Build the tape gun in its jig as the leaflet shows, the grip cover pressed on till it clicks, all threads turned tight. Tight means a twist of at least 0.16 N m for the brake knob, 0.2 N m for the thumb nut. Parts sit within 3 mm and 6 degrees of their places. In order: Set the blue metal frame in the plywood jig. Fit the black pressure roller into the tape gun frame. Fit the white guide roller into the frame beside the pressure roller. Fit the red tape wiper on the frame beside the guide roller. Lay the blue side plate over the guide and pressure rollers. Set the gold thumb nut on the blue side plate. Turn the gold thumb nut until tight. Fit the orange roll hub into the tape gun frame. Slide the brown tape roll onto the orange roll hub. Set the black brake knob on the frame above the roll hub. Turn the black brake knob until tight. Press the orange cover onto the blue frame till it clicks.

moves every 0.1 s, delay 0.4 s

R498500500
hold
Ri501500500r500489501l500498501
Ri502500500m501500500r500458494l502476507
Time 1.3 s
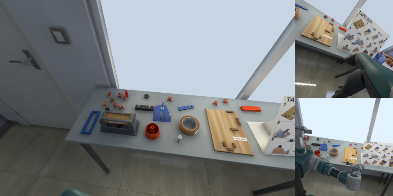C547 R627628253500600500544500590096t515488623i521606624m504606625r487607622l472604602e603535164 E526547

Rm502500500r502436467l506446496
R499499500m502500500r503448447l507438468
Ri501500500r502475456l504461454
Rl502488462
hold
Rr500501495l501500494
R498500501r500500498l500500498
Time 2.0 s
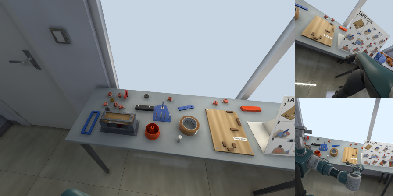C547 R627628253500600500544500590096t515488623i523606624m506606625r489543592l477551599e603535164 E526547

R496500504502501502500r500500498
R492500509504503505500r500500498
R487499515507504509500r500500498
R482498522510506513500
R480496527513508517500r500501499
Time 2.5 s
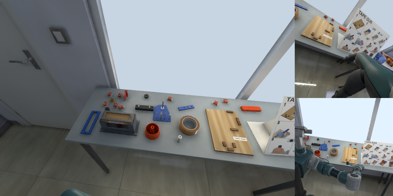C547 R627628253500600501544500590096t515488623i524605624m506606625r490540568l479539560e604535164 E526547

R477492532515510521500
R474489537516512525500
R472484542518513529500
R473479544520514533500
R476473545520516537500
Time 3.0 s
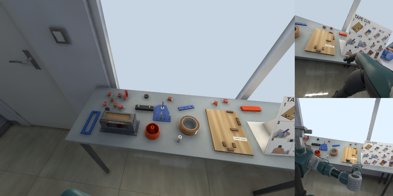C547 R620627263481597517553496585096t515488623i524605624m506606625r490540566l478539560e606539166 E526547

R479468546520518541500
R484464546521518545500
R490462544521519548500
R498462541520519552500
R507465537520519555500
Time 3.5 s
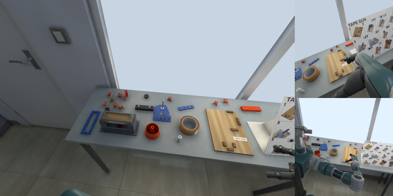C547 R606615287442560555573507568096t515488623i524605624m506606625r490540566l478539560e611549171 E526547

R514471532519519557500
R519481527518520559500
R521492524516520560500
R521505521515520561500e503528532
R519517517514520562500e501525534
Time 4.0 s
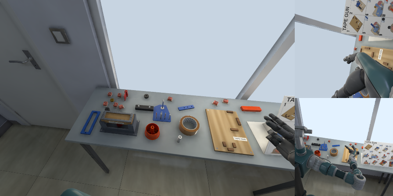C547 R605593311452475584565554553096t515488623i524605624m506606625r490540566l478539560e617565183 E526547

R512529515513521563500e498526535
R503539514512522563500e496526537
R493543514511523562500e494524539
R483543513510522559500e492521537
R476538512510522554500e491518534
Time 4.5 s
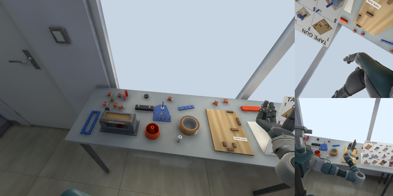C547 R620590323540443571503579562096t515488623i524605624m506606625r490540566l478539560e619580199 E526547

R472532512509522549500e490515532
R470525513509521544500e490512530
R469520514509521540500e490510528
R469515514509521537500e490508526
R469510514508520534500e490506524
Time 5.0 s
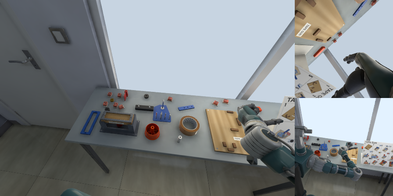C547 R618616329593516534463538585096t515488623i524605624m506606625r490540566l478539560e615593220 E526547

R470507514507520531500e490505522
R471504513506519528500e490505521
R472502512505518525500e490504519
R474501511504516523500e491503517
R476499511503515521500e492502515
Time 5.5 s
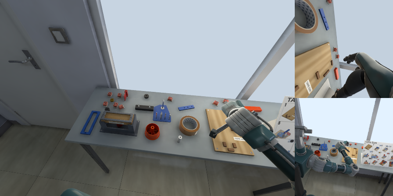C547 R599630336561579507490499599096t515488623i524605624m506606625r490540566l478539560e608599237 E526547

R478499509502514518500e492501514
R480498508502512515500e493501511
R483498506501510512500e494502509
R486498505501508510500e496500508
R489498504501506508500
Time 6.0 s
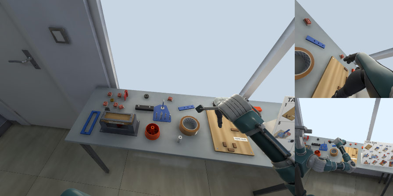C547 R585631342525597500521494598096t515488623i524605624m506606625r490540566l478539560e604601245 E526547

R493499502500504505500
R495499500500502503500
R497499500
hold
hold
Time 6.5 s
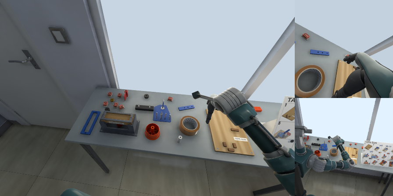C547 R576631345502600500540499592096t515488623i524605624m506606625r490540566l478539560e601601250 E526547

hold
hold
R498499499
R497499499
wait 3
R499499499 B501503505
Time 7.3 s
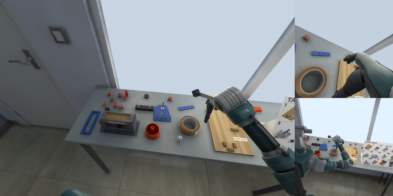C547 R575631346500600500541500591096t515488623i524605624m506606625r490540566l478539560e601602251 E526547

B503510518
B505520536
B506530552
B507536562
B507538565
B507536562
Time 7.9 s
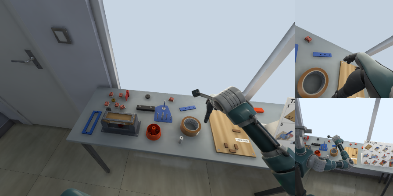C547 R575631346500600500541500591096t515488623i524605624m506606625r490540566l478539560e600602252 E526547

B506531554
B505523542
B503514526
hold
hold
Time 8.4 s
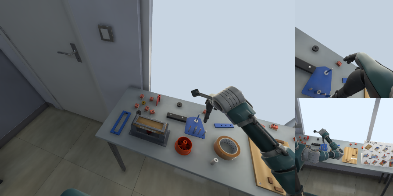C547 R575631345500600500541500591096t515488623i524605624m506606625r490540566l478539560e601602250 E526547

hold
hold
hold
hold
hold
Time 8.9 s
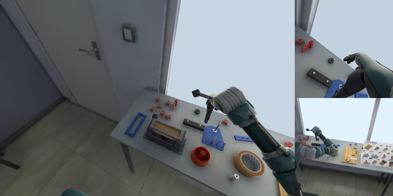C547 R575631345500600500541500591096t515488623i524605624m506606625r490540566l478539560e601602250 E526547

hold
hold
E488500
E463501
E429502
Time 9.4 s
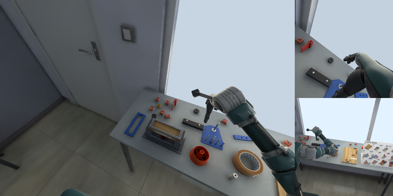C547 R575631345500600500541500591096t515488623i524605624m506606625r490540566l478539560e601602250 E526547

E399503
E382504
E383504
E401503
E433502
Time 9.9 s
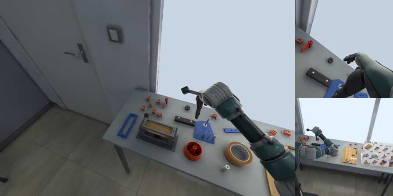C547 R552631357500600500524500597096t515488623i524605624m506606625r490540566l478539560e595601269 E516547

hold
hold
hold
hold
hold
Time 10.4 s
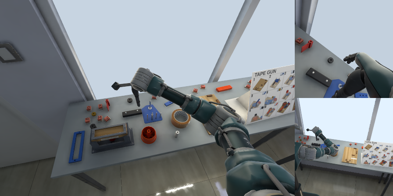C548 R483630366500600500473500596096t515488623i524605624m506606625r490540566l478539560e563601309 E486548

hold
R498499499502500494500t500501500i500497501m500499500
R498501499503500489500t500506501i500490501m500493500
R497508500504500488500t500512501i500485501m500488500
R498518500504500489500t500514501i500488500m500488500
R499530499503500492500t500512500i500490500m500488500
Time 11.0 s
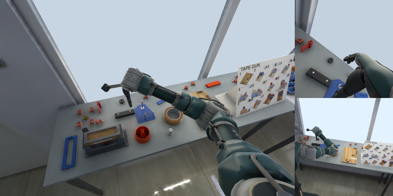C548 R476630365501600500468500595096t515488623i524605624m506606625r490540566l478539560e559601312 E484548

R499539498501500495500t500512500i500489500m500488500
R500540499501500497500t500513500i500489500m500488500
R499536499501500498500t500506500i500496500m500489500
R499528498t500504500i500496500m500495500e498507496
R499519498501500499500t500503500m500496500
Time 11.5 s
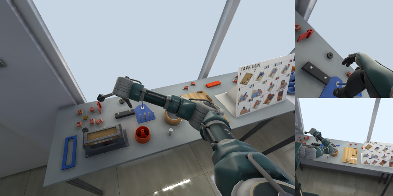C548 R476640365519598506468501595070t515504624i524588626m506591625r490540566l478539560e553602314 E484548

R500510499
Rt500504500i500498500m500497500
Rt501512498i500493499m500493498r500500498l501500498
Rt500501500i500500499m501500500r500499500l501500500
R500500499i500501500m500502500r500500501
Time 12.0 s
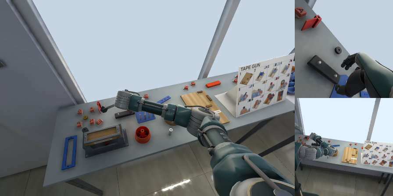C548 R476656366523597507469501595048t515515624i524578626m506578625r490540566l478539560e551607310 E484548

R500505499r500500501l500500501
R501511500499500501500
R501514500
R500514499t500503500i500497500m500498500
R499512498t500506500i500495500m500495500
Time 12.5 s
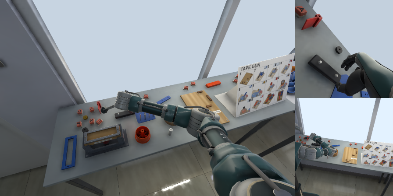C548 R476657366523597507469501595043t515518624i524576625m506577625r490540566l479539560e551607310 E484548

R499510499i500495500
R499505499t500505500i500495500m500495500
Rt500501500i500495500m500496500
Rt500499500i500495500m500496500
Ri500495500m500496500
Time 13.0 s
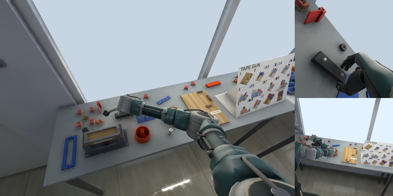C548 R477665366522597506469502595037t515521624i524573625m506573625r490540566l479539560e550610308 E484548

Ri500494500m500496500
Ri500494500m500496500
R500497498i500496500m500496500
R500493498i500500499m500495500
R500486499m500495500
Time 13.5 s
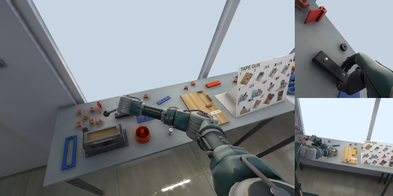C548 R476665366522597506469501595032t515521625i524567626m506568625r490540566l479539560e550610308 E484548

R499482499t501509499i499494499m500498499
R500483499t502524494i498487497m500492496r500500498l500500498
R500487499t503535488i498481494m500487493r500500497l501500497
R500492499t499498501i501501501m500500501r500500501l501500500
Rt498492505i502503503m500501504r500500502l500500502
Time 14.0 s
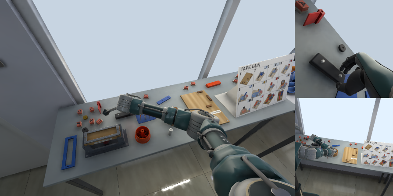C548 R477661366522597506469501595029t515520625i524565625m506562625r490540566l479539560e551610308 E484548

Rt499490505m500502504l500500502
Rt500500501i500497500m500497501
Rt500506500i500495500m500495500
Ri500495500m500495500
Rt500505500i500496500m500496500
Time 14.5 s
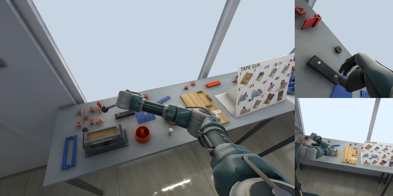C548 R477656366522597506468501595010t515533624i524557625m506558625r490540566l479539559e551608310 E484548

Rt500496500i500508500m500508500
R500501498501500499500t500489500i500515500m500515500
Rt500484500i501518500m500518500
R500501497500500499500t500484500i500517500m500517500
R500501497500500499500
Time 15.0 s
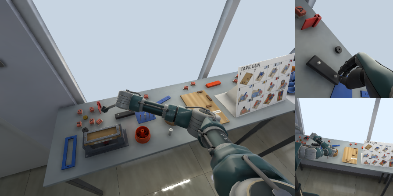C548 R477656366522597506469501595000t515538624i524551625m506551625r490540566l479539560e551608310 E484548

R500502497i499506500
R501501497501500499500
hold
R500500499500500499500
R499500499
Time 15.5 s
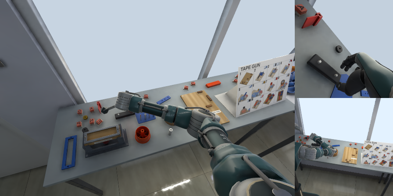C548 R477657365523597506469501595041t515519624i524575626m506575625r490540566l479539560e551608309 E484548

hold
hold
R500507499
R500515499e499502498
R499517498
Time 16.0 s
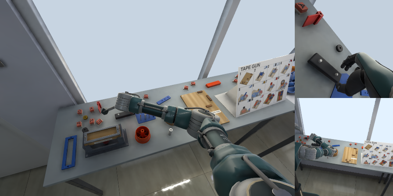C548 R477657365525597507469501595042t515518624i524575626m506576625r490540566l479539560e551608309 E484548

R499514499
R499509498
hold
hold
Rt500503500i500497500m500497500
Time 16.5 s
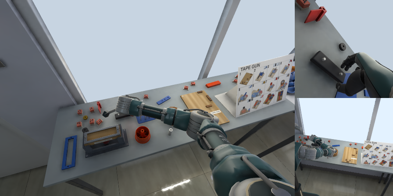C548 R477663365525597507469501595042t515518624i524575626m506576625r490540566l479539560e551609309 E484548

Rt500506500i500495500m500495500
Rm500495500
Rt500505500i500495500m500495500
Rt500504500i500495500m500495500
Rt500499500i500495500m500495500
Ri500495500m500499500
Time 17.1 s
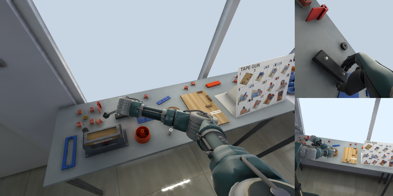C548 R477665365524597507469501595036t515522624i523573625m506572625r490540566l479539560e550610308 E484548

Rt501507499i500496499m500496499
Rt502524493i499491497m500491496r500500497l500500498
Rt504536487i498485495m499484493l501500497
Rt504538484i498483494m499483492r500500497
Rt504537485i498482494m499482492r500500497l501501497
Rr500500497
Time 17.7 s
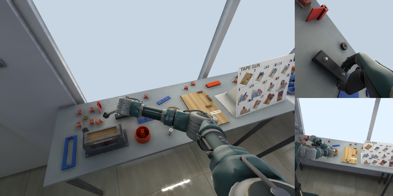C548 R477665365524597507469501595029t515524624i523567626m506567626r490540566l479539560e550610308 E484548

Rl500500498
Rr500500497l500500498
R500499499
R500496499r500501497l500501498
R500491499t503533487i498483495m499483493l500501498
R499485499t502528490i499486496m499486495r500501498l500501498
R499483499t503531488i499484495m499485494r500501498
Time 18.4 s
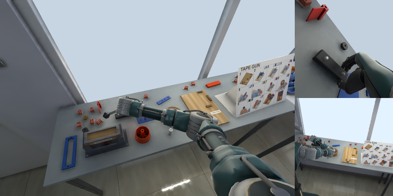C548 R477665365524597507469501595026t515526624i523567625m506567625r490540560l479540554e550610308 E484548

R499482499t503535486i498482494m500483493l500501499
R499485499t503537485m500482492r499501499
R500491499r499502499
R500496499i498481494
hold
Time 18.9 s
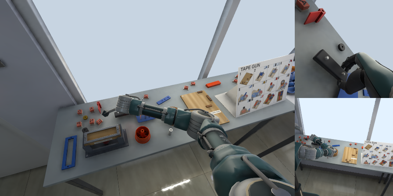C548 R477659365524597507469501595026t515526624i524567625m506567625r490541557l478541551e551609309 E484548

hold
R506490499500497500500
R514480500499494501500
R524470500499491501500e534482503
R531466500499488501500
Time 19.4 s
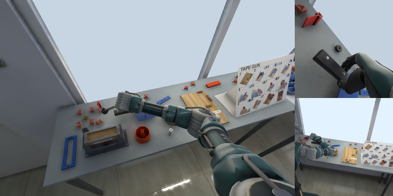C548 R478656365524597507469501595026t515526624i523567625m507567625r490543556l478542551e551608309 E484548

R538469501499485502500
R541477501499483502500
R544487501499482501500
R544495501499482501500
R544498501499482501500
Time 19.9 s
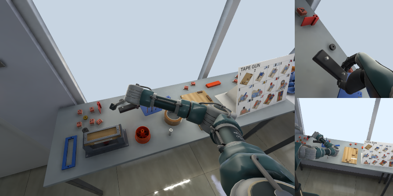C548 R489643365521597510453501588025t515526624i523567625m507567625r490543556l478542551e571599309 E484548

R544499500500483501500
R544499501500483501500
R544500501500482501500
R544500501501482501500
R544500500501482500500
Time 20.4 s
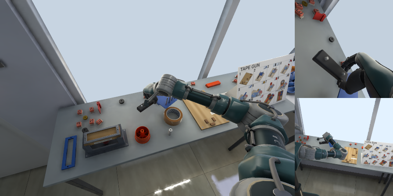C548 R510639366515598514429501570025t515526624i523567625m507567625r490543556l478542551e591590301 E484548

R543499500501482500500
R543499501501482500500
R543500501502482500500
R543499500502482499500
R543499500502482499500
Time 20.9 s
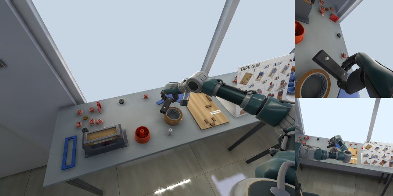C548 R534639368507598519410499543025t515526624i523567625m507567625r490543556l478542551e606579290 E484548

R543500500502482499500
R543504500503482499500
R543509500503482499500
R541519500503483498500e491510510
R537527500503484498500e487514514
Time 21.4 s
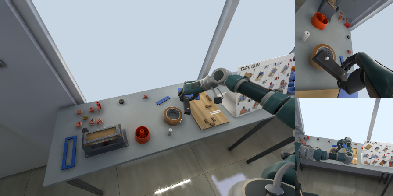C548 R560639369499597524400497507025t515526624i523567625m507567625r490543556l478542551e610576284 E484548

R530528500503487498500e485516514
R521525499502491498500
R511521498
R502518498501499499500
R499510498
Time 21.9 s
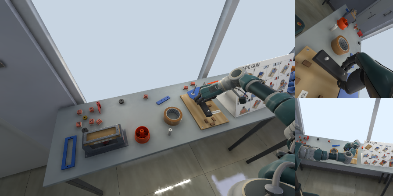C548 R581646370493596528402499478025t515526624i523567625m507567625r490543556l478542551e607580287 E484548

Rt505536485i498482494
hold
hold
R496496497502500500500
R493493496504501501500
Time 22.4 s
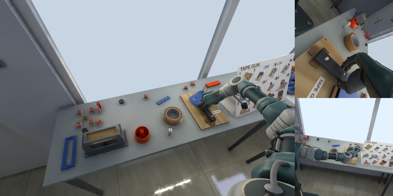C548 R587658370491595530404501470025t515526624i523567625m507567625r490543556l478542551e602586291 E484548

hold
R498496498502500501500
hold
hold
R499498499500499499500
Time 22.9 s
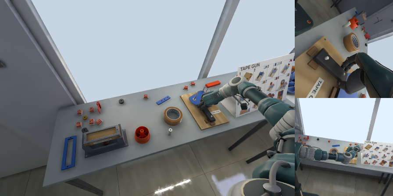C548 R585657370491594532404501471026t516526624i524567625m507567625r490543556l478542551e604585289 E484548

hold
hold
R498499498500499500500
R498501498
R499503498
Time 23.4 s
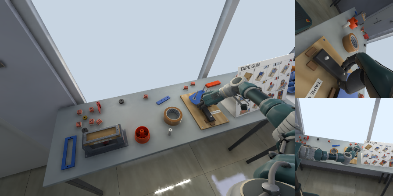C548 R585656370491594534405501470026t516526624i524567625m507567625r490543556l478542551e604585289 E484548

R500504498
R499504498
hold
R500499497t503536484
R500498496
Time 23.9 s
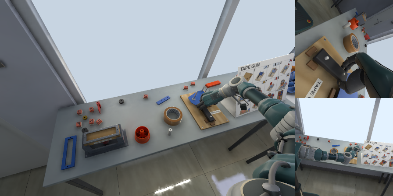C548 R585657370490594533405501469026t516526624i524567625m507567625r490543556l478542551e604585289 E484548

R500498496
R500499498498500499500
R499500500497500498500
R498502500497501499500
R499502500498501499500
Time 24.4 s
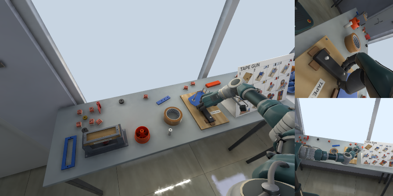C548 R585659370490594533405501469025t516526624i524567625m507567625r490543556l478542551e604586289 E484548

hold
hold
R499500499t502528490i498486496m499486494
Rt500510498i500495499m500495499
Rt500499500i500501500m500501500
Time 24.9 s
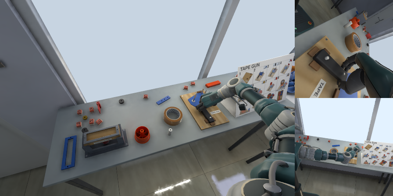C548 R585660370492595529405501470025t516526624i524567625m507567625r490543556l478542551e601587291 E484548

Rt500499500
Rt500499500i500502500m500502500
Rt500499500i500503500m500502500
Rt500495499i500507500m500506500r500499501l500499501
Rt499495499i500508500m500504499r500499502l500500503
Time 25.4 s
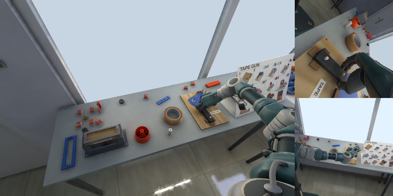C548 R585660370492595529405501470029t516524624i524568625m507568626r490543556l478542551e601587292 E484548

R499500498t499497500i500508501m500503500r500498506l500499504
Ri500507501r500499504l501497504
Rt500501501r501497504l501498505
Rt500503500i501501500m499499500r500499506l501499505
Rt500501500i501499500r500500505
Ri501498500
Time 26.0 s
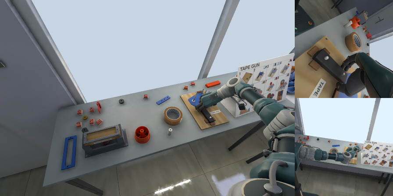C548 R585660370492595529405501470039t515519624i523573625m507573625r490542558l478541553e601587291 E484548

R499498498
R500488498
R498475498m500501500
R488465496
R477462492
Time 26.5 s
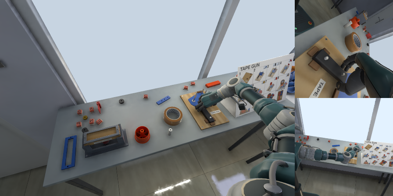C548 R585660370492595529405501470038t515520624i524574625m506573625r490540566l478539560e601587292 E484548

R467462489e513480490
R460464488499501501500e510482492
R454472488499503501500
R450481488498504501500
R448489487497505501500
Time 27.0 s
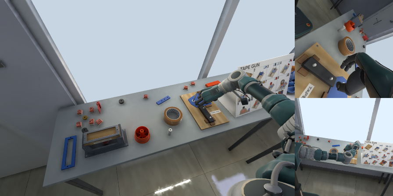C548 R580647368493595529405502470038t515520624i524573625m506574625r490540566l479539560e607580287 E484548

R446495487497505501500
R445498487497506501500
R444498488497506501500
R445498487496506501500e488508514
R445499487496506501500
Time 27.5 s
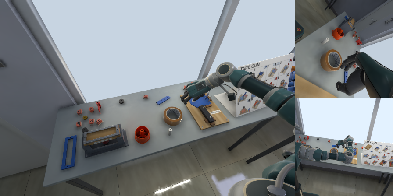C548 R552634361494597525403500477038t515520624i524573625m506574625r490540566l479539560e609576286 E484548

R445499487497506501500
R445499486497507501500
R445498487497507500500
R445498487497506500500
R445498487497506500500e471511522
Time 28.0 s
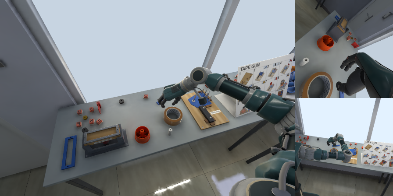C548 R525634355495598520401498487038t515520624i524573625m506574625r490540566l479539560e604580292 E484548

R445499487497506500500e468510522
R445499487497506500500
R446499486497507500500
R446499486497507500500
R445498487497506500500
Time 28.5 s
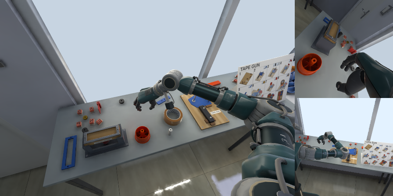C548 R493634348498599513400498500038t515520624i524573625m506574625r490540566l479539560e586588306 E484548

R445499487497506500500
R446499487497507500500
R446500487498506500500e451504509
R446503486498506499500e450503506
R448511486498505500500e451506501
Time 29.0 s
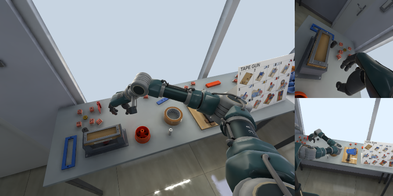C548 R466634342499600507401499511038t515520624i524573625m506574625r490540566l479539560e567593314 E484548

R451519486499503500500
R456525486
R462528487
R475527491
R488523495
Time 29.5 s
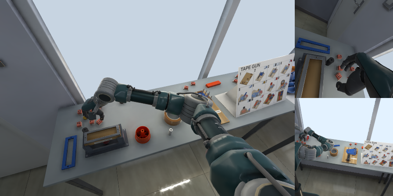C548 R435638335501600501403501523038t515520624i524573625m506574625r490540566l479539560e536598317 E484548

R497513498
hold
hold
R500500499
hold
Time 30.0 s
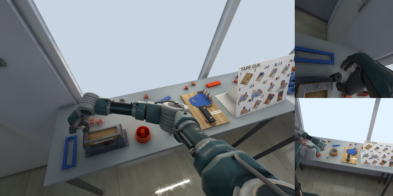C548 R421651330502600501403501523038t515520624i524573625m506574625r490540566l479539560e524603312 E484548

R500500499
hold
R501500499
hold
R500500499
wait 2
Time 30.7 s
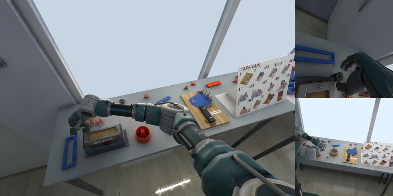C548 R421651330501600501403501523038t515520624i524573625m506574625r490540566l479539560e525603312 E484548

R499506500
R499513501500499500500
R499515500
R499514499t500503500i500497500m500497500
R500513499t500505500i500495500m500495500
R500511499m500495500
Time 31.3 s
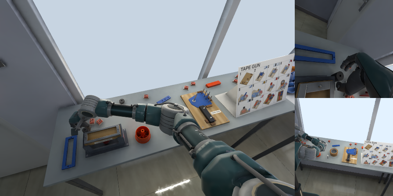C548 R421654331501600501403501523038t515520624i524573625m506574625r490540566l479539560e524603312 E484548

R500506499t500504500i500495500m500495500
Rt500504500i500495500m500495500
Rt500504500i500495500m500495500
Rt500504500i500495500m500495500
Rt500499500i499500500m500494500
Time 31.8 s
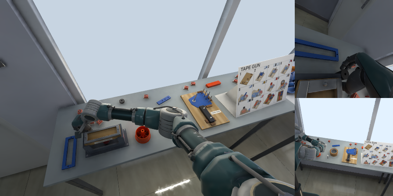C548 R421661331501600501403501523029t515525624i524569625m506569625r490540566l479539560e524606310 E484548

Rt500503499i499498499m500499499
Rt500509498i499496499m500497498r500500499l500500498
Rt501515496i499494498m500496497r500500497l501500497
R500496499t501512497m500496498
R500492499r500500497l501501497
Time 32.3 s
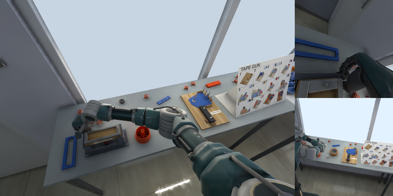C548 R421661331501600501403501523023t515525625i524565626m506563626r490540566l479539560e524606310 E484548

R499487499m500495499r500500497
R499484499i499493499l500500498
R500483499t501511497m500495498r500500497l500500498
R500486499l500500498
R500492499t501512497i499493498r500501497l500501498
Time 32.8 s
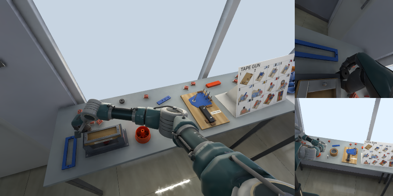C548 R421658331501600501403501523021t515528624i524565625m506563625r490540563l479540556e524606310 E484548

Rm500495498r500501497l500501498
Rl500501498
Rt501513497i499493498r500501498l500501498
R500498499500501500500
R506490501500503500500m500494498r500501499
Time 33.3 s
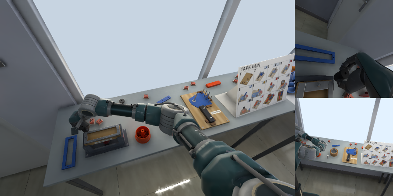C548 R421652331501600501403501523021t515528624i524564626m506563625r490541559l478541553e524603312 E484548

R515480503500506500500t502514497i499492498r499502499e514492508
R524470506500510500500t502514496e523489510
R531465508500513500500
R538470510500516500500
R543479512500518500500
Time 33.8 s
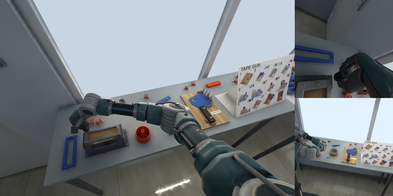C548 R423649332501600501403501526020t515528624i524564626m506563625r490542556l478542551e526603313 E484548

R545489513500519500500
R544496513500519500500
R544500512500519500500
R544501512501519499500e534499494
R544500512501519499500
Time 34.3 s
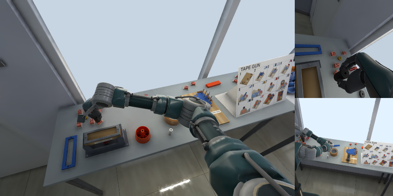C548 R445634338500600501417500555020t515528624i524564626m506563625r490543556l478542551e546599316 E484548

R544500512500519500500
R545500512500519500500
R545500513500519500500
R544500513501519500500
R544500512501519500500e527493489
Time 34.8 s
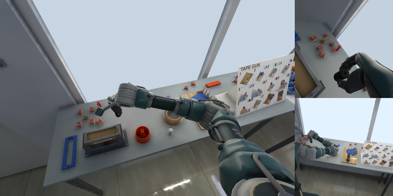C548 R470634345500600501442499581020t515528624i524564626m506563625r490543556l478542551e564600312 E484548

R544500512500519500500e526491490
R544500512500519500500i498491497
R544500512500519500500
R545499512500519500500
R545499513501519500500
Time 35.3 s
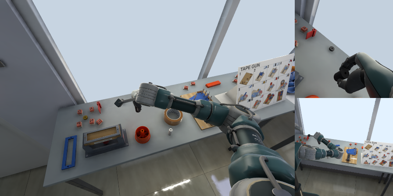C548 R494634353500600502475498597020t515528624i524564626m506563625r490543556l478542551e580598305 E484548

R544500513501519500500
R544500512500519500500e518489490
R545500512500519500500e517488491
R545500512500518500500e515490490
R544500512501519500500e513492491
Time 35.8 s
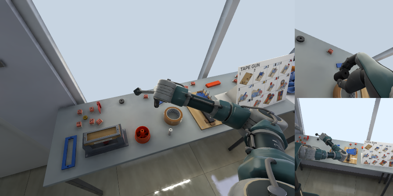C548 R517634360500600503507497600020t515528624i524564626m506563625r490543556l478542551e589595300 E484548

R544499512501519500500
R544499512500519500500
R545499512500519500500
R545500512501519500500
R545499512501519500500
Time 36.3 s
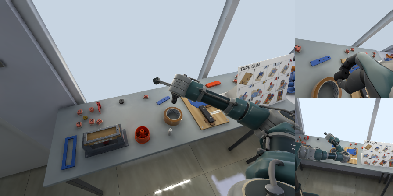C548 R541635367500600503542497591020t515528624i524564626m506563625r490543556l478542551e598590295 E484548

R544499512500519500500
R544499512500519500500e502495500
R544499512501519500500e501494502
R545499512501519500500
R544499512501518500500
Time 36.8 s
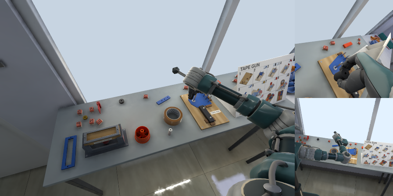C548 R569634375500600503574498567020t515528624i524564626m506563625r490543556l478542551e602587291 E484548

R540499511501517500500
R534502508500515500500
R520508504500509500500
R507514501501504500500
R502510499
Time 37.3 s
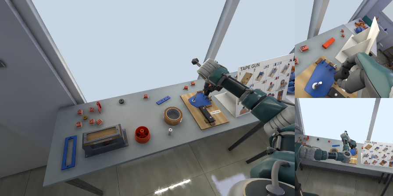C548 R593635382500600504593498538020t515528624i524564626m506563625r490543556l478542551e601585293 E484548

hold
hold
hold
hold
hold
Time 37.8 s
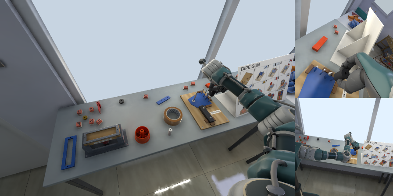C548 R599639384500600505596499529020t515528624i524564626m506563625r490543556l478542551e599587294 E484548

hold
R498498498
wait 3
R500500499499500500500
R501502499
R501502499499500500500
R501502498
R500500498499500500500
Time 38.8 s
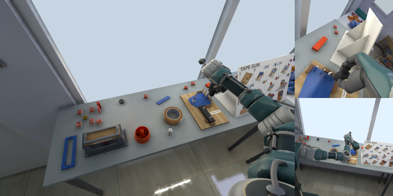C548 R599639384500600505596499529020t515528624i524564626m506563625r490543556l478542551e599587294 E484548

R499500498
R499501499
R499503499
R499504498
R499505498
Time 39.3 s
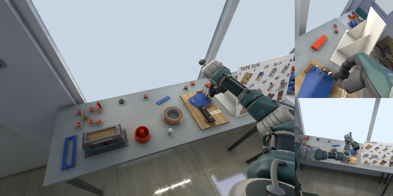C548 R599640384500600502596500529020t515528624i524564626m506563625r490543556l478542551e598587295 E484548

Rt503514496m500495498
hold
hold
R500508498
R500518498
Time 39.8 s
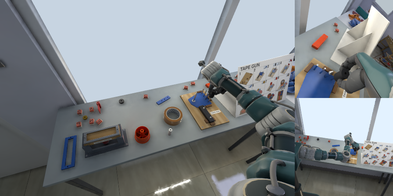C548 R599642384500600502596500529020t515528624i524564626m506563625r490543556l478542551e598588295 E484548

R499523499501500500500
R499523499
R499519498
R499512498
R499505498
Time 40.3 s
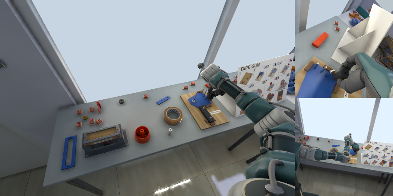C548 R599648384500600502596500529020t517528624i524564626m506563625r490543556l478542551e597591295 E484548

Rt500514496
R499499499
hold
R499499499500500501500t501510498i499493498m500496499
Rt501503499i500498499m500499499
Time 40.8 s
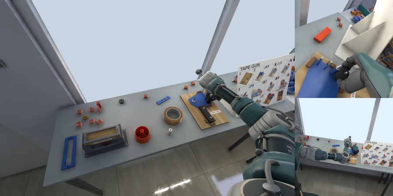C548 R599656383500600503596499529020t517528624i524564626m506563625r490543556l478542551e595593294 E484548

Rt501499500i500501500m500501500
Rt500499500
Rt500498500i500502500m500502500
Rt500498500i500502500m500503500
Rt500496500i500506500m500506500r500499501l500499501
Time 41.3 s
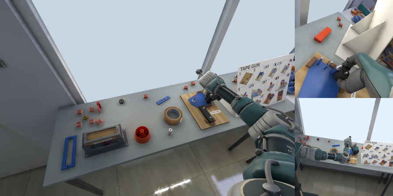C548 R599656384499600503596500529022t516527624i524565625m506564625r490543556l478542551e595593294 E484548

Rt500497500i500504500r500499502
Rr500498506l501498505
Rr500499504l501499503
Rr500498507l501499506
Rr500499505
Rl500499504
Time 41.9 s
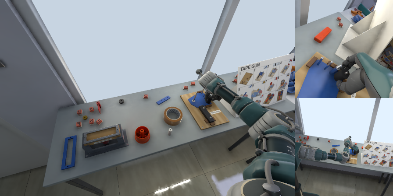C548 R599656384499600503596500529032t516523624i524570626m506570625r490542557l478541551e595593294 E484548

Rt499500500r500500502l500500502
R500497498
R500487499e503493501
R499475499t500502500i500498500m500498500e506488501
R496467496500499500500t500504499
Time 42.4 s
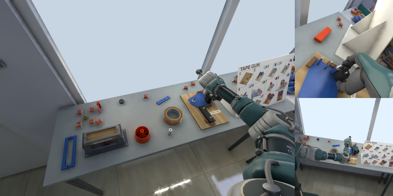C548 R599656384499600503596500529033t516522624i524571626m506571625r490540565l478539558e595593294 E484548

R491467492500497500500t500502500
R478479482500493499500t500504499i500498499m500498499
R464492471499489499500t500500501i500500499m499500500
R458499466499487500500i500501500m500501500
R457500465499486500500i500501501m500501501
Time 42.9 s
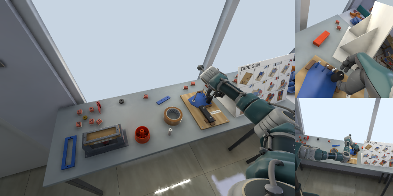C548 R598645383499600503595500530029t515525624i524569626m506569625r490540566l478539559e600588293 E484548

R456500464499485500500
R455500465499485500500e506495493
R456500465498486500500
R455499465498486500500
R455500465499485500500
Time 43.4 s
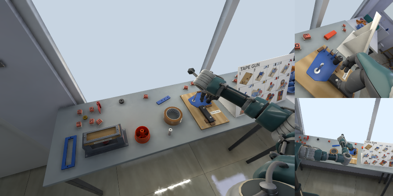C548 R581641369500600502588499548029t515525625i524569625m506569625r490540566l478539559e605586287 E484548

R456500465499485500500
R456502464498486501500
R456504465498486501500
R459510468499486500500
R464515471499488500500e488517504
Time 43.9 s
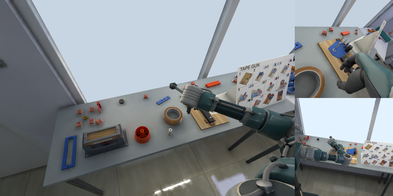C548 R557642350501600501571499571029t515525625i524569626m506569626r490540566l478539559e606586285 E484548

R475518480499492500500e491513502
R487518490500496500500e495509499
R496512496
R499503498
hold
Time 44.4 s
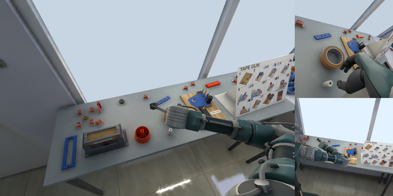C548 R536646333501600498551501586029t515525625i524569626m506569626r490540566l478539559e601596287 E484548

hold
R498506499
R498513499
R498515499
R499514499t500504500i500496500m500496500
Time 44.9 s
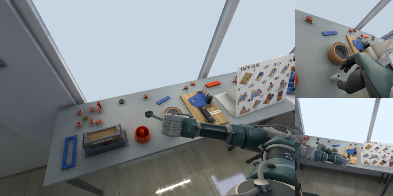C548 R532651330501600498548501588029t515525625i524569626m506569626r490540566l478539559e599598287 E484548

R499512499t500507500i500494500m500494500
R499510499i500494500
Rt500506500i500493500m500494500
R500501498t500505500i500493500m500494500
Rt500505500i500493500m500494500
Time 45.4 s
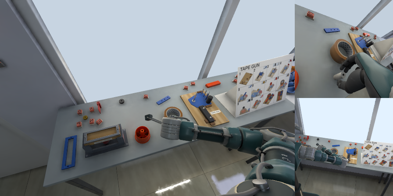C548 R532658330501600498548501588025t515527625i524567626m506567626r490540566l478539559e598601286 E484548

Rt500501499i500498499m500494499
Rt500504499i499496499m500498499
Rt501510497i499494498m500497498r500500499l501500499
Rt502515496i498492498m500496498r500500497l501500497
hold
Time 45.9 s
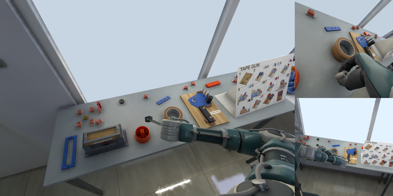C548 R532660330501600498548501588011t515533625i524559627m506559626r490540566l478539559e598602285 E484548

R499496499t501513496m500495498r500500497
R499491499r500500497l501500498
R499486500l501501498
R499484499r500500497l500501498
R500484499i499491497m499494497r500501497l500500498
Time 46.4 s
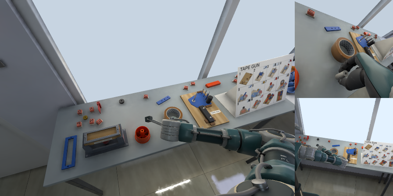C548 R532660330501600498548501588009t515534625i524558626m506558626r490540563l479539557e598602285 E484548

R500487499l500500498
R499492499r500501497l500501498
hold
hold
Rt501513496i498493497r500501499l500501498
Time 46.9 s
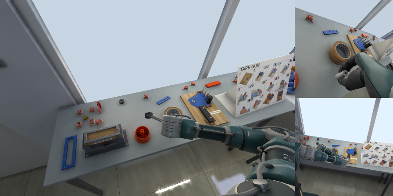C548 R532653330501600498548501588008t515535625i525558626m506558625r490540559l479540554e599600286 E484548

R501498499
R508490502
R517482505r500502499
R527473508
R534468512500501500500
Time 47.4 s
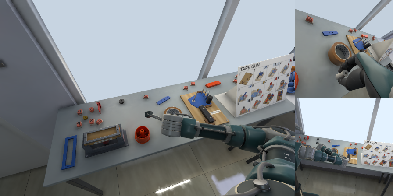C548 R532651330501600498548501588008t515535625i525557626m506558625r490542557l478542551e599599286 E484548

R538471520500505500500e522459491
R538479528500508499500
R536488535501512499500
R534495539501515500500
R533499542501516500500
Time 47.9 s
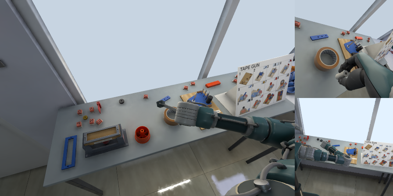C548 R547638337501600498550501586008t515535625i525557626m506558625r490543556l478542550e609583283 E484548

R532500542502516500500t502515495i497492497m500494497
R532499542502516499500t502516495i497491497m500493497
R532499541502516499500
R532499541502516500500
R533500542501516500500
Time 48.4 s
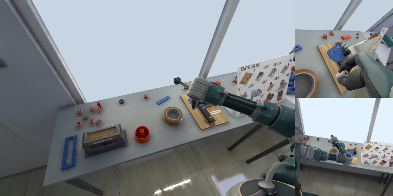C548 R565635357500600499569501572008t515535625i525557626m506558625r490543556l478542550e610580284 E484548

R533500542501516499500
R531499541502515499500e473504528
R527499537502514499500
R523501530502511499500
R513508517502507499500
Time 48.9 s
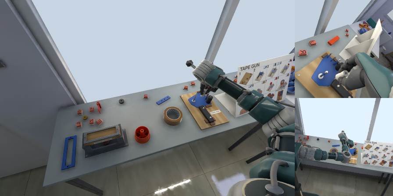C548 R583635380499600500588501548008t515535625i524558626m506558625r490543556l478542550e601586293 E484548

R505513505
R501510499
R499503499500500499500
hold
R498499499
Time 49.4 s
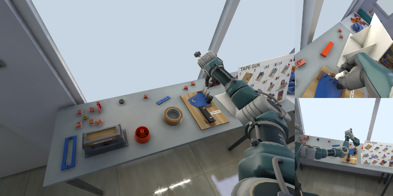C548 R596638396499600502596500529008t515535625i524558626m506558625r490543556l478542550e587588304 E484548

Rt501515495
R499501498
R499503498
R499504498499500500500
R499504498
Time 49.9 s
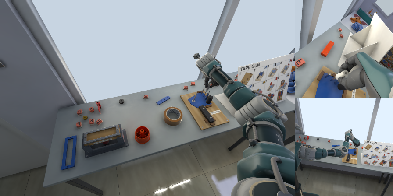C548 R595639396500600502596499529008t515535625i524558626m506558625r490543556l478542550e587588305 E484548

R499504499
R499505499
hold
hold
hold
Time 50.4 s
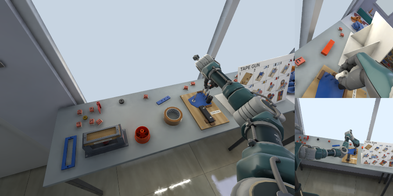C548 R595642396500600501596500529008t515535625i524558626m506558625r490543556l478542550e586589305 E484548

R500508498
R500518498
R499523498
R499523498501500500500
R499518498
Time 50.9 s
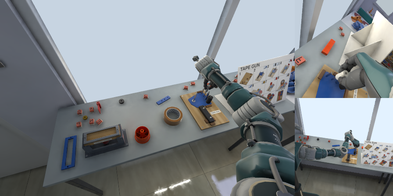C548 R595644396500600501596500529008t515535625i524558626m506558625r490543556l478542550e585590305 E484548

R500512498
R500505498
R499502498t500515495m500494498
hold
hold
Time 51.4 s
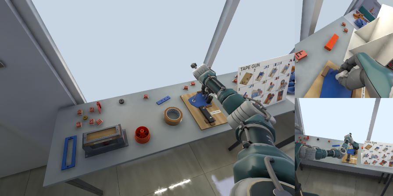C548 R595655396500600502596500529008t515535625i524558626m506558625r490543556l478542550e583594305 E484548

Rt500508498i499495499m500497499
Rt501500500i500501500m500500499
Rt500499500m500501500
Rt500499500i500502500m500502500
Rt500499500i500502500m500502500
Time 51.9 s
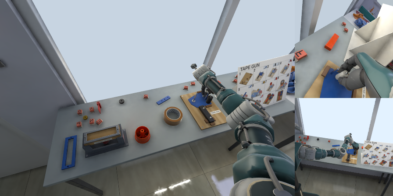C548 R596655396500600502596500529008t514535625i524557626m506558626r490544555l478542550e582594306 E484548

Rt500498500i500503500m500503500
Rt500494499i500507499m500506500r500499502l501498502
Rt500495499i500505499r500497508l501498505
Rt500498500r500498507l500498504
Rm501501500r499498511l500499506
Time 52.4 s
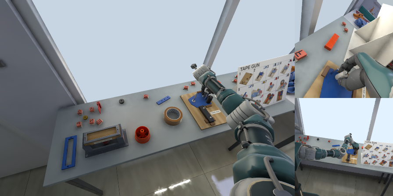C548 R596655396500600502596500529013t515532625i524560626m506560625r490544555l478542550e582594306 E484548

Rr499499509
Rr499500510l501500504
Rr500500509
Rr500501510
R499499500l500500501
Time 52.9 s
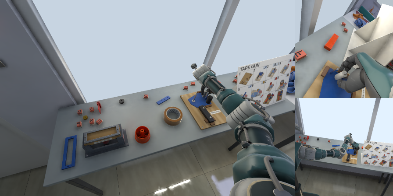C548 R596655397500600502596499529023t515528625i524566625m506565626r490541561l478539556e582594306 E484548

R499487500
R497475499t500502499i500498500m500499499r501500502
R494465496r500501497e511487499
R482464492m500499500r500500496e509488500
R465472488r500500498
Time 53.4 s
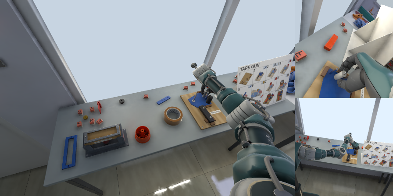C548 R596653397500600502596499529022t515528625i524566625m507565626r490540570l479539559e582594306 E484548

R452482486r500500498
R446488488r500500498
R445494489500501500500r500500498
R444500489r500500498
R446506489e476509510
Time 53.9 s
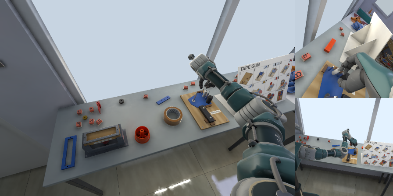C548 R582637392500600502596499529019t515530624i524564625m507564625r490540569l478539560e586590305 E484548

R449510487e477509508
R457511487e479510505
R467510489e483509503
R480507493
R492503497
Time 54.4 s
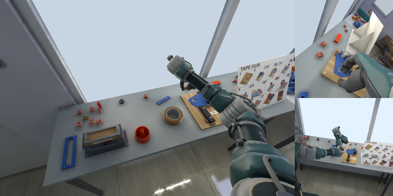C548 R556638387500600502596499528019t515530624i524564625m507564625r490541566l478539560e577594309 E484548

hold
hold
R499499498
B501503500
B503511500
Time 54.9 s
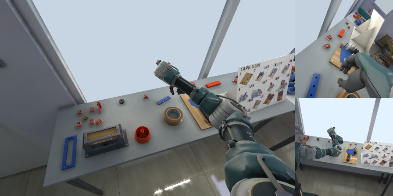C548 R544642384500600502596499528019t515530624i524564625m507564625r490541566l478539560e570598310 E484548

B506524501
B509536501
B512547501
B513554501
B514559501
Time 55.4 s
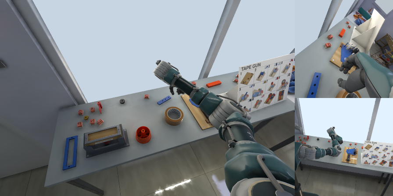C548 R543642384500600502596500528019t515530624i524564625m507564625r490541566l478539560e570598310 E484548

B515561501
B516560501
B515556501
B513550501
B510542501
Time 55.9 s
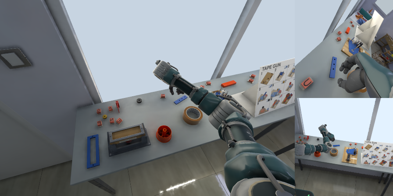C548 R543642384500600502596499528019t515530624i524564625m507564625r490541566l478539560e573598310 E484548

B507532501
B505520500
B502508500
hold
hold
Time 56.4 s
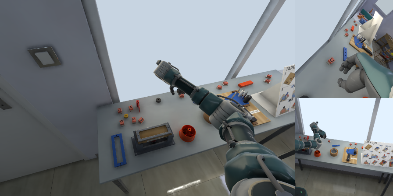C548 R545642384500600502596499528019t515530624i524564625m507564625r490541566l478539560e572598310 E484548

hold
hold
hold
hold
R500499499
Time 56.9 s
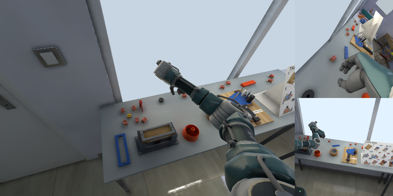C548 R544642384500600502596500528019t515530624i524564625m507564625r490541566l478539560e570598310 E484548

hold
hold
R487499496499500500500
R474499494497500500500
R461499491495500500500
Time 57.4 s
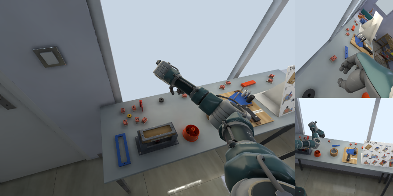C548 R544642384500600502596499528019t515530624i524564625m507564625r490541566l478539560e570598310 E484548

R453499489494500501500e466499512
R448499489494500501500e466487516
R448499489494501501500e467478518
R449500489494501501500e463480516
R449503488493500501500e458487511
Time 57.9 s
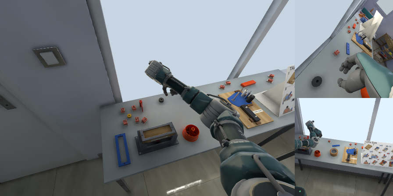C548 R531642381500600496596501528019t515530624i524564625m507564625r490541566l478539560e563599312 E484548

R451509489494500501500e455494504
R457514490495500501500e456499500
R472518492496500501500e468501498
R487518495e482499500
R496511498
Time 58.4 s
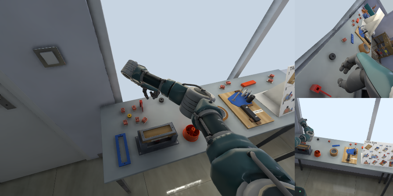C548 R503644375498599484596506527019t515530624i524564625m507564625r490541566l478539560e543591320 E484548

hold
hold
hold
R501506499500501500500
R501513499
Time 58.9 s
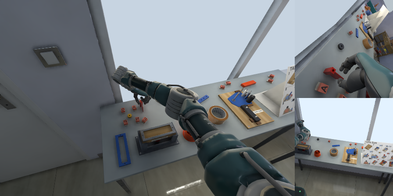C548 R493652373497598479596509526019t515530624i524564625m507564625r490541566l478539560e530591319 E484548

R500515499
R500514499t500501500i500498500m500497500
R500512498t500503500i500496500m500495500
R500510498m500495500
R500505499t500503500i500496500m500495500
Rt500503500i500496500m500495500
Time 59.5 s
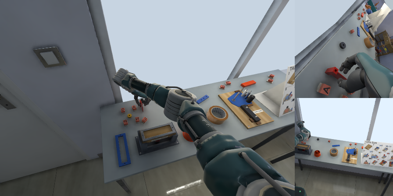C548 R493656373497598479596509525019t515530624i524564625m507564625r490541566l478539560e528592319 E484548

Rt500503500i500495500m500495500
Rt500503500i499495500m500495500
Rt500503500i499495500m500495500
Rt500503501i500495500
Rt500502501
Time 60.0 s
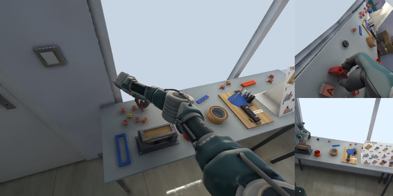C548 R493661373497598479596509525009t515534624i524558625m507557625r490541566l478539560e527594318 E484548

Rt500504498i499498499m499498498
R499496498t501510496i498497498m499495497r500500497l501500497
R499492498t502514494i498495497m499494496
R500486498r500500497
R500483498i499493497m500493497r500500497l501500498
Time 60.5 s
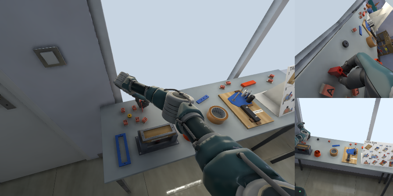C548 R493661373497598479596509525001t515536625i524552626m507552626r490541566l478539560e527594318 E484548

R500484499t501512496l501500498
R500487499r500500497l500500498
R499492498i498494498r500500497l500500498
R499496498
Rr500501497l500501498
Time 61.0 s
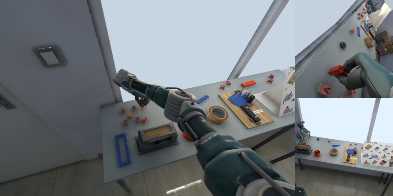C548 R493655373497598479596509525000t515538624i524552625m507551625r490540562l479539556e529592319 E484548

hold
R501498499
R507492500500497500500r500501498l500501498
R514485501500494501500
R523477503500492502500e533490505
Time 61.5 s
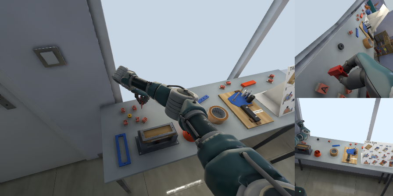C548 R493652373497598479596509525000t515538624i523552625m507551625r490540559l479540553e530591319 E484548

R531473504500489503500r499502499l500501500e542487505
R538476505500486503500e548488501
R541483506500484503500
R542490506500483503500
R543496506500483504500
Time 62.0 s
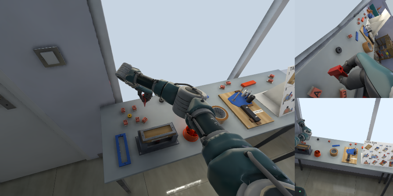C548 R500646374497598479594510533000t515538624i523552625m507551625r490542556l478541551e539589321 E484548

R544500507501484504500
R544500506501484503500
R543499506500483503500e540490483
R543499506500484504500
R542500506501485504500
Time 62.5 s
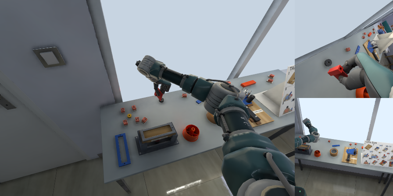C548 R522638378497598479579516559000t515538624i523552625m507551625r489543556l478542551e566585318 E484548

R538500505501486503500
R529499504501489502500
R519499503500492502500
R509499501500496501500
R502499499
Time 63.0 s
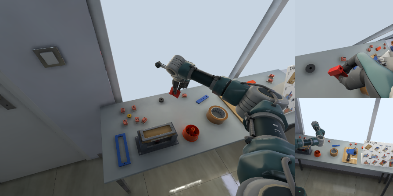C548 R546638382496598479556520580000t515538624i523552625m507551625r489543556l478542551e587580308 E484548

hold
hold
hold
B500496500
B500488500
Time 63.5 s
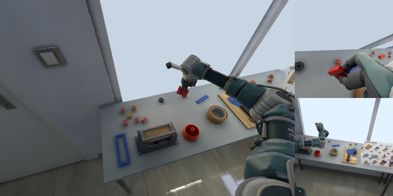C548 R555638384496598479545521587000t515538624i523552625m507551625r489543556l478542551e593579304 E484548

B500479500
B499472499
B499465499
B499460500
B499457500
B499457500
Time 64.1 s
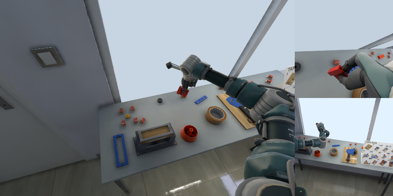C548 R556638384497598479545520587000t515538624i523552625m507551625r489543556l478542551e596579304 E484548

B499457500
B499458500
B499461500
B500465499
B500471499
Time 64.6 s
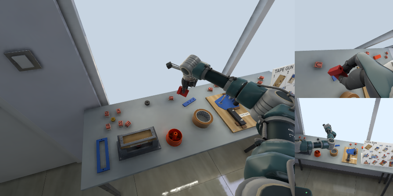C548 R555638384496598479545521587000t515538624i523552625m507551625r489543556l478542551e595579305 E484548

B500479500
B500487501
hold
hold
hold
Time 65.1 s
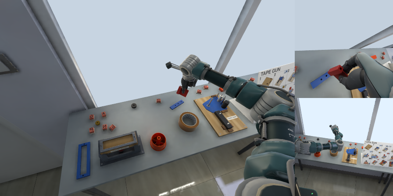C548 R554638384496598479545521587000t515538624i523552625m507551625r489543556l478542551e592579304 E484548

hold
R502500499
hold
hold
Rt500513495i499495498m499494497
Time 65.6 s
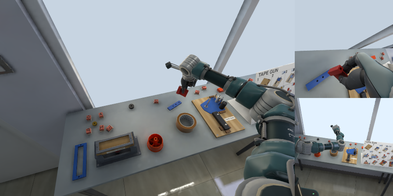C548 R555638384497598479545520587000t515538624i523552625m507551625r489543556l478542551e593579304 E484548

hold
hold
R510498500502496500500
R522497502504491500500
R533496503505487500500
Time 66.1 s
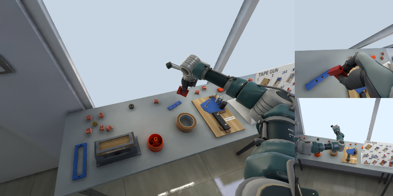C548 R555638384496598479545521587000t515538624i523552625m507551625r489543556l478542551e593579304 E484548

R539496503506485499500
R542497504507483499500
R543498505507482499500
R543499505507483498500
R543500504507483497500
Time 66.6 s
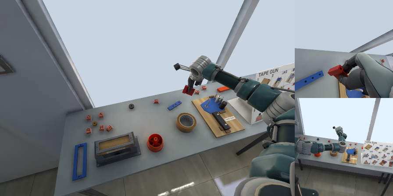C548 R566637385500599484532515594000t515538624i523552625m507551625r489543556l478542551e599577299 E484548

R542499504506483497500
R543499504506483497500
R543500504506483496500
R542500504505483495500
R538500504505484495500
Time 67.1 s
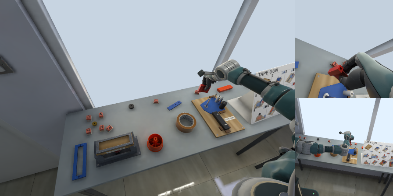C548 R592637390507600499497501600000t515538624i523552625m507551625r489543556l478542551e609572287 E484548

R533502503504486496500
R520509501503491497500
R507515499501496498500
R501511498500498499500
hold
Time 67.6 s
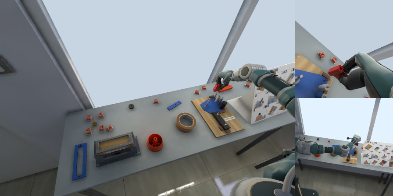C548 R613637393513599511469494595000t515538624i523552625m507551625r489543556l478542551e610573286 E484548

hold
R498498498
hold
R498499499
R497501498501500500500e499498503
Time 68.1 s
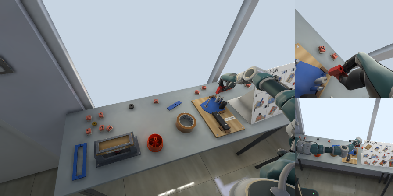C548 R617641394514598513463493593000t515538624i523552625m507551625r489543556l478542551e608576288 E484548

Re499499502
hold
R499501498
R499503498
R499504498
R498504498
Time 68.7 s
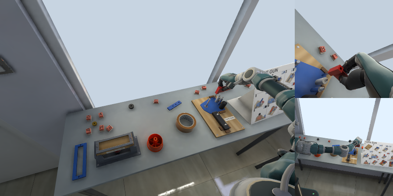C548 R617642394514598514463492593000t515538624i523552625m507551625r489543556l478542551e608575287 E484548

R498502499
hold
hold
R499499498
R499500498
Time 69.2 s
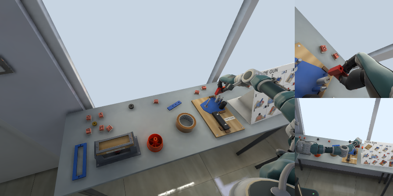C548 R617645394514598514463492593000t515538624i523552625m507551625r489543556l478542551e608576288 E484548

R499507498
R499514498
R499518498
R499519498501500500500
R498515498
R499509497
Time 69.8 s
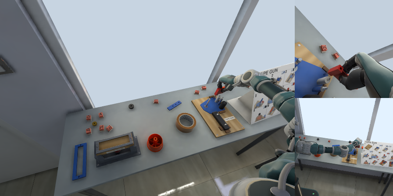C548 R617647394514598514463492593000t515538624i523552625m507551625r489543556l478542551e606579289 E484548

R498503498
R499500498
hold
hold
hold
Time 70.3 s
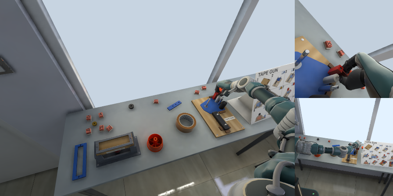C548 R617655394513598515463491593000t515538624i523552625m507551625r489543556l478542551e604583290 E484548

hold
R498499498
hold
R498498498
hold
R498499498
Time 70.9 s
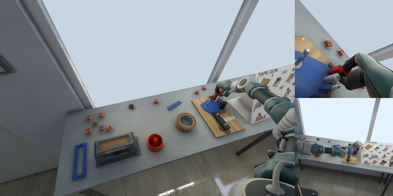C548 R617655394513598515463491593000t515538624i523552625m507551625r489543556l478542551e604583290 E484548

hold
Rt501507498i500498499m499497499
Rt501500500i500499500m500499500
Rt500499500i500501500m500501500
Rt500498500i500502500m500502500
Rt500498500i500503500m500503500
Rt500498500i500503500m500503500
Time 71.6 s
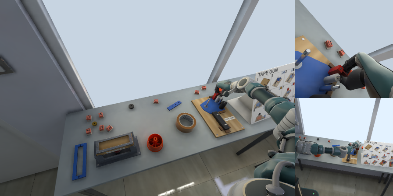C548 R616655394514598515463491593000t515537624i524553625m507551626r489543556l478542551e604583290 E484548

Rt500496500i500506500m500508500r500498504l501498502
Rt500497500r500499503l500499503
Rt500499500i500504500r500498507l501498505
Rr500500504l500499503
Rr500500504
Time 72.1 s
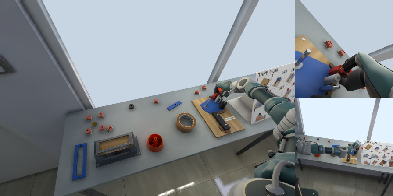C548 R616656394513598515463491593007t515534624i524557625m507556625r489543556l478542551e604583290 E484548

Rr500500502l500500502
Rr500500502
Rr500500502
R499493498l501500502
R499485498r500499501
R499477498
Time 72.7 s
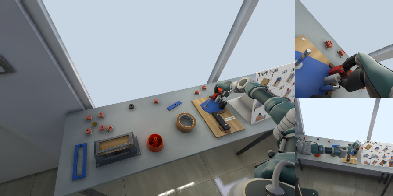C548 R616656394513598515463491593013t515533624i524560625m507561626r490541564l478540557e604583290 E484548

R498473499r500499501l500499501
R499473499
R499478499
R499485499
hold
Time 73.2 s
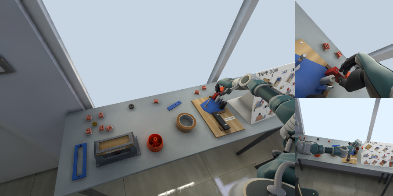C548 R616647394514598515463491593013t515533624i524560625m507561626r490540566l479539559e607578288 E484548

R499498498
hold
hold
Rt500499501i500503501m499499499
Rt500489503i500514503m499493494
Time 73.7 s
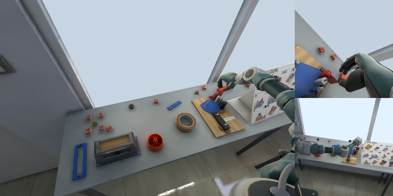C548 R616641394513598515463491593013t515533624i524560625m507561626r490540566l478539560e608576287 E484548

Rt500474503i497529503m498482476
Rt500463500i494537499m499485461
Rt500465496i494531495m500492460
Ri494517495m501499476
Rm501499490
Rm501500495
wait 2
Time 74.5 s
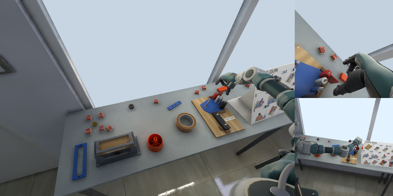C548 R617641394513598515463491593063t515494625i518600626m505543582r490540566l478539560e609575287 E484548

R488494496499500501500t500509501i500497500
R476488495499498501500t500514501i500491500
R465484493498496501500t500515500i500490500
R457484492497496502500t500512494
R452489493496495503500t501512487i500493491e499495503
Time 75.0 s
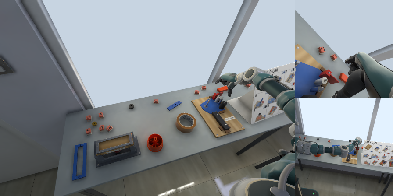C548 R617641394513598515463491593070t515488623i515601625m506544575r490540566l478539560e609575287 E484548

R450494493495493503500t501511484i500489483
R448497493495493503500t501510488i501489483
R448499492495493503500i501490490
R449501492496493503500i501497497
R450505492496494503500t500503499i500497499
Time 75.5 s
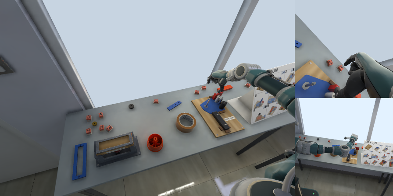C548 R597635391510599510457495590043t515508619i515588624m507544575r490540566l478539560e611571285 E484548

R452514491497495503500t500504499i500498499m500500499r500500499
R455523491498496502500t500502500i500498500r501500500e489511511
R462531490499497501500t500501500i500498500e489512510
R467535490t500503499i500495499m500500498r500500498l501501498
R471538489t500499500i500501500m500500501r499500500l501500500
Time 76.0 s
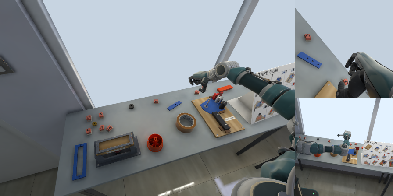C548 R570636387504600502446500584026t516518607i516575608m507544575r490540566l478539560e607574290 E484548

R474536491t500499500i500502500
R483530494r500500501
R492522496500500500500
R498511498
hold
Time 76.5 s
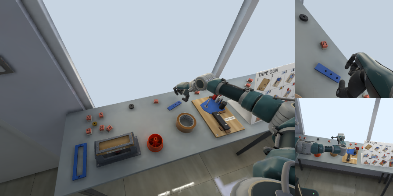C548 R549656382502600500443501582021t516521606i517572607m507544574r490540565l479539559e600584295 E484548

hold
hold
hold
hold
R500499499
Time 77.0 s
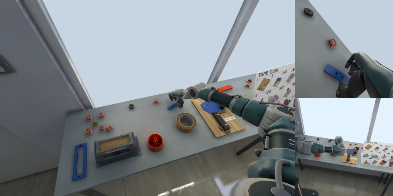C548 R546664381501600500443501582023t516520606i517574607m507544575r490540566l479539560e598587296 E484548

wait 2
R499499499
hold
R499500499
R499506499
R499512499500499500500t500503500i500498500
R499512498t501505500i500495500
R499509498
R499505498i501496500
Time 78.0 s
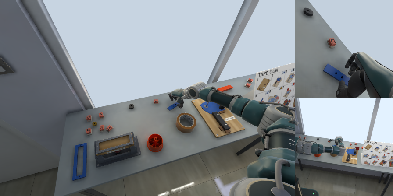C548 R546665381501600500443501582023t516520606i517574607m507544575r490540566l479539560e597587296 E484548

Rt500502500i500496500
Ri500496500
Rt500502500i500496500
Rt501503500i501496500
Rt501503500i501496500
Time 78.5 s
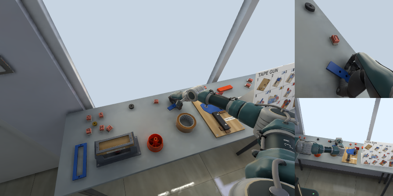C548 R546669381501600500442501581015t517526606i517568607m507544575r490540566l479539560e596589296 E484548

Rt500499500i500500501
Rt500501499i500498499m500500499l500500499
R499496499t500504498i500496498m500500497r500500497l500500498
R499491499t500506498i501495497l501500497
R499486499m500500497r500500497
R499483498t500506498i501493497m500500497r500500497l501501497
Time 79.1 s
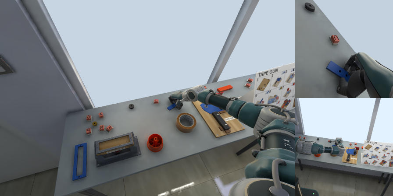C548 R546669381501600500442501581012t517527607i518564608m507544575r490540566l479539560e596589296 E484548

R500483499m500500497r500500497
R499486499m500500497l500500498
R499492498m500500497r500500497l500500498
R499496498
Rm500500497r500501497l500501498
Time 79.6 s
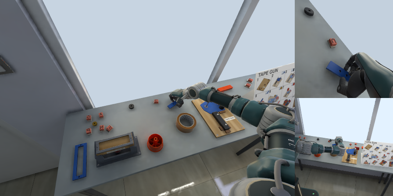C548 R546663381502600500442501581010t517529606i518564608m507544570r490540561l479540555e598586296 E484548

hold
R500498499500501500500m500500497l500501498
R505490499500504500500
R510480499500508500500m500501498r499501499l500501499
R516469498501513500500
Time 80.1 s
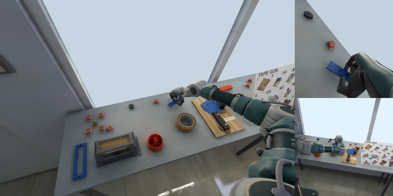C548 R546661381501600500442501581010t517529606i518564608m507544566r490540558l479540553e599586296 E484548

R519462498501516500500e515479491
R521462499500518501500r500502499l500501500
R522468499500519501500
R522476499500518500500
R522481499500518500500
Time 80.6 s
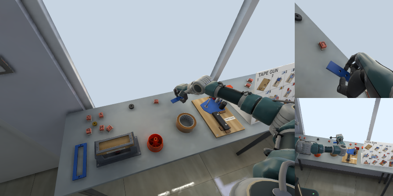C548 R552648381501600501458500591010t517529606i518564608m507545563r490542556l478541551e604579292 E484548

R522487499500518500500
R522491499501518500500
R522495498501519500500
R523498498500519500500
R522499498500518500500
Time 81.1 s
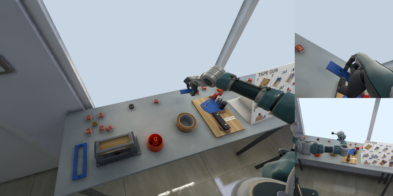C548 R565636381500600500492500600010t517529606i518564608m507545563r490543556l478542551e609573287 E484548

R522500499500518500500
R522499499500518500500
R522499499500518501500
R522499498500518500500
R522499498500518500500
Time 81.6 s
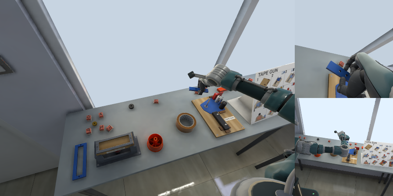C548 R576635381500600501523499597010t517529606i518564608m507545563r490543556l478542551e611571285 E484548

R522499499500519500500
R522499499500519500500
R522500499500518500500
R522501498500518500500
R522503498500518500500
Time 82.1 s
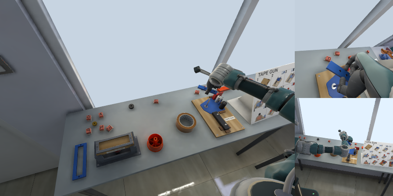C548 R589635381499600501555500583010t517529606i518564608m507545563r490543556l478542551e611572285 E484548

R522505498500518500500e495503507
R522507498500518501500e494504509
R522507499500518501500e493505509
R521509498500518500500
R519511498500516500500
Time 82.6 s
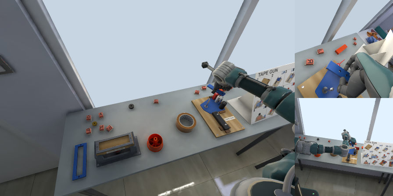C548 R603637381498600501583501556010t517529606i518564608m507545563r490543556l478542551e609573287 E484548

R512515498500510500500
R505516499500504499500
R500510499500501499500
hold
R499499498
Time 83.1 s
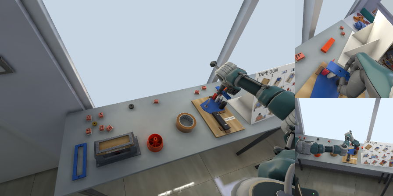C548 R613642380497600502595503531010t517529606i518564608m507545563r490543556l478542551e606576291 E484548

hold
hold
hold
R499501499
R500503498501501500500
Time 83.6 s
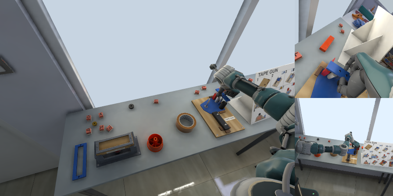C548 R614646381497600502596502529010t517529606i518564608m507545563r490543556l478542551e604578292 E484548

R500504498
R499504499
R499505499
R499507498
R499508498
R499508498
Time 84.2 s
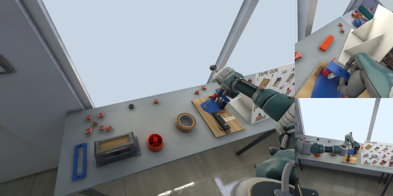C548 R614648381497600503596502528010t517529606i518564608m507545563r490543556l478542551e604579292 E484548

hold
hold
hold
R500499499t500504499i501494498
Rt500501499i500498499
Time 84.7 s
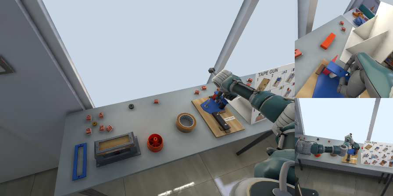C548 R614652380497600503596502528010t517529606i518564608m507545563r490543556l478542551e603580292 E484548

R499499499t500499500i500501500
Rt500498500
Rt500497500i500502500
Rt500497500i500503500
Rt499496500i499504500
Ri499504500m500499504r500499502l500499501
Rt500499500m500499506r500498506l501498505
Rm500500506r500499504l500499503
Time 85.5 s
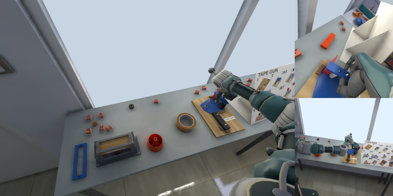C548 R614652381498600503596502528013t517527607i518566608m507545563r490543556l478542551e603580292 E484548

Rm500500506r500497504l501498505
Rm500500505r500498504l500500503
Rm500499504
Rl500500502
R499497498m500500501r500500502
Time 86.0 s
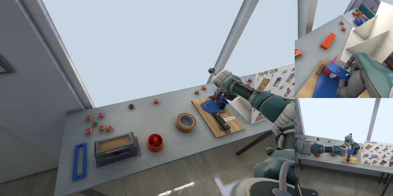C548 R614652381497600503596502528018t517524607i517570608m507544568r490541560l478540554e603580292 E484548

R498487498
R495476498t500497500i500502500r500501501l501500501
R482473493t499495500i499504500r500501501
R466477489
R455482487500498500500l500499501
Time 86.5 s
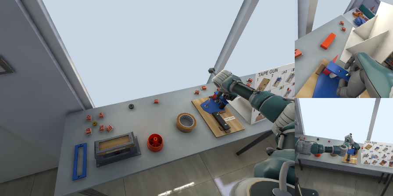C548 R614652380498600503596502528017t517524607i517570608m507543574r490539564l478540558e603580292 E484548

R450486487500495500500e499497503
R447492488500490500500
R446496490500487500500
R446499490499485499500
R446499490499484499500
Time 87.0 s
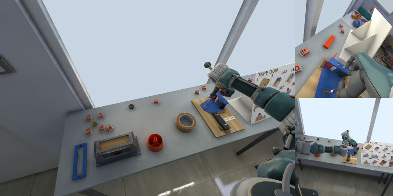C548 R601640377498600503596501529024t516519607i516574608m507544574r490540566l479540559e606577291 E484548

R445499490500484500500
R446499490500485500500e489506511
R446500490500485500500
R446499491500484500500
R446499490499484500500
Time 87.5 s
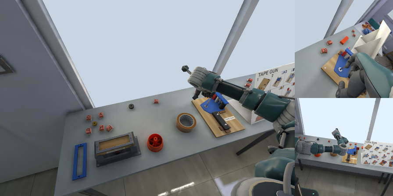C548 R572638371499600502586500552024t516519606i516574608m507544574r490540566l479539560e603579294 E484548

R446499491500485500500
R446499491500485499500e478508516
R446499490500484499500e476507516
R447499490500484500500e475508515
R447499490500485500500e474508514
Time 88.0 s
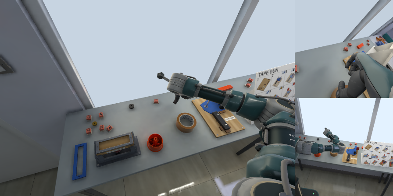C548 R543638367499600501567500574024t516519606i516574608m507544574r490540566l479539560e595584301 E484548

R446499490500485500500e471506515
R446499490500484500500
R447499490500484500500
R447499490499484500500
R447499490500485500500
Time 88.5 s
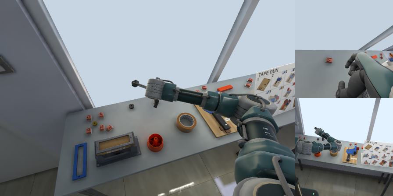C548 R514638362500600501542499591024t516519606i516574608m507544574r490540566l479539560e581589309 E484548

R446499490500485500500e465500511
R446499490500484500500
R447499490500484500500
R447500490500485500500
R447501490500485500500
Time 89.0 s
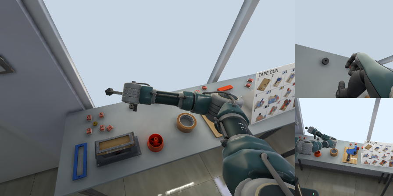C548 R482638357500600500511500599024t516519606i516574608m507544574r490540566l479539560e559592317 E484548

R448506489500487500500e461500501
R451514489500489500500e461502498
R456524489500492500500e463509493
R461532488500496501500e464514489
R465536488e466515486
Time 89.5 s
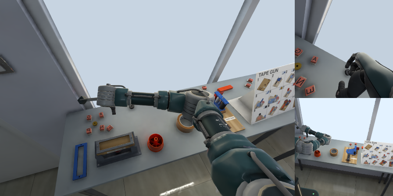C548 R456639353501600499484501599024t516519606i516574608m507544574r490540566l479539560e542593319 E484548

R471536490
R481532493
R492524496501500500500
R499513498
hold
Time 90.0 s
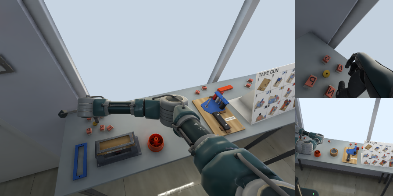C548 R431655347502600498472502596024t516519606i516574608m507544574r490540566l479539560e519599313 E484548

hold
R500500499
R500501499
R500507500
R500513501t500502500i500497500
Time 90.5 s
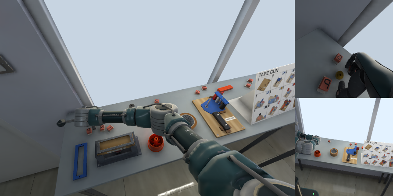C548 R428663346502600499472502596024t516519606i516574608m507544574r490540566l479539560e516601311 E484548

R499515500t501505500i501495500
R500512499i501495500
R500507499i501495500
R500502499t500503500i500495500
Ri500495500
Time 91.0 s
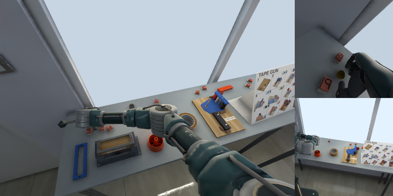C548 R428666346502600499472502596024t516519607i516574608m507544574r490540566l479539560e515603310 E484548

Rt500502500i500495500
Rt501503500i501495500
Rt500500499i500499499
Rt500503499i501496498m500500499r500500499l500500499
R500499499t500506497i501493496m500500497r500500497l501500497
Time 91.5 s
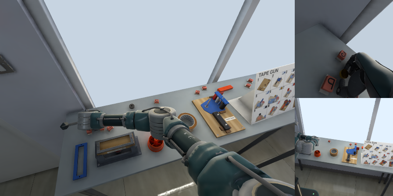C548 R428670346502600499472501596013t517526607i517565608m507544574r490540566l479539560e515604309 E484548

R500495499t501509497i502491496
R500491499m500500497r500500497l501501497
R500487499t501509497i502489495m500500497r500500497l501501497e501492505
R500484499m500500497
R500484499t500505498i501492497m500500497r500500497l500500498
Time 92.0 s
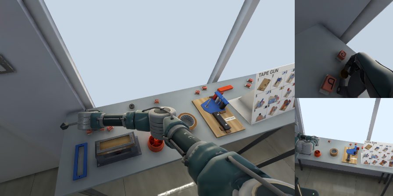C548 R428670346502600499472501596011t517527606i518563608m507544573r490540565l479539559e515604309 E484548

R500486499t500502499i501495499m500500497r500500497l500500498
R500492499499500500500i501494498m500500497l500500498
R500497499t499502498m500500497r500501498l500501498
Rm500501498
hold
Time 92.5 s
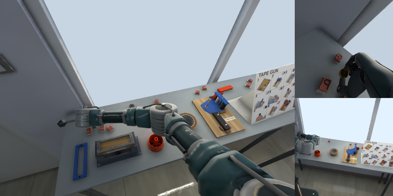C548 R428663346501600499472501596010t518529607i518563608m507544567r490540560l479540554e516601311 E484548

Rr499501499l500501499
hold
hold
R500501499
hold
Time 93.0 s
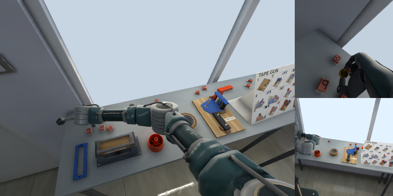C548 R428661346501600498472502596010t518529606i518564609m507545564r490541557l478541552e516600312 E484548

hold
hold
R500487497501499500500
R501474495500497500500
R502462494500496500500
R503454493500494500500e509480514
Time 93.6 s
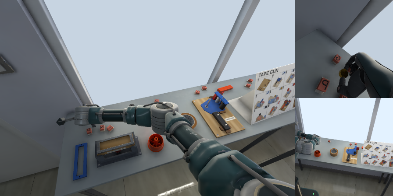C548 R428662346501600498472502596010t518529606i518564609m507545564r490542557l478542552e516601311 E484548

R503451490500492500500i501493496r500501499e510477514
R503454487500490500500t499504499i501492496m500500499e511479512
R504466483499486500500i502491495
R506480481499483499500t500506497i502490495r500501499
R506490479499482500500t500507496
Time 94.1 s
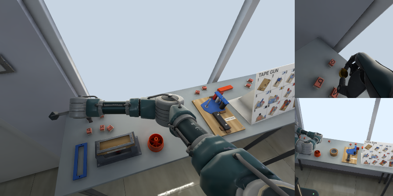C548 R429641343501600499463501593010t518529606i518564609m507545564r490542557l478542552e521592317 E484548

R505497479499482500500t500506497
R505500481500484500500t500505498i501492497
R504500485500488500500t500502499i501494498
R501500491500493500500
hold
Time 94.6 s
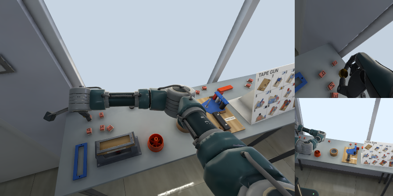C548 R432630334501600498439502579010t517529607i518563608m507545563r490543556l478542551e528588320 E484548

R499500498499500500500
hold
hold
B500500499
B502496494
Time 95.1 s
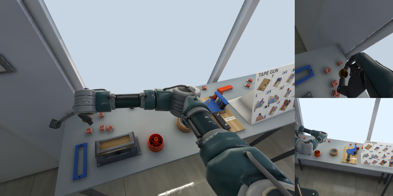C548 R433631329501600499428502569010t518528607i518564608m507545563r490543556l478542551e532589321 E484548

B504490484
B507482472
B509474461
B512467451
R503499500 B513462443
B515458436
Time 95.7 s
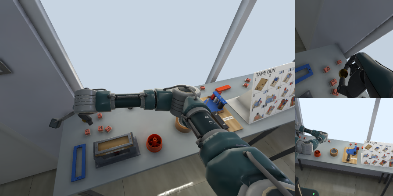C548 R433631329501600498428502569010t518528607i518564608m507545563r490543556l478542551e533589321 E484548

B515454430
B516451425
B516449423
B517449423
B516450424
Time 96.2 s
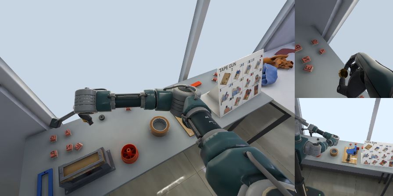C548 R433631329501600498428502569010t518528607i518564608m507545563r490543556l478542551e533589321 E484548

B516452426
B515455431
B514459437
B512464445
B511470454
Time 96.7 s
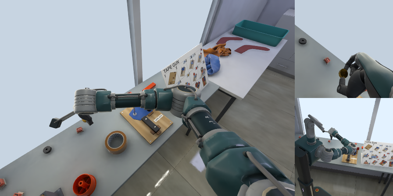C548 R433630329501600498428502569010t518528607i518564608m507545563r490543556l478542551e533589320 E484548

B509477464
B506484475
B503491487
hold
hold
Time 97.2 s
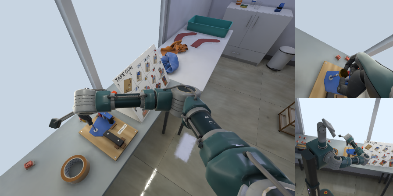C548 R433630329501600498428502569010t518528607i518564608m507545563r490543556l478542551e531589320 E484548

hold
hold
hold
R499500505500495500500
R498500510500489501500
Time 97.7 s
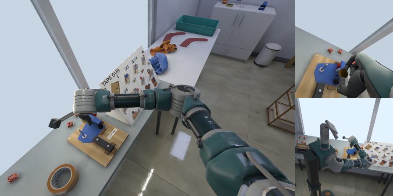C548 R433630329501600498428502569010t518528607i518564608m507545563r490543556l478542551e532589321 E484548

R498500514499485501500
R498500515499484501500
R498501516499484501500t499503498i501493497r500500501
R498504516499484501500t499504497i502492496
R498512516499484502500t499505497i502491496r500501500
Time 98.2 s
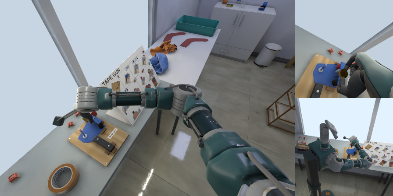C548 R433631332501600498423502563010t518528607i518564608m507545563r490543556l478542551e534588321 E484548

R499520515500485502500t500506497r500500499
R499525511500488501500t500507497i501489495
R499526506500492501500t500508496
R499523502500496501500
R500518500t500506497i502490496
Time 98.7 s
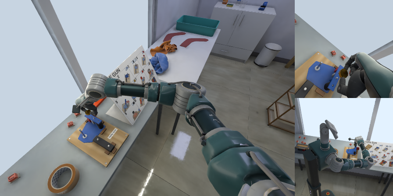C548 R432633341499600496407501537010t517529607i518563608m507545563r490543557l478542551e536587322 E484548

R500509499t500503498i501493497l500500499
Rt500502498i501494497
Rl501500500
Rl500500501
Rt499502499r500500501
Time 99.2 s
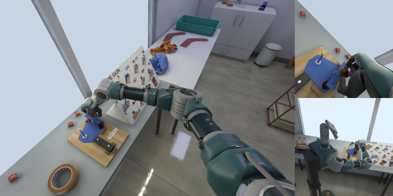C548 R432646345498600495403499525010t517529606i518563608m507545563r490543556l478542551e534592319 E484548

hold
R499500498
hold
hold
hold
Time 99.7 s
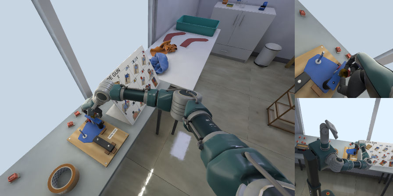C548 R432646345498600495403499525010t517529606i518564608m507545563r490543556l478541551e534593319 E484548

R498500497500499500500
R498502497
R498502497
hold
R499501498
R500504499
R500506499
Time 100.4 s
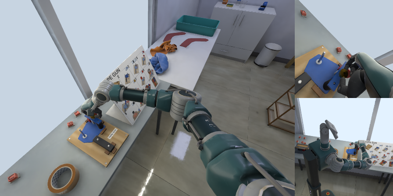C548 R431647344498600495403499524010t517529607i518564608m507545563r490543557l478542552e534593319 E484548

R499505499
R499503499
hold
Rt500503498i501493497l501500500
Rt501504498i502492497r500500499
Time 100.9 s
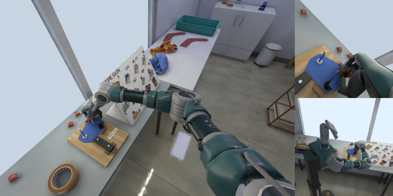C548 R431649344498600495403499524010t517529607i518564608m507545563r490543557l478542552e533594319 E484548

R499500498500502500500t501506497i502490496
R500500498500514500500t501507496i502489495
R501501497500528499500t501509496i502488495
R501500497500538500500
R501500497501544500500
R501500497501548500500l500500499
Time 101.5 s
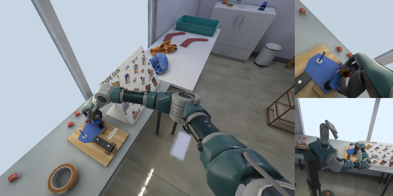C548 R431650344498600495404499528010t517529607i518563608m507545563r490543556l478542551e533594318 E484548

R500499496500550500500
R500499496500551500500
R500500496501551499500t501507497i501490495e457508483
R500500496501546499500t500503498i500496498e457499487
R499499497501539499500t500499500i500501500e462489493
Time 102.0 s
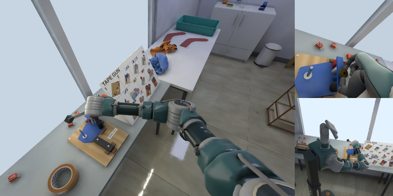C548 R432650344495600497459500591009t516529606i519563608m507545563r490543556l478542551e527603313 E484548

R500499498500525499500e475488498
Rt500498500i500501500
Rt500497500i500501499
Rt500495500i500504500m500500501r500500501l500500501
Rt500494500i499506499m500499505r500498503l500499503
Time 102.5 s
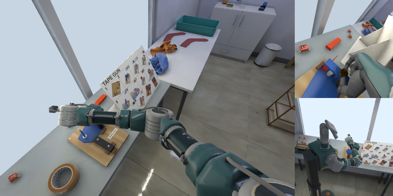C548 R433650343495600501529500596011t516529607i518565609m507545563r490542556l478542550e511604308 E484548

Rt501497500i499504500m500498507r500498506l501497504
Rt501500500m500499507r500499504l500499504e499496502
Rm500500506r500500503l500499503e499486508
Rt500502500i499499500r500500502l500500502e499478513
Rm500501503e498474514
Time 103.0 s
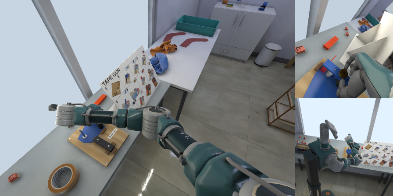C548 R433650343496600501533500594019t516522607i518570608m507544566r490541558l478541552e509602308 E484548

R500500499r500500502l501500502e497474512
Rr500500502e496474510
R500499499500500500500e495476508
Rr500500502l500500502e497486504
R500499499
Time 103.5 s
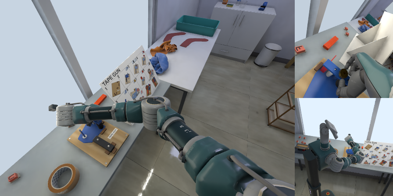C548 R433650342496600501533500594018t517524607i517570608m507544574r490541563l478539557e508591313 E484548

Rr500500502
hold
hold
R500500500499486497500e508505502
R499500501498471494500
R499499502499460496500
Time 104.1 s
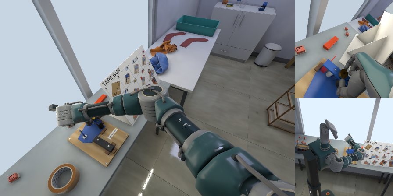C548 R433650342496600501533500594017t517524607i517570608m507544574r490541566l478539559e507585316 E484548

R499498501500453499500
R501499500500450500500e539489514
R500499499500450500500
R499499499500452500500
R499500499499455500500t500501500i500499500e517484507
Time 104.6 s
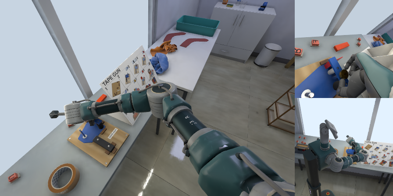C548 R432650343502600499478501597017t517524607i517570608m507544574r490541566l478539559e518583320 E484548

R499500499499460500500t501505500i501495500
R498499499500465501500i501495500e503486503
R498498500500474501500i501497500
R499498500500488501500i500501499
Rt499499499i500497499
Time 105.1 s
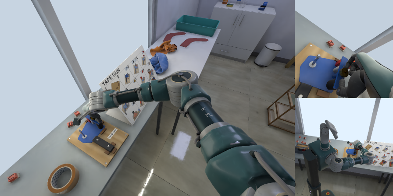C548 R432650343503600500415502552017t517525607i517569608m507544574r490541566l478539559e529577324 E484548

Rt500503497i501493497m500500497r500500497l500500498
R499500498500506500500l501500497
R500500498500518499500t500502499i500496498m500500497
R501500497500530500500t501504499i501495499m500500497r500500497l501501497e501515497
R501500497500540500500t501505499i501494498m500500497
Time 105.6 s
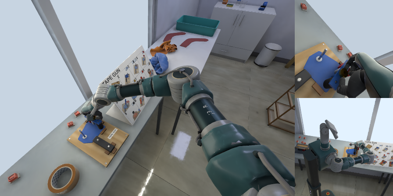C548 R431649344501600501403500524012t517528607i517566608m507544574r490541566l478539559e530574325 E484548

R502500498500545500500t501506498i501493498m500500497r500500497l500500498
R501500499501546500500t501506498i501491497m500500497r500500497l500500498
R500500499501547500500t501508497i502491496m500500497l500500498
R500500499501547500500i502490496m500500497r499500497l500501498
R499500498501546500500t501509496i501492496m500500497l500501498e461510486
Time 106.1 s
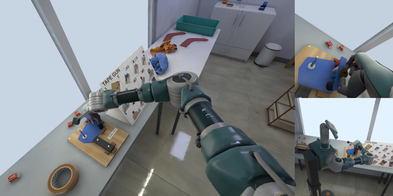C548 R432650343502600499426502568010t517529606i518564608m507544569r490541561l479540555e530578324 E484548

R499500498500547499500t502509496m500500497r500501498
R498500499500544499500t502505498i501496498m500500499r500501500
R498500499500539499500t501500500i501500500m500500502r500500501l500499501
R499500500501529499500t501499500i501500500
R500501500501514499500t500497500i500501500
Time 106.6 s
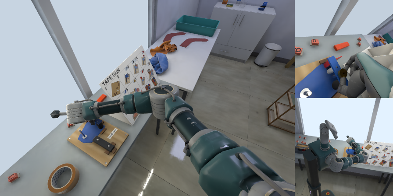C548 R433650343501600498503502600009t516529606i518562607m507544564r490540558l479541552e515586319 E484548

R500500500t501497500i500501499
Rt501497500i500502499
Rt501496500i499505500m500500503r500500502l501500502
Rt501496500m500499505r500498503l501498503
R500499499500495500500m500500506r500500505l501499505e504496504
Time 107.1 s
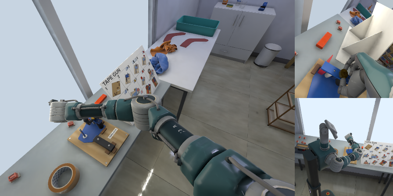C548 R433650343501600498551501586012t515527607i518564608m507544566r490541558l478540553e501590311 E484548

R500499498499482500500t501500499m500500505r500500504e514493511
R500499499499470500500t501502499r500501503
R501499500500461500500m499500502r500500502l500500502
R501499500500456500500t500501500r500500502
R500500500500454500500e538490516
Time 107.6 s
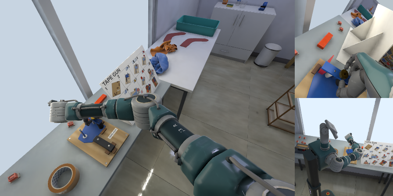C548 R433650343501600498545501589019t516522607i517569607m507544571r490540562l479538557e501589311 E484548

R499500500500454501500
R499499500500454501500
R499500500500454500500e528488508
R499500500500455500500
R499499500499458500500t500504500i500496500
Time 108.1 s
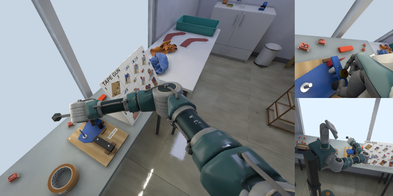C548 R432650343502600499462502592018t517524606i517569607m506544574r490540566l479539559e522584321 E484548

R499499500499463500500t500505500
R498499500500472501500i499500500
R498499499500485501500t501503500i500501500e498496501
R499499499
Rt500500499i501496499
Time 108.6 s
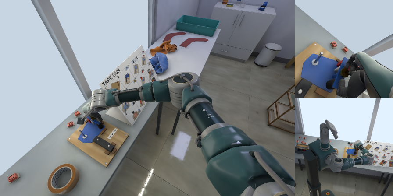C548 R432650343502600500409502542016t517525606i517568608m506544574r490540566l479539559e531579324 E484548

R500500499500505500500t500503498i501492497m501500497r500500497l500501498
R501500499500517500500t501507497i502489496l501500497
R501500498500528500500m500500497r500500497l501501497e499508498
R501499498500538500500t501509497i501491497m500500497r500500497l501501497e497522494
R500499498500544500500m500500497r500500497
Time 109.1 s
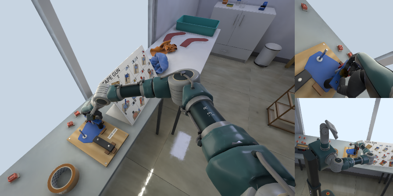C548 R431649344501600501404501527011t517528606i518566607m506544573r490540565l479539559e531576324 E484548

R500499498501546501500t501509497i501491497m500500497l500500498
R500499498501546500500m500500497r500500497l500500498e472513491
R500499498500547500500
R499499498500547499500t501510496m500500497r500501497l500501498
R499500497500546499500e457508483
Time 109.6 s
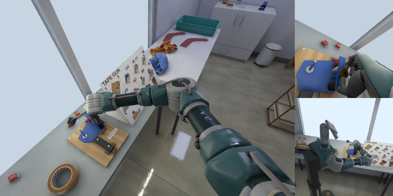C548 R432650344501600499437502577010t517529606i518564607m506544568r490540561l479540555e529583322 E484548

R499500497500544499500t501506497i501494497
R499499497500540499500t500501499i500498499m500500501r500499501l500499501
R500499497500531499500t500499500i500501500m500500502
R500500497500516499500t500498500i500501500
R500500498500505499500t500497501i500501500
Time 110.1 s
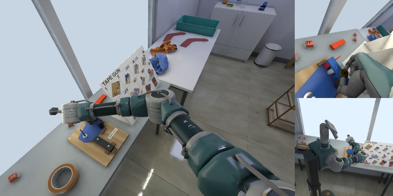C548 R433650343500600498518502598010t517529606i518564607m506544564r490541557l479541552e512589316 E484548

Rt500497501i500502500
Rt500496500i500504500
hold
R500499499500496500500t500499499m500500502r500500502l501500502
R500499501500485500500m500500505r500500503l500500502
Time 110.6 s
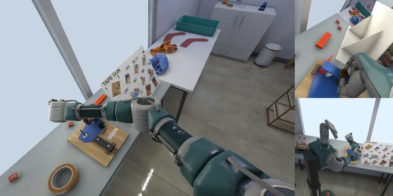C548 R433650342501600497553502585013t516527607i517567608m506544566r490540559l478540553e500591309 E484548

R501500502500472500500m500500506r500500503e525495515
R502500502500462500500m500500505l500500502
R501500500500457500500m500500503r500500502
R500499500500455500500m500500502r500500502l500500502e539490517
R500499500500454500500r500500502l500500502
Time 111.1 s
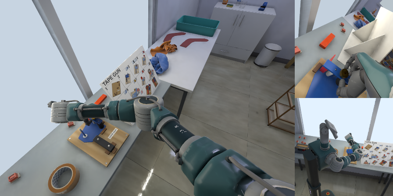C548 R433650343501600498539502592018t517524606i517570608m506544570r490540561l479540555e503591311 E484548

R500499500500454501500r500500502
R499500499499454501500l500500502e530489509
R499499499500455500500r500500502
R498499500500457500500t501503500i500496500r500501502l501500502
R498500500499461500500t501505500i500495500
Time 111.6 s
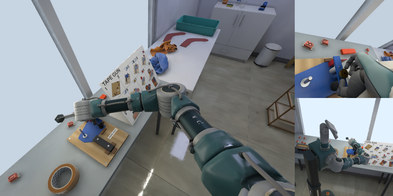C548 R433650344503600499458502591018t517524606i517570608m506544574r490540564l478539557e522586320 E484548

R499499500500469501500i500495500
R499498500500483501500i500500499e501496501
R499499499i500501499
Rt499498500i500499499
R499500498500503500500t500500499i501495499m500500499r500500498l500500499
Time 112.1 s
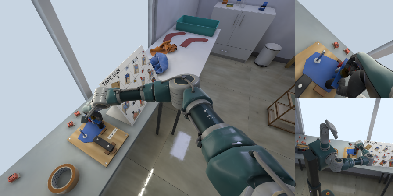C548 R432650344502600501406502534013t517527606i517567608m506544574r491540566l479539560e532580323 E484548

R500500498500515500500t500502498i501494498m500500497r500500497l500500497
R501501497500527500500i501495499
R500500497500537500500t501504499i501495499m500500497r499500497e496519494
R500499498500544501500t501504499i501494499m500500497r499500497l501500498
R500499498500547501500t501505499i501493498m500500497l501500498
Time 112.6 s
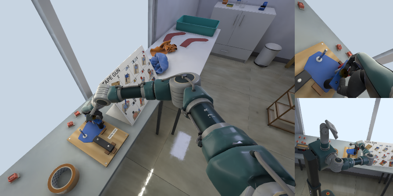C548 R432650344501600501405501530012t517527606i518566607m506544574r491540566l479540560e532579324 E484548

R500500497501547500500t501506498i501492497m500500497r500500497l501500498
R499500497501547499500t501508497i501492496m500500497l500500498e464511488
R499500498500547499500i501491496m500500497r500501497l500500498
R499500498500546500500m500500497l500500498e458504485
R499499498500545499500t501506498i501494498r500500498
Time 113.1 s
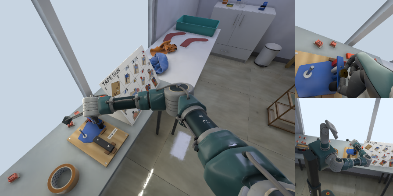C548 R433650343501600499458501591010t517528606i518564608m506544568r490540561l479540555e525589320 E484548

R499499498500540499500t500502499i500498499m500500501r500499501l500500501e460500482
R500500497500532499500t500499500i500501500m500500502
R500500498500518499500t500498500i500501500
R500500499500507499500t500497501i500501500
Rt500497501i500502500
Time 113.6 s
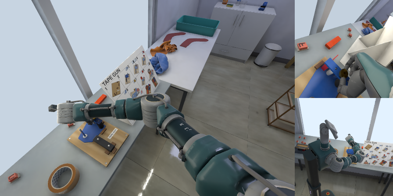C548 R433650343501600497533502594010t516529607i518564608m506544564r490540558l479540553e508591313 E484548

R501499499500500500500t500495501i500504500
Rt500497499
Rt500499499m500500503r500500502l501500502
R500500499m500500505l501499502
Rm500500506l501499503
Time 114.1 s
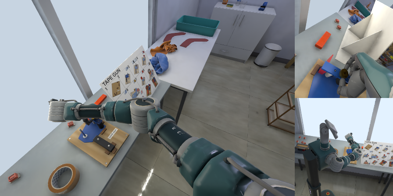C548 R433651343501600497554502584014t516526607i517567608m506544566r490540560l478540554e500591309 E484548

R500500499t501500500r500500502
Rm500500503r500500502l500500502
Ri499500500r500500502
Rr500500502l500500501
Rr500500502l500500501
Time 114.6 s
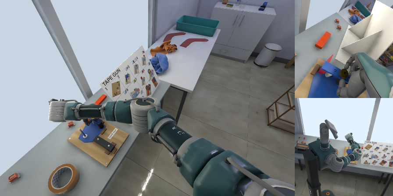C548 R433651343501600497554502584018t516524607i517570608m506544572r490540562l479539557e500592309 E484548

Rl500500501
R500500500500492500500
R500500500500479500500
R501499501501468500500
R502499501500460501500e537493520
R501500500500455500500
R500500500500454500500
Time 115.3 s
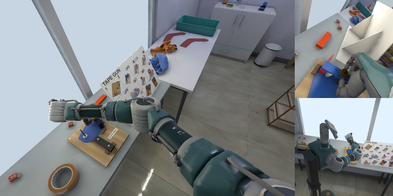C548 R433651343501600497546502589018t517523607i517570608m506544574r490540565l478539559e504592311 E484548

R500499500500454500500e536488514
R499499500500454500500
R499499500500454500500
R499500499499454500500t500501500i500499500
R499500499499458501500t500505500i500495500e512485506
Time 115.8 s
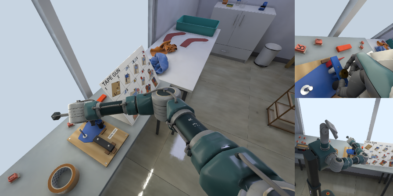C548 R433650344502600499477502597018t517523607i517570608m506544574r490540565l478539559e519588319 E484548

R498499500499464501500
R498499501500476501500i500500499
R498499499500490501500t500502500
Rt500499499i501497499
Rt500503498i501492498m500500498r500501499l501501498
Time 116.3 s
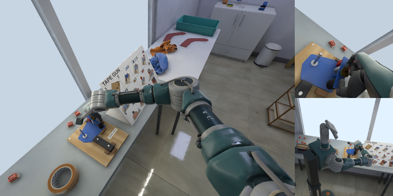C548 R432650344502600501412502547016t517525607i517569608m506544574r490540565l478539559e532581323 E484548

R500500499500508500500t501507497i502489497m500500497r500500497
R500500498500521500500t501508497i502490496m500500497l501501497
R501500497500533500500t501509497i502490497m500500497r500500497
R501499497500540500500m500500497r500500497l500500498
R500499497500544500500m500500497r500500497l500500498e482512494
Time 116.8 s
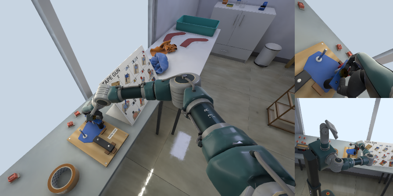C548 R432650344501600501404500527012t517527606i518565607m506544574r490540565l479539559e532579324 E484548

R499500497500545500500i501490496m500500497r500500497l500500498
R499500497501546500500t502508496m500500497r500500497l500501498
R499500497501547500500e463512487
R499499498500547500500m500500497r500501498l500501498
R499499498500546499500e457507482
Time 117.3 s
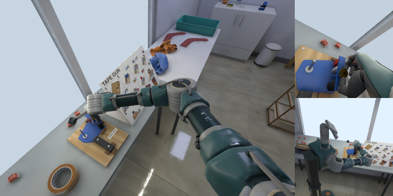C548 R433650344502600499436502577009t516529606i519563608m506544569r490540561l479540555e529584322 E484548

R499500498500543499500t501504498i501495498m500500499
R498499499500538499500t500500499i500499500m500500502r500499501l500500501
R499499499500527499500t500499500i500501500m500500502
R500500500500513499500t500498500i500501500
Rt501498500i500502499
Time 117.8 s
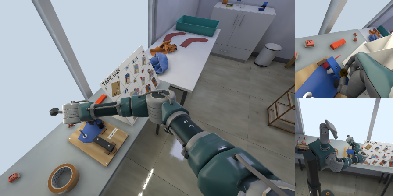C548 R433651343500600497517502598009t517529606i518563608m506544564r491541557l478541552e510590315 E484548

Rt501497500i500502499
Rt501495500i499505500m500500503r500500502l500500502
Rm500500506
R500499499500497500500m500500506r499501505l501498503
R500499499500485500500t500501500m500500505r500500504l501498504e512496509
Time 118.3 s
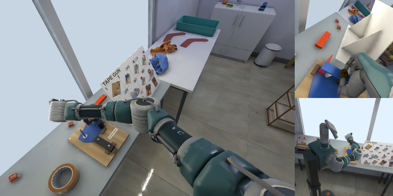C548 R433651343501600497554502584012t516527607i518565608m506544566r491540558l478541553e500592309 E484548

R500499499500472500500
R500500500500462500500r500500502
R501500500500457500500m500500501r500500502l500500502e538493519
R501499500500455500500
R500499500500454501500
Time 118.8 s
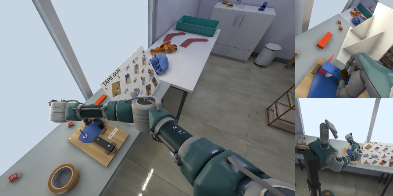C548 R433651343501600497541502591019t517523607i517570608m506543573r490540563l479539557e505590313 E484548

R499499500500454501500r500501501e535488512
R499500500500454500500
R498500500500454500500
R499500500499456500500t501504500i501496500
R499499501499461501500t501505500i501495500
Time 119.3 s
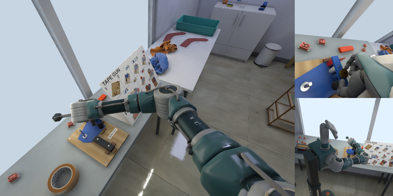C548 R433650343502600499460502592018t517524607i517570608m506543574r490540566l479539560e525585321 E484548

R498498501500470501500i501495500e502489503
R498498500500484501500i499500500
hold
Rt500499499i501497499r500500499l500500499
R499500498500505500500t500502498i501493498m500500497r500500497l500500497
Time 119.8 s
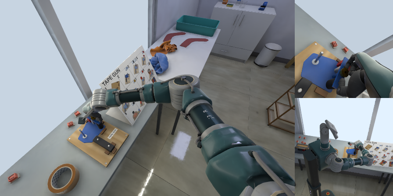C548 R432650344502600501407501536013t517527607i518567608m506543574r490540566l479539560e532579324 E484548

R500500498500516500500i501494498l501500497
R501500497500528500500t500504499i500494498m500500497r500500497
R501500498500539500500t501505499i501495498m500500497r499500497l501501497
R500500498500544500500t501506498i501493497m500500497e484513494
R500499498501546500500t501507497i501493497m500500497r500500497
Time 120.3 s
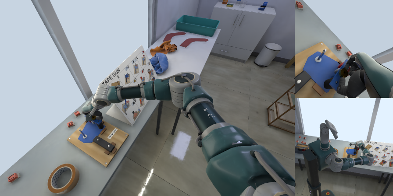C548 R432650344501600501406501534011t517528606i518565608m506543573r491540564l479539558e532579324 E484548

R500500498501547500500t501508497i501492497m500500497r500501497l500500498e470512491
R499500498501547500500t502508497i502491497m500500497l500500498
R499499498500546499500t502508497i502491496m500500497r500501497l500500498
R499499498500546499500m500500497l500501498e458509482
R499500498500545499500t501506497i500494497m500500499
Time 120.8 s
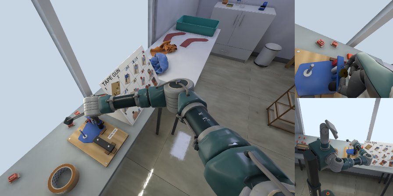C548 R433650344502600499447502585010t517529606i518564607m507544568r490540561l479540555e526584322 E484548

R499500498500540499500t501501499i500499499m500500501r500500501l500500501
R499500498500531499500t500499500i500501500m500500502e469500484
R499500499500517499500t500498500i500501500
R500499500t500497500i500501500
Rt501497500i500502500
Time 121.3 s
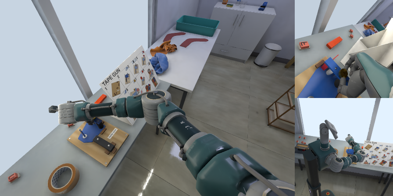C548 R433651343500600497529502596009t516529607i518563607m507544564r490541557l478541552e507590314 E484548

Rt500495500i499505500m500500502r500500502l500500501
Rt501496500m500500505l501499504
Rt501498500m500500506
Rt501501500m500500505r500500502l500499504
Rm500500503l500500502
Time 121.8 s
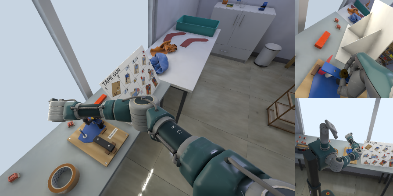C548 R433651342501600497555502583013t516526607i518566608m507544566r490541559l478540553e499590309 E484548

Rm500500502r500500502l500500502
Rr500500502
hold
Rr500500502l500500501
R501499499500491500500
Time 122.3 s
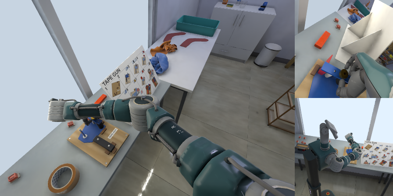C548 R433650342501600497555502583018t517524607i517570608m507543574r490541563l479539558e499590309 E484548

R500499500501478500500
R501499501501466500500r500499501
R501500500500458500500e537493519
R501500500500455500500r500499501
R500500500500454500500
R499499500499454500500e536490513
R499499499499454500500
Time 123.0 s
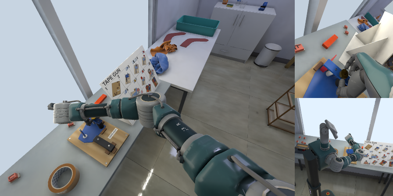C548 R433650343502600498528501596018t517524607i517570608m507543574r490541565l478539560e507589314 E484548

R499499500500454501500e528486509
R499500499500454501500t500501500i500499500
R499500500499458500500t501505500i501495500
R498499500499464500500
R498498500500476501500i500500499
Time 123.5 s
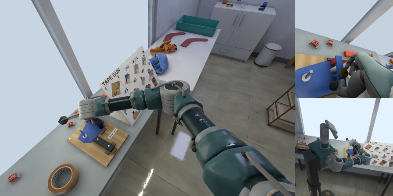C548 R432650343503600500438502579018t517524607i517570608m507543574r490540566l478539560e529582322 E484548

Ri500502500
R499499499t499497499i500499499
Rt500501498i501493498m500500499r500500499l501500499
R499500499500510500500t500505497i502490496m500500497r500500497l501500497
R501501498500523500500t501508497i502490496
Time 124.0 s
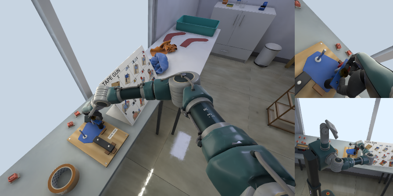C548 R432650344501600501404501528012t518528607i517568608m507543574r490540566l478539560e532578324 E484548

R502500497500534500500i501492497m500500497r500500497e496507498
R501500497500542500500t501508498i501491497m500500497r500500497l501500497
R500500498500546501500i501490497m500500497e480513494
R500500498501547501500t501509497m500500497r500500497
R499500498501547500500m500500497r499500497l500500498
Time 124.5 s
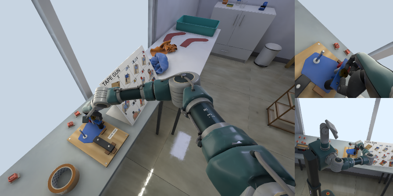C548 R432650344502600501410501543010t517528605i518565606m507543572r491540563l479539557e532579324 E484548

R499500498500547499500e462512486
R499500498500547499500m500500497r500501498l500501498
R499500498500547499500t502508497r500501499e457507481
R499500498500543499500t501504498i501496498m500500499
R499500499500537499500t501500500i500501500m500500502r500499501l500499501
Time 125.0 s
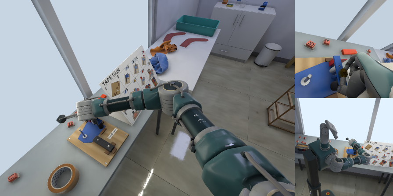C548 R433650343501600499471501596009t517529606i518564607m507544567r491540559l479539554e521585320 E484548

R500500499500524499500t500499500m500500502
R500500499500510499500t501498500i500501500
R501500500t500497501i500502500
Rt500495500i499504500
hold
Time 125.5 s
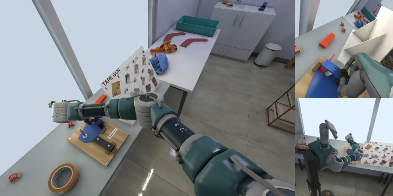C548 R433651343500600497553502585010t516529606i518565608m507543565r491540558l479540553e500590310 E484548

Rt500497499
R500500499501496500500t500500499m500500504r500500502l500500503
R500499499501485500500m500500506r499501505
R500499500500472500500t501501500m500500506l501499503e524495515
R500499501500462500500m500500504l500500502
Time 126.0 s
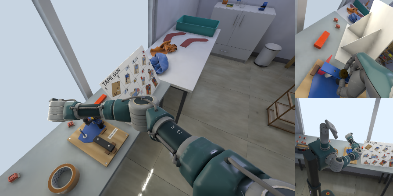C548 R433651342501600497556502583017t516524607i517569608m507544566r491539559l479539553e499590309 E484548

R501500501500456500500r500500502l500500502
R501500500499454500500r500500502l500500502e540490518
R500499500499454500500m500500501
R499499499500453501500l501500501e535489512
R499499499500453501500r500500501
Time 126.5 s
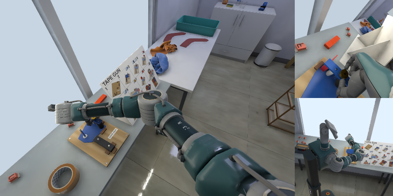C548 R433650343502600498521501598017t517524606i517570608m507543573r490540563l479538557e508588315 E484548

R499499500500454500500
R498500500499455500500t500504500i500496500e515484506
R498500500499460501500t500505500i500495500
R498498501500470501500i500499500
R499498500500484501500i500501499
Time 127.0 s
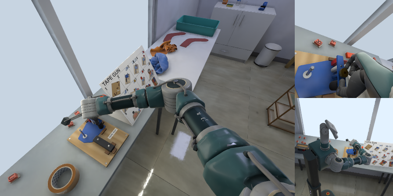C548 R433650343502600500438502579017t517524606i517570608m507543574r490540565l479539559e527582322 E484548

Rt500502500
Rt500498500i500498500
R499500498500504500500t500501499i501494499m500500498r500501499l500501499
R500500498500517500500t501506497i502490497m500500497r500500497l500500498
R501501498500529500500t501508497i502490496m500500497l501500497
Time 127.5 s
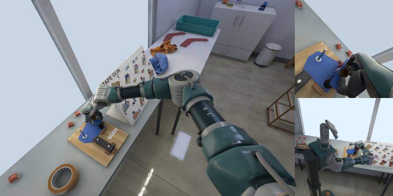C548 R432650344501600501404501528012t517528606i517568608m507543574r490540566l479539559e531577324 E484548

R501500498500538500500m500500497r500500497l501500497e492509497
R500500497500543500500m500500497r500500497
R500500497501546500500t501507497m500500497r500500497l500500498
R499500498501547500500t501510497i501490497m500500497r500500497l500500498e470512491
R499500498500547500500i501490496m500500497l500501498
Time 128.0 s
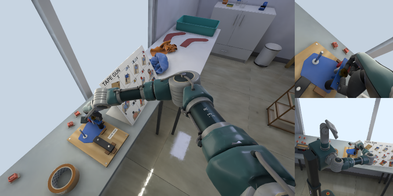C548 R432650344501600500416501555010t517529605i518564607m507543571r490540563l479539557e530579324 E484548

R499500498500547500500m500500497r500501497l500501498
R499500498500547499500e458509482
R499500498500546499500t501507497i501493497
R499500498501541499500t500502499i500498499m500500501r500500501
R500500498501533499500t501499500i500501500l500500501
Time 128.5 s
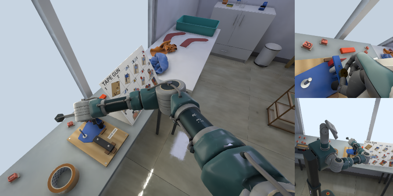C548 R433650343501600498487502599009t517529606i518564608m507543566r490540559l479540553e515586318 E484548

R500500499500518499500t501498500i500501500
R501500499500506499500t501497500i500502500r500499501
Rt500497500i500502500
Rt499496500i499504500
Rt499496500
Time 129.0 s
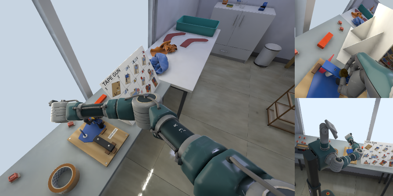C548 R433651343500600497556502583011t516529606i517565608m507543566r490541559l478540553e499589310 E484548

R500499499500492500500t500498500m500500503r500500502l500500502
R499499500500479500500t501500500m500500505r500501504l500500503e517495512
R500499502500468500500m500500506l500500503
R501500501500459500500m500500505r500501503l500500503
R501500500500455500500r500500502e540491519
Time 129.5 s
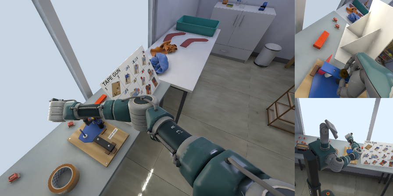C548 R433651342501600497557502582017t516524606i517569608m507543566r490540560l478540553e499589309 E484548

R501499500500454500500r500500502
R500499500500453500500l501500501e537488514
R499500500500453501500r500500501
R499500500499454501500
R499500499499454500500i500499500l500499501e521485507
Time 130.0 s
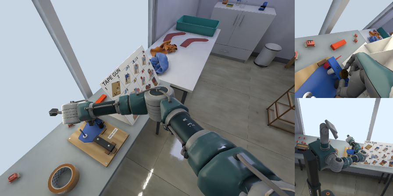C548 R433650343502600498499502600018t517524606i517570608m507543573r490541564l478540558e514586318 E484548

R499499500500457500500t501505500i501495500
R498498500500463501500
R498499500500475501500i500499500
Rt500502500i500501499
R499499499
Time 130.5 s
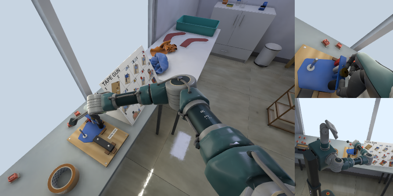C548 R432651344503600500422502563018t517524606i517570608m507543574r490540566l479540559e530579323 E484548

Rt500499499i501496499
R500500499500508500500t500503498i501492498m500500498r500500498l500501498
R500500498500521500500t501507496i502489496m500500497r500500497l501500497
R501500497500534500500t500506498i501492497m500500497l501501497
R500499497500542500500t501506498m500500497r500500497l501501498e488511496
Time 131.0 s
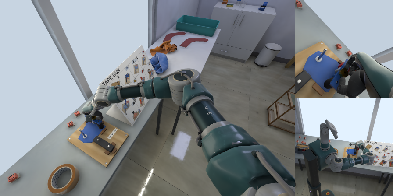C548 R432650344501600501404501529012t517528607i517568607m507543574r490540566l479539559e531576324 E484548

R500499497500546501500t501507498i501493497m500500497r500500497l500500498
R500499497501547500500t501507497m500500497l500500498e473513492
R499500497500547500500t502510496i502490496m500500497r500500497l500500498
R499499498500547500500m500500497l500501498e462510487
R499499497500547499500
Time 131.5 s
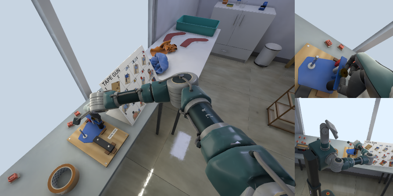C548 R433650344502600499427502568010t517529606i518564607m507543570r490540563l479540556e529579323 E484548

R499499498501547499500m500500497r500500498l500500498
R498499497500543499500t501504498i501495498m500500499r500500499l500500499e459506480
R498499498500537499500t500500499i500500499m500500501r500500501l500500501
R499499499500525499500t500499500i500501500m500500502
R500500499500512499500t501498500i500501500
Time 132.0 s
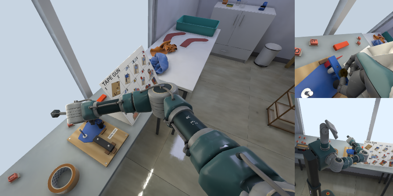C548 R433651343501600497515502599009t517529606i518563607m507543566r491540559l479541553e508587315 E484548

Rt501497500i500501499
Rt501496501i500503500
Rt500495501i499504500
R500499499500497500500t500497499i500503500
R500499499500487500500t500499499i500502500m500500503r500500502l500499502
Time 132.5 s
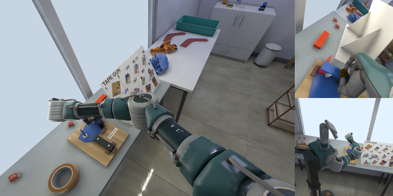C548 R433651343501600497558502581011t516528606i518565607m507543566r491540559l478541554e498588310 E484548

R500499500500475500500t500501499i500501500m500500505r500499503l501498503
R501500501500464500500m500500506
R501500501500456500500m500500505r500500502l501499503e538490520
R501499501500454500500i499500500r500500502l500500502
R501499500500454501500
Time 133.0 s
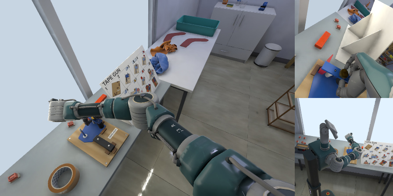C548 R433651343501600497551502586018t517523606i518569607m507543567r491540560l478540554e500588311 E484548

R500500500500453501500r499500502l500500501e537490513
R499500500500453500500l500500501
R499499500500454500500l500500501e526486508
R499499499499455500500t500502500i500498500r500501501
R499499500499459500500t501505500i501496500
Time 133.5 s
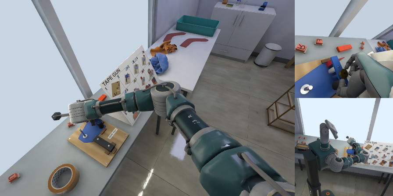C548 R433651344502600499475502597017t517524606i517570607m507543574r491540564l479539558e519584320 E484548

R498499501500467501500
R498499500500481501500i500501500
Rt500502500
Rt499497500i499499500
R500499499500502501500t500501499i501494499m500500499r500500499l500500499
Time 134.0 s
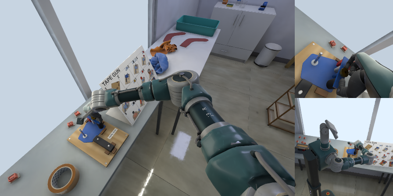C548 R432650344503600500411502546015t517526606i517569607m507543574r490540566l479539559e530576324 E484548

R500500499500514500500t500505497i501491497m500500497r500500497l501500498e498499500
R500501498500527500500t501509497i502490496l501501497
R500500497500537500500m500500497r500500497
R500499497500544500500t501509497i501491497m500500497r500500497l501500497e485513495
R500499497501547500500i501491497m500500497l500500498
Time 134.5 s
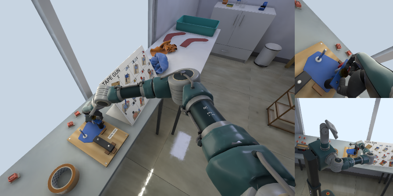C548 R432650344501600501405501531013t517527606i517567607m507543574r490540566l479539559e531576325 E484548

R499499497501547500500t502509497m500500497r500500497l500500498e470513491
R499500497500547500500m500500497r500501497l500500498
R499500498500547500500e461512485
R499500498500547499500m500500497r500501497l500501498e459515480
R499500498500546499500t501507497i501493497r500500499
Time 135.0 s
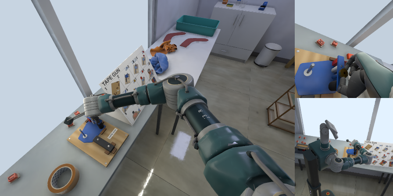C548 R433650344501600499455502589009t516529606i518564607m507543568r490540561l479539555e522581322 E484548

R499500498500541499500t500502499i500498499m500500501l500500501
R499500498500534499500t500499500i500501500r500500501
R499500498500520499500t501498500i500501500r500500501
R500500499t501497500i500502500
Ri500502500
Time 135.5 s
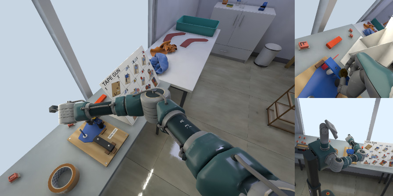C548 R433651343500600497531503595009t517529606i518564607m507543564r490541557l479540552e506588314 E484548

Rt500496500i500504500
Rt500496500
R500499499500493500500t500498500m500500501r500500501l500500501
R500499500500481500500m500500504r500499504l501499502
R501500501500469500500m500500506l501499503
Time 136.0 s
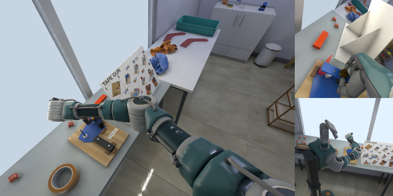C548 R433651343501600497559502581013t517526606i517567608m507543566r490541559l478540554e498589309 E484548

R502500501500460500500m500500506r500500504
R501500501500455500500i499500500r500501503l500500502
R501499500500453500500r500500502l500500502e540490518
R500499500500453501500r500500502
R499500500500453501500m500500501l500500502e535486513
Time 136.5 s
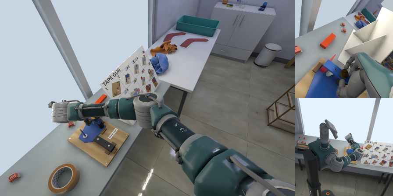C548 R433651343501600497528502596018t517523606i517570608m507543571r490540562l479539556e509589315 E484548

R499500500500453500500r499500502
R499499500500453500500
R499499499499456501500t501505500i501495500
R499499500499462501500
R498499501500474501500i500499500
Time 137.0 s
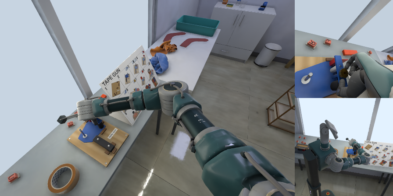C548 R433651344502600499451502587018t517524606i517570608m507543574r491540565l479539559e525584321 E484548

R498499500500488501500t500502500i500502500
Rt499497500i500499500
Rt500501498i501494498m500500499r500500499l500501499
R500500498500508500500t500505497i501490496m500500497r500500497l501500497
R500500498500521499500t501509496i502489495l501500497e497501499
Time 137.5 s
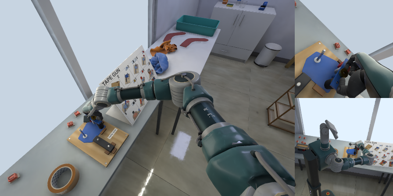C548 R432650344501600501405501531012t518528607i517567608m507543574r490540566l479539560e532578324 E484548

R501500497500532500500t501507498i502492497m500500497r500500497l501501497
R500499497500540500500t501508498i501492497m500500497r500500497l501501497e489511496
R500499497500545500500i501492497m500500497
R499500497501547500500m500500497r500500497l500500498e473512492
R499500498501547500500m500500497r500501497l500500498
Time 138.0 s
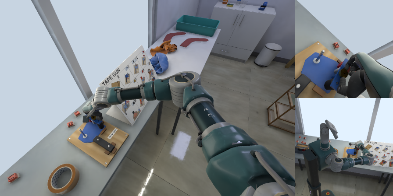C548 R432650344502600500413502549010t517528605i518564607m507543572r490540564l479539557e531579323 E484548

R499500498501547500500
R499500498500548500500m500500497r500501497l500501498e459511484
R499500498500548499500
R499500498500545499500t501504499i501495498m500500499r500500499
R499500499501539499500t501500500i500499500m500500501r500500501l500499501
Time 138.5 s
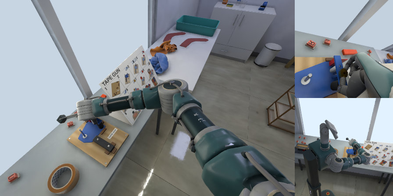C548 R433650344501600498469502595009t517529606i518564607m507543567r490540560l479540554e521584321 E484548

R500500499501529499500t501499500i500501500m500500502
R500500499500515499500t501498500i500502500
Rt500497500i500502500
Rt500497500i500503500
Rt500496500i500503500
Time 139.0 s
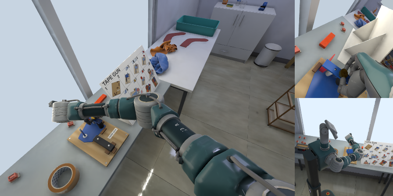C548 R433651343500600497549503587010t516529607i518564608m507543565r490541558l478541552e501590311 E484548

hold
R500499499500493500500t500499500i499502500m500500502r500500502l501500502e505495505
R500499499500481500500m500500504r500498503l500500503
R501499500500469500500m500500505r500498503l500500503
R502500501500460500500m500500505r500498503l500500503
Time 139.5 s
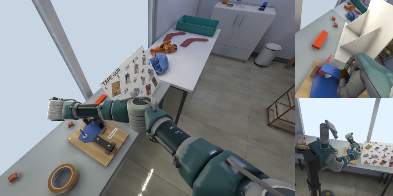C548 R433651343501600497560502580016t516525607i517568608m507543567r490541558l478540553e498590308 E484548

R501499501501455500500r500500502l500500503e540493519
R500499500500454501500r500500502l501500502
R500500500500454500500m499500501l501500502e538488515
R500500500500454500500r500500502
R499499500500454500500t501500500
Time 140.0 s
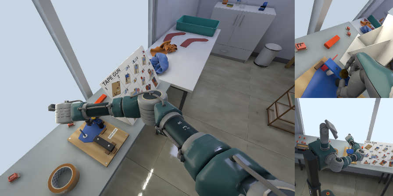C548 R433651343502600498522502598018t516524607i517570608m507543572r490539562l478540556e508588315 E484548

R499499500500454500500r500501501e524486508
R498499500499457501500t501505500i501495500r500501501
R498499501499462501500
R498499500500474501500i500495500
R499499500500488501500t500502500i500501500
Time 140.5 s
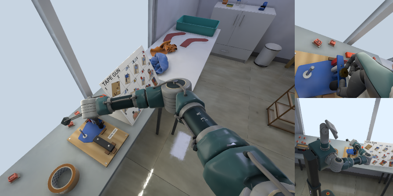C548 R433651344503600500432502574018t517524607i517570608m506543574r490539565l479539559e529581323 E484548

Rt500500499
Ri501495498
R500500498500508500500t500502498i501492497m501500497r500500497l500500497
R500500498500521500500e497502499
R500500497500532500500t500503499m500500497r500500497
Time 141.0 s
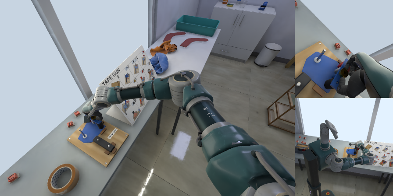C548 R432650344501600501406501533011t517528607i517567608m506543574r490540566l479540559e532577324 E484548

R500499497500541500500t501504499i501494498m500500497r500500497l501501498
R500499497500546500500t501505499i501493498m500500497r500500497l501501498e478512494
R500499497501547500500t501506498m500500497l501501498
R500499498501547500500t501507497i501492497m500500497r500500497l500500498
R499499498500547500500t502508496i502491496m500500497l500500498e462512486
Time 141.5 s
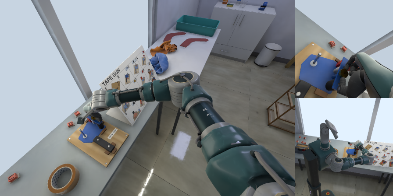C548 R432651344502600500423501564010t517528606i518564607m506543571r490540563l479540556e529581323 E484548

R499499498500547499500m500500497r500501497l500500498
R499499497500547499500l500501498
R499499497500544499500t500504498i500495498r500500499l500500499e459506479
R498499498500538499500t499500500i499500500m500500502r500499501l500500501
R499499499501527499500t500499500i500501500m500500502
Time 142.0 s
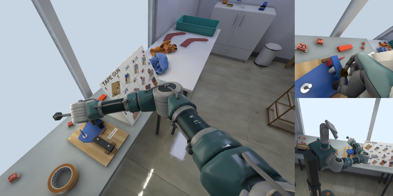C548 R433651343501600498491502600009t517529606i518564608m506543566r490540559l479541553e516586319 E484548

Rt501498500i500501500
R501499499500503500500t501497500i500501499
R501499499500501500500t500496501i499502500
Rt500495500i499504500
Ri500503500
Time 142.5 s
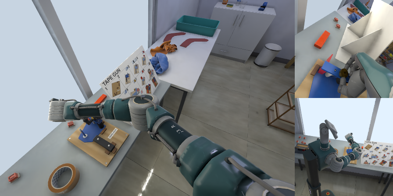C548 R433651343500600497559502581010t516529606i517565608m506543566r491540558l478541553e498589309 E484548

R500500499500493500500t500499500i500502500m500500504r500500503l500500502
R499500500500480500500t500501500i500501500m500500506
R500499501500468500500m500500506r500499503l501498503e526495517
R501499501500460500500m500500504r499501504l501498503
R502500501500455500500r499501504l500499504
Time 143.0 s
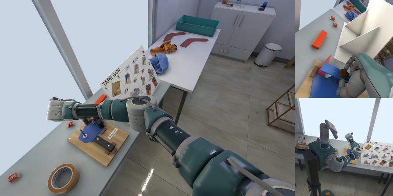C548 R433651342501600497561502579018t516523607i517569608m506543566r491540558l478541553e497589309 E484548

R501500500500454500500r500501503e540489518
R500500500500454500500r500500502l500500502
R499499500500453500500m500501501r500500501
R499499500500453500500e531487510
R499499500500454501500
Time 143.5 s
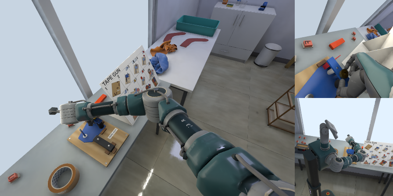C548 R433651343502600498496502600017t517524607i517570608m506543573r490540565l479539558e516585319 E484548

R499500500499457501500t501505500i501495500
R499499500499462500500
R498498500500474501500i501495500
R499499500500488501500i499501500
R500500499t500499499i500498499
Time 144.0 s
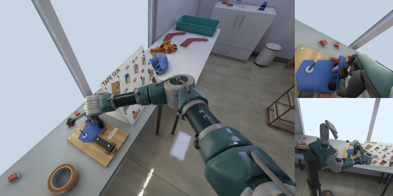C548 R432650344502600501426501567018t517524607i517570608m506544574r490540566l479539559e529580323 E484548

Rt500503498i501494497m500500497r500501498l500500498
R500500498500508500500t500507497i502490496r500500497l501500497e498498500
R500500498500521500500i502490496m500500497
R500499497500532500500t501509497i501490496m500500497r500500497l501501497
R500499497500541501500m500500497r500500497
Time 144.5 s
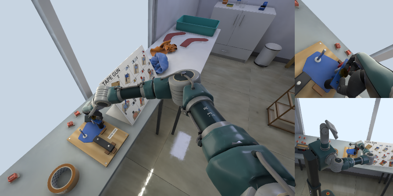C548 R432650344501600501406501533012t517528606i517566608m506544574r490540566l479539559e531576324 E484548

R500499497500546501500m500500497l500500498e479513494
R499499497500547500500i502490496m500500497r500500497l500500498
R499499497501547499500m500500497l500500498
R499499497501547499500e462511486
R499499497500547500500m500500497r500501498l500501498
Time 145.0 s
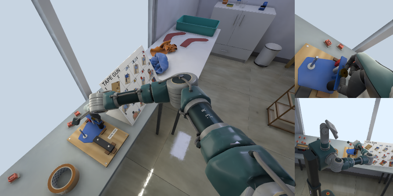C548 R433651344501600499435501576009t517529606i518564607m506544569r490540561l479540555e527581323 E484548

R499500498500547500500
R499499498500544499500t501505498i501495498m500500499r500500499e458506479
R499499498500539499500t501500500i500500501m500500502r500499501l500499501
R499499499501528499500t500499500i500501500m500500502
R500500499500513499500t500498500i500501500
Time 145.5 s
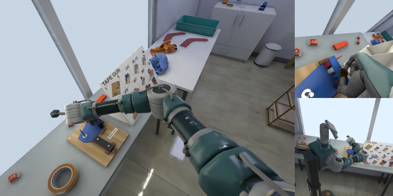C548 R433651343500600497517503599009t517529606i518563607m506544565r490541558l479540552e508588315 E484548

Rt500497500i500501499
Rt501497500i500502499
Rt500496499i499505499m500500503r500500502l501500502
Ri499504500m500499505l501500504
R500499499501494500500t500499500m500500506r500501505l501499503
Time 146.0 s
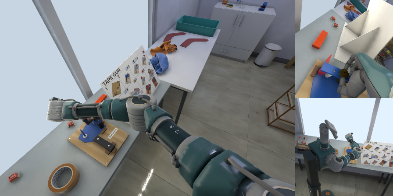C548 R433651343500600497561502579012t516528607i518566608m506544566r490540559l478540553e497588309 E484548

R500499500501483500500m500500505l500499503
R501499501500471500500r500501503l500500502
R501499501500461500500m500500502r500500502l500500502e534493520
R501499500500456500500r500500502
R501499500500455500500l500500502e539489518
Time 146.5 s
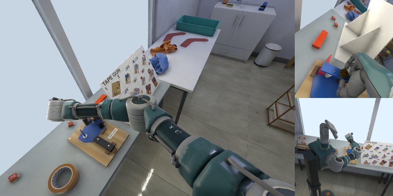C548 R433651342501600497556502583018t516523606i517570608m506543571r490540562l479539556e500588310 E484548

R500500500500455500500
R499500500500455501500
R499500500500455501500e531489510
R499499501500455500500
R499499500500457500500t501505500i500495500
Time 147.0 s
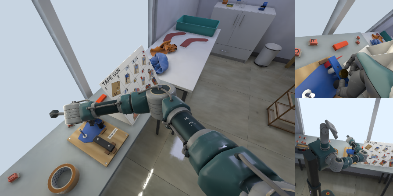C548 R433651343502600499491502600018t517524607i517570608m506544574r490540565l479539559e515585319 E484548

R499499500499463500500
R498499500499473501500i501495500
R498498500500487501500i500501500e499493502
Rt499498499i500499499
Rt500501498i501496498m500500498r500500499l500500498
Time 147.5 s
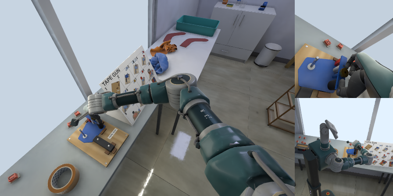C548 R432651344502600501420501560017t517524607i517569608m506544574r490541566l479539560e530579324 E484548

R500500499500506500500t500503498i501493498m500500497r500500497l501500497
R501501499500519500500t500503499i501495499m500500497
R501500498500531500500t500503500i500495499m500500497r500500497l501501497
R500499497500539501500t501504499i501495498m500500497r500500497
R500500497500544500500t501505499i501494498m500500497l500500498e479513493
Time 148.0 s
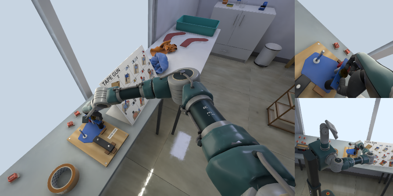C548 R432650344501600501408501538012t517527606i517566607m506544574r490541566l478539560e531575325 E484548

R500500497500546500500t501506497i501493497m500500497r499500497l500500498
R499500498501546500500t501507497i501492497m500500497l500500498e466511489
R499500498500545499500t501508496i501491496m500500497r500501497l500501498
R499500498500545499500i502490496m500500497l500501498
R499500497500546499500r500501498l500501498
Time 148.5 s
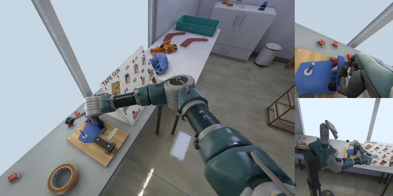C548 R433651344501600499452502588010t517529606i518564607m506544568r491540561l479540555e523583321 E484548

R499500498500544499500t501505498i501495498l500500499
R499500498500538499500t500501500i500499500m500500501r500499501l500499501
R499500498500527499500t500499500i499501500m500500502
R499500498500513499500t500498500i499502500
R500500499500504500500t501497500i500502500
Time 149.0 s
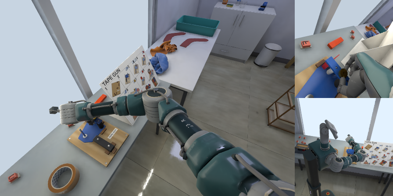C548 R433651343501600497534502594010t517529606i518564608m506544564r490541557l478541552e503589313 E484548

Rt501497500i500502500
Rt500496500i500503500
Rm500500501r500500501l500500501
R500500499500495500500t500499500m500500504r500500502l501500503
R500500500500483500500i500501500m500500506l501500504
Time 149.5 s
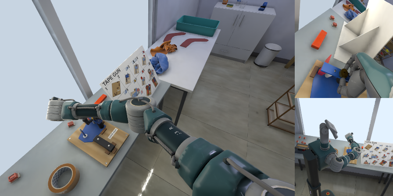C548 R433651343500600497563502578013t517526607i517567608m506544566r490540558l478540553e497590308 E484548

R501499501501470500500m500500506r500501504e526496517
R502499501501460500500m500500504r500500504l500500504
R501499501500454500500l500500502
R501500500499452500500m500500501l500500502e541490519
R500499500500452500500m500500501r500500502
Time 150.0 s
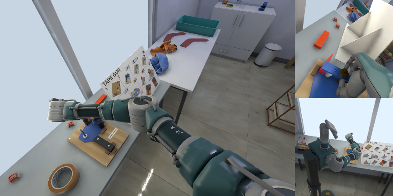C548 R433651343501600497548502588018t517524607i517569608m506544571r490540561l479540556e503589312 E484548

R499499500500452500500
R499499500500452501500e532486511
R499500500499452501500
R499499500499455500500t500505500i500495500
R498499501500460500500
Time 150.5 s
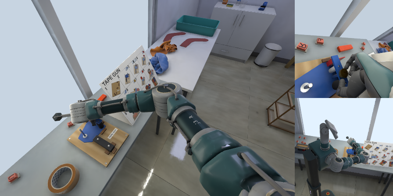C548 R433651344502600499473502596018t517524607i517570608m506544574r490540564l479540559e520585320 E484548

R498499500500470501500t501505500i500499500
R498498500500485502500
R499499499500496501500
Rt500499499i501495499
R499500498500506500500t500503498i502491497m500500497r500500497l500500498
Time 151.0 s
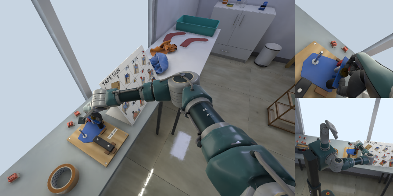C548 R432650344502600501407502537012t517528607i517566608m506544574r491540566l479540559e531577324 E484548

R500500498500521500500t500505497i502490496e500513497
R500500497499536500500t500505498i501493497m500500497l501500497e499527492
R501499496500547500500t501505498m500500497r500500497
R500499496501553500500t502506497i501493497m500500497l501501498
R499499497501555500500t502507497m500500497r499500497l500500498
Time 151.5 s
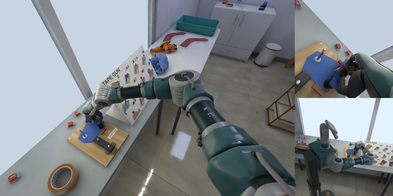C548 R432650344501600501406500533011t518528606i518565608m506544574r491540565l479540559e532577324 E484548

R499499497501556500500t501508497i501490497m500500497r499500497l500500498
R499499498501556500500t501509497m500500497l500500498e452510482
R498499498500553499500t501506498i501494498m500500499r500500499e450502481
R498499499500546499500t501501499i500500499m500500501r500500501l500500501
R498500499500535499500t501499499i500501499m500500502e464496484
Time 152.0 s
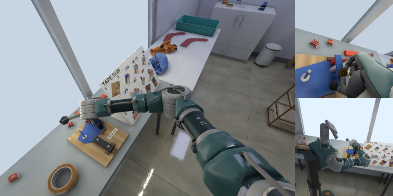C548 R433651343501600498463502593008t517530606i518563607m506544568r490540561l479540555e524590319 E484548

R499500500501519499500t501498499i500502499
Rt502497500i501502500
Rt501497500i500502500
Rt501496500i500504500
Rt501496500i499503500
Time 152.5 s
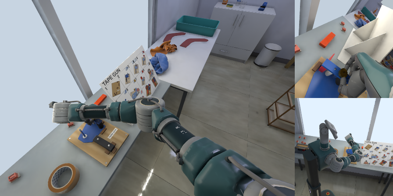C548 R433651343500600497550503586010t515529606i518564607m506544568r490540560l478540555e501592310 E484548

R500499499500492500500
R500499499500478500500t501500500m500500501r500500501l501500501
R500499500500464500500t500501500i500501500m500500504r500500503l501499502e532494518
R500499500500453500500m500500505r500501503l501499503
R501499500500448500500r500501503
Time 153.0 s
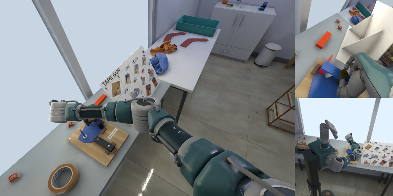C548 R433651343501600498551502586018t517523606i518569607m506544568r490540560l478540555e502592310 E484548

R501499500500446500500m500500503r500500502l500500502e544487518
R500500500499446500500r500500502
R498499500499446500500r500500502l500500501
R498499499500450501500t501505500i500496501l500500501e522484508
R498499499500457501500r500500501
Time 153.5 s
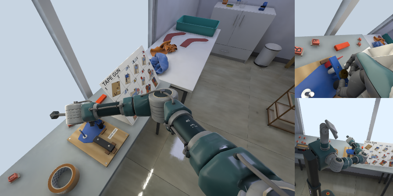C548 R433651343502600499485501599018t517524606i517569607m506544573r490541563l479539558e517589318 E484548

R498498500500469501500i500496500
R499499500500485501500t500502500i500501499
hold
Rt500503498i501493497m500500499r500500499l500500499
Rt500508496i502487495m500500497r500500497l501500497
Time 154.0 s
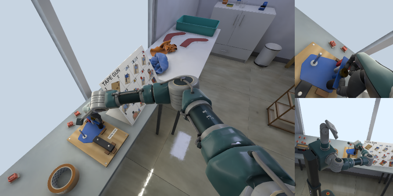C548 R432650343502600501411502546013t517527606i517568608m506543574r490540566l479539559e531580323 E484548

Rt500507497i502489496
R499500498500505500500t501508497i502490497m500500497r500500497
R500501497500514500500t501509497m500500497r500500497l501500497
R500502497499523500500t502510496i502489496m500500497
R500502497500530500500t502512495i502487494m500500497r500500497e491508497
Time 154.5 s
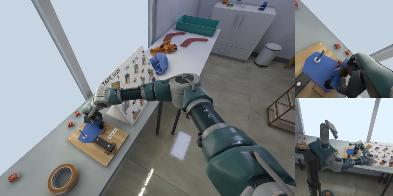C548 R432650344501600501406501534010t517529605i518565607m507543573r490540565l479539559e532579324 E484548

R500501497500534500500t503514494i502485493m500500497r500500497l500500498
R500501497500535500500t503516493i503483492m500500497l500500498
R500501498500531500500t504518491i504481490m500500497r500501497l500501498
R499501498500522500500t504519490i503480489m500500497
R499502498500516499500m500501498l500501499
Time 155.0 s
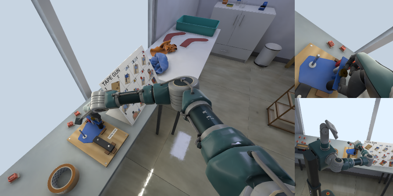C548 R432650344501600500425501566010t516529606i518565607m507544568r490540560l479539554e529583322 E484548

R500501499500516499500i504481489m500501498r499501499l500501499e486503496
R499502499500517499500
R499502499500517499500
R499502499500517500500r500502499l500501499
R499502499500517500500e484502495
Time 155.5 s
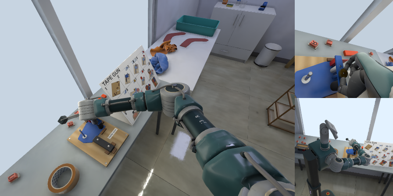C548 R432650343501600499459501591010t516529606i519564608m507544564r491541557l479540552e524587320 E484548

R499502499500518499500
R499503499500518499500t507519491
R499503499500518499500
R499503499500518499500
R499503499500518499500
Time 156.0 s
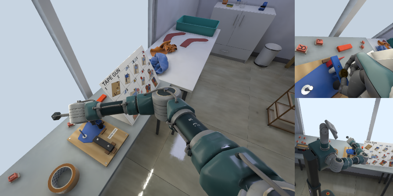C548 R432651343500600498492502600010t514530606i518564608m507545563r490543556l478542551e515589318 E484548

R499503500500517499500t509519490
R499504500500517499500
R499504500501518500500
R499504500501515500500
R499504500500509499500t512519490
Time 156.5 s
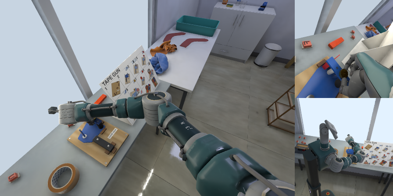C548 R432651343501600497524503597010t512530606i518564608m507545563r490543556l478542550e507591314 E484548

Rt507511496i501489495
Rt501501500i500499500
Rt500499500i500501500
Rt500498500i500502500
Rt501496501i500502500
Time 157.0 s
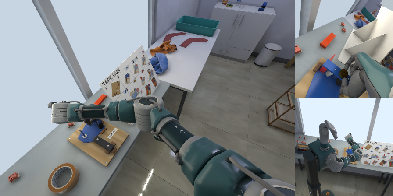C548 R432651343501600497544502590009t511530606i518564608m507545563r490543556l478542550e502592311 E484548

Rt500496501i500503500
Rt503494501i500504500m500499504r500499502l500499501
Rt504496500i499503500m500499506r500498506l501498505
Rt505498500i499502500r500498504l500498504
Rt504500500m500500506r500497505l501499506
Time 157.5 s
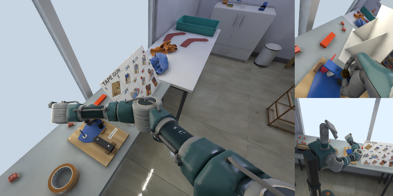C548 R432652343501600497545502589012t510528606i518566608m507545563r490543556l478542550e502592310 E484548

Rm500500506r500498504l500499504
Rl501499504
Rr500500502l500500502
Rr500500502
Rr500501501l500500501
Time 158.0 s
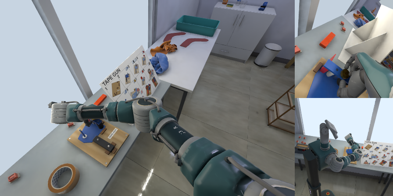C548 R432652343501600497545502589019t515523607i517570608m507543569r490541561l478540555e502592310 E484548

Rr500501501
Rr500501501
R500495499e500495502
R500485499e501490505
R501478499
R501477499
R500482499e500487505
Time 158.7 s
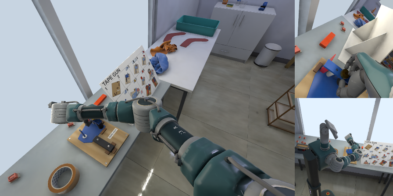C548 R432652342501600497545502589019t516523607i517570608m507543574r490540566l479539560e502591310 E484548

hold
R500498499
hold
hold
Ri500501502m500500501
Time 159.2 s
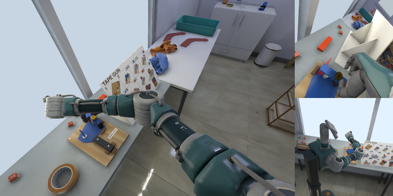C548 R432642343501600498545502589019t516523607i517570608m507543574r490540566l479539560e502585313 E484548

Rt501496507i500507509m499501510
Rt502484516i501520517m498507530
Rt500473517i505530514m499535547
Rt499470509i504524507m500555540
Rt498481501i505512500m501552521
Rt498491499i503505499m502533504
Rt499496499m501514499
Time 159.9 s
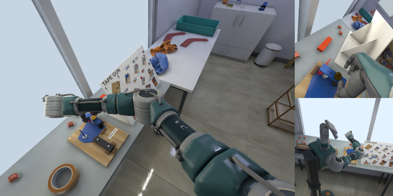C548 R432642343501600497545502589028t517518614i517579618m506544586r490540566l479539560e502585313 E484548

hold
hold
R504489494500497500500t500505501i500492501m500494500
R509480488500494500500t500511501i500487501m500488500e516487512
R517477480500489501500t500512501i500486500m500487500e525480518
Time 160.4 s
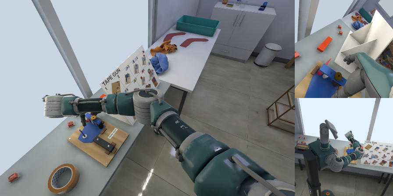C548 R432642343501600497545502589096t515488623i523606624m506605625r490540566l479539560e502585313 E484548

R523479472500485500500t500513500i500489500m500488500
R526487468499483500500t499513500i500488500m500488500
R526496468499483500500t499513500i500487500m500488500
R521500473499487500500t500513500i500488500m500488500
R514500481499491500500t500512500i500488500m500488500
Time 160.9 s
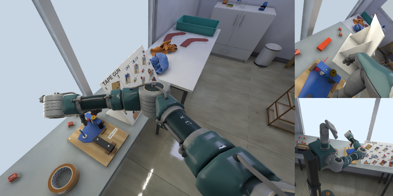C548 R436635338500600498536502593082t516497624i523593625m506595625r490540566l479539560e509581318 E484548

R507501490500495499500t500510500i500495500m500488500
R502501496500498499500t500509500i500495500m500495500
Rt500502500i500497500m500495500
Rt500503500m500498500
Rt500503499m500497499
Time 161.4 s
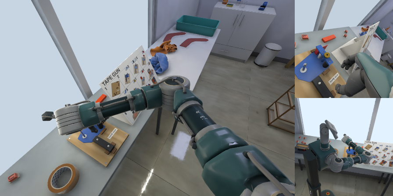C548 R447632324500600497511503599045t515516624i523575625m506577625r490540566l479539560e523580322 E484548

Rt501513497i500494498m500494498r500500498l500501498
Rt500502500i500499500m500499500r499500500l501500500
R498500499t501507498i500496499m500497499r500500498l500500499
Rt500494501i500503501m500503501r500500501l500500501
Rt500495501
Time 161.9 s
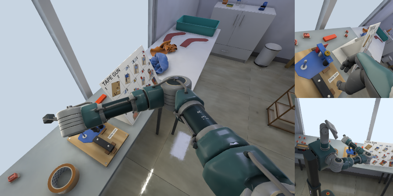C548 R448632323501600497509503600030t515524624i523569625m506569625r490540566l479539560e524581322 E484548

hold
Rm500501501
B499501503
B499503511
B498505522
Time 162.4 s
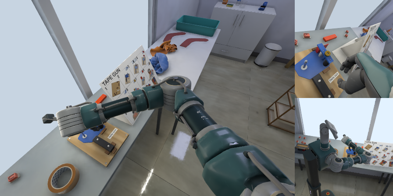C548 R448632323501600497509503600025t515527623i523568625m506568625r490540565l478539559e524581322 E484548

B497507534
B495510545
B494512554
B493514561
R500499498 B493515568
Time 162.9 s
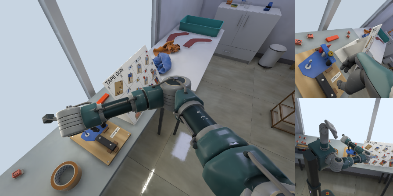C548 R448632323501600497509503600029t515525624i523569625m506569625r490540566l478539560e521581322 E484548

B492516573
B492517576
B492517577
B492517577
B491517575
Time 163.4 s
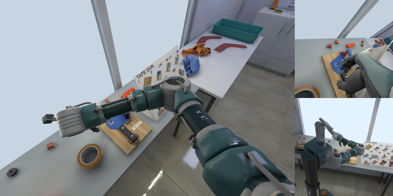C548 R448632323501600497509503600029t515525624i523569625m506569625r490540566l478539560e520581322 E484548

B492516571
B493514565
B494513557
B495511549
R500500499 B496509539
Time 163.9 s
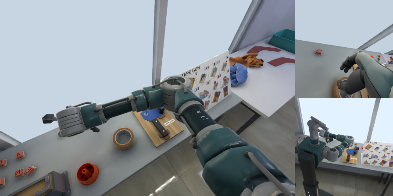C548 R448632323501600497509503600029t515525624i523569625m506569625r490540566l478539560e524580322 E484548

B497506529
B498504517
B499501507
hold
hold
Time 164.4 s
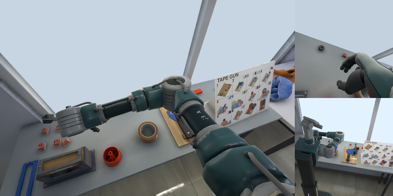C548 R448632323501600497509502600029t515525624i523569625m506569625r490540566l478539560e523581322 E484548

hold
hold
R500500497
R505500492500496500500
R512500485500492500500
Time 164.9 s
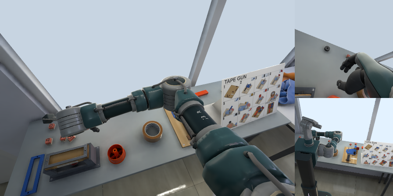C548 R448632323501600497509503600029t515525624i523569625m506569625r490540566l478539560e524581322 E484548

R519499477501488500500
R523501472501485500500
R524508470500484500500e525501502
R523517471500485499500e522504500
R518526476500488499500e518510498
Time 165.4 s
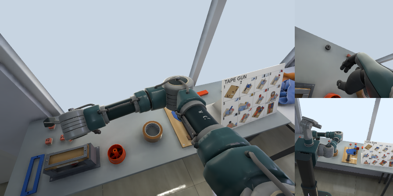C548 R451632320501600497503503600029t515525624i523569625m506569625r490540566l478539560e527581323 E484548

R512532482500491500500e514514496
R507529490500495500500
R503521495
R500511498
R499504499500499500500
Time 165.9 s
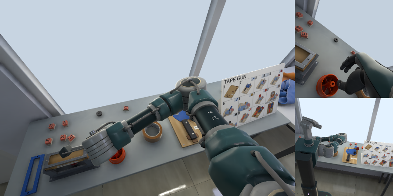C548 R463639306502600499476501597029t515525624i523569625m506569625r490540566l478539560e538583323 E484548

R499500499
R500499499500500500500
hold
hold
hold
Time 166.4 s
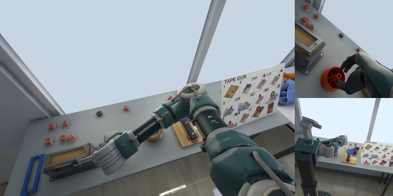C548 R465649303502600499471501596029t515525624i523569625m506569625r490540566l478539560e541588322 E484548

hold
R500499500
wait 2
R499500498
R499504498
R498511498
R498515498t500505500i500495500m500495500
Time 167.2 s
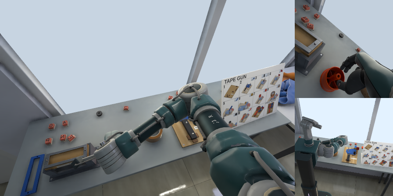C548 R465648303502600499471502596029t515525624i523569625m506569625r490540566l478539560e541588322 E484548

R499515498
R500511499m500495500e500502499
Rt500504500i500495500m500494500
Rt500503500i500495500m500495500
Rt500503500i500495500m500494500
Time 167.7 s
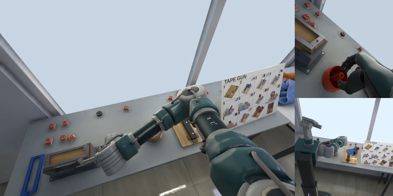C548 R465654303502600499471502596022t515528624i523565625m506565626r490540566l478539560e541591320 E484548

Rt500504500i500495500m500494500
Rt500499500i500499500m500494500
Rt500503499i500498499m500498499
Rt501511497i499495498m500496497r500500498l501500498
R499498499t502520494i499492497m500494496r500500497
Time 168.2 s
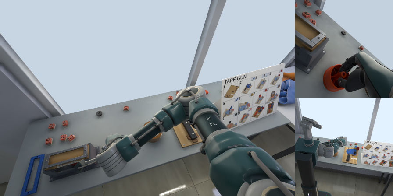C548 R465655303502600499472502596013t515531624i523560626m506558626r490540566l478539560e540591321 E484548

R499494499t501515496i499494498m500495497l501500497
R499489499t501514495i499492497m499494497r500500497
R500485499r500500497l501500498
R500484499t501514495l501500498
R500485498t501515495m500493497r500500497l500500498
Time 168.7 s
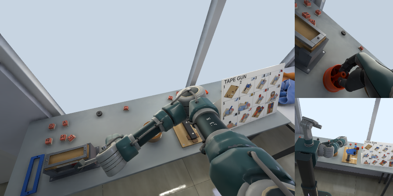C548 R465654303502600499472502596009t516533624i524559625m507556625r490540564l479539558e540591321 E484548

R499489498i498491497l500500498
R499494499r500501497l500500498
Rt501516495l500501498
Rr500501498l500501498
Ri498490497
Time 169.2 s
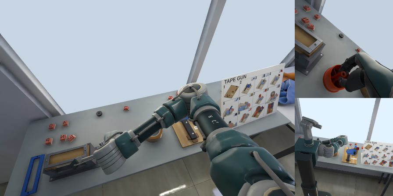C548 R465647303502600499471501596008t515533624i524559625m506556625r490540560l479539554e541587322 E484548

R503495500t502517494m499492496r499501499l500501499
R510486502e512488504
R519475505t502518494i497489496r499501499l500501499e521480505
R527466508r500501499e531475504
R533464512t502518494i497487495m500495498e542472501
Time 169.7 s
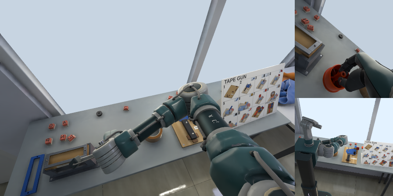C548 R465646303502600499471502596008t515534624i524559625m506556625r490541557l479540552e541587322 E484548

R537467516500498499500
R539476522500495499500
R540486528500493500500
R541493531500491501500
R541497532500491501500
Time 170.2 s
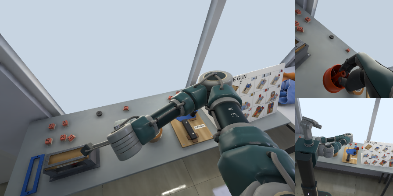C548 R481629309502600499470501595006t515535624i524559626m505554624r490542556l478542551e561574323 E484548

R541499533500491501500e558485457
R541500534501490501500e547485457
R541500534501490500500e540490459
R541500533501490501500e531494462
R541499533501490501500
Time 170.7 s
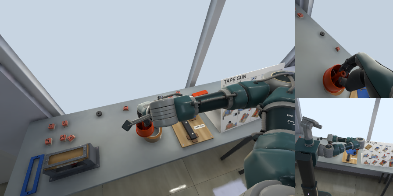C548 R503625326500600499455501589006t515535624i524559626m505554624r490542556l478542551e595564305 E484548

R541499533501491501500
R540500534501491500500t503518494i497486495r500501500
R540500534501490500500
R538500531501491501500
R534501527501492501500
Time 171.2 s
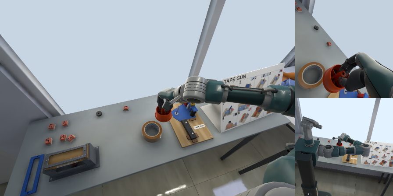C548 R523625344499600500441499581006t515535624i524559626m505554624r490542556l478542551e609561289 E484548

R523505518501494500500
R510512508
R502513501
R500507499500499499500i497485494m500495498
hold
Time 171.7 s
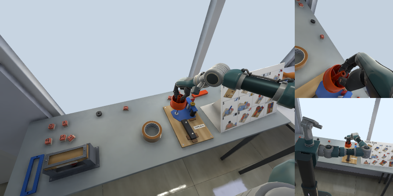C548 R543626361496600501429497570006t515535624i524559626m505554624r490543556l478542551e613560283 E484548

R499499498
hold
hold
hold
hold
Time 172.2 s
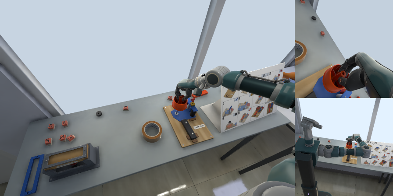C548 R545630362497600501428497569006t515535624i524559626m505554625r490543556l478542551e612561284 E484548

R498499498
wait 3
R500501498501500503500t504518493i497484493m501496498
R501502497502500504500
R501502497502500503500
hold
R499502499
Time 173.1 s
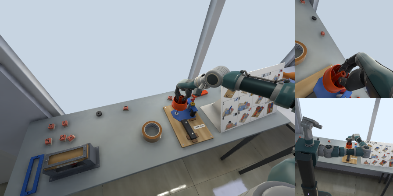C548 R545630362497600501427497569006t515535624i524559626m505554625r490543556l478542551e613561284 E484548

R499503499
R499505498
R499505498m499497499
hold
hold
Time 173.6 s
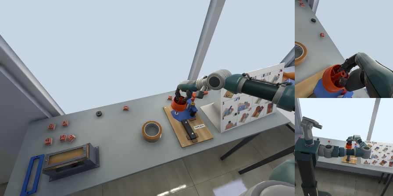C548 R545631362493600503428493569007t516534624i524559625m507554625r490543556l478542551e613561283 E484548

hold
R499508498
R498517498501500499500
R498522499
R499522499
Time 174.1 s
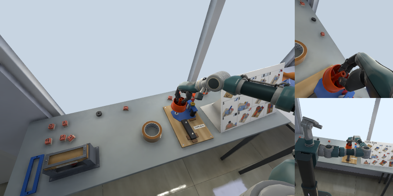C548 R545633362493600503428493569007t515534624i524559625m506554625r490543556l478542551e613562283 E484548

R499522498e496502507
R499521498
R499516499501500499500
R499511498
R499504498
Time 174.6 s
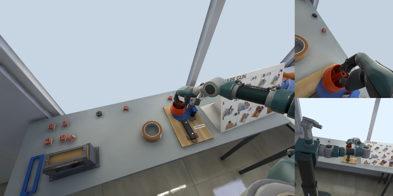C548 R545643362494600504428493569007t515534624i524559625m506554625r490543556l478542551e611564286 E484548

R499501498
hold
hold
Rt502509497i498492497m500498499
Rt499500500i500499500m500499500
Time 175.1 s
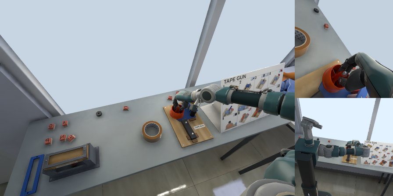C548 R545650362495600504428493569007t515535624i524559625m506554625r490543556l478542551e610565288 E484548

Rt500499500i500501500m500501500
Rt500499500i500502500m500502500
Rt500498500i500502500m500503500
Rt500498500i500502500m500504500
Rt500495500i499505499m500511500r500498503l500499503
Rt501497500r500497504
Ri499503500m501506500r500498506l501498506
hold
Rr500500503l500500503
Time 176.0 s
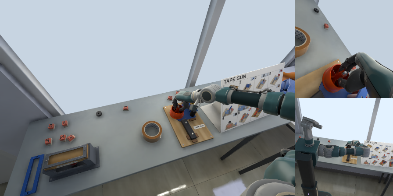C548 R545650362495600504428493569016t514530624i525563626m506560625r490543556l478541551e610565288 E484548

Rr500500502l500500502
Rr500500502l500500502
Rr500500502
R499494498r500500502
R499484499l501500501
R499477499r500500501
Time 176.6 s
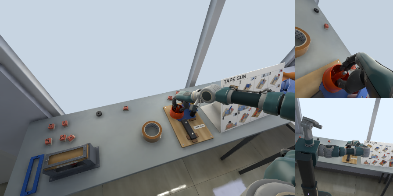C548 R545650362495600504428493569022t515528624i524566626m507566625r490540563l478540558e610565288 E484548

R498477498
R498484498
R499493499
R499498499
hold
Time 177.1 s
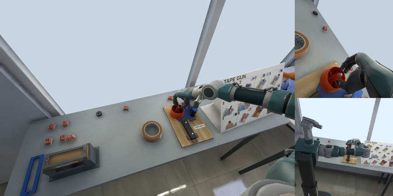C548 R545642362495600505428493569022t515528624i524566626m507566625r490540566l479539559e612563286 E484548

hold
Rt500498501i500503500
Rt499484502i501520500m500511501r500499505l500499501
Rt499461498i500541495m499531499r498509529l500500516
Rt500446487i499555484m498553490r495543548l497519540
Rt500452482i497540485m498548486r497577538l492561539
Rt499471484i497522488m498535484r498575513l490581511
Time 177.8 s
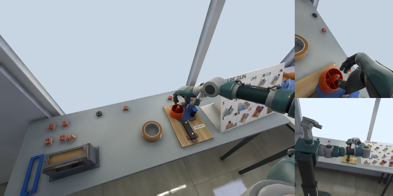C548 R545641362495600504428493569023t515528624i524566626m507566625r490540566l479539560e612563285 E484548

Rt500488490i498510493r502552491l493565488
Rl498532480
Rt501498498r501510494l500510490
R494499495t500507506i500494505m500494505r500495505l503496504
R485499488t500512510i500488510m500488510r500489509
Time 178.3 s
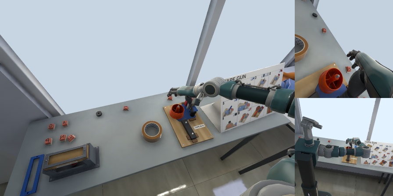C548 R545641362495600504428493569096t514466609i521625611m504626611r486615613l470606600e612563285 E484548

R474499479499500499500i500488510m500488510r500489509l501495505
R465499472499500498500t500509506i500495504m500495504r500495504l500495505
R460499468499500497500i500497502m500498502r500496503
R459499467499500498500t500498499i500497501m500498500e492502512
R458502467499500498500t500493496i500497502m500497502r500498501e488503517
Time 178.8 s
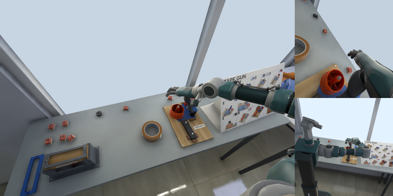C548 R541640359495600504428493569096t515472614i521621614m504622615r488621612l472617592e611563285 E484548

R459506467499500498500t500498499
R461513469498500498500t500504502i500501500m500501500
R465520472t500508503i500497501m500498500
R474523479t500501500i500499500m500499500
R486522488t500501500m500499500
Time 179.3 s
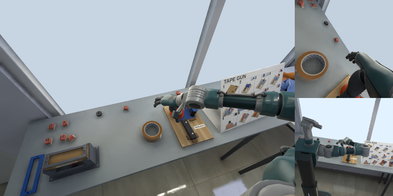C548 R522641344499600502427498569096t515475616i521615618m504617619r488616616l471613596e608564291 E484548

R495516494t500505502i500498501m500499500
Rt500500501i500501500m500500501
R499501499500500499500t500502501i500499500
Rt500497499i500502499
hold
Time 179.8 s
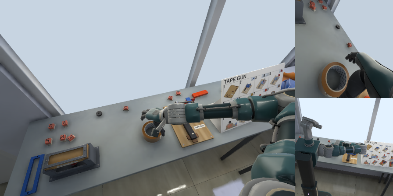C548 R507652332501600500427501569096t515478617i521614619m504615619r488616616l471613596e599573300 E484548

R500503499
R500509499
R499513498500501500500
R499514498
R499513499
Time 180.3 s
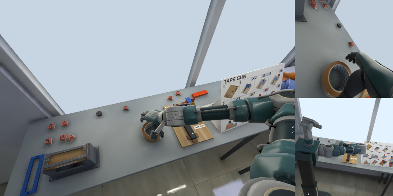C548 R507653332502600500427501569096t515479618i521614619m504615620r488616616l471613596e599574301 E484548

R499512499
R499508499e498501502
hold
R499500499
hold
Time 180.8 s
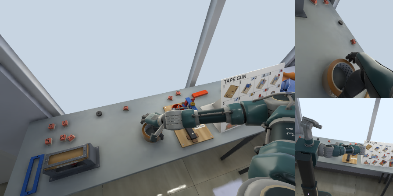C548 R507660332502600500428502569096t515479618i521615619m504615620r488616616l471613596e597578301 E484548

Rt500505503i500496503m500494503r500496503l500495504
hold
Rt500505503i500495503r500496503
Rt501500500i500496503m500495503r500495503l500495504
Ri500498501m500496502r500494503l501493504
Rm500495502r500494502
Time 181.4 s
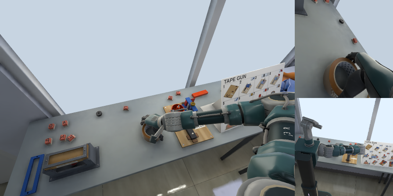C548 R507662332502600500428501569096t515479618i521614619m504614621r488615616l471612597e596578302 E484548

Rt500501500m500495500r500494501l500498501
R500500498m500495500
Rm500495500r500495500
Rt500507502i500494502m500499500r500497500l500498501
Rt500519505i500489504m500497501
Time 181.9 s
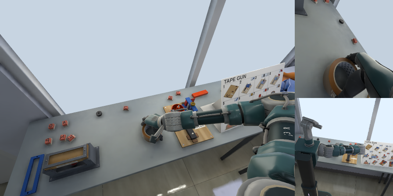C548 R507662332502600500428501569096t515480619i521611622m504605625r488606621l472602603e596577302 E484548

Rt500529506i500484505m500494501
R499498499t500528505i500484504m500491501
R499495499t500525504i499482505m500489501
R499490500
R499484500t501524504
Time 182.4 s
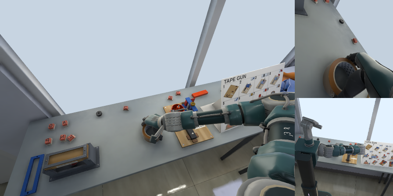C548 R507662332502600500428501569096t515486621i521610622m504604625r488601622l472601604e597577302 E484548

R500482499
R500483498
R499488499
hold
R499498499
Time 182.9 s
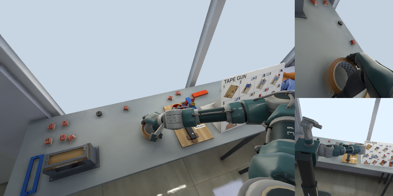C548 R507657332502600500428501569096t515488622i521609622m504604625r488601622l472600604e597576301 E484548

hold
Rt499523503
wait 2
R500500499t498521503m501486501
Rr500495501
hold
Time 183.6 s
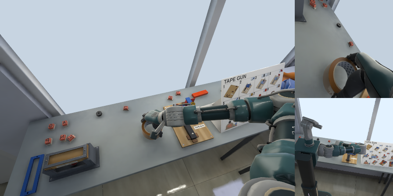C548 R507653331502600500428501569096t516488622i521610622m504605626r488601622l472600604e599573301 E484548

R499499499
hold
R500497500
R504490503500501500500
R509481506500503500500t496522503r500497501
R514472510500506500500
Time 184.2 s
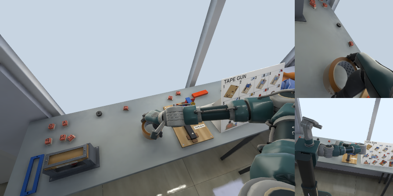C548 R507653331502600500428501569096t516487622i521611622m504605625r488600622l472600604e599574301 E484548

R518466514500508499500
R524467519500510499500
R530473524500512500500
R535484527499513499500
R536492528499514499500e510490488
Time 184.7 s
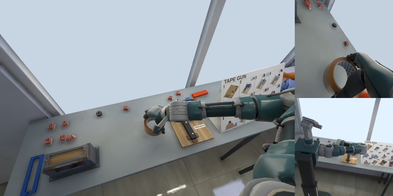C548 R512644335502600500433501574096t516487622i521612621m504606625r487601622l472600604e604568296 E484548

R537497529500515499500t497521503i499479506r501497500
R537499529500515499500
R533501525500513499500
R527502520500511499500
R517509513500508499500
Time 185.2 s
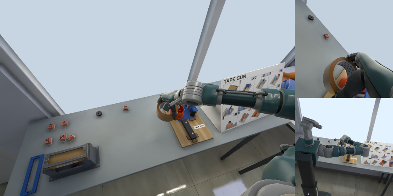C548 R528635348502600498450503586096t515487622i521612621m504606625r487601622l472600604e609563290 E484548

R508515506t496520503r500496501
R502518501
R500516499
R499509498i499478506r501496501
R499502499
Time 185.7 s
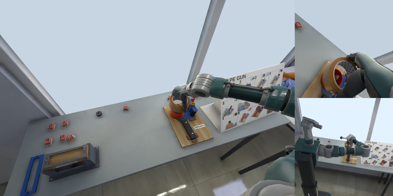C548 R544638361503600496471505596096t515487622i521611621m504606625r488601622l472600604e610563289 E484548

hold
R499499498500501500500
hold
Rt498519503r500497500
hold
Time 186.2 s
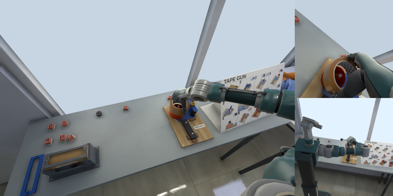C548 R545643361503600497471504596096t515486622i521611622m504606626r488601622l472600604e609565289 E484548

R500501499500499499500
R500503499
R499504499500500499500
R499504499
R499504498
R499504498
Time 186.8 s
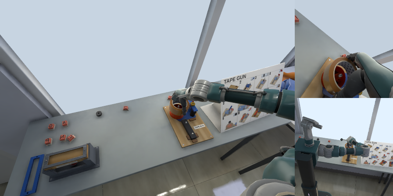C548 R545644361504600496471505596096t515486622i521611622m504606626r488601622l472600604e609565290 E484548

R500503499
hold
hold
hold
R499506499
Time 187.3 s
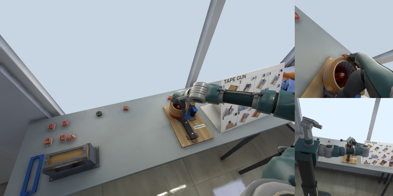C548 R545647361504600496471505596096t515486622i521611622m504606626r488601622l472600604e608566291 E484548

R499513499500500499500
R499516499
R499515499501500499500
R500512498e497501504
R500508499
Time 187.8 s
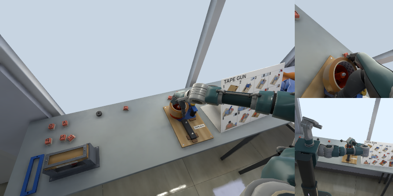C548 R545650361505600496471505596096t515486622i521611622m505606626r488601622l472600604e607567292 E484548

Rt498519503i499478506m499484501r501496501
hold
hold
R499502498t499510502i500489504m500492501r500498500
Rt499500500i501500500m501500500r500500499
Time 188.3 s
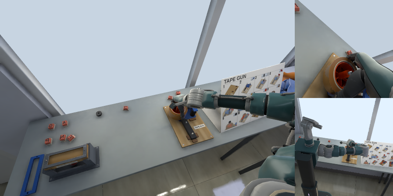C548 R545656362505600497471505596096t515486622i521611622m505606626r488601622l472600604e606568293 E484548

Rt500499500i500501500m500501500r500501500l500501499
Rt500499500i500500499m500502499r500502500l500502499
R500501498t500499500i500500499m500502499l500503498
Ri500501499m500503498r500503500l500504498
Rt500496497i500506496m500506496r500510497l500508495
Ri500503498m500504498l500508495
Rt500499498i500499500m500502499r500507497l500505497
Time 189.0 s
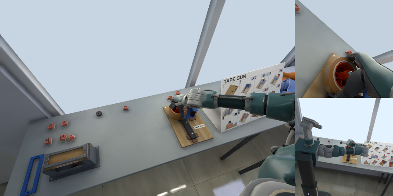C548 R545656362506600497471505596096t515481621i521613620m504607625r488602622l472602603e606568294 E484548

Rt500502500i500496502l500501499
Rt500503501i500495503
hold
hold
Rt500501501
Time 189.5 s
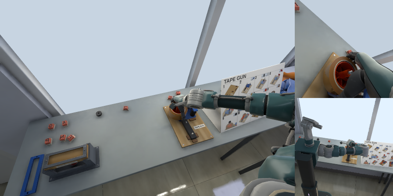C548 R545656362506600497471505596096t515478618i521617618m504613622r487612619l472611598e606568293 E484548

hold
Ri500499501
R499496499
R499488499i500498501
R499481499
R500476499
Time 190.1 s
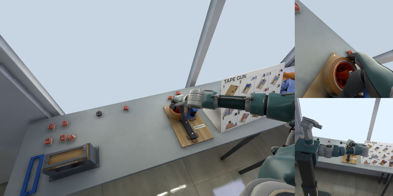C548 R545656361506600497471505596096t515482620i521612620m504612622r487613618l472610598e606568293 E484548

R500477499i500501499
R499481499
R499488499
R499495499
R499498499
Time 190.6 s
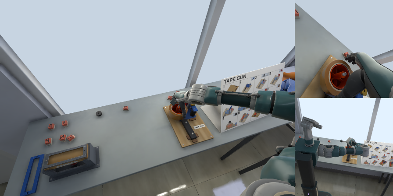C548 R545647362505600497471505596096t515482620i521611621m504612622r487613618l472610598e608565291 E484548

hold
hold
hold
Rt500501501i501498502m500499501r500491502l500498501
Rt500503502i502496503m501497502r500460499l501482508
Rt500505502i502495503m502495502r502433474l505445501
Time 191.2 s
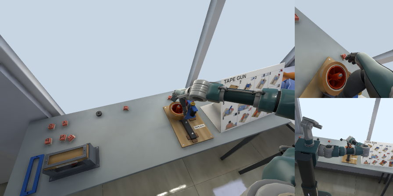C548 R545644361505600497471505596096t515482620i521612621m504612622r487613618l472610598e608564290 E484548

Rt500505502i502495502m502495502r502441453l507432475
Rr503469451l506450457
Rr501493471l503482463
Rl501499481
Rr500500498
Rr500500499l500501497
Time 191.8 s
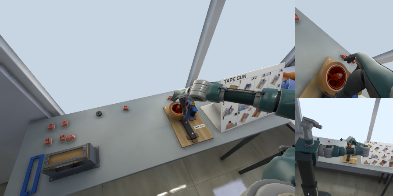C548 R545644361505600497471505596096t515487622i523606624m506607625r489543585l477545590e608564290 E484548

R493499499500499500500t500511501i500490501m500494500l500500498
R482499499500497500500t500517501i500485501m500488500
R469500499500494500500t500516501i500485501m500487500
R457500500500492501500t500514500i500487500m500487500
R450499500500491501500t500514500i500487500m500488500e477504526
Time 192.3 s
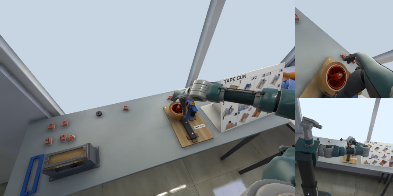C548 R545644361506600497471505596096t515488623i524606624m506606625r490540567l478539561e608564290 E484548

R448499499500490501500t500506500i500489500m500488500e474503527
R447499499500490501500t500505500i500495500m500489500e472505526
R447499499500490501500t500503500i500497500m500495500e470506525
R448499499501490501500t500499500i500499500m500499500e468504524
R448499499501490501500t500506500i500495500m500498500r500500499l501500499
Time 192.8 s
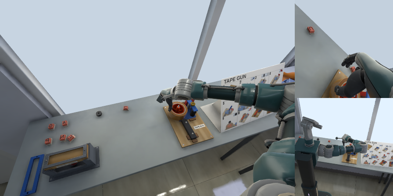C548 R522644362505600497457505590054t515513624i524580625m506585625r490540566l478539560e597567303 E484548

R447499499500490501500t500501500i500499500r501500500l501500500
R447499499500490501500t500508500i500497500m500496500r500500499
R447499499501490501500t500499500i500502500m500499500r500500501
R448499499501490501500e460501516
R448499499501490501500
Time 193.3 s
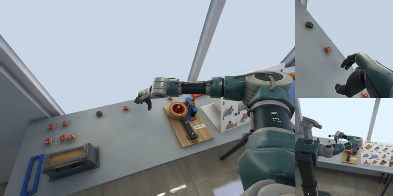C548 R496644362504600498442504581046t515516624i524576625m506579625r490540566l479539559e583569314 E484548

R447499499501490501500
R447499499500490501500
R448500500500490501500
R449504500501490501500e453505503
R450511499501491501500
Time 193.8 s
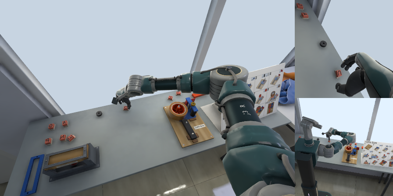C548 R467644362503600499427503569046t515516624i524577625m506577625r490540566l479539560e562571323 E484548

R454518499501492501500
R460525498501492501500
R470526499501494501500
R484524499
R495517499501499500500
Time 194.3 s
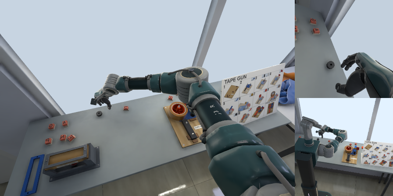C548 R437649363502600499415502553046t515516624i524577625m506577625r490540567l479539560e531576324 E484548

hold
R500501499
hold
R500500498
R500503498
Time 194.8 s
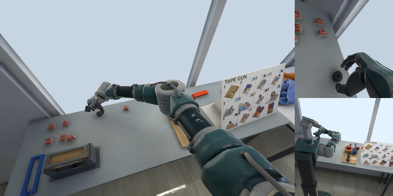C548 R429659363501600500412501548046t515516624i524577625m506577625r490540567l479539560e521584320 E484548

R500509498
R499513498t500505500i500495500m500495500
R499513498
R499509498i500495500
Rt500504500i500495500m500495500
Rt500504500i500495500
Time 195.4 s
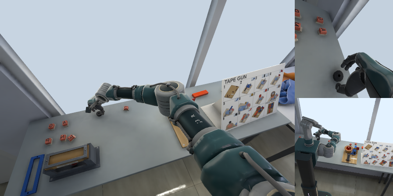C548 R429661363501600500412501548046t515516624i524577625m506577625r490540567l479539560e520585320 E484548

Ri500495500m500495500
Rt500504500i500495500m500495500
Rt500499500i499500500m500495500
Rt500501500i500499500m500500499
Rt500508498i499496499m500498499r500500498l500500499
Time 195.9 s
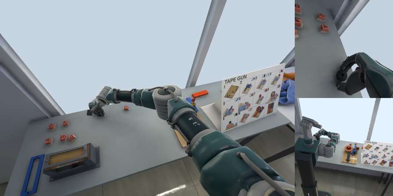C548 R429665363501600500412501548031t515523624i524569625m506569625r490540567l479539560e519588319 E484548

R500497498t501516496i499493498m500496498r500500497l500500497
R500494499t501513497i499494498l501500497e499494502
R500489499i499493498m500494498r500500497
R499485498t501512498i499492498r500500497l501501497
R499483498
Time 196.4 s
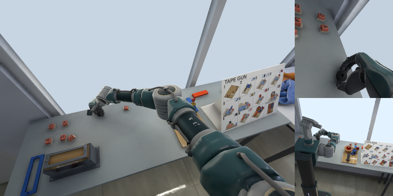C548 R429665363501600500412501548029t515523624i524567626m506567625r490540566l479539559e519588319 E484548

R500484498r500500497
R500488499t501514497r500500497l500500498
Rl500500498
Rr500501497l500500498
Rt502515496i499492498m500494498l500501498
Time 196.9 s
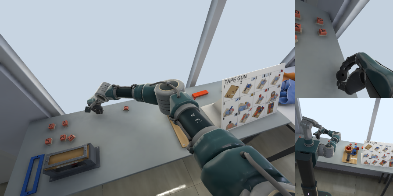C548 R429658363501600500412501548027t515524624i523567625m506566625r490540561l479540555e521582321 E484548

hold
R503494498500499500500r500501499
R509485498500496500500t502515496i499491498m499493498l500501499
R518474499500492500500t502516496r499501499
R525465499500489500500r499501499
R531463498500486500500i499490497r499501499
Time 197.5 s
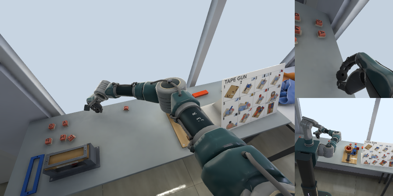C548 R429656363501600500412501547027t515525624i523567625m506566625r490541557l479541551e521582321 E484548

R537468498500484500500e537486505
R540478498499482500500
R540487498499481500500
R540496497499481499500
R540499498499481499500
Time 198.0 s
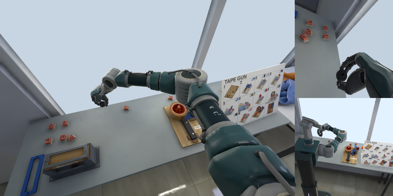C548 R444639363500600501404500527026t515525624i524567625m506566625r490542556l478542551e540574325 E484548

R540500498499481500500
R541500498500481500500
R541500498500481499500e519502495
R540500498499482499500e515501496
R540500499499482499500e513501496
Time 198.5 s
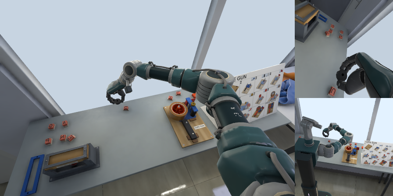C548 R463636362500600501400500495026t515525624i524567625m506566625r490542556l478542551e553575324 E484548

R541500499499481500500e512501496
R541500498499481500500e512498496
R540500498500482499500
R540499498500482499500
R540500498500481499500
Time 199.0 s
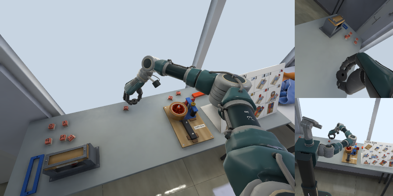C548 R486635362499600501408500461026t515525624i524567625m506566625r490542556l478542551e564577321 E484548

R541500499500481499500
R540500499500482499500
R540500498499482499500
R540499498499481499500e505494498
R540499498500481499500e506494498
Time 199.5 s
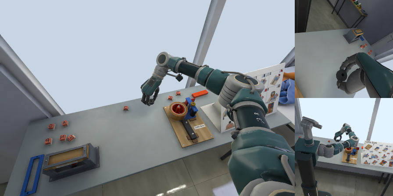C548 R510635362499600501430500428026t515525624i524567625m506566625r490542556l478542551e572576318 E484548

R540499499500482499500e506495497
R539500498500483499500e506496498
R536500499500484499500
R526505498500487499500
R513513498500493499500
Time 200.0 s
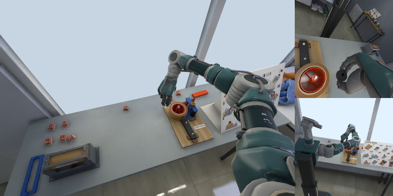C548 R532636361498600501459500409026t515525624i524567625m506566625r490542556l478542551e577574316 E484548

R504514498
hold
R499500499
hold
hold
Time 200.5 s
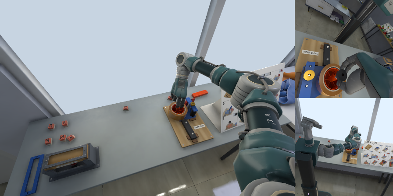C548 R544640361498600501477500403026t515525624i524567625m506566625r490542556l478542551e579574315 E484548

R500501499501500501500
R500503499501500503500
R500504498
R500504498
R499505499
R499505499
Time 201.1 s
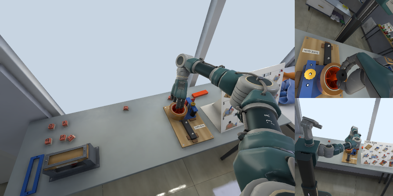C548 R545641362498600502477501403026t515525624i524567625m506566625r490542556l478542551e579574315 E484548

R499503498
hold
hold
R499501499500516500500
R499500499500533500500t501515497i498491498m501494498r500501500
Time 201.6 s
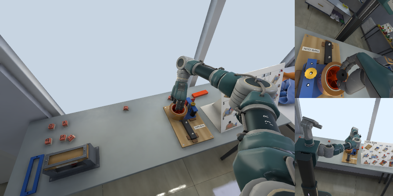C548 R544644362496600502476501403026t515525624i524567625m506566625r490542556l478542551e578576315 E484548

R500500499500545500500e528499482
R500501499500552500500
R500501499501555500500
R500501500501556500500e539493466
R501501500501556501500
R501501499501554501500t502514497
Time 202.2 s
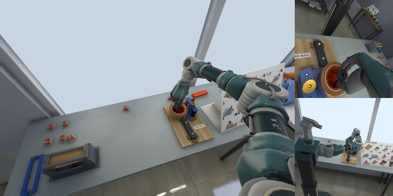C548 R544643362498600502439500421027t515525624i524567625m506566625r490543556l478542551e586576311 E484548

R501500499500547501500
R501501499500540500500
R501501499501536500500
R501501498501533500500
R501501498500531500500
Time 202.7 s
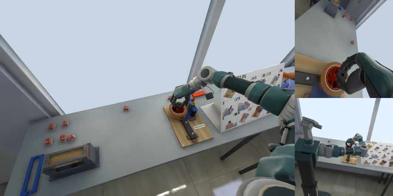C548 R545643363502600503402501520027t515525624i524567625m507566625r490543556l478542551e607571292 E484548

R500501498500530500500
R500501497500531500500
R500501497500534500500e500508498
R500501497500537499500e497518500
R500501497500540499500
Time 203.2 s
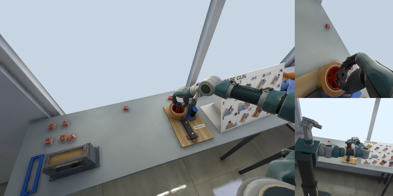C548 R546643363502600501433501574027t515525624i524567625m507566625r490543556l478542551e611568286 E484548

R500501498500547500500
R500500498500553500500
R500500498500556499500
R499500498500554499500t502509498i499494499m500496499
R499500497499547499500t500502500i500499500m500499500
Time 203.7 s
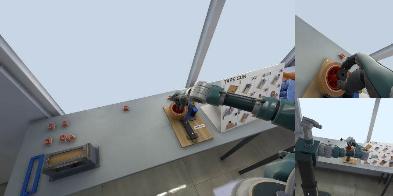C548 R546644362502600499486502599027t515525624i523567625m507566625r490543556l478542551e609574287 E484548

R499500497499537499500t500499500i500501500m500501500
R499500497499520499500t500499500i500502500m500502500
Rt500498500i500502500m500502500
R500500498500501499500t501498500i500503500m500502500
Rt500497500i500504500m500503500
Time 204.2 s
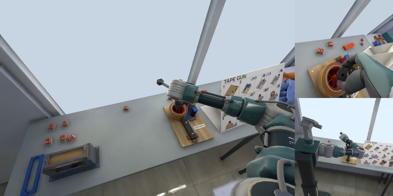C548 R546644361499600497574502568028t515524625i524567626m507566625r490543556l478542551e595586299 E484548

R499499499m500504500r500499501l500500501
Rt500499500i500501500r500498503l500499503
Rr500498506l501497504
R499499499500490500500r500500505l500499504
R500498500501475501500r500500503
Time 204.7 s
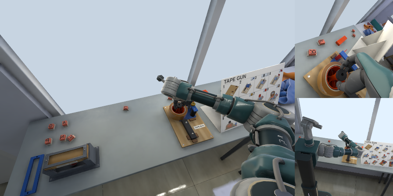C548 R546644361500600497585502553034t515521625i524571626m507570625r490543556l478542551e591589301 E484548

R501498500502463501500r500500502l500500502
R500498499501454501500t500501500r500500502l501500502
R499499499500450500500r500500502
R499499499501449500500r500500502l501500502
R499499499501452500500l500500502
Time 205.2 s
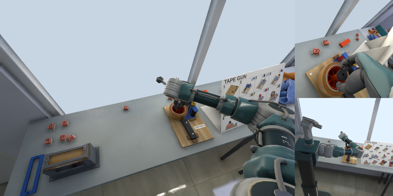C548 R546644361500600497574502567037t515520625i524573626m507573626r490541562l478540555e595587299 E484548

R499499499500456501500r500500501e514479486
R499499499500460501500r500499501l500500501
R499498500501464501500
R499499500501467501500r500499501
R500499500500468500500
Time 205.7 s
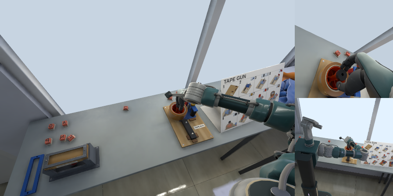C548 R546643362502600499494502600037t515521625i524573626m507573626r490541565l479540558e609576287 E484548

R500499499500468500500
R498498499501468501500
R498499499501466501500
R498499498500461500500
R498499498500455500500e480513524
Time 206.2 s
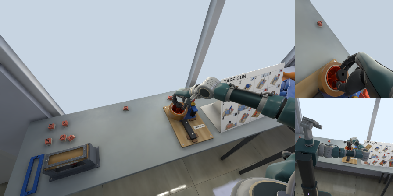C548 R546643362502600500428502569037t515521625i524573626m507573626r490540566l478540559e610572286 E484548

R498499499500451500500
R498499499500450500500t500503500i500497500m499498500
R498499498500454500500t500506500i500494500m499494500
R499499497500461499500i500494500
R500499498500476499500t500501500i500494500m500494500
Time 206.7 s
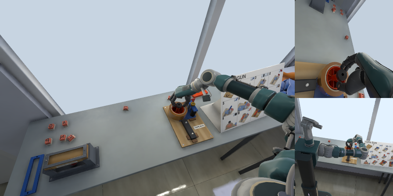C548 R545643362501600502401500512036t515521625i524573626m507573626r490540566l478540559e605576292 E484548

R499499498500491499500i500499500m500494500
R500499498500498499500t499500499m500497499
R500499499500501499500t500509498i499496499
R500500499500513499500t500514497i499493498m500497498r500500497l501500498e508496495
R500500499500529499500t500514497m500496498
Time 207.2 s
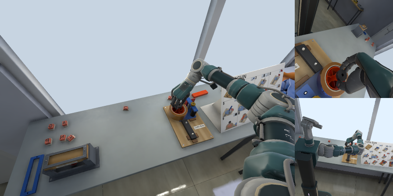C548 R545643362498600502418499442029t516523625i524568626m506567626r490540566l478540559e591581304 E484548

R500499499500542500500i499493498r500500497l501500497
R500499499500550500500t502513497m500495498r500500497
R500499499501550500500t503514497i499492498m500494498l501500498
R500499499501546500500t504515497i499491498m500493498r500500497l500500498
R501499499501542500500t504516497r500500497l500500498e517484481
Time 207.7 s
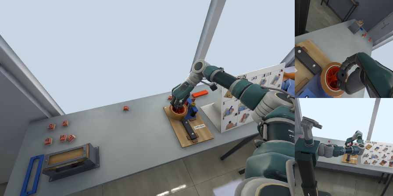C548 R545643362500600502409500459027t514525624i524567626m506566625r490540564l479540558e595579301 E484548

R500500499501537500500l500500498
R500500499501533500500m500492497r500501497l500501498
R500500498500532500500
R500500498500532500500
R499500498500533500500r500501499l500501499e501507496
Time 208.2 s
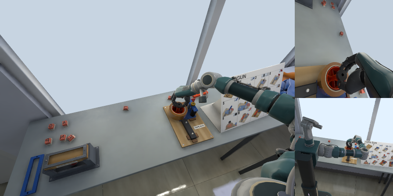C548 R545643362502600501413501550026t515525625i525567626m506567625r490540560l479540554e610572287 E484548

R499500498500534500500e499515497
R500500498500538500500e495523500
R500500498500546500500i498490497r499501499l500501499
R500500498500553500500
R499500498500556500500
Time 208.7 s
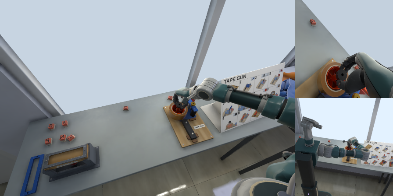C548 R546643362502600500452501588026t516525625i525567626m506566625r490541557l478541552e611572284 E484548

R499500498500553499500t501509498i499495499m500496499
R499500498499546499500t500501500i500499500m500499500r501500500
R499499498499533499500t500499500i500501500m500501500l500499500
R499500498499516499500i500502500m500502500
Rt501499500i500503500m500502500
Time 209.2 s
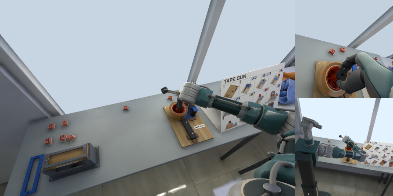C548 R546643362500600499537501593026t516525625i525567626m507566625r490542556l478542551e603586290 E484548

Rt501498500i500503500m500503500
R499499499500500500500t501496500i500505500m500505500r500499504l500500502
R499499499i499503500l501499503
Rt499499500r499499507l501498506
R499499499500494500500
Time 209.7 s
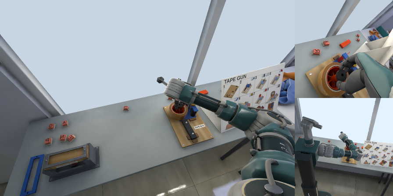C548 R546643361500600498577501564031t515523625i525569626m507568625r491542556l478541551e593594296 E484548

R499499500500480500500r500500504l500500503
R499499500500465500500r500500502l500500502
R500500500500454500500r500500502
R500500499500447500500l501499502
R499499498500444500500
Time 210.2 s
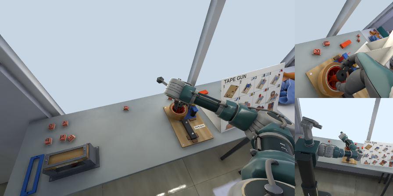C548 R546643361500600498574502567038t515520625i524573626m507573625r490540563l478539556e594594296 E484548

R498498499501447500500e520469484
R499499500501456501500
R499498500501463501500
R499499500500465501500
R500499499500466501500
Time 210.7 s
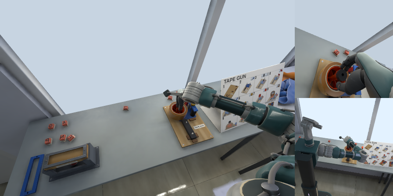C548 R546644362502600498498502600038t515520625i524573626m507573625r490540566l479539559e608581286 E484548

R499498500501467501500
R499499499500467501500
R498499499500463500500
R497499499500458500500
R498499498500454501500
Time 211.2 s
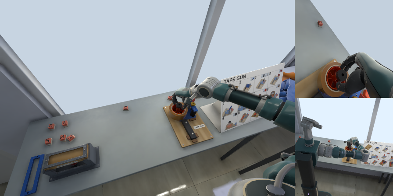C548 R545644362502600500432502573038t515520625i524573626m507573625r490540566l479539559e611575284 E484548

R498499498500449501500
R499499498500449500500t500507500i500494500m500495500e466511533
R499499498500454499500i500493500
R499498498500465499500t500507500i500493500m500494500
R499499498500482499500t500501499i500498499m500494500
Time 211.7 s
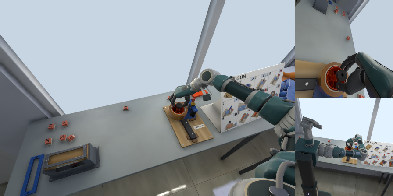C548 R545643363501600501400500508038t515520625i524573626m507573625r490541566l479539559e603582292 E484548

R500499498500494499500m500494500
Rm500494500
R500500499500506499500t500509499i499495500m500499499
R500500499500522499500t501515497i499493499m500497498r500500497l500501498
R501500499500536500500t501516497m499497497l501500497
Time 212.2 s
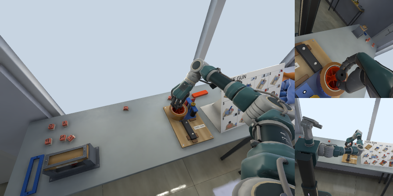C548 R545643362498600502419500442029t515523625i524568626m507567626r490541566l479539559e590585304 E484548

R501500499501547500500i499493498m499495497r500500497l501500497e533491471
R500500498501551500500t503516496i499492497m499493497r500500497l501500498
R500499498500548500500t504516496i499490497l500500498
R500499499500544500500r500500497l500500498
R499500499501541500500r500500497l500500498
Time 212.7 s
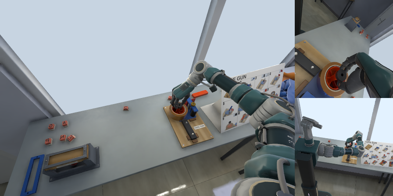C548 R545643362500600502406500467026t514525625i524567626m507566625r490541564l479539558e596585299 E484548

R499500498501537500500i498490498l500501498
R499499498500534500500r500501497l500501498
R499500498500533500500
R498500498501534500500e502504495
R498500498501535500500t504517496r500501499l500501499e498516496
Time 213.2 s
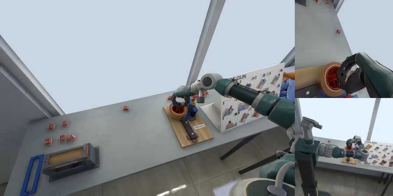C548 R545643363502600501417501556025t514525625i525567625m506565625r490540559l479539554e610576285 E484548

R498500498500539500500e493525499
R499500498500545499500
R499500499500551499500r499501499l500501499
R499499499500554499500
R499499499500553499500t503511498i499494499m500496499
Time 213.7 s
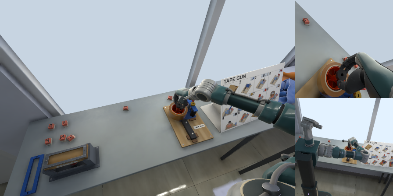C548 R546643362501600499461501592026t514525625i524567626m506565625r490541557l478540552e611578283 E484548

R499499500500548499500t501503500i500499500m500499500r501500500l500499501
R499499499500537499500t500499500i500501500m500501500r501499501e471519519
R499499499499520499500i500502500m500502500
Rt501499500i500503500m500502500
Rt502499500i500503500m500503500
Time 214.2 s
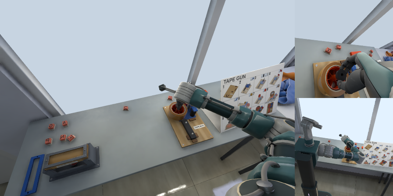C548 R546644362499600498558502581026t514524625i524567626m506565625r490542556l478542551e595598292 E484548

R499499498500500499500t502497500i500505500m500505500r500500502l501500501
Rt502497499m500505500r500500504
R499500499t501499499r500499503l501499505
R499500499500498500500i500500499r499499506
R499499499500487500500t500501500m501501500l500499503
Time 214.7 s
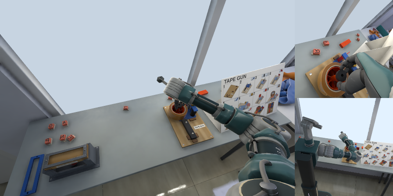C548 R546643362499600498577502564032t513522625i524570626m506567625r491541557l478541552e591600295 E484548

R500499499500473500500r500500504l500500502
R500499499500461500500r500500502l500500502
R499499499501453500500r500500502
R499499499501450501500
R499499499500450501500l500500501
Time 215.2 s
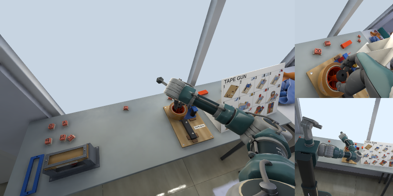C548 R546643362500600497572502570037t515520624i524573625m506572625r490540563l479540557e593599294 E484548

R499499500500454501500
R499499500501458501500e512474494
R499499499501461501500l501499501
R499498499501463501500
R499498500501465501500
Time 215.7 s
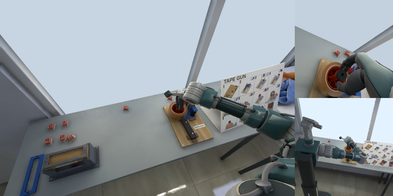C548 R546644362502600498495502600037t515520624i524573625m507573625r490540566l478540559e608585284 E484548

R499499500500465500500
R498499499500463500500
R498499499500461501500
R499499499500457500500
R498499498500452500500
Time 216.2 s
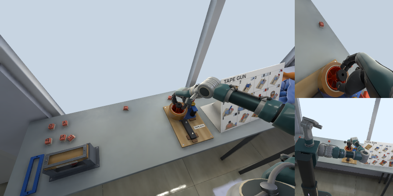C548 R545643363502600500430501571037t515520624i524573625m507573625r490540566l479539560e611578283 E484548

R498499498500449500500
R498499498500449500500t500502500m500498500
R499499498500454500500t500505500i500496500m500495500
R499499498500461499500
R500499498500476499500t500504500m500495500
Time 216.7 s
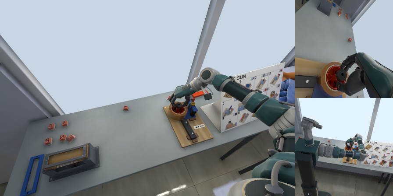C548 R545643363501600502400501501037t515520624i524573625m507573625r490540566l479539560e602585292 E484548

R500499498500491499500t500499500i500496500m500495500
Rm500495500
R500500498500501499500t499501500i499501501m500499500
R500500499500513499500t500508499i499500500m500499499r500500499l500500499e509497494
R501500499500529499500t501514497i499498499m499497498r500500497l500500497
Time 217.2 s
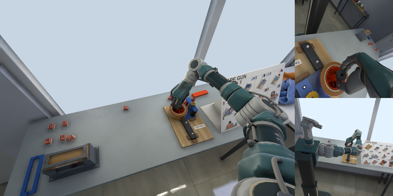C548 R545643362497600502426499433030t516523625i524569625m507568625r490540566l479539560e587588305 E484548

R501500498500542500500t501517496i499494498m499494497l501500497
R500500498500550500500t502514496m499492497r500500497
R500499498500553500500t503514497i499493499r500500497l501501497
R500499499501553500500e531481470
R500499499501548500500r500500497
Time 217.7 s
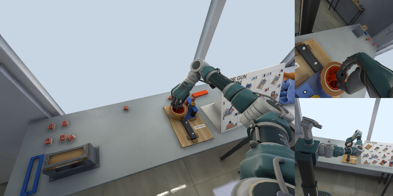C548 R545643362499600502414500449028t514525624i524569625m507567625r490540565l479539559e591587302 E484548

R500499498501541500500i499493498r500500497l500500498
R500500498500537500500
R499500498500535500500r500501497l500500498
R499499498501535500500e504502492
R499499498501535500500e500513493
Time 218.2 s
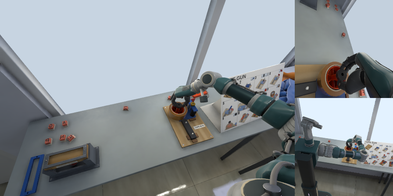C548 R545643363502600501408501539026t515526624i523569625m506566625r490540561l479540555e607581287 E484548

R499500498500538500500r500501499l500501499e495526494
R499500499500545500500e487539497
R500499499500551500500
R500499499500555499500r499501499l500501499
R500499499500553499500t501508498i500496499m500495499r500501499
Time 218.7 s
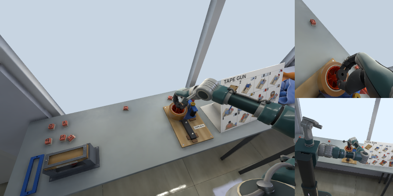C548 R546644362502600499458502591026t515526624i523569625m506566625r490541558l479540552e610583281 E484548

R500499499500547499500t500502500i500499500m500499500r500499500l500499500
R499499499500535498500t500499500i500501500m500501500r500499501l500499501
R499499499500518498500t500499500i500502500m500502500
R499499499500506499500t501499500i500503500m500503500
Rt501498500i500503500m500503500
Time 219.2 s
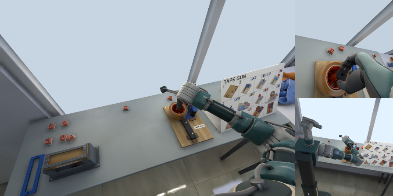C548 R546644362499600498548502587027t515525624i524568625m506566625r490542556l478542551e595604287 E484548

Rt501498500m500503500
Ri499500500
R500499499500489500500m500503500r500500502l501500502
R500499499501474500500i500501500r500498503l500500503
R500499498501461500500r500499506l500499503
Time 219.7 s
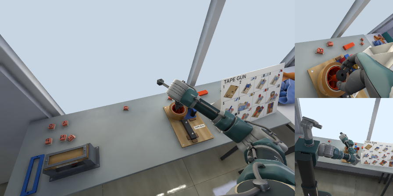C548 R546644362500600498568502573033t515522625i524572625m506569625r490541557l478540552e590607289 E484548

R499500498500453500500l501498503
R498500499500449500500l501498503e533461485
R498499500501448500500m501500500r500500502
R498498500501452501500r500500502l500500502
R499498499500458501500
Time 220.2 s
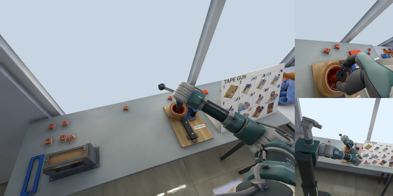C548 R546644362501600498531501595037t515521625i523573625m506573625r490539562l478540555e602597283 E484548

R499498500500462501500
R499499500501463501500r500501501l500501501
R499499499501463501500
R499499499500462501500
R498499499500458500500
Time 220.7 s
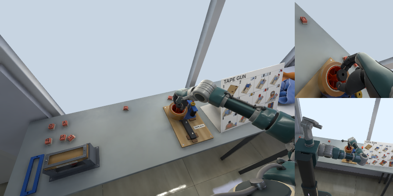C548 R545644362503600499446502584037t515521625i523573625m507573625r490540565l479538558e610584281 E484548

R498499499500455500500t500503500i500499500m500498500
R498498499500457501500t500506500i500496500m500495500
R498498498500462500500
R498499498500477500500t500502500i500496500m500495500
R499499498500492500500t500500499i500496500m500495500
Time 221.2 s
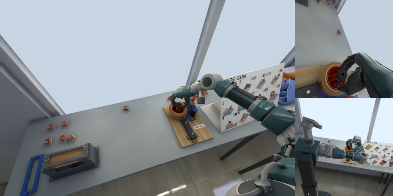C548 R545644363502600501406501534037t515521625i523573625m507573625r490541566l478539559e606587286 E484548

R500500498500498499500i500496500m500495500
R500500498500501499500i500496501m499500500
R500500499500514499500t500506499i500499500m500498499
R501500499500529499500t500513498i500498499m500496498r500500497l501500498
R501500499500540499500m500495498e525486476
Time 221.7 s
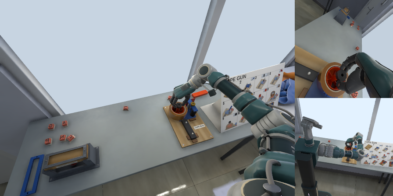C548 R545643362499600502402499481030t516523625i524568625m507567625r490541566l478539559e597592294 E484548

R501500499501546500500t502513497i499495498m499493497r500500497l501500497
R500499498501545500500t502513497i499493498m499492497r500500497
R500499498501541500500t502513497m500491497r500500497l500500498
R499500499500538501500r500500497l500500498
R499500498500538501500r500500497l500501498e502510489
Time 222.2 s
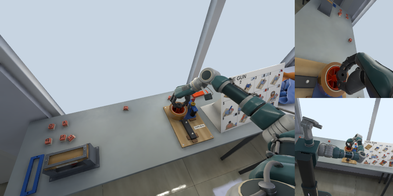C548 R545643363502600501404501527027t515525624i524568625m506567626r490541564l479539557e606586285 E484548

R499500498500539500500e495529488
R500500498500543500500r500501497l500501498e488539491
R500500498500548499500
R500499498500551499500
R500499498500552499500t502513497i498493498r499501498l500501498
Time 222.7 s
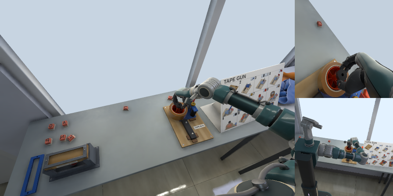C548 R545644362502600500443501582026t515525624i524567625m507566625r490540560l479540554e610584280 E484548

R499499498500550500500t501508498i499496499m500496498r500501499l500500499
R499499498500544499500t500501500i500499500m500499500r500500501l500500501
R499499498499532499500t500499500i501501500m500501500
R499499498499515499500t500499500i500502500m500502500
Rt500499500i500503500m500502500
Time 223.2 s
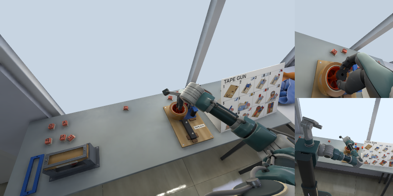C548 R546644362500600499528501596027t516525624i524567625m507566625r490541557l478541552e598605281 E484548

Rt500498500i500503500m500503500
Rt500497500i500503500m500503500
R498500499500499500500t500498500i500501500m500503500
R499500500500487500500i499501500m500503500r500498503l501498503
R500499500500472500500l500499504
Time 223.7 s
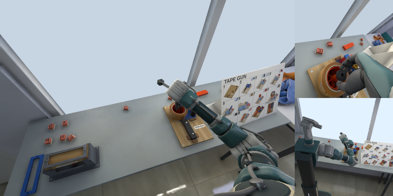C548 R547644362500600499568501573031t515523624i524570625m507568625r490541558l478541553e587613286 E484548

R500499499500459500500r500499506
R499499499500451500500r500501504l500500503e541465482
R499499499500448500500r500501503
R498499499501448501500r500500502
R498499499501452501500l500500501e522464496
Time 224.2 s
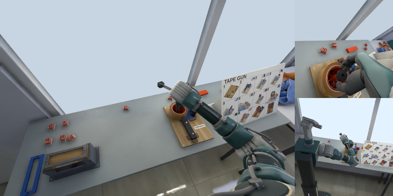C548 R546644362501600498552501585037t515520624i524572625m507573626r490540560l479539555e592610284 E484548

R499498499501457501500l500500501
R499498500500460501500
R499498500500461501500l501500501
R499498500501462501500
R499499499500459501500
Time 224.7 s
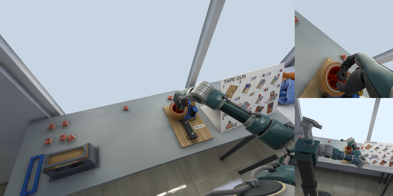C548 R545644362503600499463502593037t515520624i524572625m507573626r490540565l478539558e608592278 E484548

R499499499500454500500
R498499499500454500500t500505500i500496500m499494500
R498499498500458501500
R498499498500470500500t500505500i500496500m500494500
R499499498500486500500t500499500i500496500m500494500
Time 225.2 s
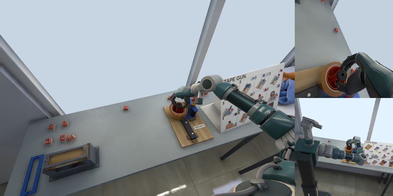C548 R545644363502600501406501534037t515520624i524572625m507573626r490540566l479539559e603592286 E484548

Ri500496500m500494500
Ri500495500m500499499
R500500499500509499500t500506499i500499500m500498499
R501500499500523499500t500513498i499498499m500496498r500501498l500500498
R501499499500536499500t501516497i499497499m500494498r500500497
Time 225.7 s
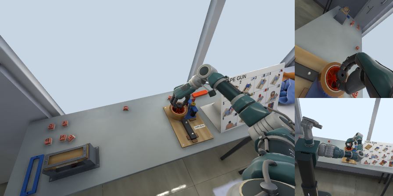C548 R545643362499600502402500482029t516523625i524568625m506567626r490540566l479539559e596595293 E484548

R501500499500544499500t501512498l500500497
R500500499501547500500t502513497i499494498m500492497r500500497
R500499498501545500500t502513497i499493498m500491497r500500497l501500498
R499500498500543500500l501501498e509501483
R498500498500543500500r500500497l501501498e497526482
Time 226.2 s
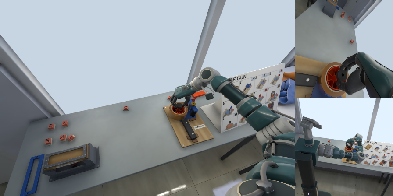C548 R545643362501600501402501521027t515525624i524567625m506566626r491540564l479539558e604592285 E484548

R499499498501545500500m499492497l500500498e487540484
R500500498501547500500
R500500498500550500500t502514497r499501498l500500498
R500499499500552499500
R500499499500553499500
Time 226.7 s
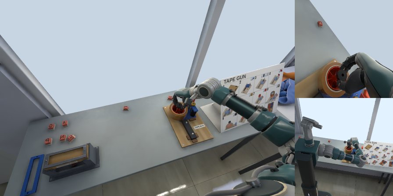C548 R545644362502600500442501582027t515524624i524567625m507566626r491540560l479540555e607593277 E484548

R499499498500549499500t501507499i500497500m500496499
R499499498500542499500t499500500i500501500m500501500r501499501l500500501
R499499498500528499500t500499500i500501500m500501500
R499499498499513499500t500499500i500502500m500502500
Rt501498500i500502500m500502500
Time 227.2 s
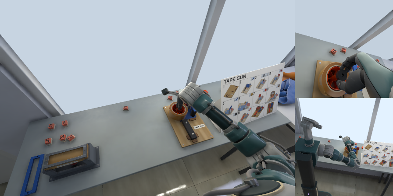C548 R546644362500600499540501592027t516524625i524567625m506566625r490541557l479540552e588616280 E484548

Rt501497500i500503500m500503500
Rt500497500i500503500m500503500
Rt500499500m500504500r499500502l500500502
Rr499500503l500500503
R499499499501490500500r499499503l500500503
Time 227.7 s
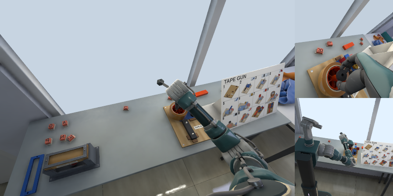C548 R546644362500600498569501573031t515522625i524569625m506568626r491540558l479540553e581620283 E484548

R500500500501474500500r500500502l500500503
R501500499500461500500r500500502
R500499499500451500500r500500502
R498499499500446501500r500500502l500500501
R498498500500445501500r500500502
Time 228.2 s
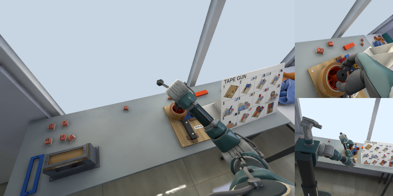C548 R546644362500600498564501577037t515520625i524572625m506573626r490539561l478540556e582619283 E484548

R498498500501449501500e530458499
R499498500501454501500l501499501
R499498500501457501500r500501501
R499498499501458501500r500501501
R499499499500458501500
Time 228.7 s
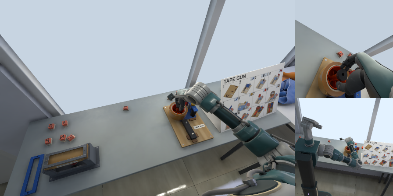C548 R546644362503600498480502598037t515520625i524572625m506573626r490539564l478540558e602604276 E484548

R499499499500456501500
R498499499500451501500
R498499499500450500500t500506500i500495500m500494500
R498498499500455500500
R498498498500467500500t500506500i500495500m500494500
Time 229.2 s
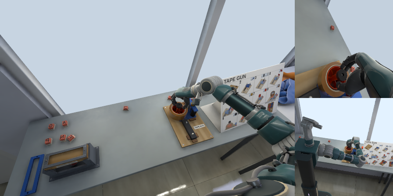C548 R545644362502600501414501551037t515520625i524572625m506573626r490540566l479539559e605594281 E484548

R499499498500483500500t499500500i500494500m500494500
R499499498t499500499i500499499m500494499
Rt499505499i499498499m500498499
R500500499500507499500t500512498i499496499m500497498r500500499l500500499
R500500499500522499500t500517496i499494499m500495497r500500497l500500497
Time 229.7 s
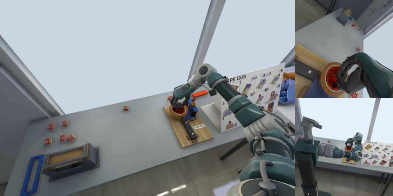C548 R545643362499600502404500471029t516523625i524568626m506567626r490540566l479539559e592598295 E484548

R500499499500535499500
R500500499500545500500t501515496i499493498m500493497r500500497
R500500499501549500500t503515496i499492498m500492497r500500497l501501498
R500499499501549500500t503516496l501501498
R500499499500548500500r500500497l501501498e511505476
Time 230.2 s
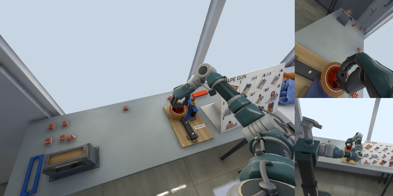C548 R545644362501600502400501491027t515525625i524567626m506566625r490540564l479539557e597598290 E484548

R499499499500547500500r500500497l500500498e493531477
R499499499500549500500e483540481
R500500499500551500500t503516496i498492498r500501498l500500498
R500500499500552499500
R500499499500553499500
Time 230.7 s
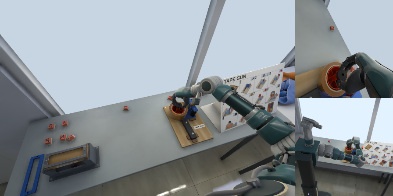C548 R545644362502600500424501565026t515525624i524567625m506566625r490540560l479540555e606596278 E484548

R500499499500551499500t502511498i499494499m500494499
R500499498500545499500t500503500i500498500m500499500
R499499498500536499500t499500500i500501500m500501500l500500501
R499499498499520499500t500499500i500502500m500502500
R500499498499507499500t501499500i500502500m500502500
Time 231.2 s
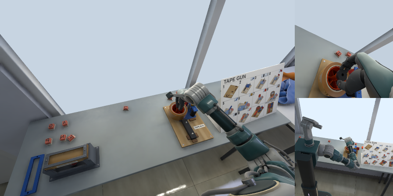C548 R546644362500600499519501598026t516525624i524567625m506566625r491541558l479540552e589618276 E484548

Rt501498500i500503500m500502500
Rt500496500i500504500m500504500
Rt500497499
Rt500499500r500500502l500500502
R499500499500495499500r500499504l500500503
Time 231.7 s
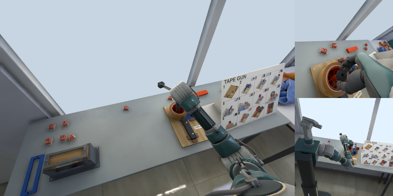C548 R546644362500600499558501582031t515523625i524569626m506568626r491541558l479540553e580623279 E484548

R499499499500482499500t500501500
R499499499499468500500l500500503
R499499500499456500500r500500502
R499500499500450500500
R499499499501448501500r500500502l500500502
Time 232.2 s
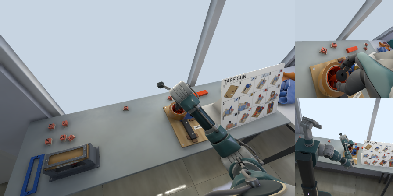C548 R546644362500600499556501583037t515520625i524573626m506572626r491541560l478540554e580623279 E484548

R498499499500448501500r500500502
R498498500500451501500
R499498500501454502500r499500502l501499501
R499498499501454502500
R499499499500453501500
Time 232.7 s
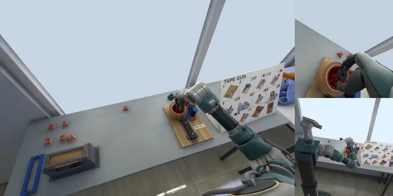C548 R545644362503600499479502598037t515521624i524573626m506572626r491540563l478540558e598610274 E484548

R499499499500451501500
R498499499500449501500t500501500i500497500m500498500
R497498498500452501500t500505500i500493500m500494500
R498498498500459500500
R499498498500473500500t500505500i499493500m500494500
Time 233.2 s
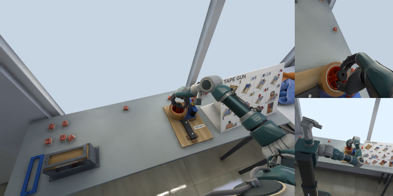C548 R545644363502600501410502545037t515521624i524573626m506572626r490540566l479539560e601600281 E484548

R499499498500489500500t499499500i499498500m500493500
R499499498t499502499i499497499m500498499
Rt499509498i500495498m500497498r500501499l500500499
R500500499500511499500t500514497i500494498m500496497r500500497l500500497
R500499499500526500500l501500497
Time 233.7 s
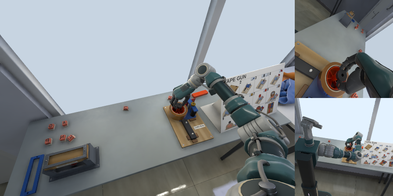C548 R545644362499600502405500468029t516523625i524567626m506566626r490540566l479539560e590600295 E484548

R500499499500539500500r500500497
R500499499500548500500t502512498i499494499m499494498r500500497l501501498
R501499499500551500500t503514497i498493498m499493497l500500498
R500499499500550500500t503515497i498492498m499492497r500500497l500500498e518501471
R499499499501549500500r500501497l500500498e501520474
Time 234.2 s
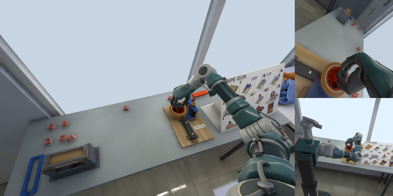C548 R545644362500600502401501485027t514524624i524566625m507566625r490540563l479539557e593601292 E484548

R499499499501550500500l500501498e491529478
R500499499500551499500t503515496r500501498l500501498
R500499499500552499500r500501498l500501498e477529494
R500499499500553499500
R499499498500553499500
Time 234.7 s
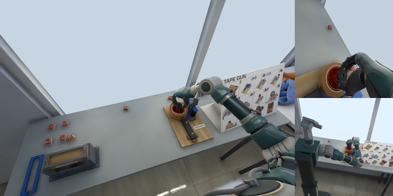C548 R545644362502600500428501569026t514524624i524566626m506566625r490540559l479540554e602604276 E484548

R499499498500549499500t501507499i499496499m500496499
R499498498500543499500t499500500i500499500m500499500r500500501l500500501
R499498498500531499500t500499500i500501500m500501500
R499499498500514499500t500499500i500502500m500502500
R499499498t501498500i500502500m500502500
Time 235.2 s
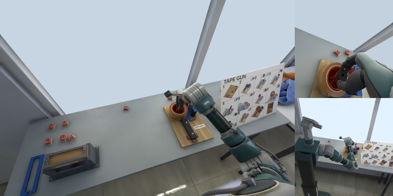C548 R546644362500600498525501597026t515524624i524566626m506566625r490541557l478541552e584622275 E484548

Rt501497500i500503500m500502500
Rt500496500i500504500m500503500
Rt500498500i500503500
Rt500500499i500503500m500503500r500499503l500500502
R500500499500489500500t500501500r500498503l501498505
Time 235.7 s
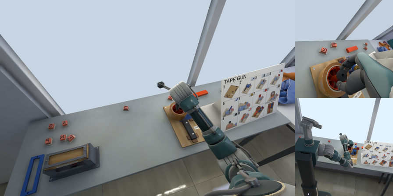C548 R546644362500600499558501582032t515522624i524569626m506569626r490541558l478541553e576625278 E484548

R500500499500474500500r500499506
R501499499500461500500i500500499l500500503
R500499499500452500500l500500502e544473486
R499499499500447500500r500500502l500500502
R499499499501446501500r500500502
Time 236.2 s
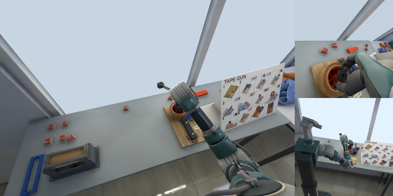C548 R546644362500600498552501585037t515520624i524573626m506572626r490540560l478541555e578625277 E484548

R499499499501448501500m501500499
R499498499501450501500
R499498500500451501500
R499498500500452501500
R499499499500451501500
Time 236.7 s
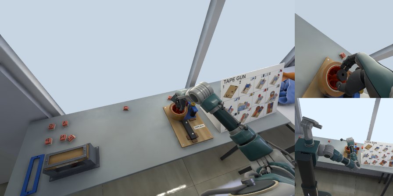C548 R545645362503600499467502594037t515520624i524573625m506573626r490540565l478539559e598611273 E484548

R498499498500449501500
R498498498500449501500t500505500i500497500m500496500
R498498498500455501500i500496500
R498499498500466500500t500505500m500496500
R499499498500482500500t500500499i500496501m500496501
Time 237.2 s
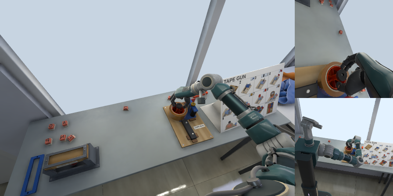C548 R545644362502600501402502521037t515520624i524573625m507573625r490540566l478539559e596602286 E484548

Rt499500500m500496501
Ri500496500m499500500
R500499499500506499500i500496499m500501499
R500500500500521499500t500506499i499497499m500496499
R501500499500535499500t501511498i499495499m500493499r500500497l501500498
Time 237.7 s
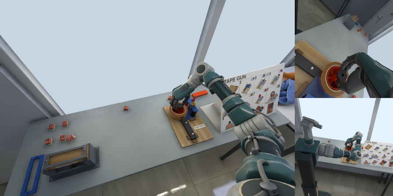C548 R545644362499600502407500463030t516523625i524569625m507568625r490540566l478539559e588601296 E484548

R501500499500545500500t501509498m500494499
R501500499500551500500t502509498i499494499m500494498r500500497l501501497
R500500499500552500500t502510497i499494498m500494497r500500497e522501467
R499500499500551500500t502512497i499493498m499493497r500500497l500500498e506517470
R499499499500551500500t502513497i499492498m499492497r500500497l500500498e492530473
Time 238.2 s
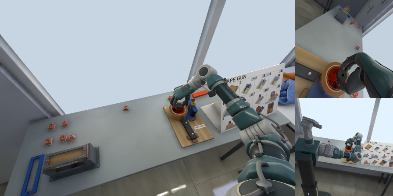C548 R545644362501600502400501498027t514524624i524567625m506567626r490540564l479539558e596602287 E484548

R500499498500552500500r500500497l500500498e486530480
R500499498500552499500l500501498
R500499498500553499500r500501498l500501498
R500499499500554499500
R500499498500553499500t502509498i499495498m500495498l500500499
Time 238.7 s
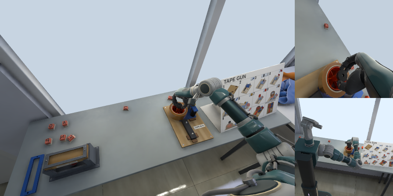C548 R545644362501600500434501575027t514524624i524566625m506566625r490540561l479540555e599608274 E484548

R499499498500547499500t500503500i500499500m500499500r500499500l500500501
R499499498500537498500t500499500i500501500m500501500r500499501
R499498498500521498500t500499500i500501500m500501500
Rt500498500i500502500m500502500
R499500498499501500500t500498500i500503500m500502500
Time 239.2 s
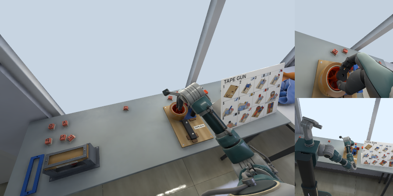C548 R546644362500600498526502596026t515524624i524566625m506566625r490541558l478541553e584623274 E484548

R499500499t500497500i500503500m500503500
Rt500499500
R499499499i500503500m500503500r500500502l500499502
Rt501501500i499502500l501498503
R500499499500490500500i499502500r500501504l501499504
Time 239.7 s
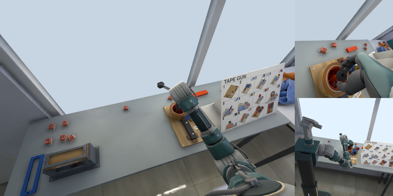C548 R546644362500600498558501582033t514521624i525569625m506569625r491540559l478541554e574627278 E484548

R500499499500475500500r500501504l501499503
R501499498500461500500l500500502
R500499498501451500500l500500502
R499499499501446501500r499500502
R499499500500445501500
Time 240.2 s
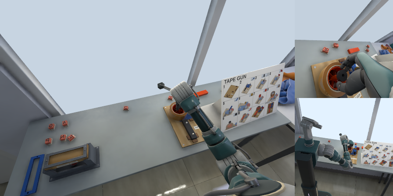C548 R546644362501600498548502588036t515521624i524573625m506572626r491540562l479539557e576626277 E484548

R499499500500446501500
R498499499501448501500r500500501
R499498499501449501500
R499498499500449501500
R499499499500448501500
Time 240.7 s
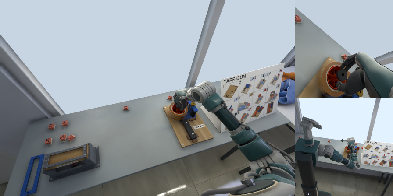C548 R546644362503600499448503586036t515521624i524573625m506572626r490540566l479539560e598610273 E484548

R498499499500446501500
R498498498500448501500t500504500i500495500m500495500
R498498498500454501500t500505500
R499499498500465500500i500495500m500495500
R499498498499482500500t500499500i500495500m500494500
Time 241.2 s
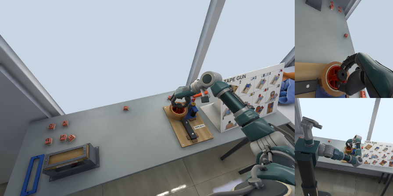C548 R546644362502600502400501505036t515521624i524573625m506572626r490540566l479539560e594603287 E484548

Ri500499500
R499499498500499500500t500510498i499495499m500496498r500500499l500500499
Rt502523494i499491497m500493496r500500497l500500497
Rt502528492i498488496m500491495
R499500498500507499500t502522494i499490497r500500497l501500497
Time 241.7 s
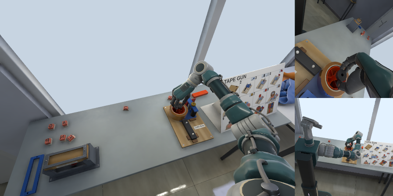C548 R545644362499600502410500456029t515522624i524568626m506566626r490540566l479539560e586601298 E484548

R499500498500522499500t502523493i498488496m500490496r500500497l501501498
R500500498500534500500t503523493i498488497l501501498
R500500499500539500500t504527492i498487497m500489496r500500497l500501498
R500500499500537500500t506529490i498486496m500487495l500500498
R500500499500529500500t506531488i498484495r500501497l500500498
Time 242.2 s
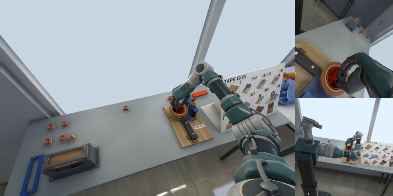C548 R545644362500600502407501463026t514525624i524567625m506565625r490540563l479540556e587602297 E484548

R500500499500523500500t506531489m499486494r500501497l500501498
R499501499500524500500l500501498
R499501499501526500500r500501498l500501498
R499501499501527500500
R499501499500528500500t509530489r500501499
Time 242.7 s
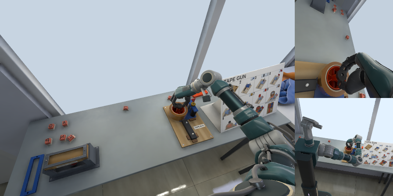C548 R546644362501600501403501524025t514526624i524567625m507566625r490541559l479541553e597604284 E484548

R500501499500528500500t511531489r499502499
R500501500500528500500
R500501500500528499500t514531489
R500501500500524499500
R500501500500514500500t516531488
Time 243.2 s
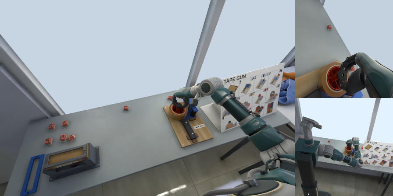C548 R545644362501600501426501567024t509526624i525566625m506566625r490542556l478542551e602604277 E484548

Rt510519495i498492498m500491497
Rt502503500i499499500m500498500
R500501500500501499500t500499500i500501500m500501500
Rt501498500i499502500m500502500
Rt501498500i500502500m500503500
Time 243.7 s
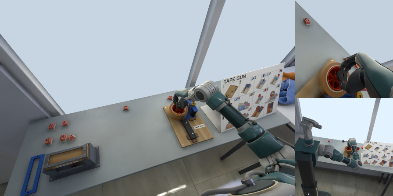C548 R545644363501600500455500589024t508526624i525565625m506566625r489543556l478542551e601607274 E484548

Rt501498500i500502500m500503500
Rt503494500i500506500m500506500r500498502l500499502
Rt505496500i499505500m500504500r500499504l500499503
Rt505498500r500498507l501498506
Rl501499504
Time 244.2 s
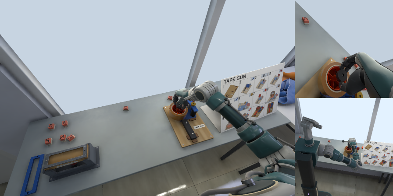C548 R546645363502600500456501590030t508523624i525568625m506569625r489543556l478542551e601607273 E484548

Rt502501500r500500504l500500503
Rr500500502l500500502
Rr500500502
hold
Rr500500502l501500501
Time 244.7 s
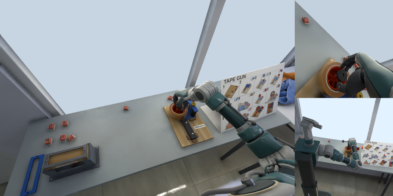C548 R546645363502600500456501590038t514520624i524573625m506573625r490541563l478540557e601607273 E484548

hold
Rr500499501
R499499498t501504501i500495500m500496500l500499501
R500497498m500495500
R500497498t501504500i500495500m500495500
R500498498t500505500i499495500m500495500
Rt500501500i499499500m500495500
Rt500502500i499498500m500499500
Rt501508498i499496499m500497498r500500499l501500499
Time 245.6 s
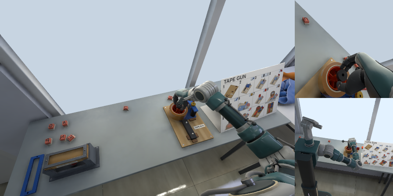C548 R546644362502600500456501590032t515522625i524570625m506570625r490540566l478539559e601607273 E484548

Rt501513496i499493498m500495497r500500497l501500497
Rt501513497
R499499499t501513497i499492498m500493498r500500497
R498500500500498500500r500500497l501501497
R498500500500494500500
R499500499500490500500t500508498i500495499m500497499r500500499l500500499
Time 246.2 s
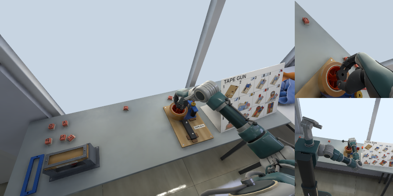C548 R546644362502600500456501590027t515525624i523568626m506567625r490540564l479539558e601607273 E484548

R499500499500488500500t500502500i500499500m500500499r500500501l500499501
R499500499500490500500t499500500i500501500m500502500r500500502
Rt499499500i500502500m500503500l500500502
R499500498t499499500i500503500m500503501l500500501
Rt499498500i500503500m500503501
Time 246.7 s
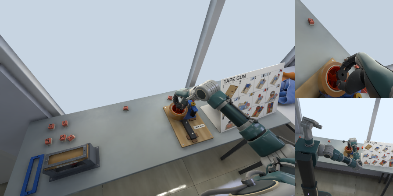C548 R546644363502600500446501584027t516524624i524568625m506566625r490540561l479539555e602606274 E484548

Rt500498500i500503500m500503500
hold
Rm500502500r500500502l500500502
R499499499m500502500
hold
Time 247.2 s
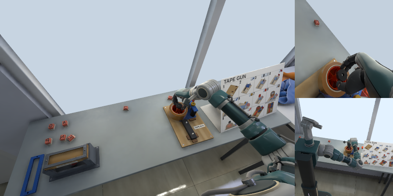C548 R545644362502600500441501581033t515522625i524571626m506570625r490540563l478539557e602605274 E484548

R499495499r500500501l501500501
R499483499l501500501
R499472499500498500500t500496500i500504500m500504500r500500501
R496466499500495500500
R491470499500492500500
R486482500500487500500
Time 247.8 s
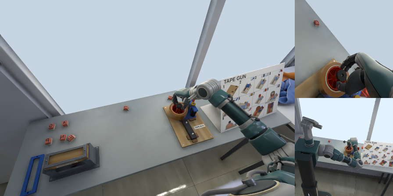C548 R545643362502600500441501581037t516521624i524573626m506573625r490540565l479539559e602604274 E484548

R483492500500482500500
R482495500500481500500
R481495499500481501500
R481495499500481501500
R481495500500481500500
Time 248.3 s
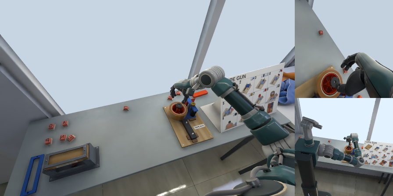C548 R540629363502600500426501567044t515517624i524577626m506577625r490540566l479539559e601600281 E484548

R481495500500481500500
R482496499499481500500
R482496499499481500500
R482495499500482501500
R484495499500484501500
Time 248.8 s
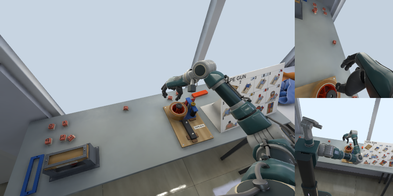C548 R531627363501600501408501540044t515517624i524577626m506577625r490540566l479539559e596601288 E484548

R488496499500488500500
R494498499
hold
R500499498500500500500
hold
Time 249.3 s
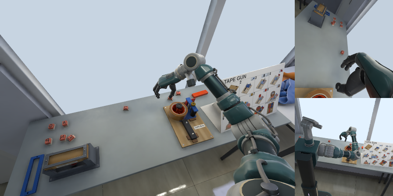C548 R523625363500600500400500508044t515517624i524577626m506577625r490540566l479539559e586602297 E484548

hold
R499500499e508489501
Re516477503
R500499499501500500500e517474503
Re514475503
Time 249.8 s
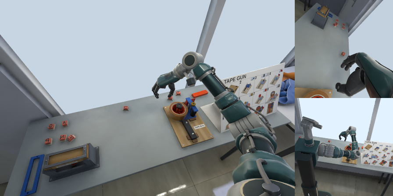C548 R522625363500600500400500505044t515517624i524577626m506577625r490540566l479539559e585601299 E484548

Re512475503
R500499499e510476503
R500499499500500500500e508477503
Re507477503
Re505480503
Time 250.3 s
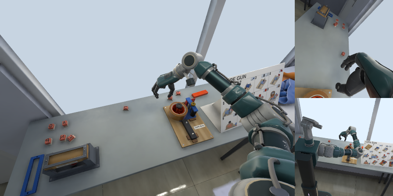C548 R522625363500600500400500505044t515517624i524577626m506577625r490540566l479539559e592588301 E484548

Re504480503
Re503480503
R500499499e502481503
Re501482503
Re500481504
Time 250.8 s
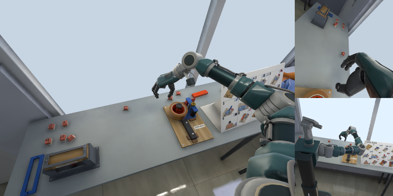C548 R522625363500600500400500505044t515517624i524577626m506577625r490540566l479539559e596578302 E484548

R500499498e500481503
Re499483503
Re498481504
R500499499501500499500
hold
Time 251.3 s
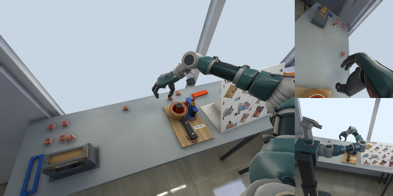C548 R522625363500600500400500505044t515517624i524577626m506577625r490540566l479539559e597567303 E484548

hold
hold
B500499500
B499496503
B498491508
B496485514
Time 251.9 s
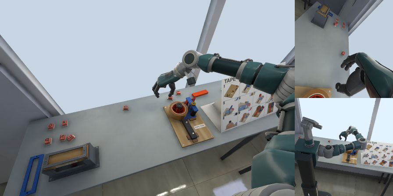C548 R522624363500600500400500505044t515517624i524577626m506577625r490540566l479539559e597559304 E484548

B495480518
B494475523
B493470527
B492466531
B491462534
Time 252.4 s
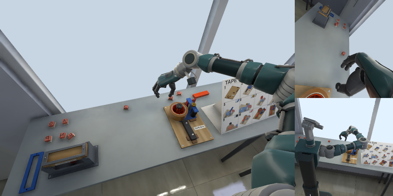C548 R522624363500600500400500505044t515517624i524577626m506577625r490540566l479539559e597559304 E484548

B491459537
B490457539
B490454541
B490452543
B490451545
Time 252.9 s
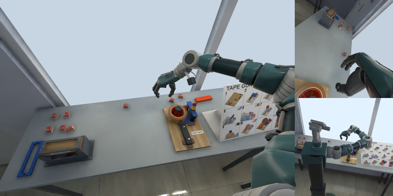C548 R522624363500600500400500505044t515517624i524577626m506577625r490540566l479539559e597559304 E484548

R499500499 B489451545
B489450545
B489451545
B490452544
B490454542
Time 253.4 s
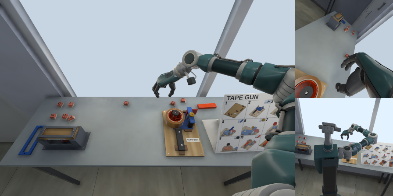C548 R522625363500600500400500505044t515517624i524577626m506577625r490540566l479539559e595559303 E484548

B490457539
B491460537
B492463534
B492466530
B493471526
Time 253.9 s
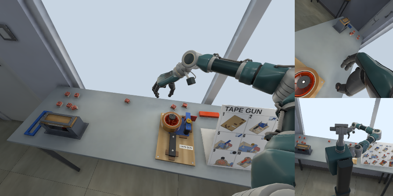C548 R522625363500600500400500505044t515517624i524577626m506577625r490540566l479539559e595559303 E484548

B494476522
B495481518
B496485513
B498491508
B499496504
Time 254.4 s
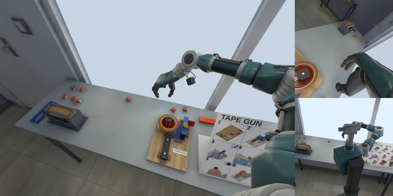C548 R521625363500600500400500505044t515517624i524577626m506577625r490540566l479539559e595559304 E484548

hold
hold
hold
hold
R508499492500496499500t500502500i500498500m500498500
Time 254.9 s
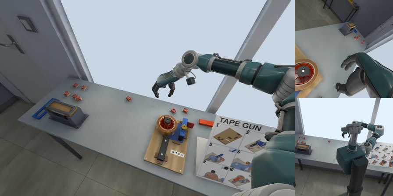C548 R521625363500600500400500505044t515517624i524577626m506577625r490540566l479539559e596559304 E484548

R516499484500492499500t500505500i500497500
R524499476501488498500t500502500i500498500
R530499471501485498500
R534499468500484497500
R535500467499483497500
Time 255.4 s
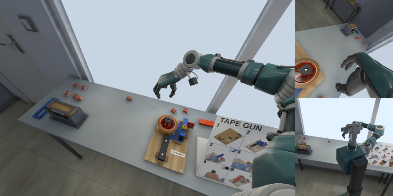C548 R525624360501600501400501500041t515519624i524575626m506575625r490540566l479539559e599559302 E484548

R535500467499482497500
R536499468499482496500
R535499469499483496500
R534499472499483496500
R532500481499482496500
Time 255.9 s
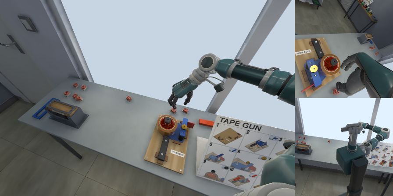C548 R542624346505600503404505473040t515519624i524574626m506575625r490540566l479539559e607560292 E484548

R528500492498482496500
R525500504498483496500
R522500513498483496500e492497517
R520501520498482496500
R518503524498482496500
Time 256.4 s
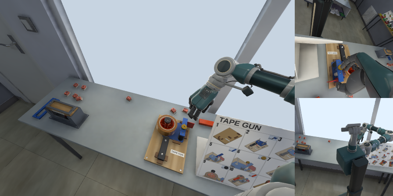C548 R562624333510599505421511440040t515519624i524574626m506575625r490540566l479539559e614559281 E484548

R519510521498483495500
R520518516499483495500
R522529508499484496500
R523537501498485496500
R521540497498486496500e492510509
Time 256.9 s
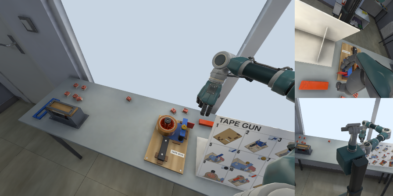C548 R573626342514599506443513419040t515519624i524574626m506575625r490540566l479539559e609559289 E484548

R518538495499488497500e493508508
R513529494500491498500
R509520495500494498500
R504510497
R501503498
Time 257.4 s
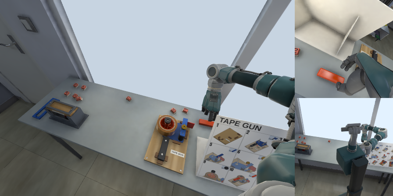C548 R585644345519598507469513406040t515519624i524574626m506575625r490540566l479539559e603563297 E484548

R499499499500500500500
hold
R499500499
R498508499
R497516499500501500500
R498519499
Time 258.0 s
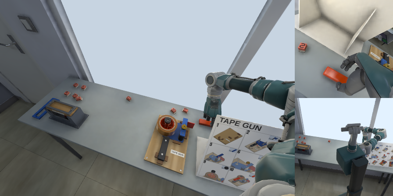C548 R589652344521598508476513404040t515519624i524574626m506575625r490540566l479539559e602566298 E484548

R498518499t500502500i500496500m500498500
R498515498t500505500i500494500m500496500
R499511498i500494500m500495500
R499506498t500505500i500494500m500496500
Rt500504500i500497500m500496500
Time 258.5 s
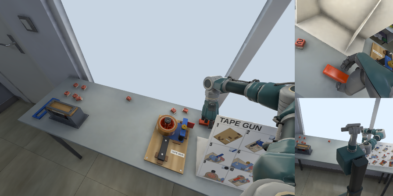C548 R588660344521598507475513404039t515520624i524574626m506574625r490540566l479539559e599569300 E484548

Rt499500500i500499500m500496501
hold
Rt500509498i499494498m500498499
Rt502524493i498487496m500493496r500501498l500501498
Rt504537486i498482494m499486494r500500497
R500500499t504539484i498480493m499484493l501500497
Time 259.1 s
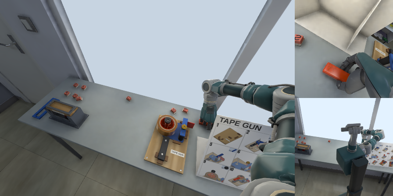C548 R588663344521598508475513404030t515523625i524568626m506568625r490540566l479539559e599571301 E484548

Rr500500497l501500498
R500499498t504537485r500500497l501500498
R500495499l500500498
R499490499r500500497l500500498
R499483499
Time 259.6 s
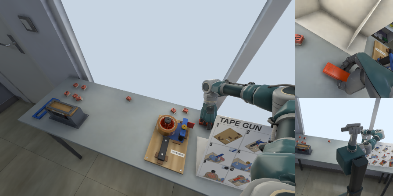C548 R588663344521598507475513404026t515525624i524566625m506567624r490540563l479540557e599571301 E484548

R499479499r500501497l500501498
R499479499e503491499
R500483499
R499490499r500501498l500501498
hold
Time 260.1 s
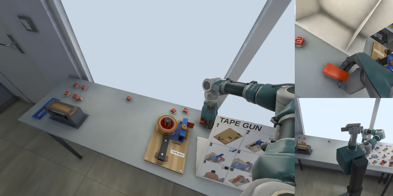C548 R588660344521598508475513404026t515526624i525566625m506567624r490540560l479540554e600569300 E484548

hold
Rt505537485i496480493r499502499
R499497498500501499500
R497487498500503500500
R494475498501505500500
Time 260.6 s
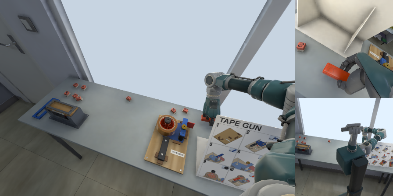C548 R588653344520598508475513404026t515526624i525566625m506567624r490541556l478541551e602566298 E484548

R491462498502507500500
R487454499502509501500
R482456499502513502500
R477463500503517503500
R474475502503518504500
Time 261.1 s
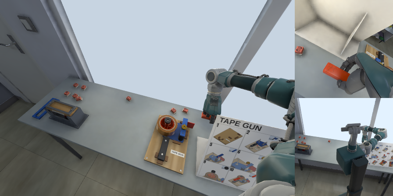C548 R586646344521597507470514406026t515526624i523567625m505567624r490543556l478541551e603564297 E484548

R473485502502518504500e501494501
R472492502502518504500
R473494503502518505500
R473496502502518505500
R474496502502517504500
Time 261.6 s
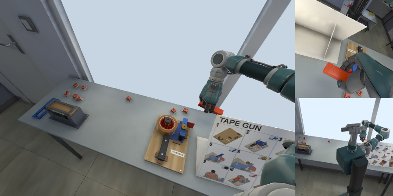C548 R575626345518598506444516418026t515526624i523567625m505567624r490543556l478541551e607560293 E484548

R477496501501515504500
R482496501501512503500
R490498500501507502500
hold
hold
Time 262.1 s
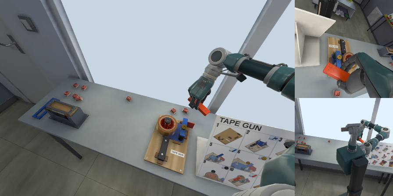C548 R559624347512599503418511444026t515526624i523567625m505567624r490543556l478541551e607559292 E484548

hold
B501503497
B503513487
B506527473
B509540460
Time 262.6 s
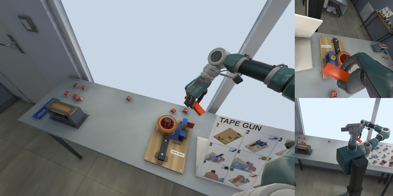C548 R557623347510599503415510449026t515526624i523567625m505567624r490543556l478541551e608559292 E484548

B511549451
B513556445
B514558442
B515557442
B514552446
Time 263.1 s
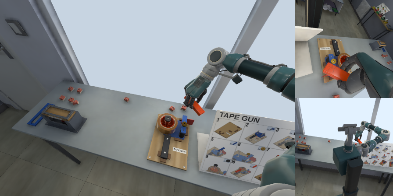C548 R556623347510599503415510449026t515526624i523567625m505567624r490543556l478541551e608559294 E484548

B511545454
B508535465
B505522477
hold
hold
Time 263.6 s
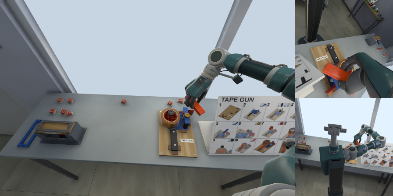C548 R558623347510599503415510449026t515526624i523567625m505567624r490543556l478541551e609559292 E484548

hold
hold
hold
Rt503536485
hold
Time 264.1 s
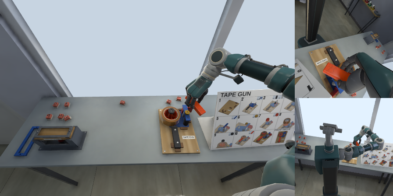C548 R558624347510599503415510449026t515526624i523567625m505567624r490543556l478541551e608559291 E484548

hold
hold
R494499492499504500500
R487499485497509500500
R482499480496513500500
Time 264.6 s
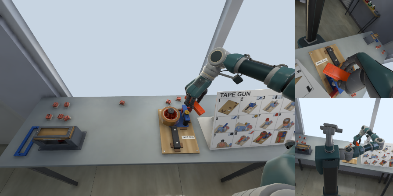C548 R557623347510599503415510449026t514526624i523567625m505567624r490543556l478541551e608559292 E484548

R480499477495515501500
R479501475494515501500
R479505475494515500500
R479514476494515499500
R479524477495515499500
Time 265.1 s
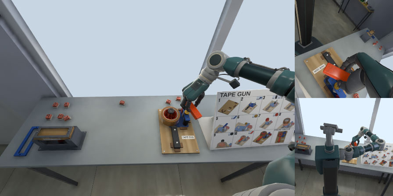C548 R550623339510599495407508464026t514526624i523567625m505567624r490543556l478541551e610559288 E484548

R483535480496512499500
R487541484497509499500
R490538488498507499500
R493531491499505500500e495505507
R496525494499502500500
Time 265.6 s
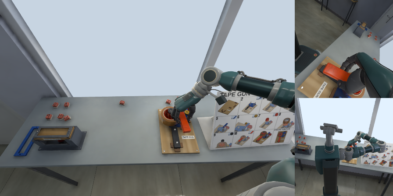C548 R540634327509598482401507490026t514526624i523567625m505567624r490543556l478541551e612561286 E484548

R498518498500501500500
R500510499
hold
hold
hold
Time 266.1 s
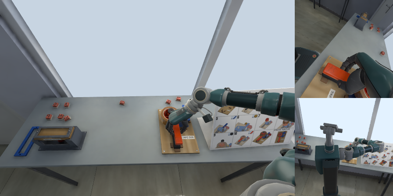C548 R537650323508597478400508497026t514526624i523567625m505567624r490543556l478541551e610564289 E484548

hold
R498501499502500500500
R498503498503501500500
R499505498
R499505499
R499506499
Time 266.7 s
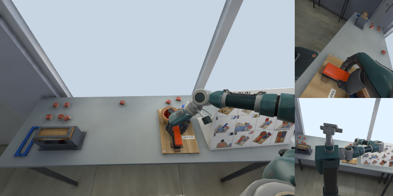C548 R537651324508597479400508498026t514526624i523567625m505567624r490543556l478541551e609565289 E484548

R499506498t505536485
R500505499
hold
R499500499
hold
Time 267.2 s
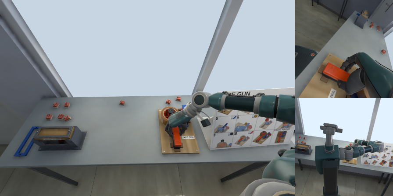C548 R537654324508598481400508499026t514526624i523567625m505567624r490543556l478541551e609566290 E484548

R499501499
R499504499
R499509499501500500500
R500512498
R500515498501500499500
hold
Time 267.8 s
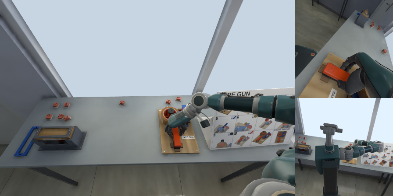C548 R536655324508598481400508499026t515526624i523566625m505567624r490543556l478541551e608567290 E484548

hold
R502507499
R502501499
R501499499
R501496499
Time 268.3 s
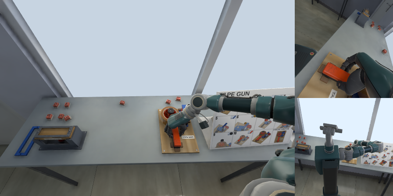C548 R536657325508598483400508499025t515524624i523564624m506565622r490543556l478541551e608567292 E484548

R501494499
R500494499
R499495498
hold
hold
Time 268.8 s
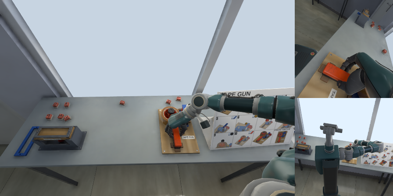C548 R537655323508598482400508498026t515525624i523565625m505566624r490543556l478541551e609567290 E484548

hold
R500501499t502520494i499490497m500492497
R500503499t500501500i500499500m500499500
Rt500499500i500501500m500501500
Rt500499500i500501500m500501500
Rt500499500i500502500m500502500
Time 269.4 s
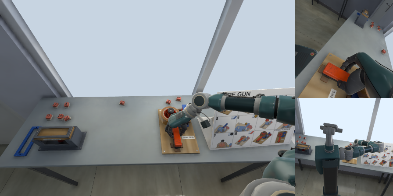C548 R537655323508598482400508499026t514525624i523566625m505566624r490543556l478541551e609566289 E484548

Rt500498500i500502500m500502500
Rt500495500i500506500m500506500r500499504l500500502
R499498499t501497500i500505500l500499503
R499490498i501503500m501503501r500498507l501498506
R499479498t501501500m501500501
R498469499t500501500r500500503l500500503
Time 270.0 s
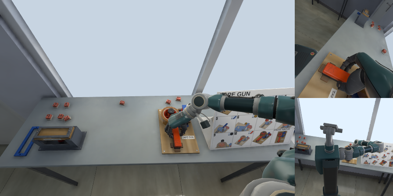C548 R537655324509598482400508499032t514522624i523569625m506569624r490543556l478541551e609567289 E484548

R496464498r500500502l500500502
R487462495r500500502l500500502
R477462493500500500500r500499503e500490503
R473464492r500500502
R474467492r500500501l501500501
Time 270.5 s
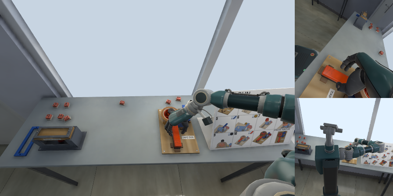C548 R536647323509598482400508499039t515520624i524574625m506574625r490541563l479539557e611564287 E484548

R480475493
R486483495
R493491497
hold
hold
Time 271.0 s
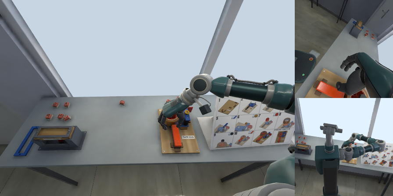C548 R526627320509598483400508498038t515520624i524574625m507573625r490541566l478539559e610560288 E484548

hold
hold
hold
R499499498
hold
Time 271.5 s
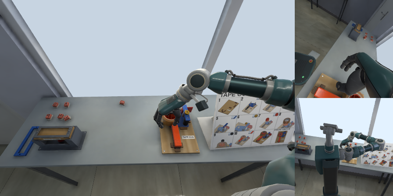C548 R522623319509598482400508498038t515520624i524574625m507573625r490541566l479539560e609559290 E484548

hold
hold
hold
hold
hold
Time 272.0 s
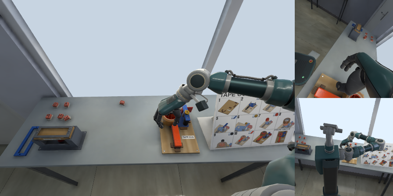C548 R522622319508598482400508498038t515520624i524574625m507573625r490541566l479539560e609559290 E484548

done
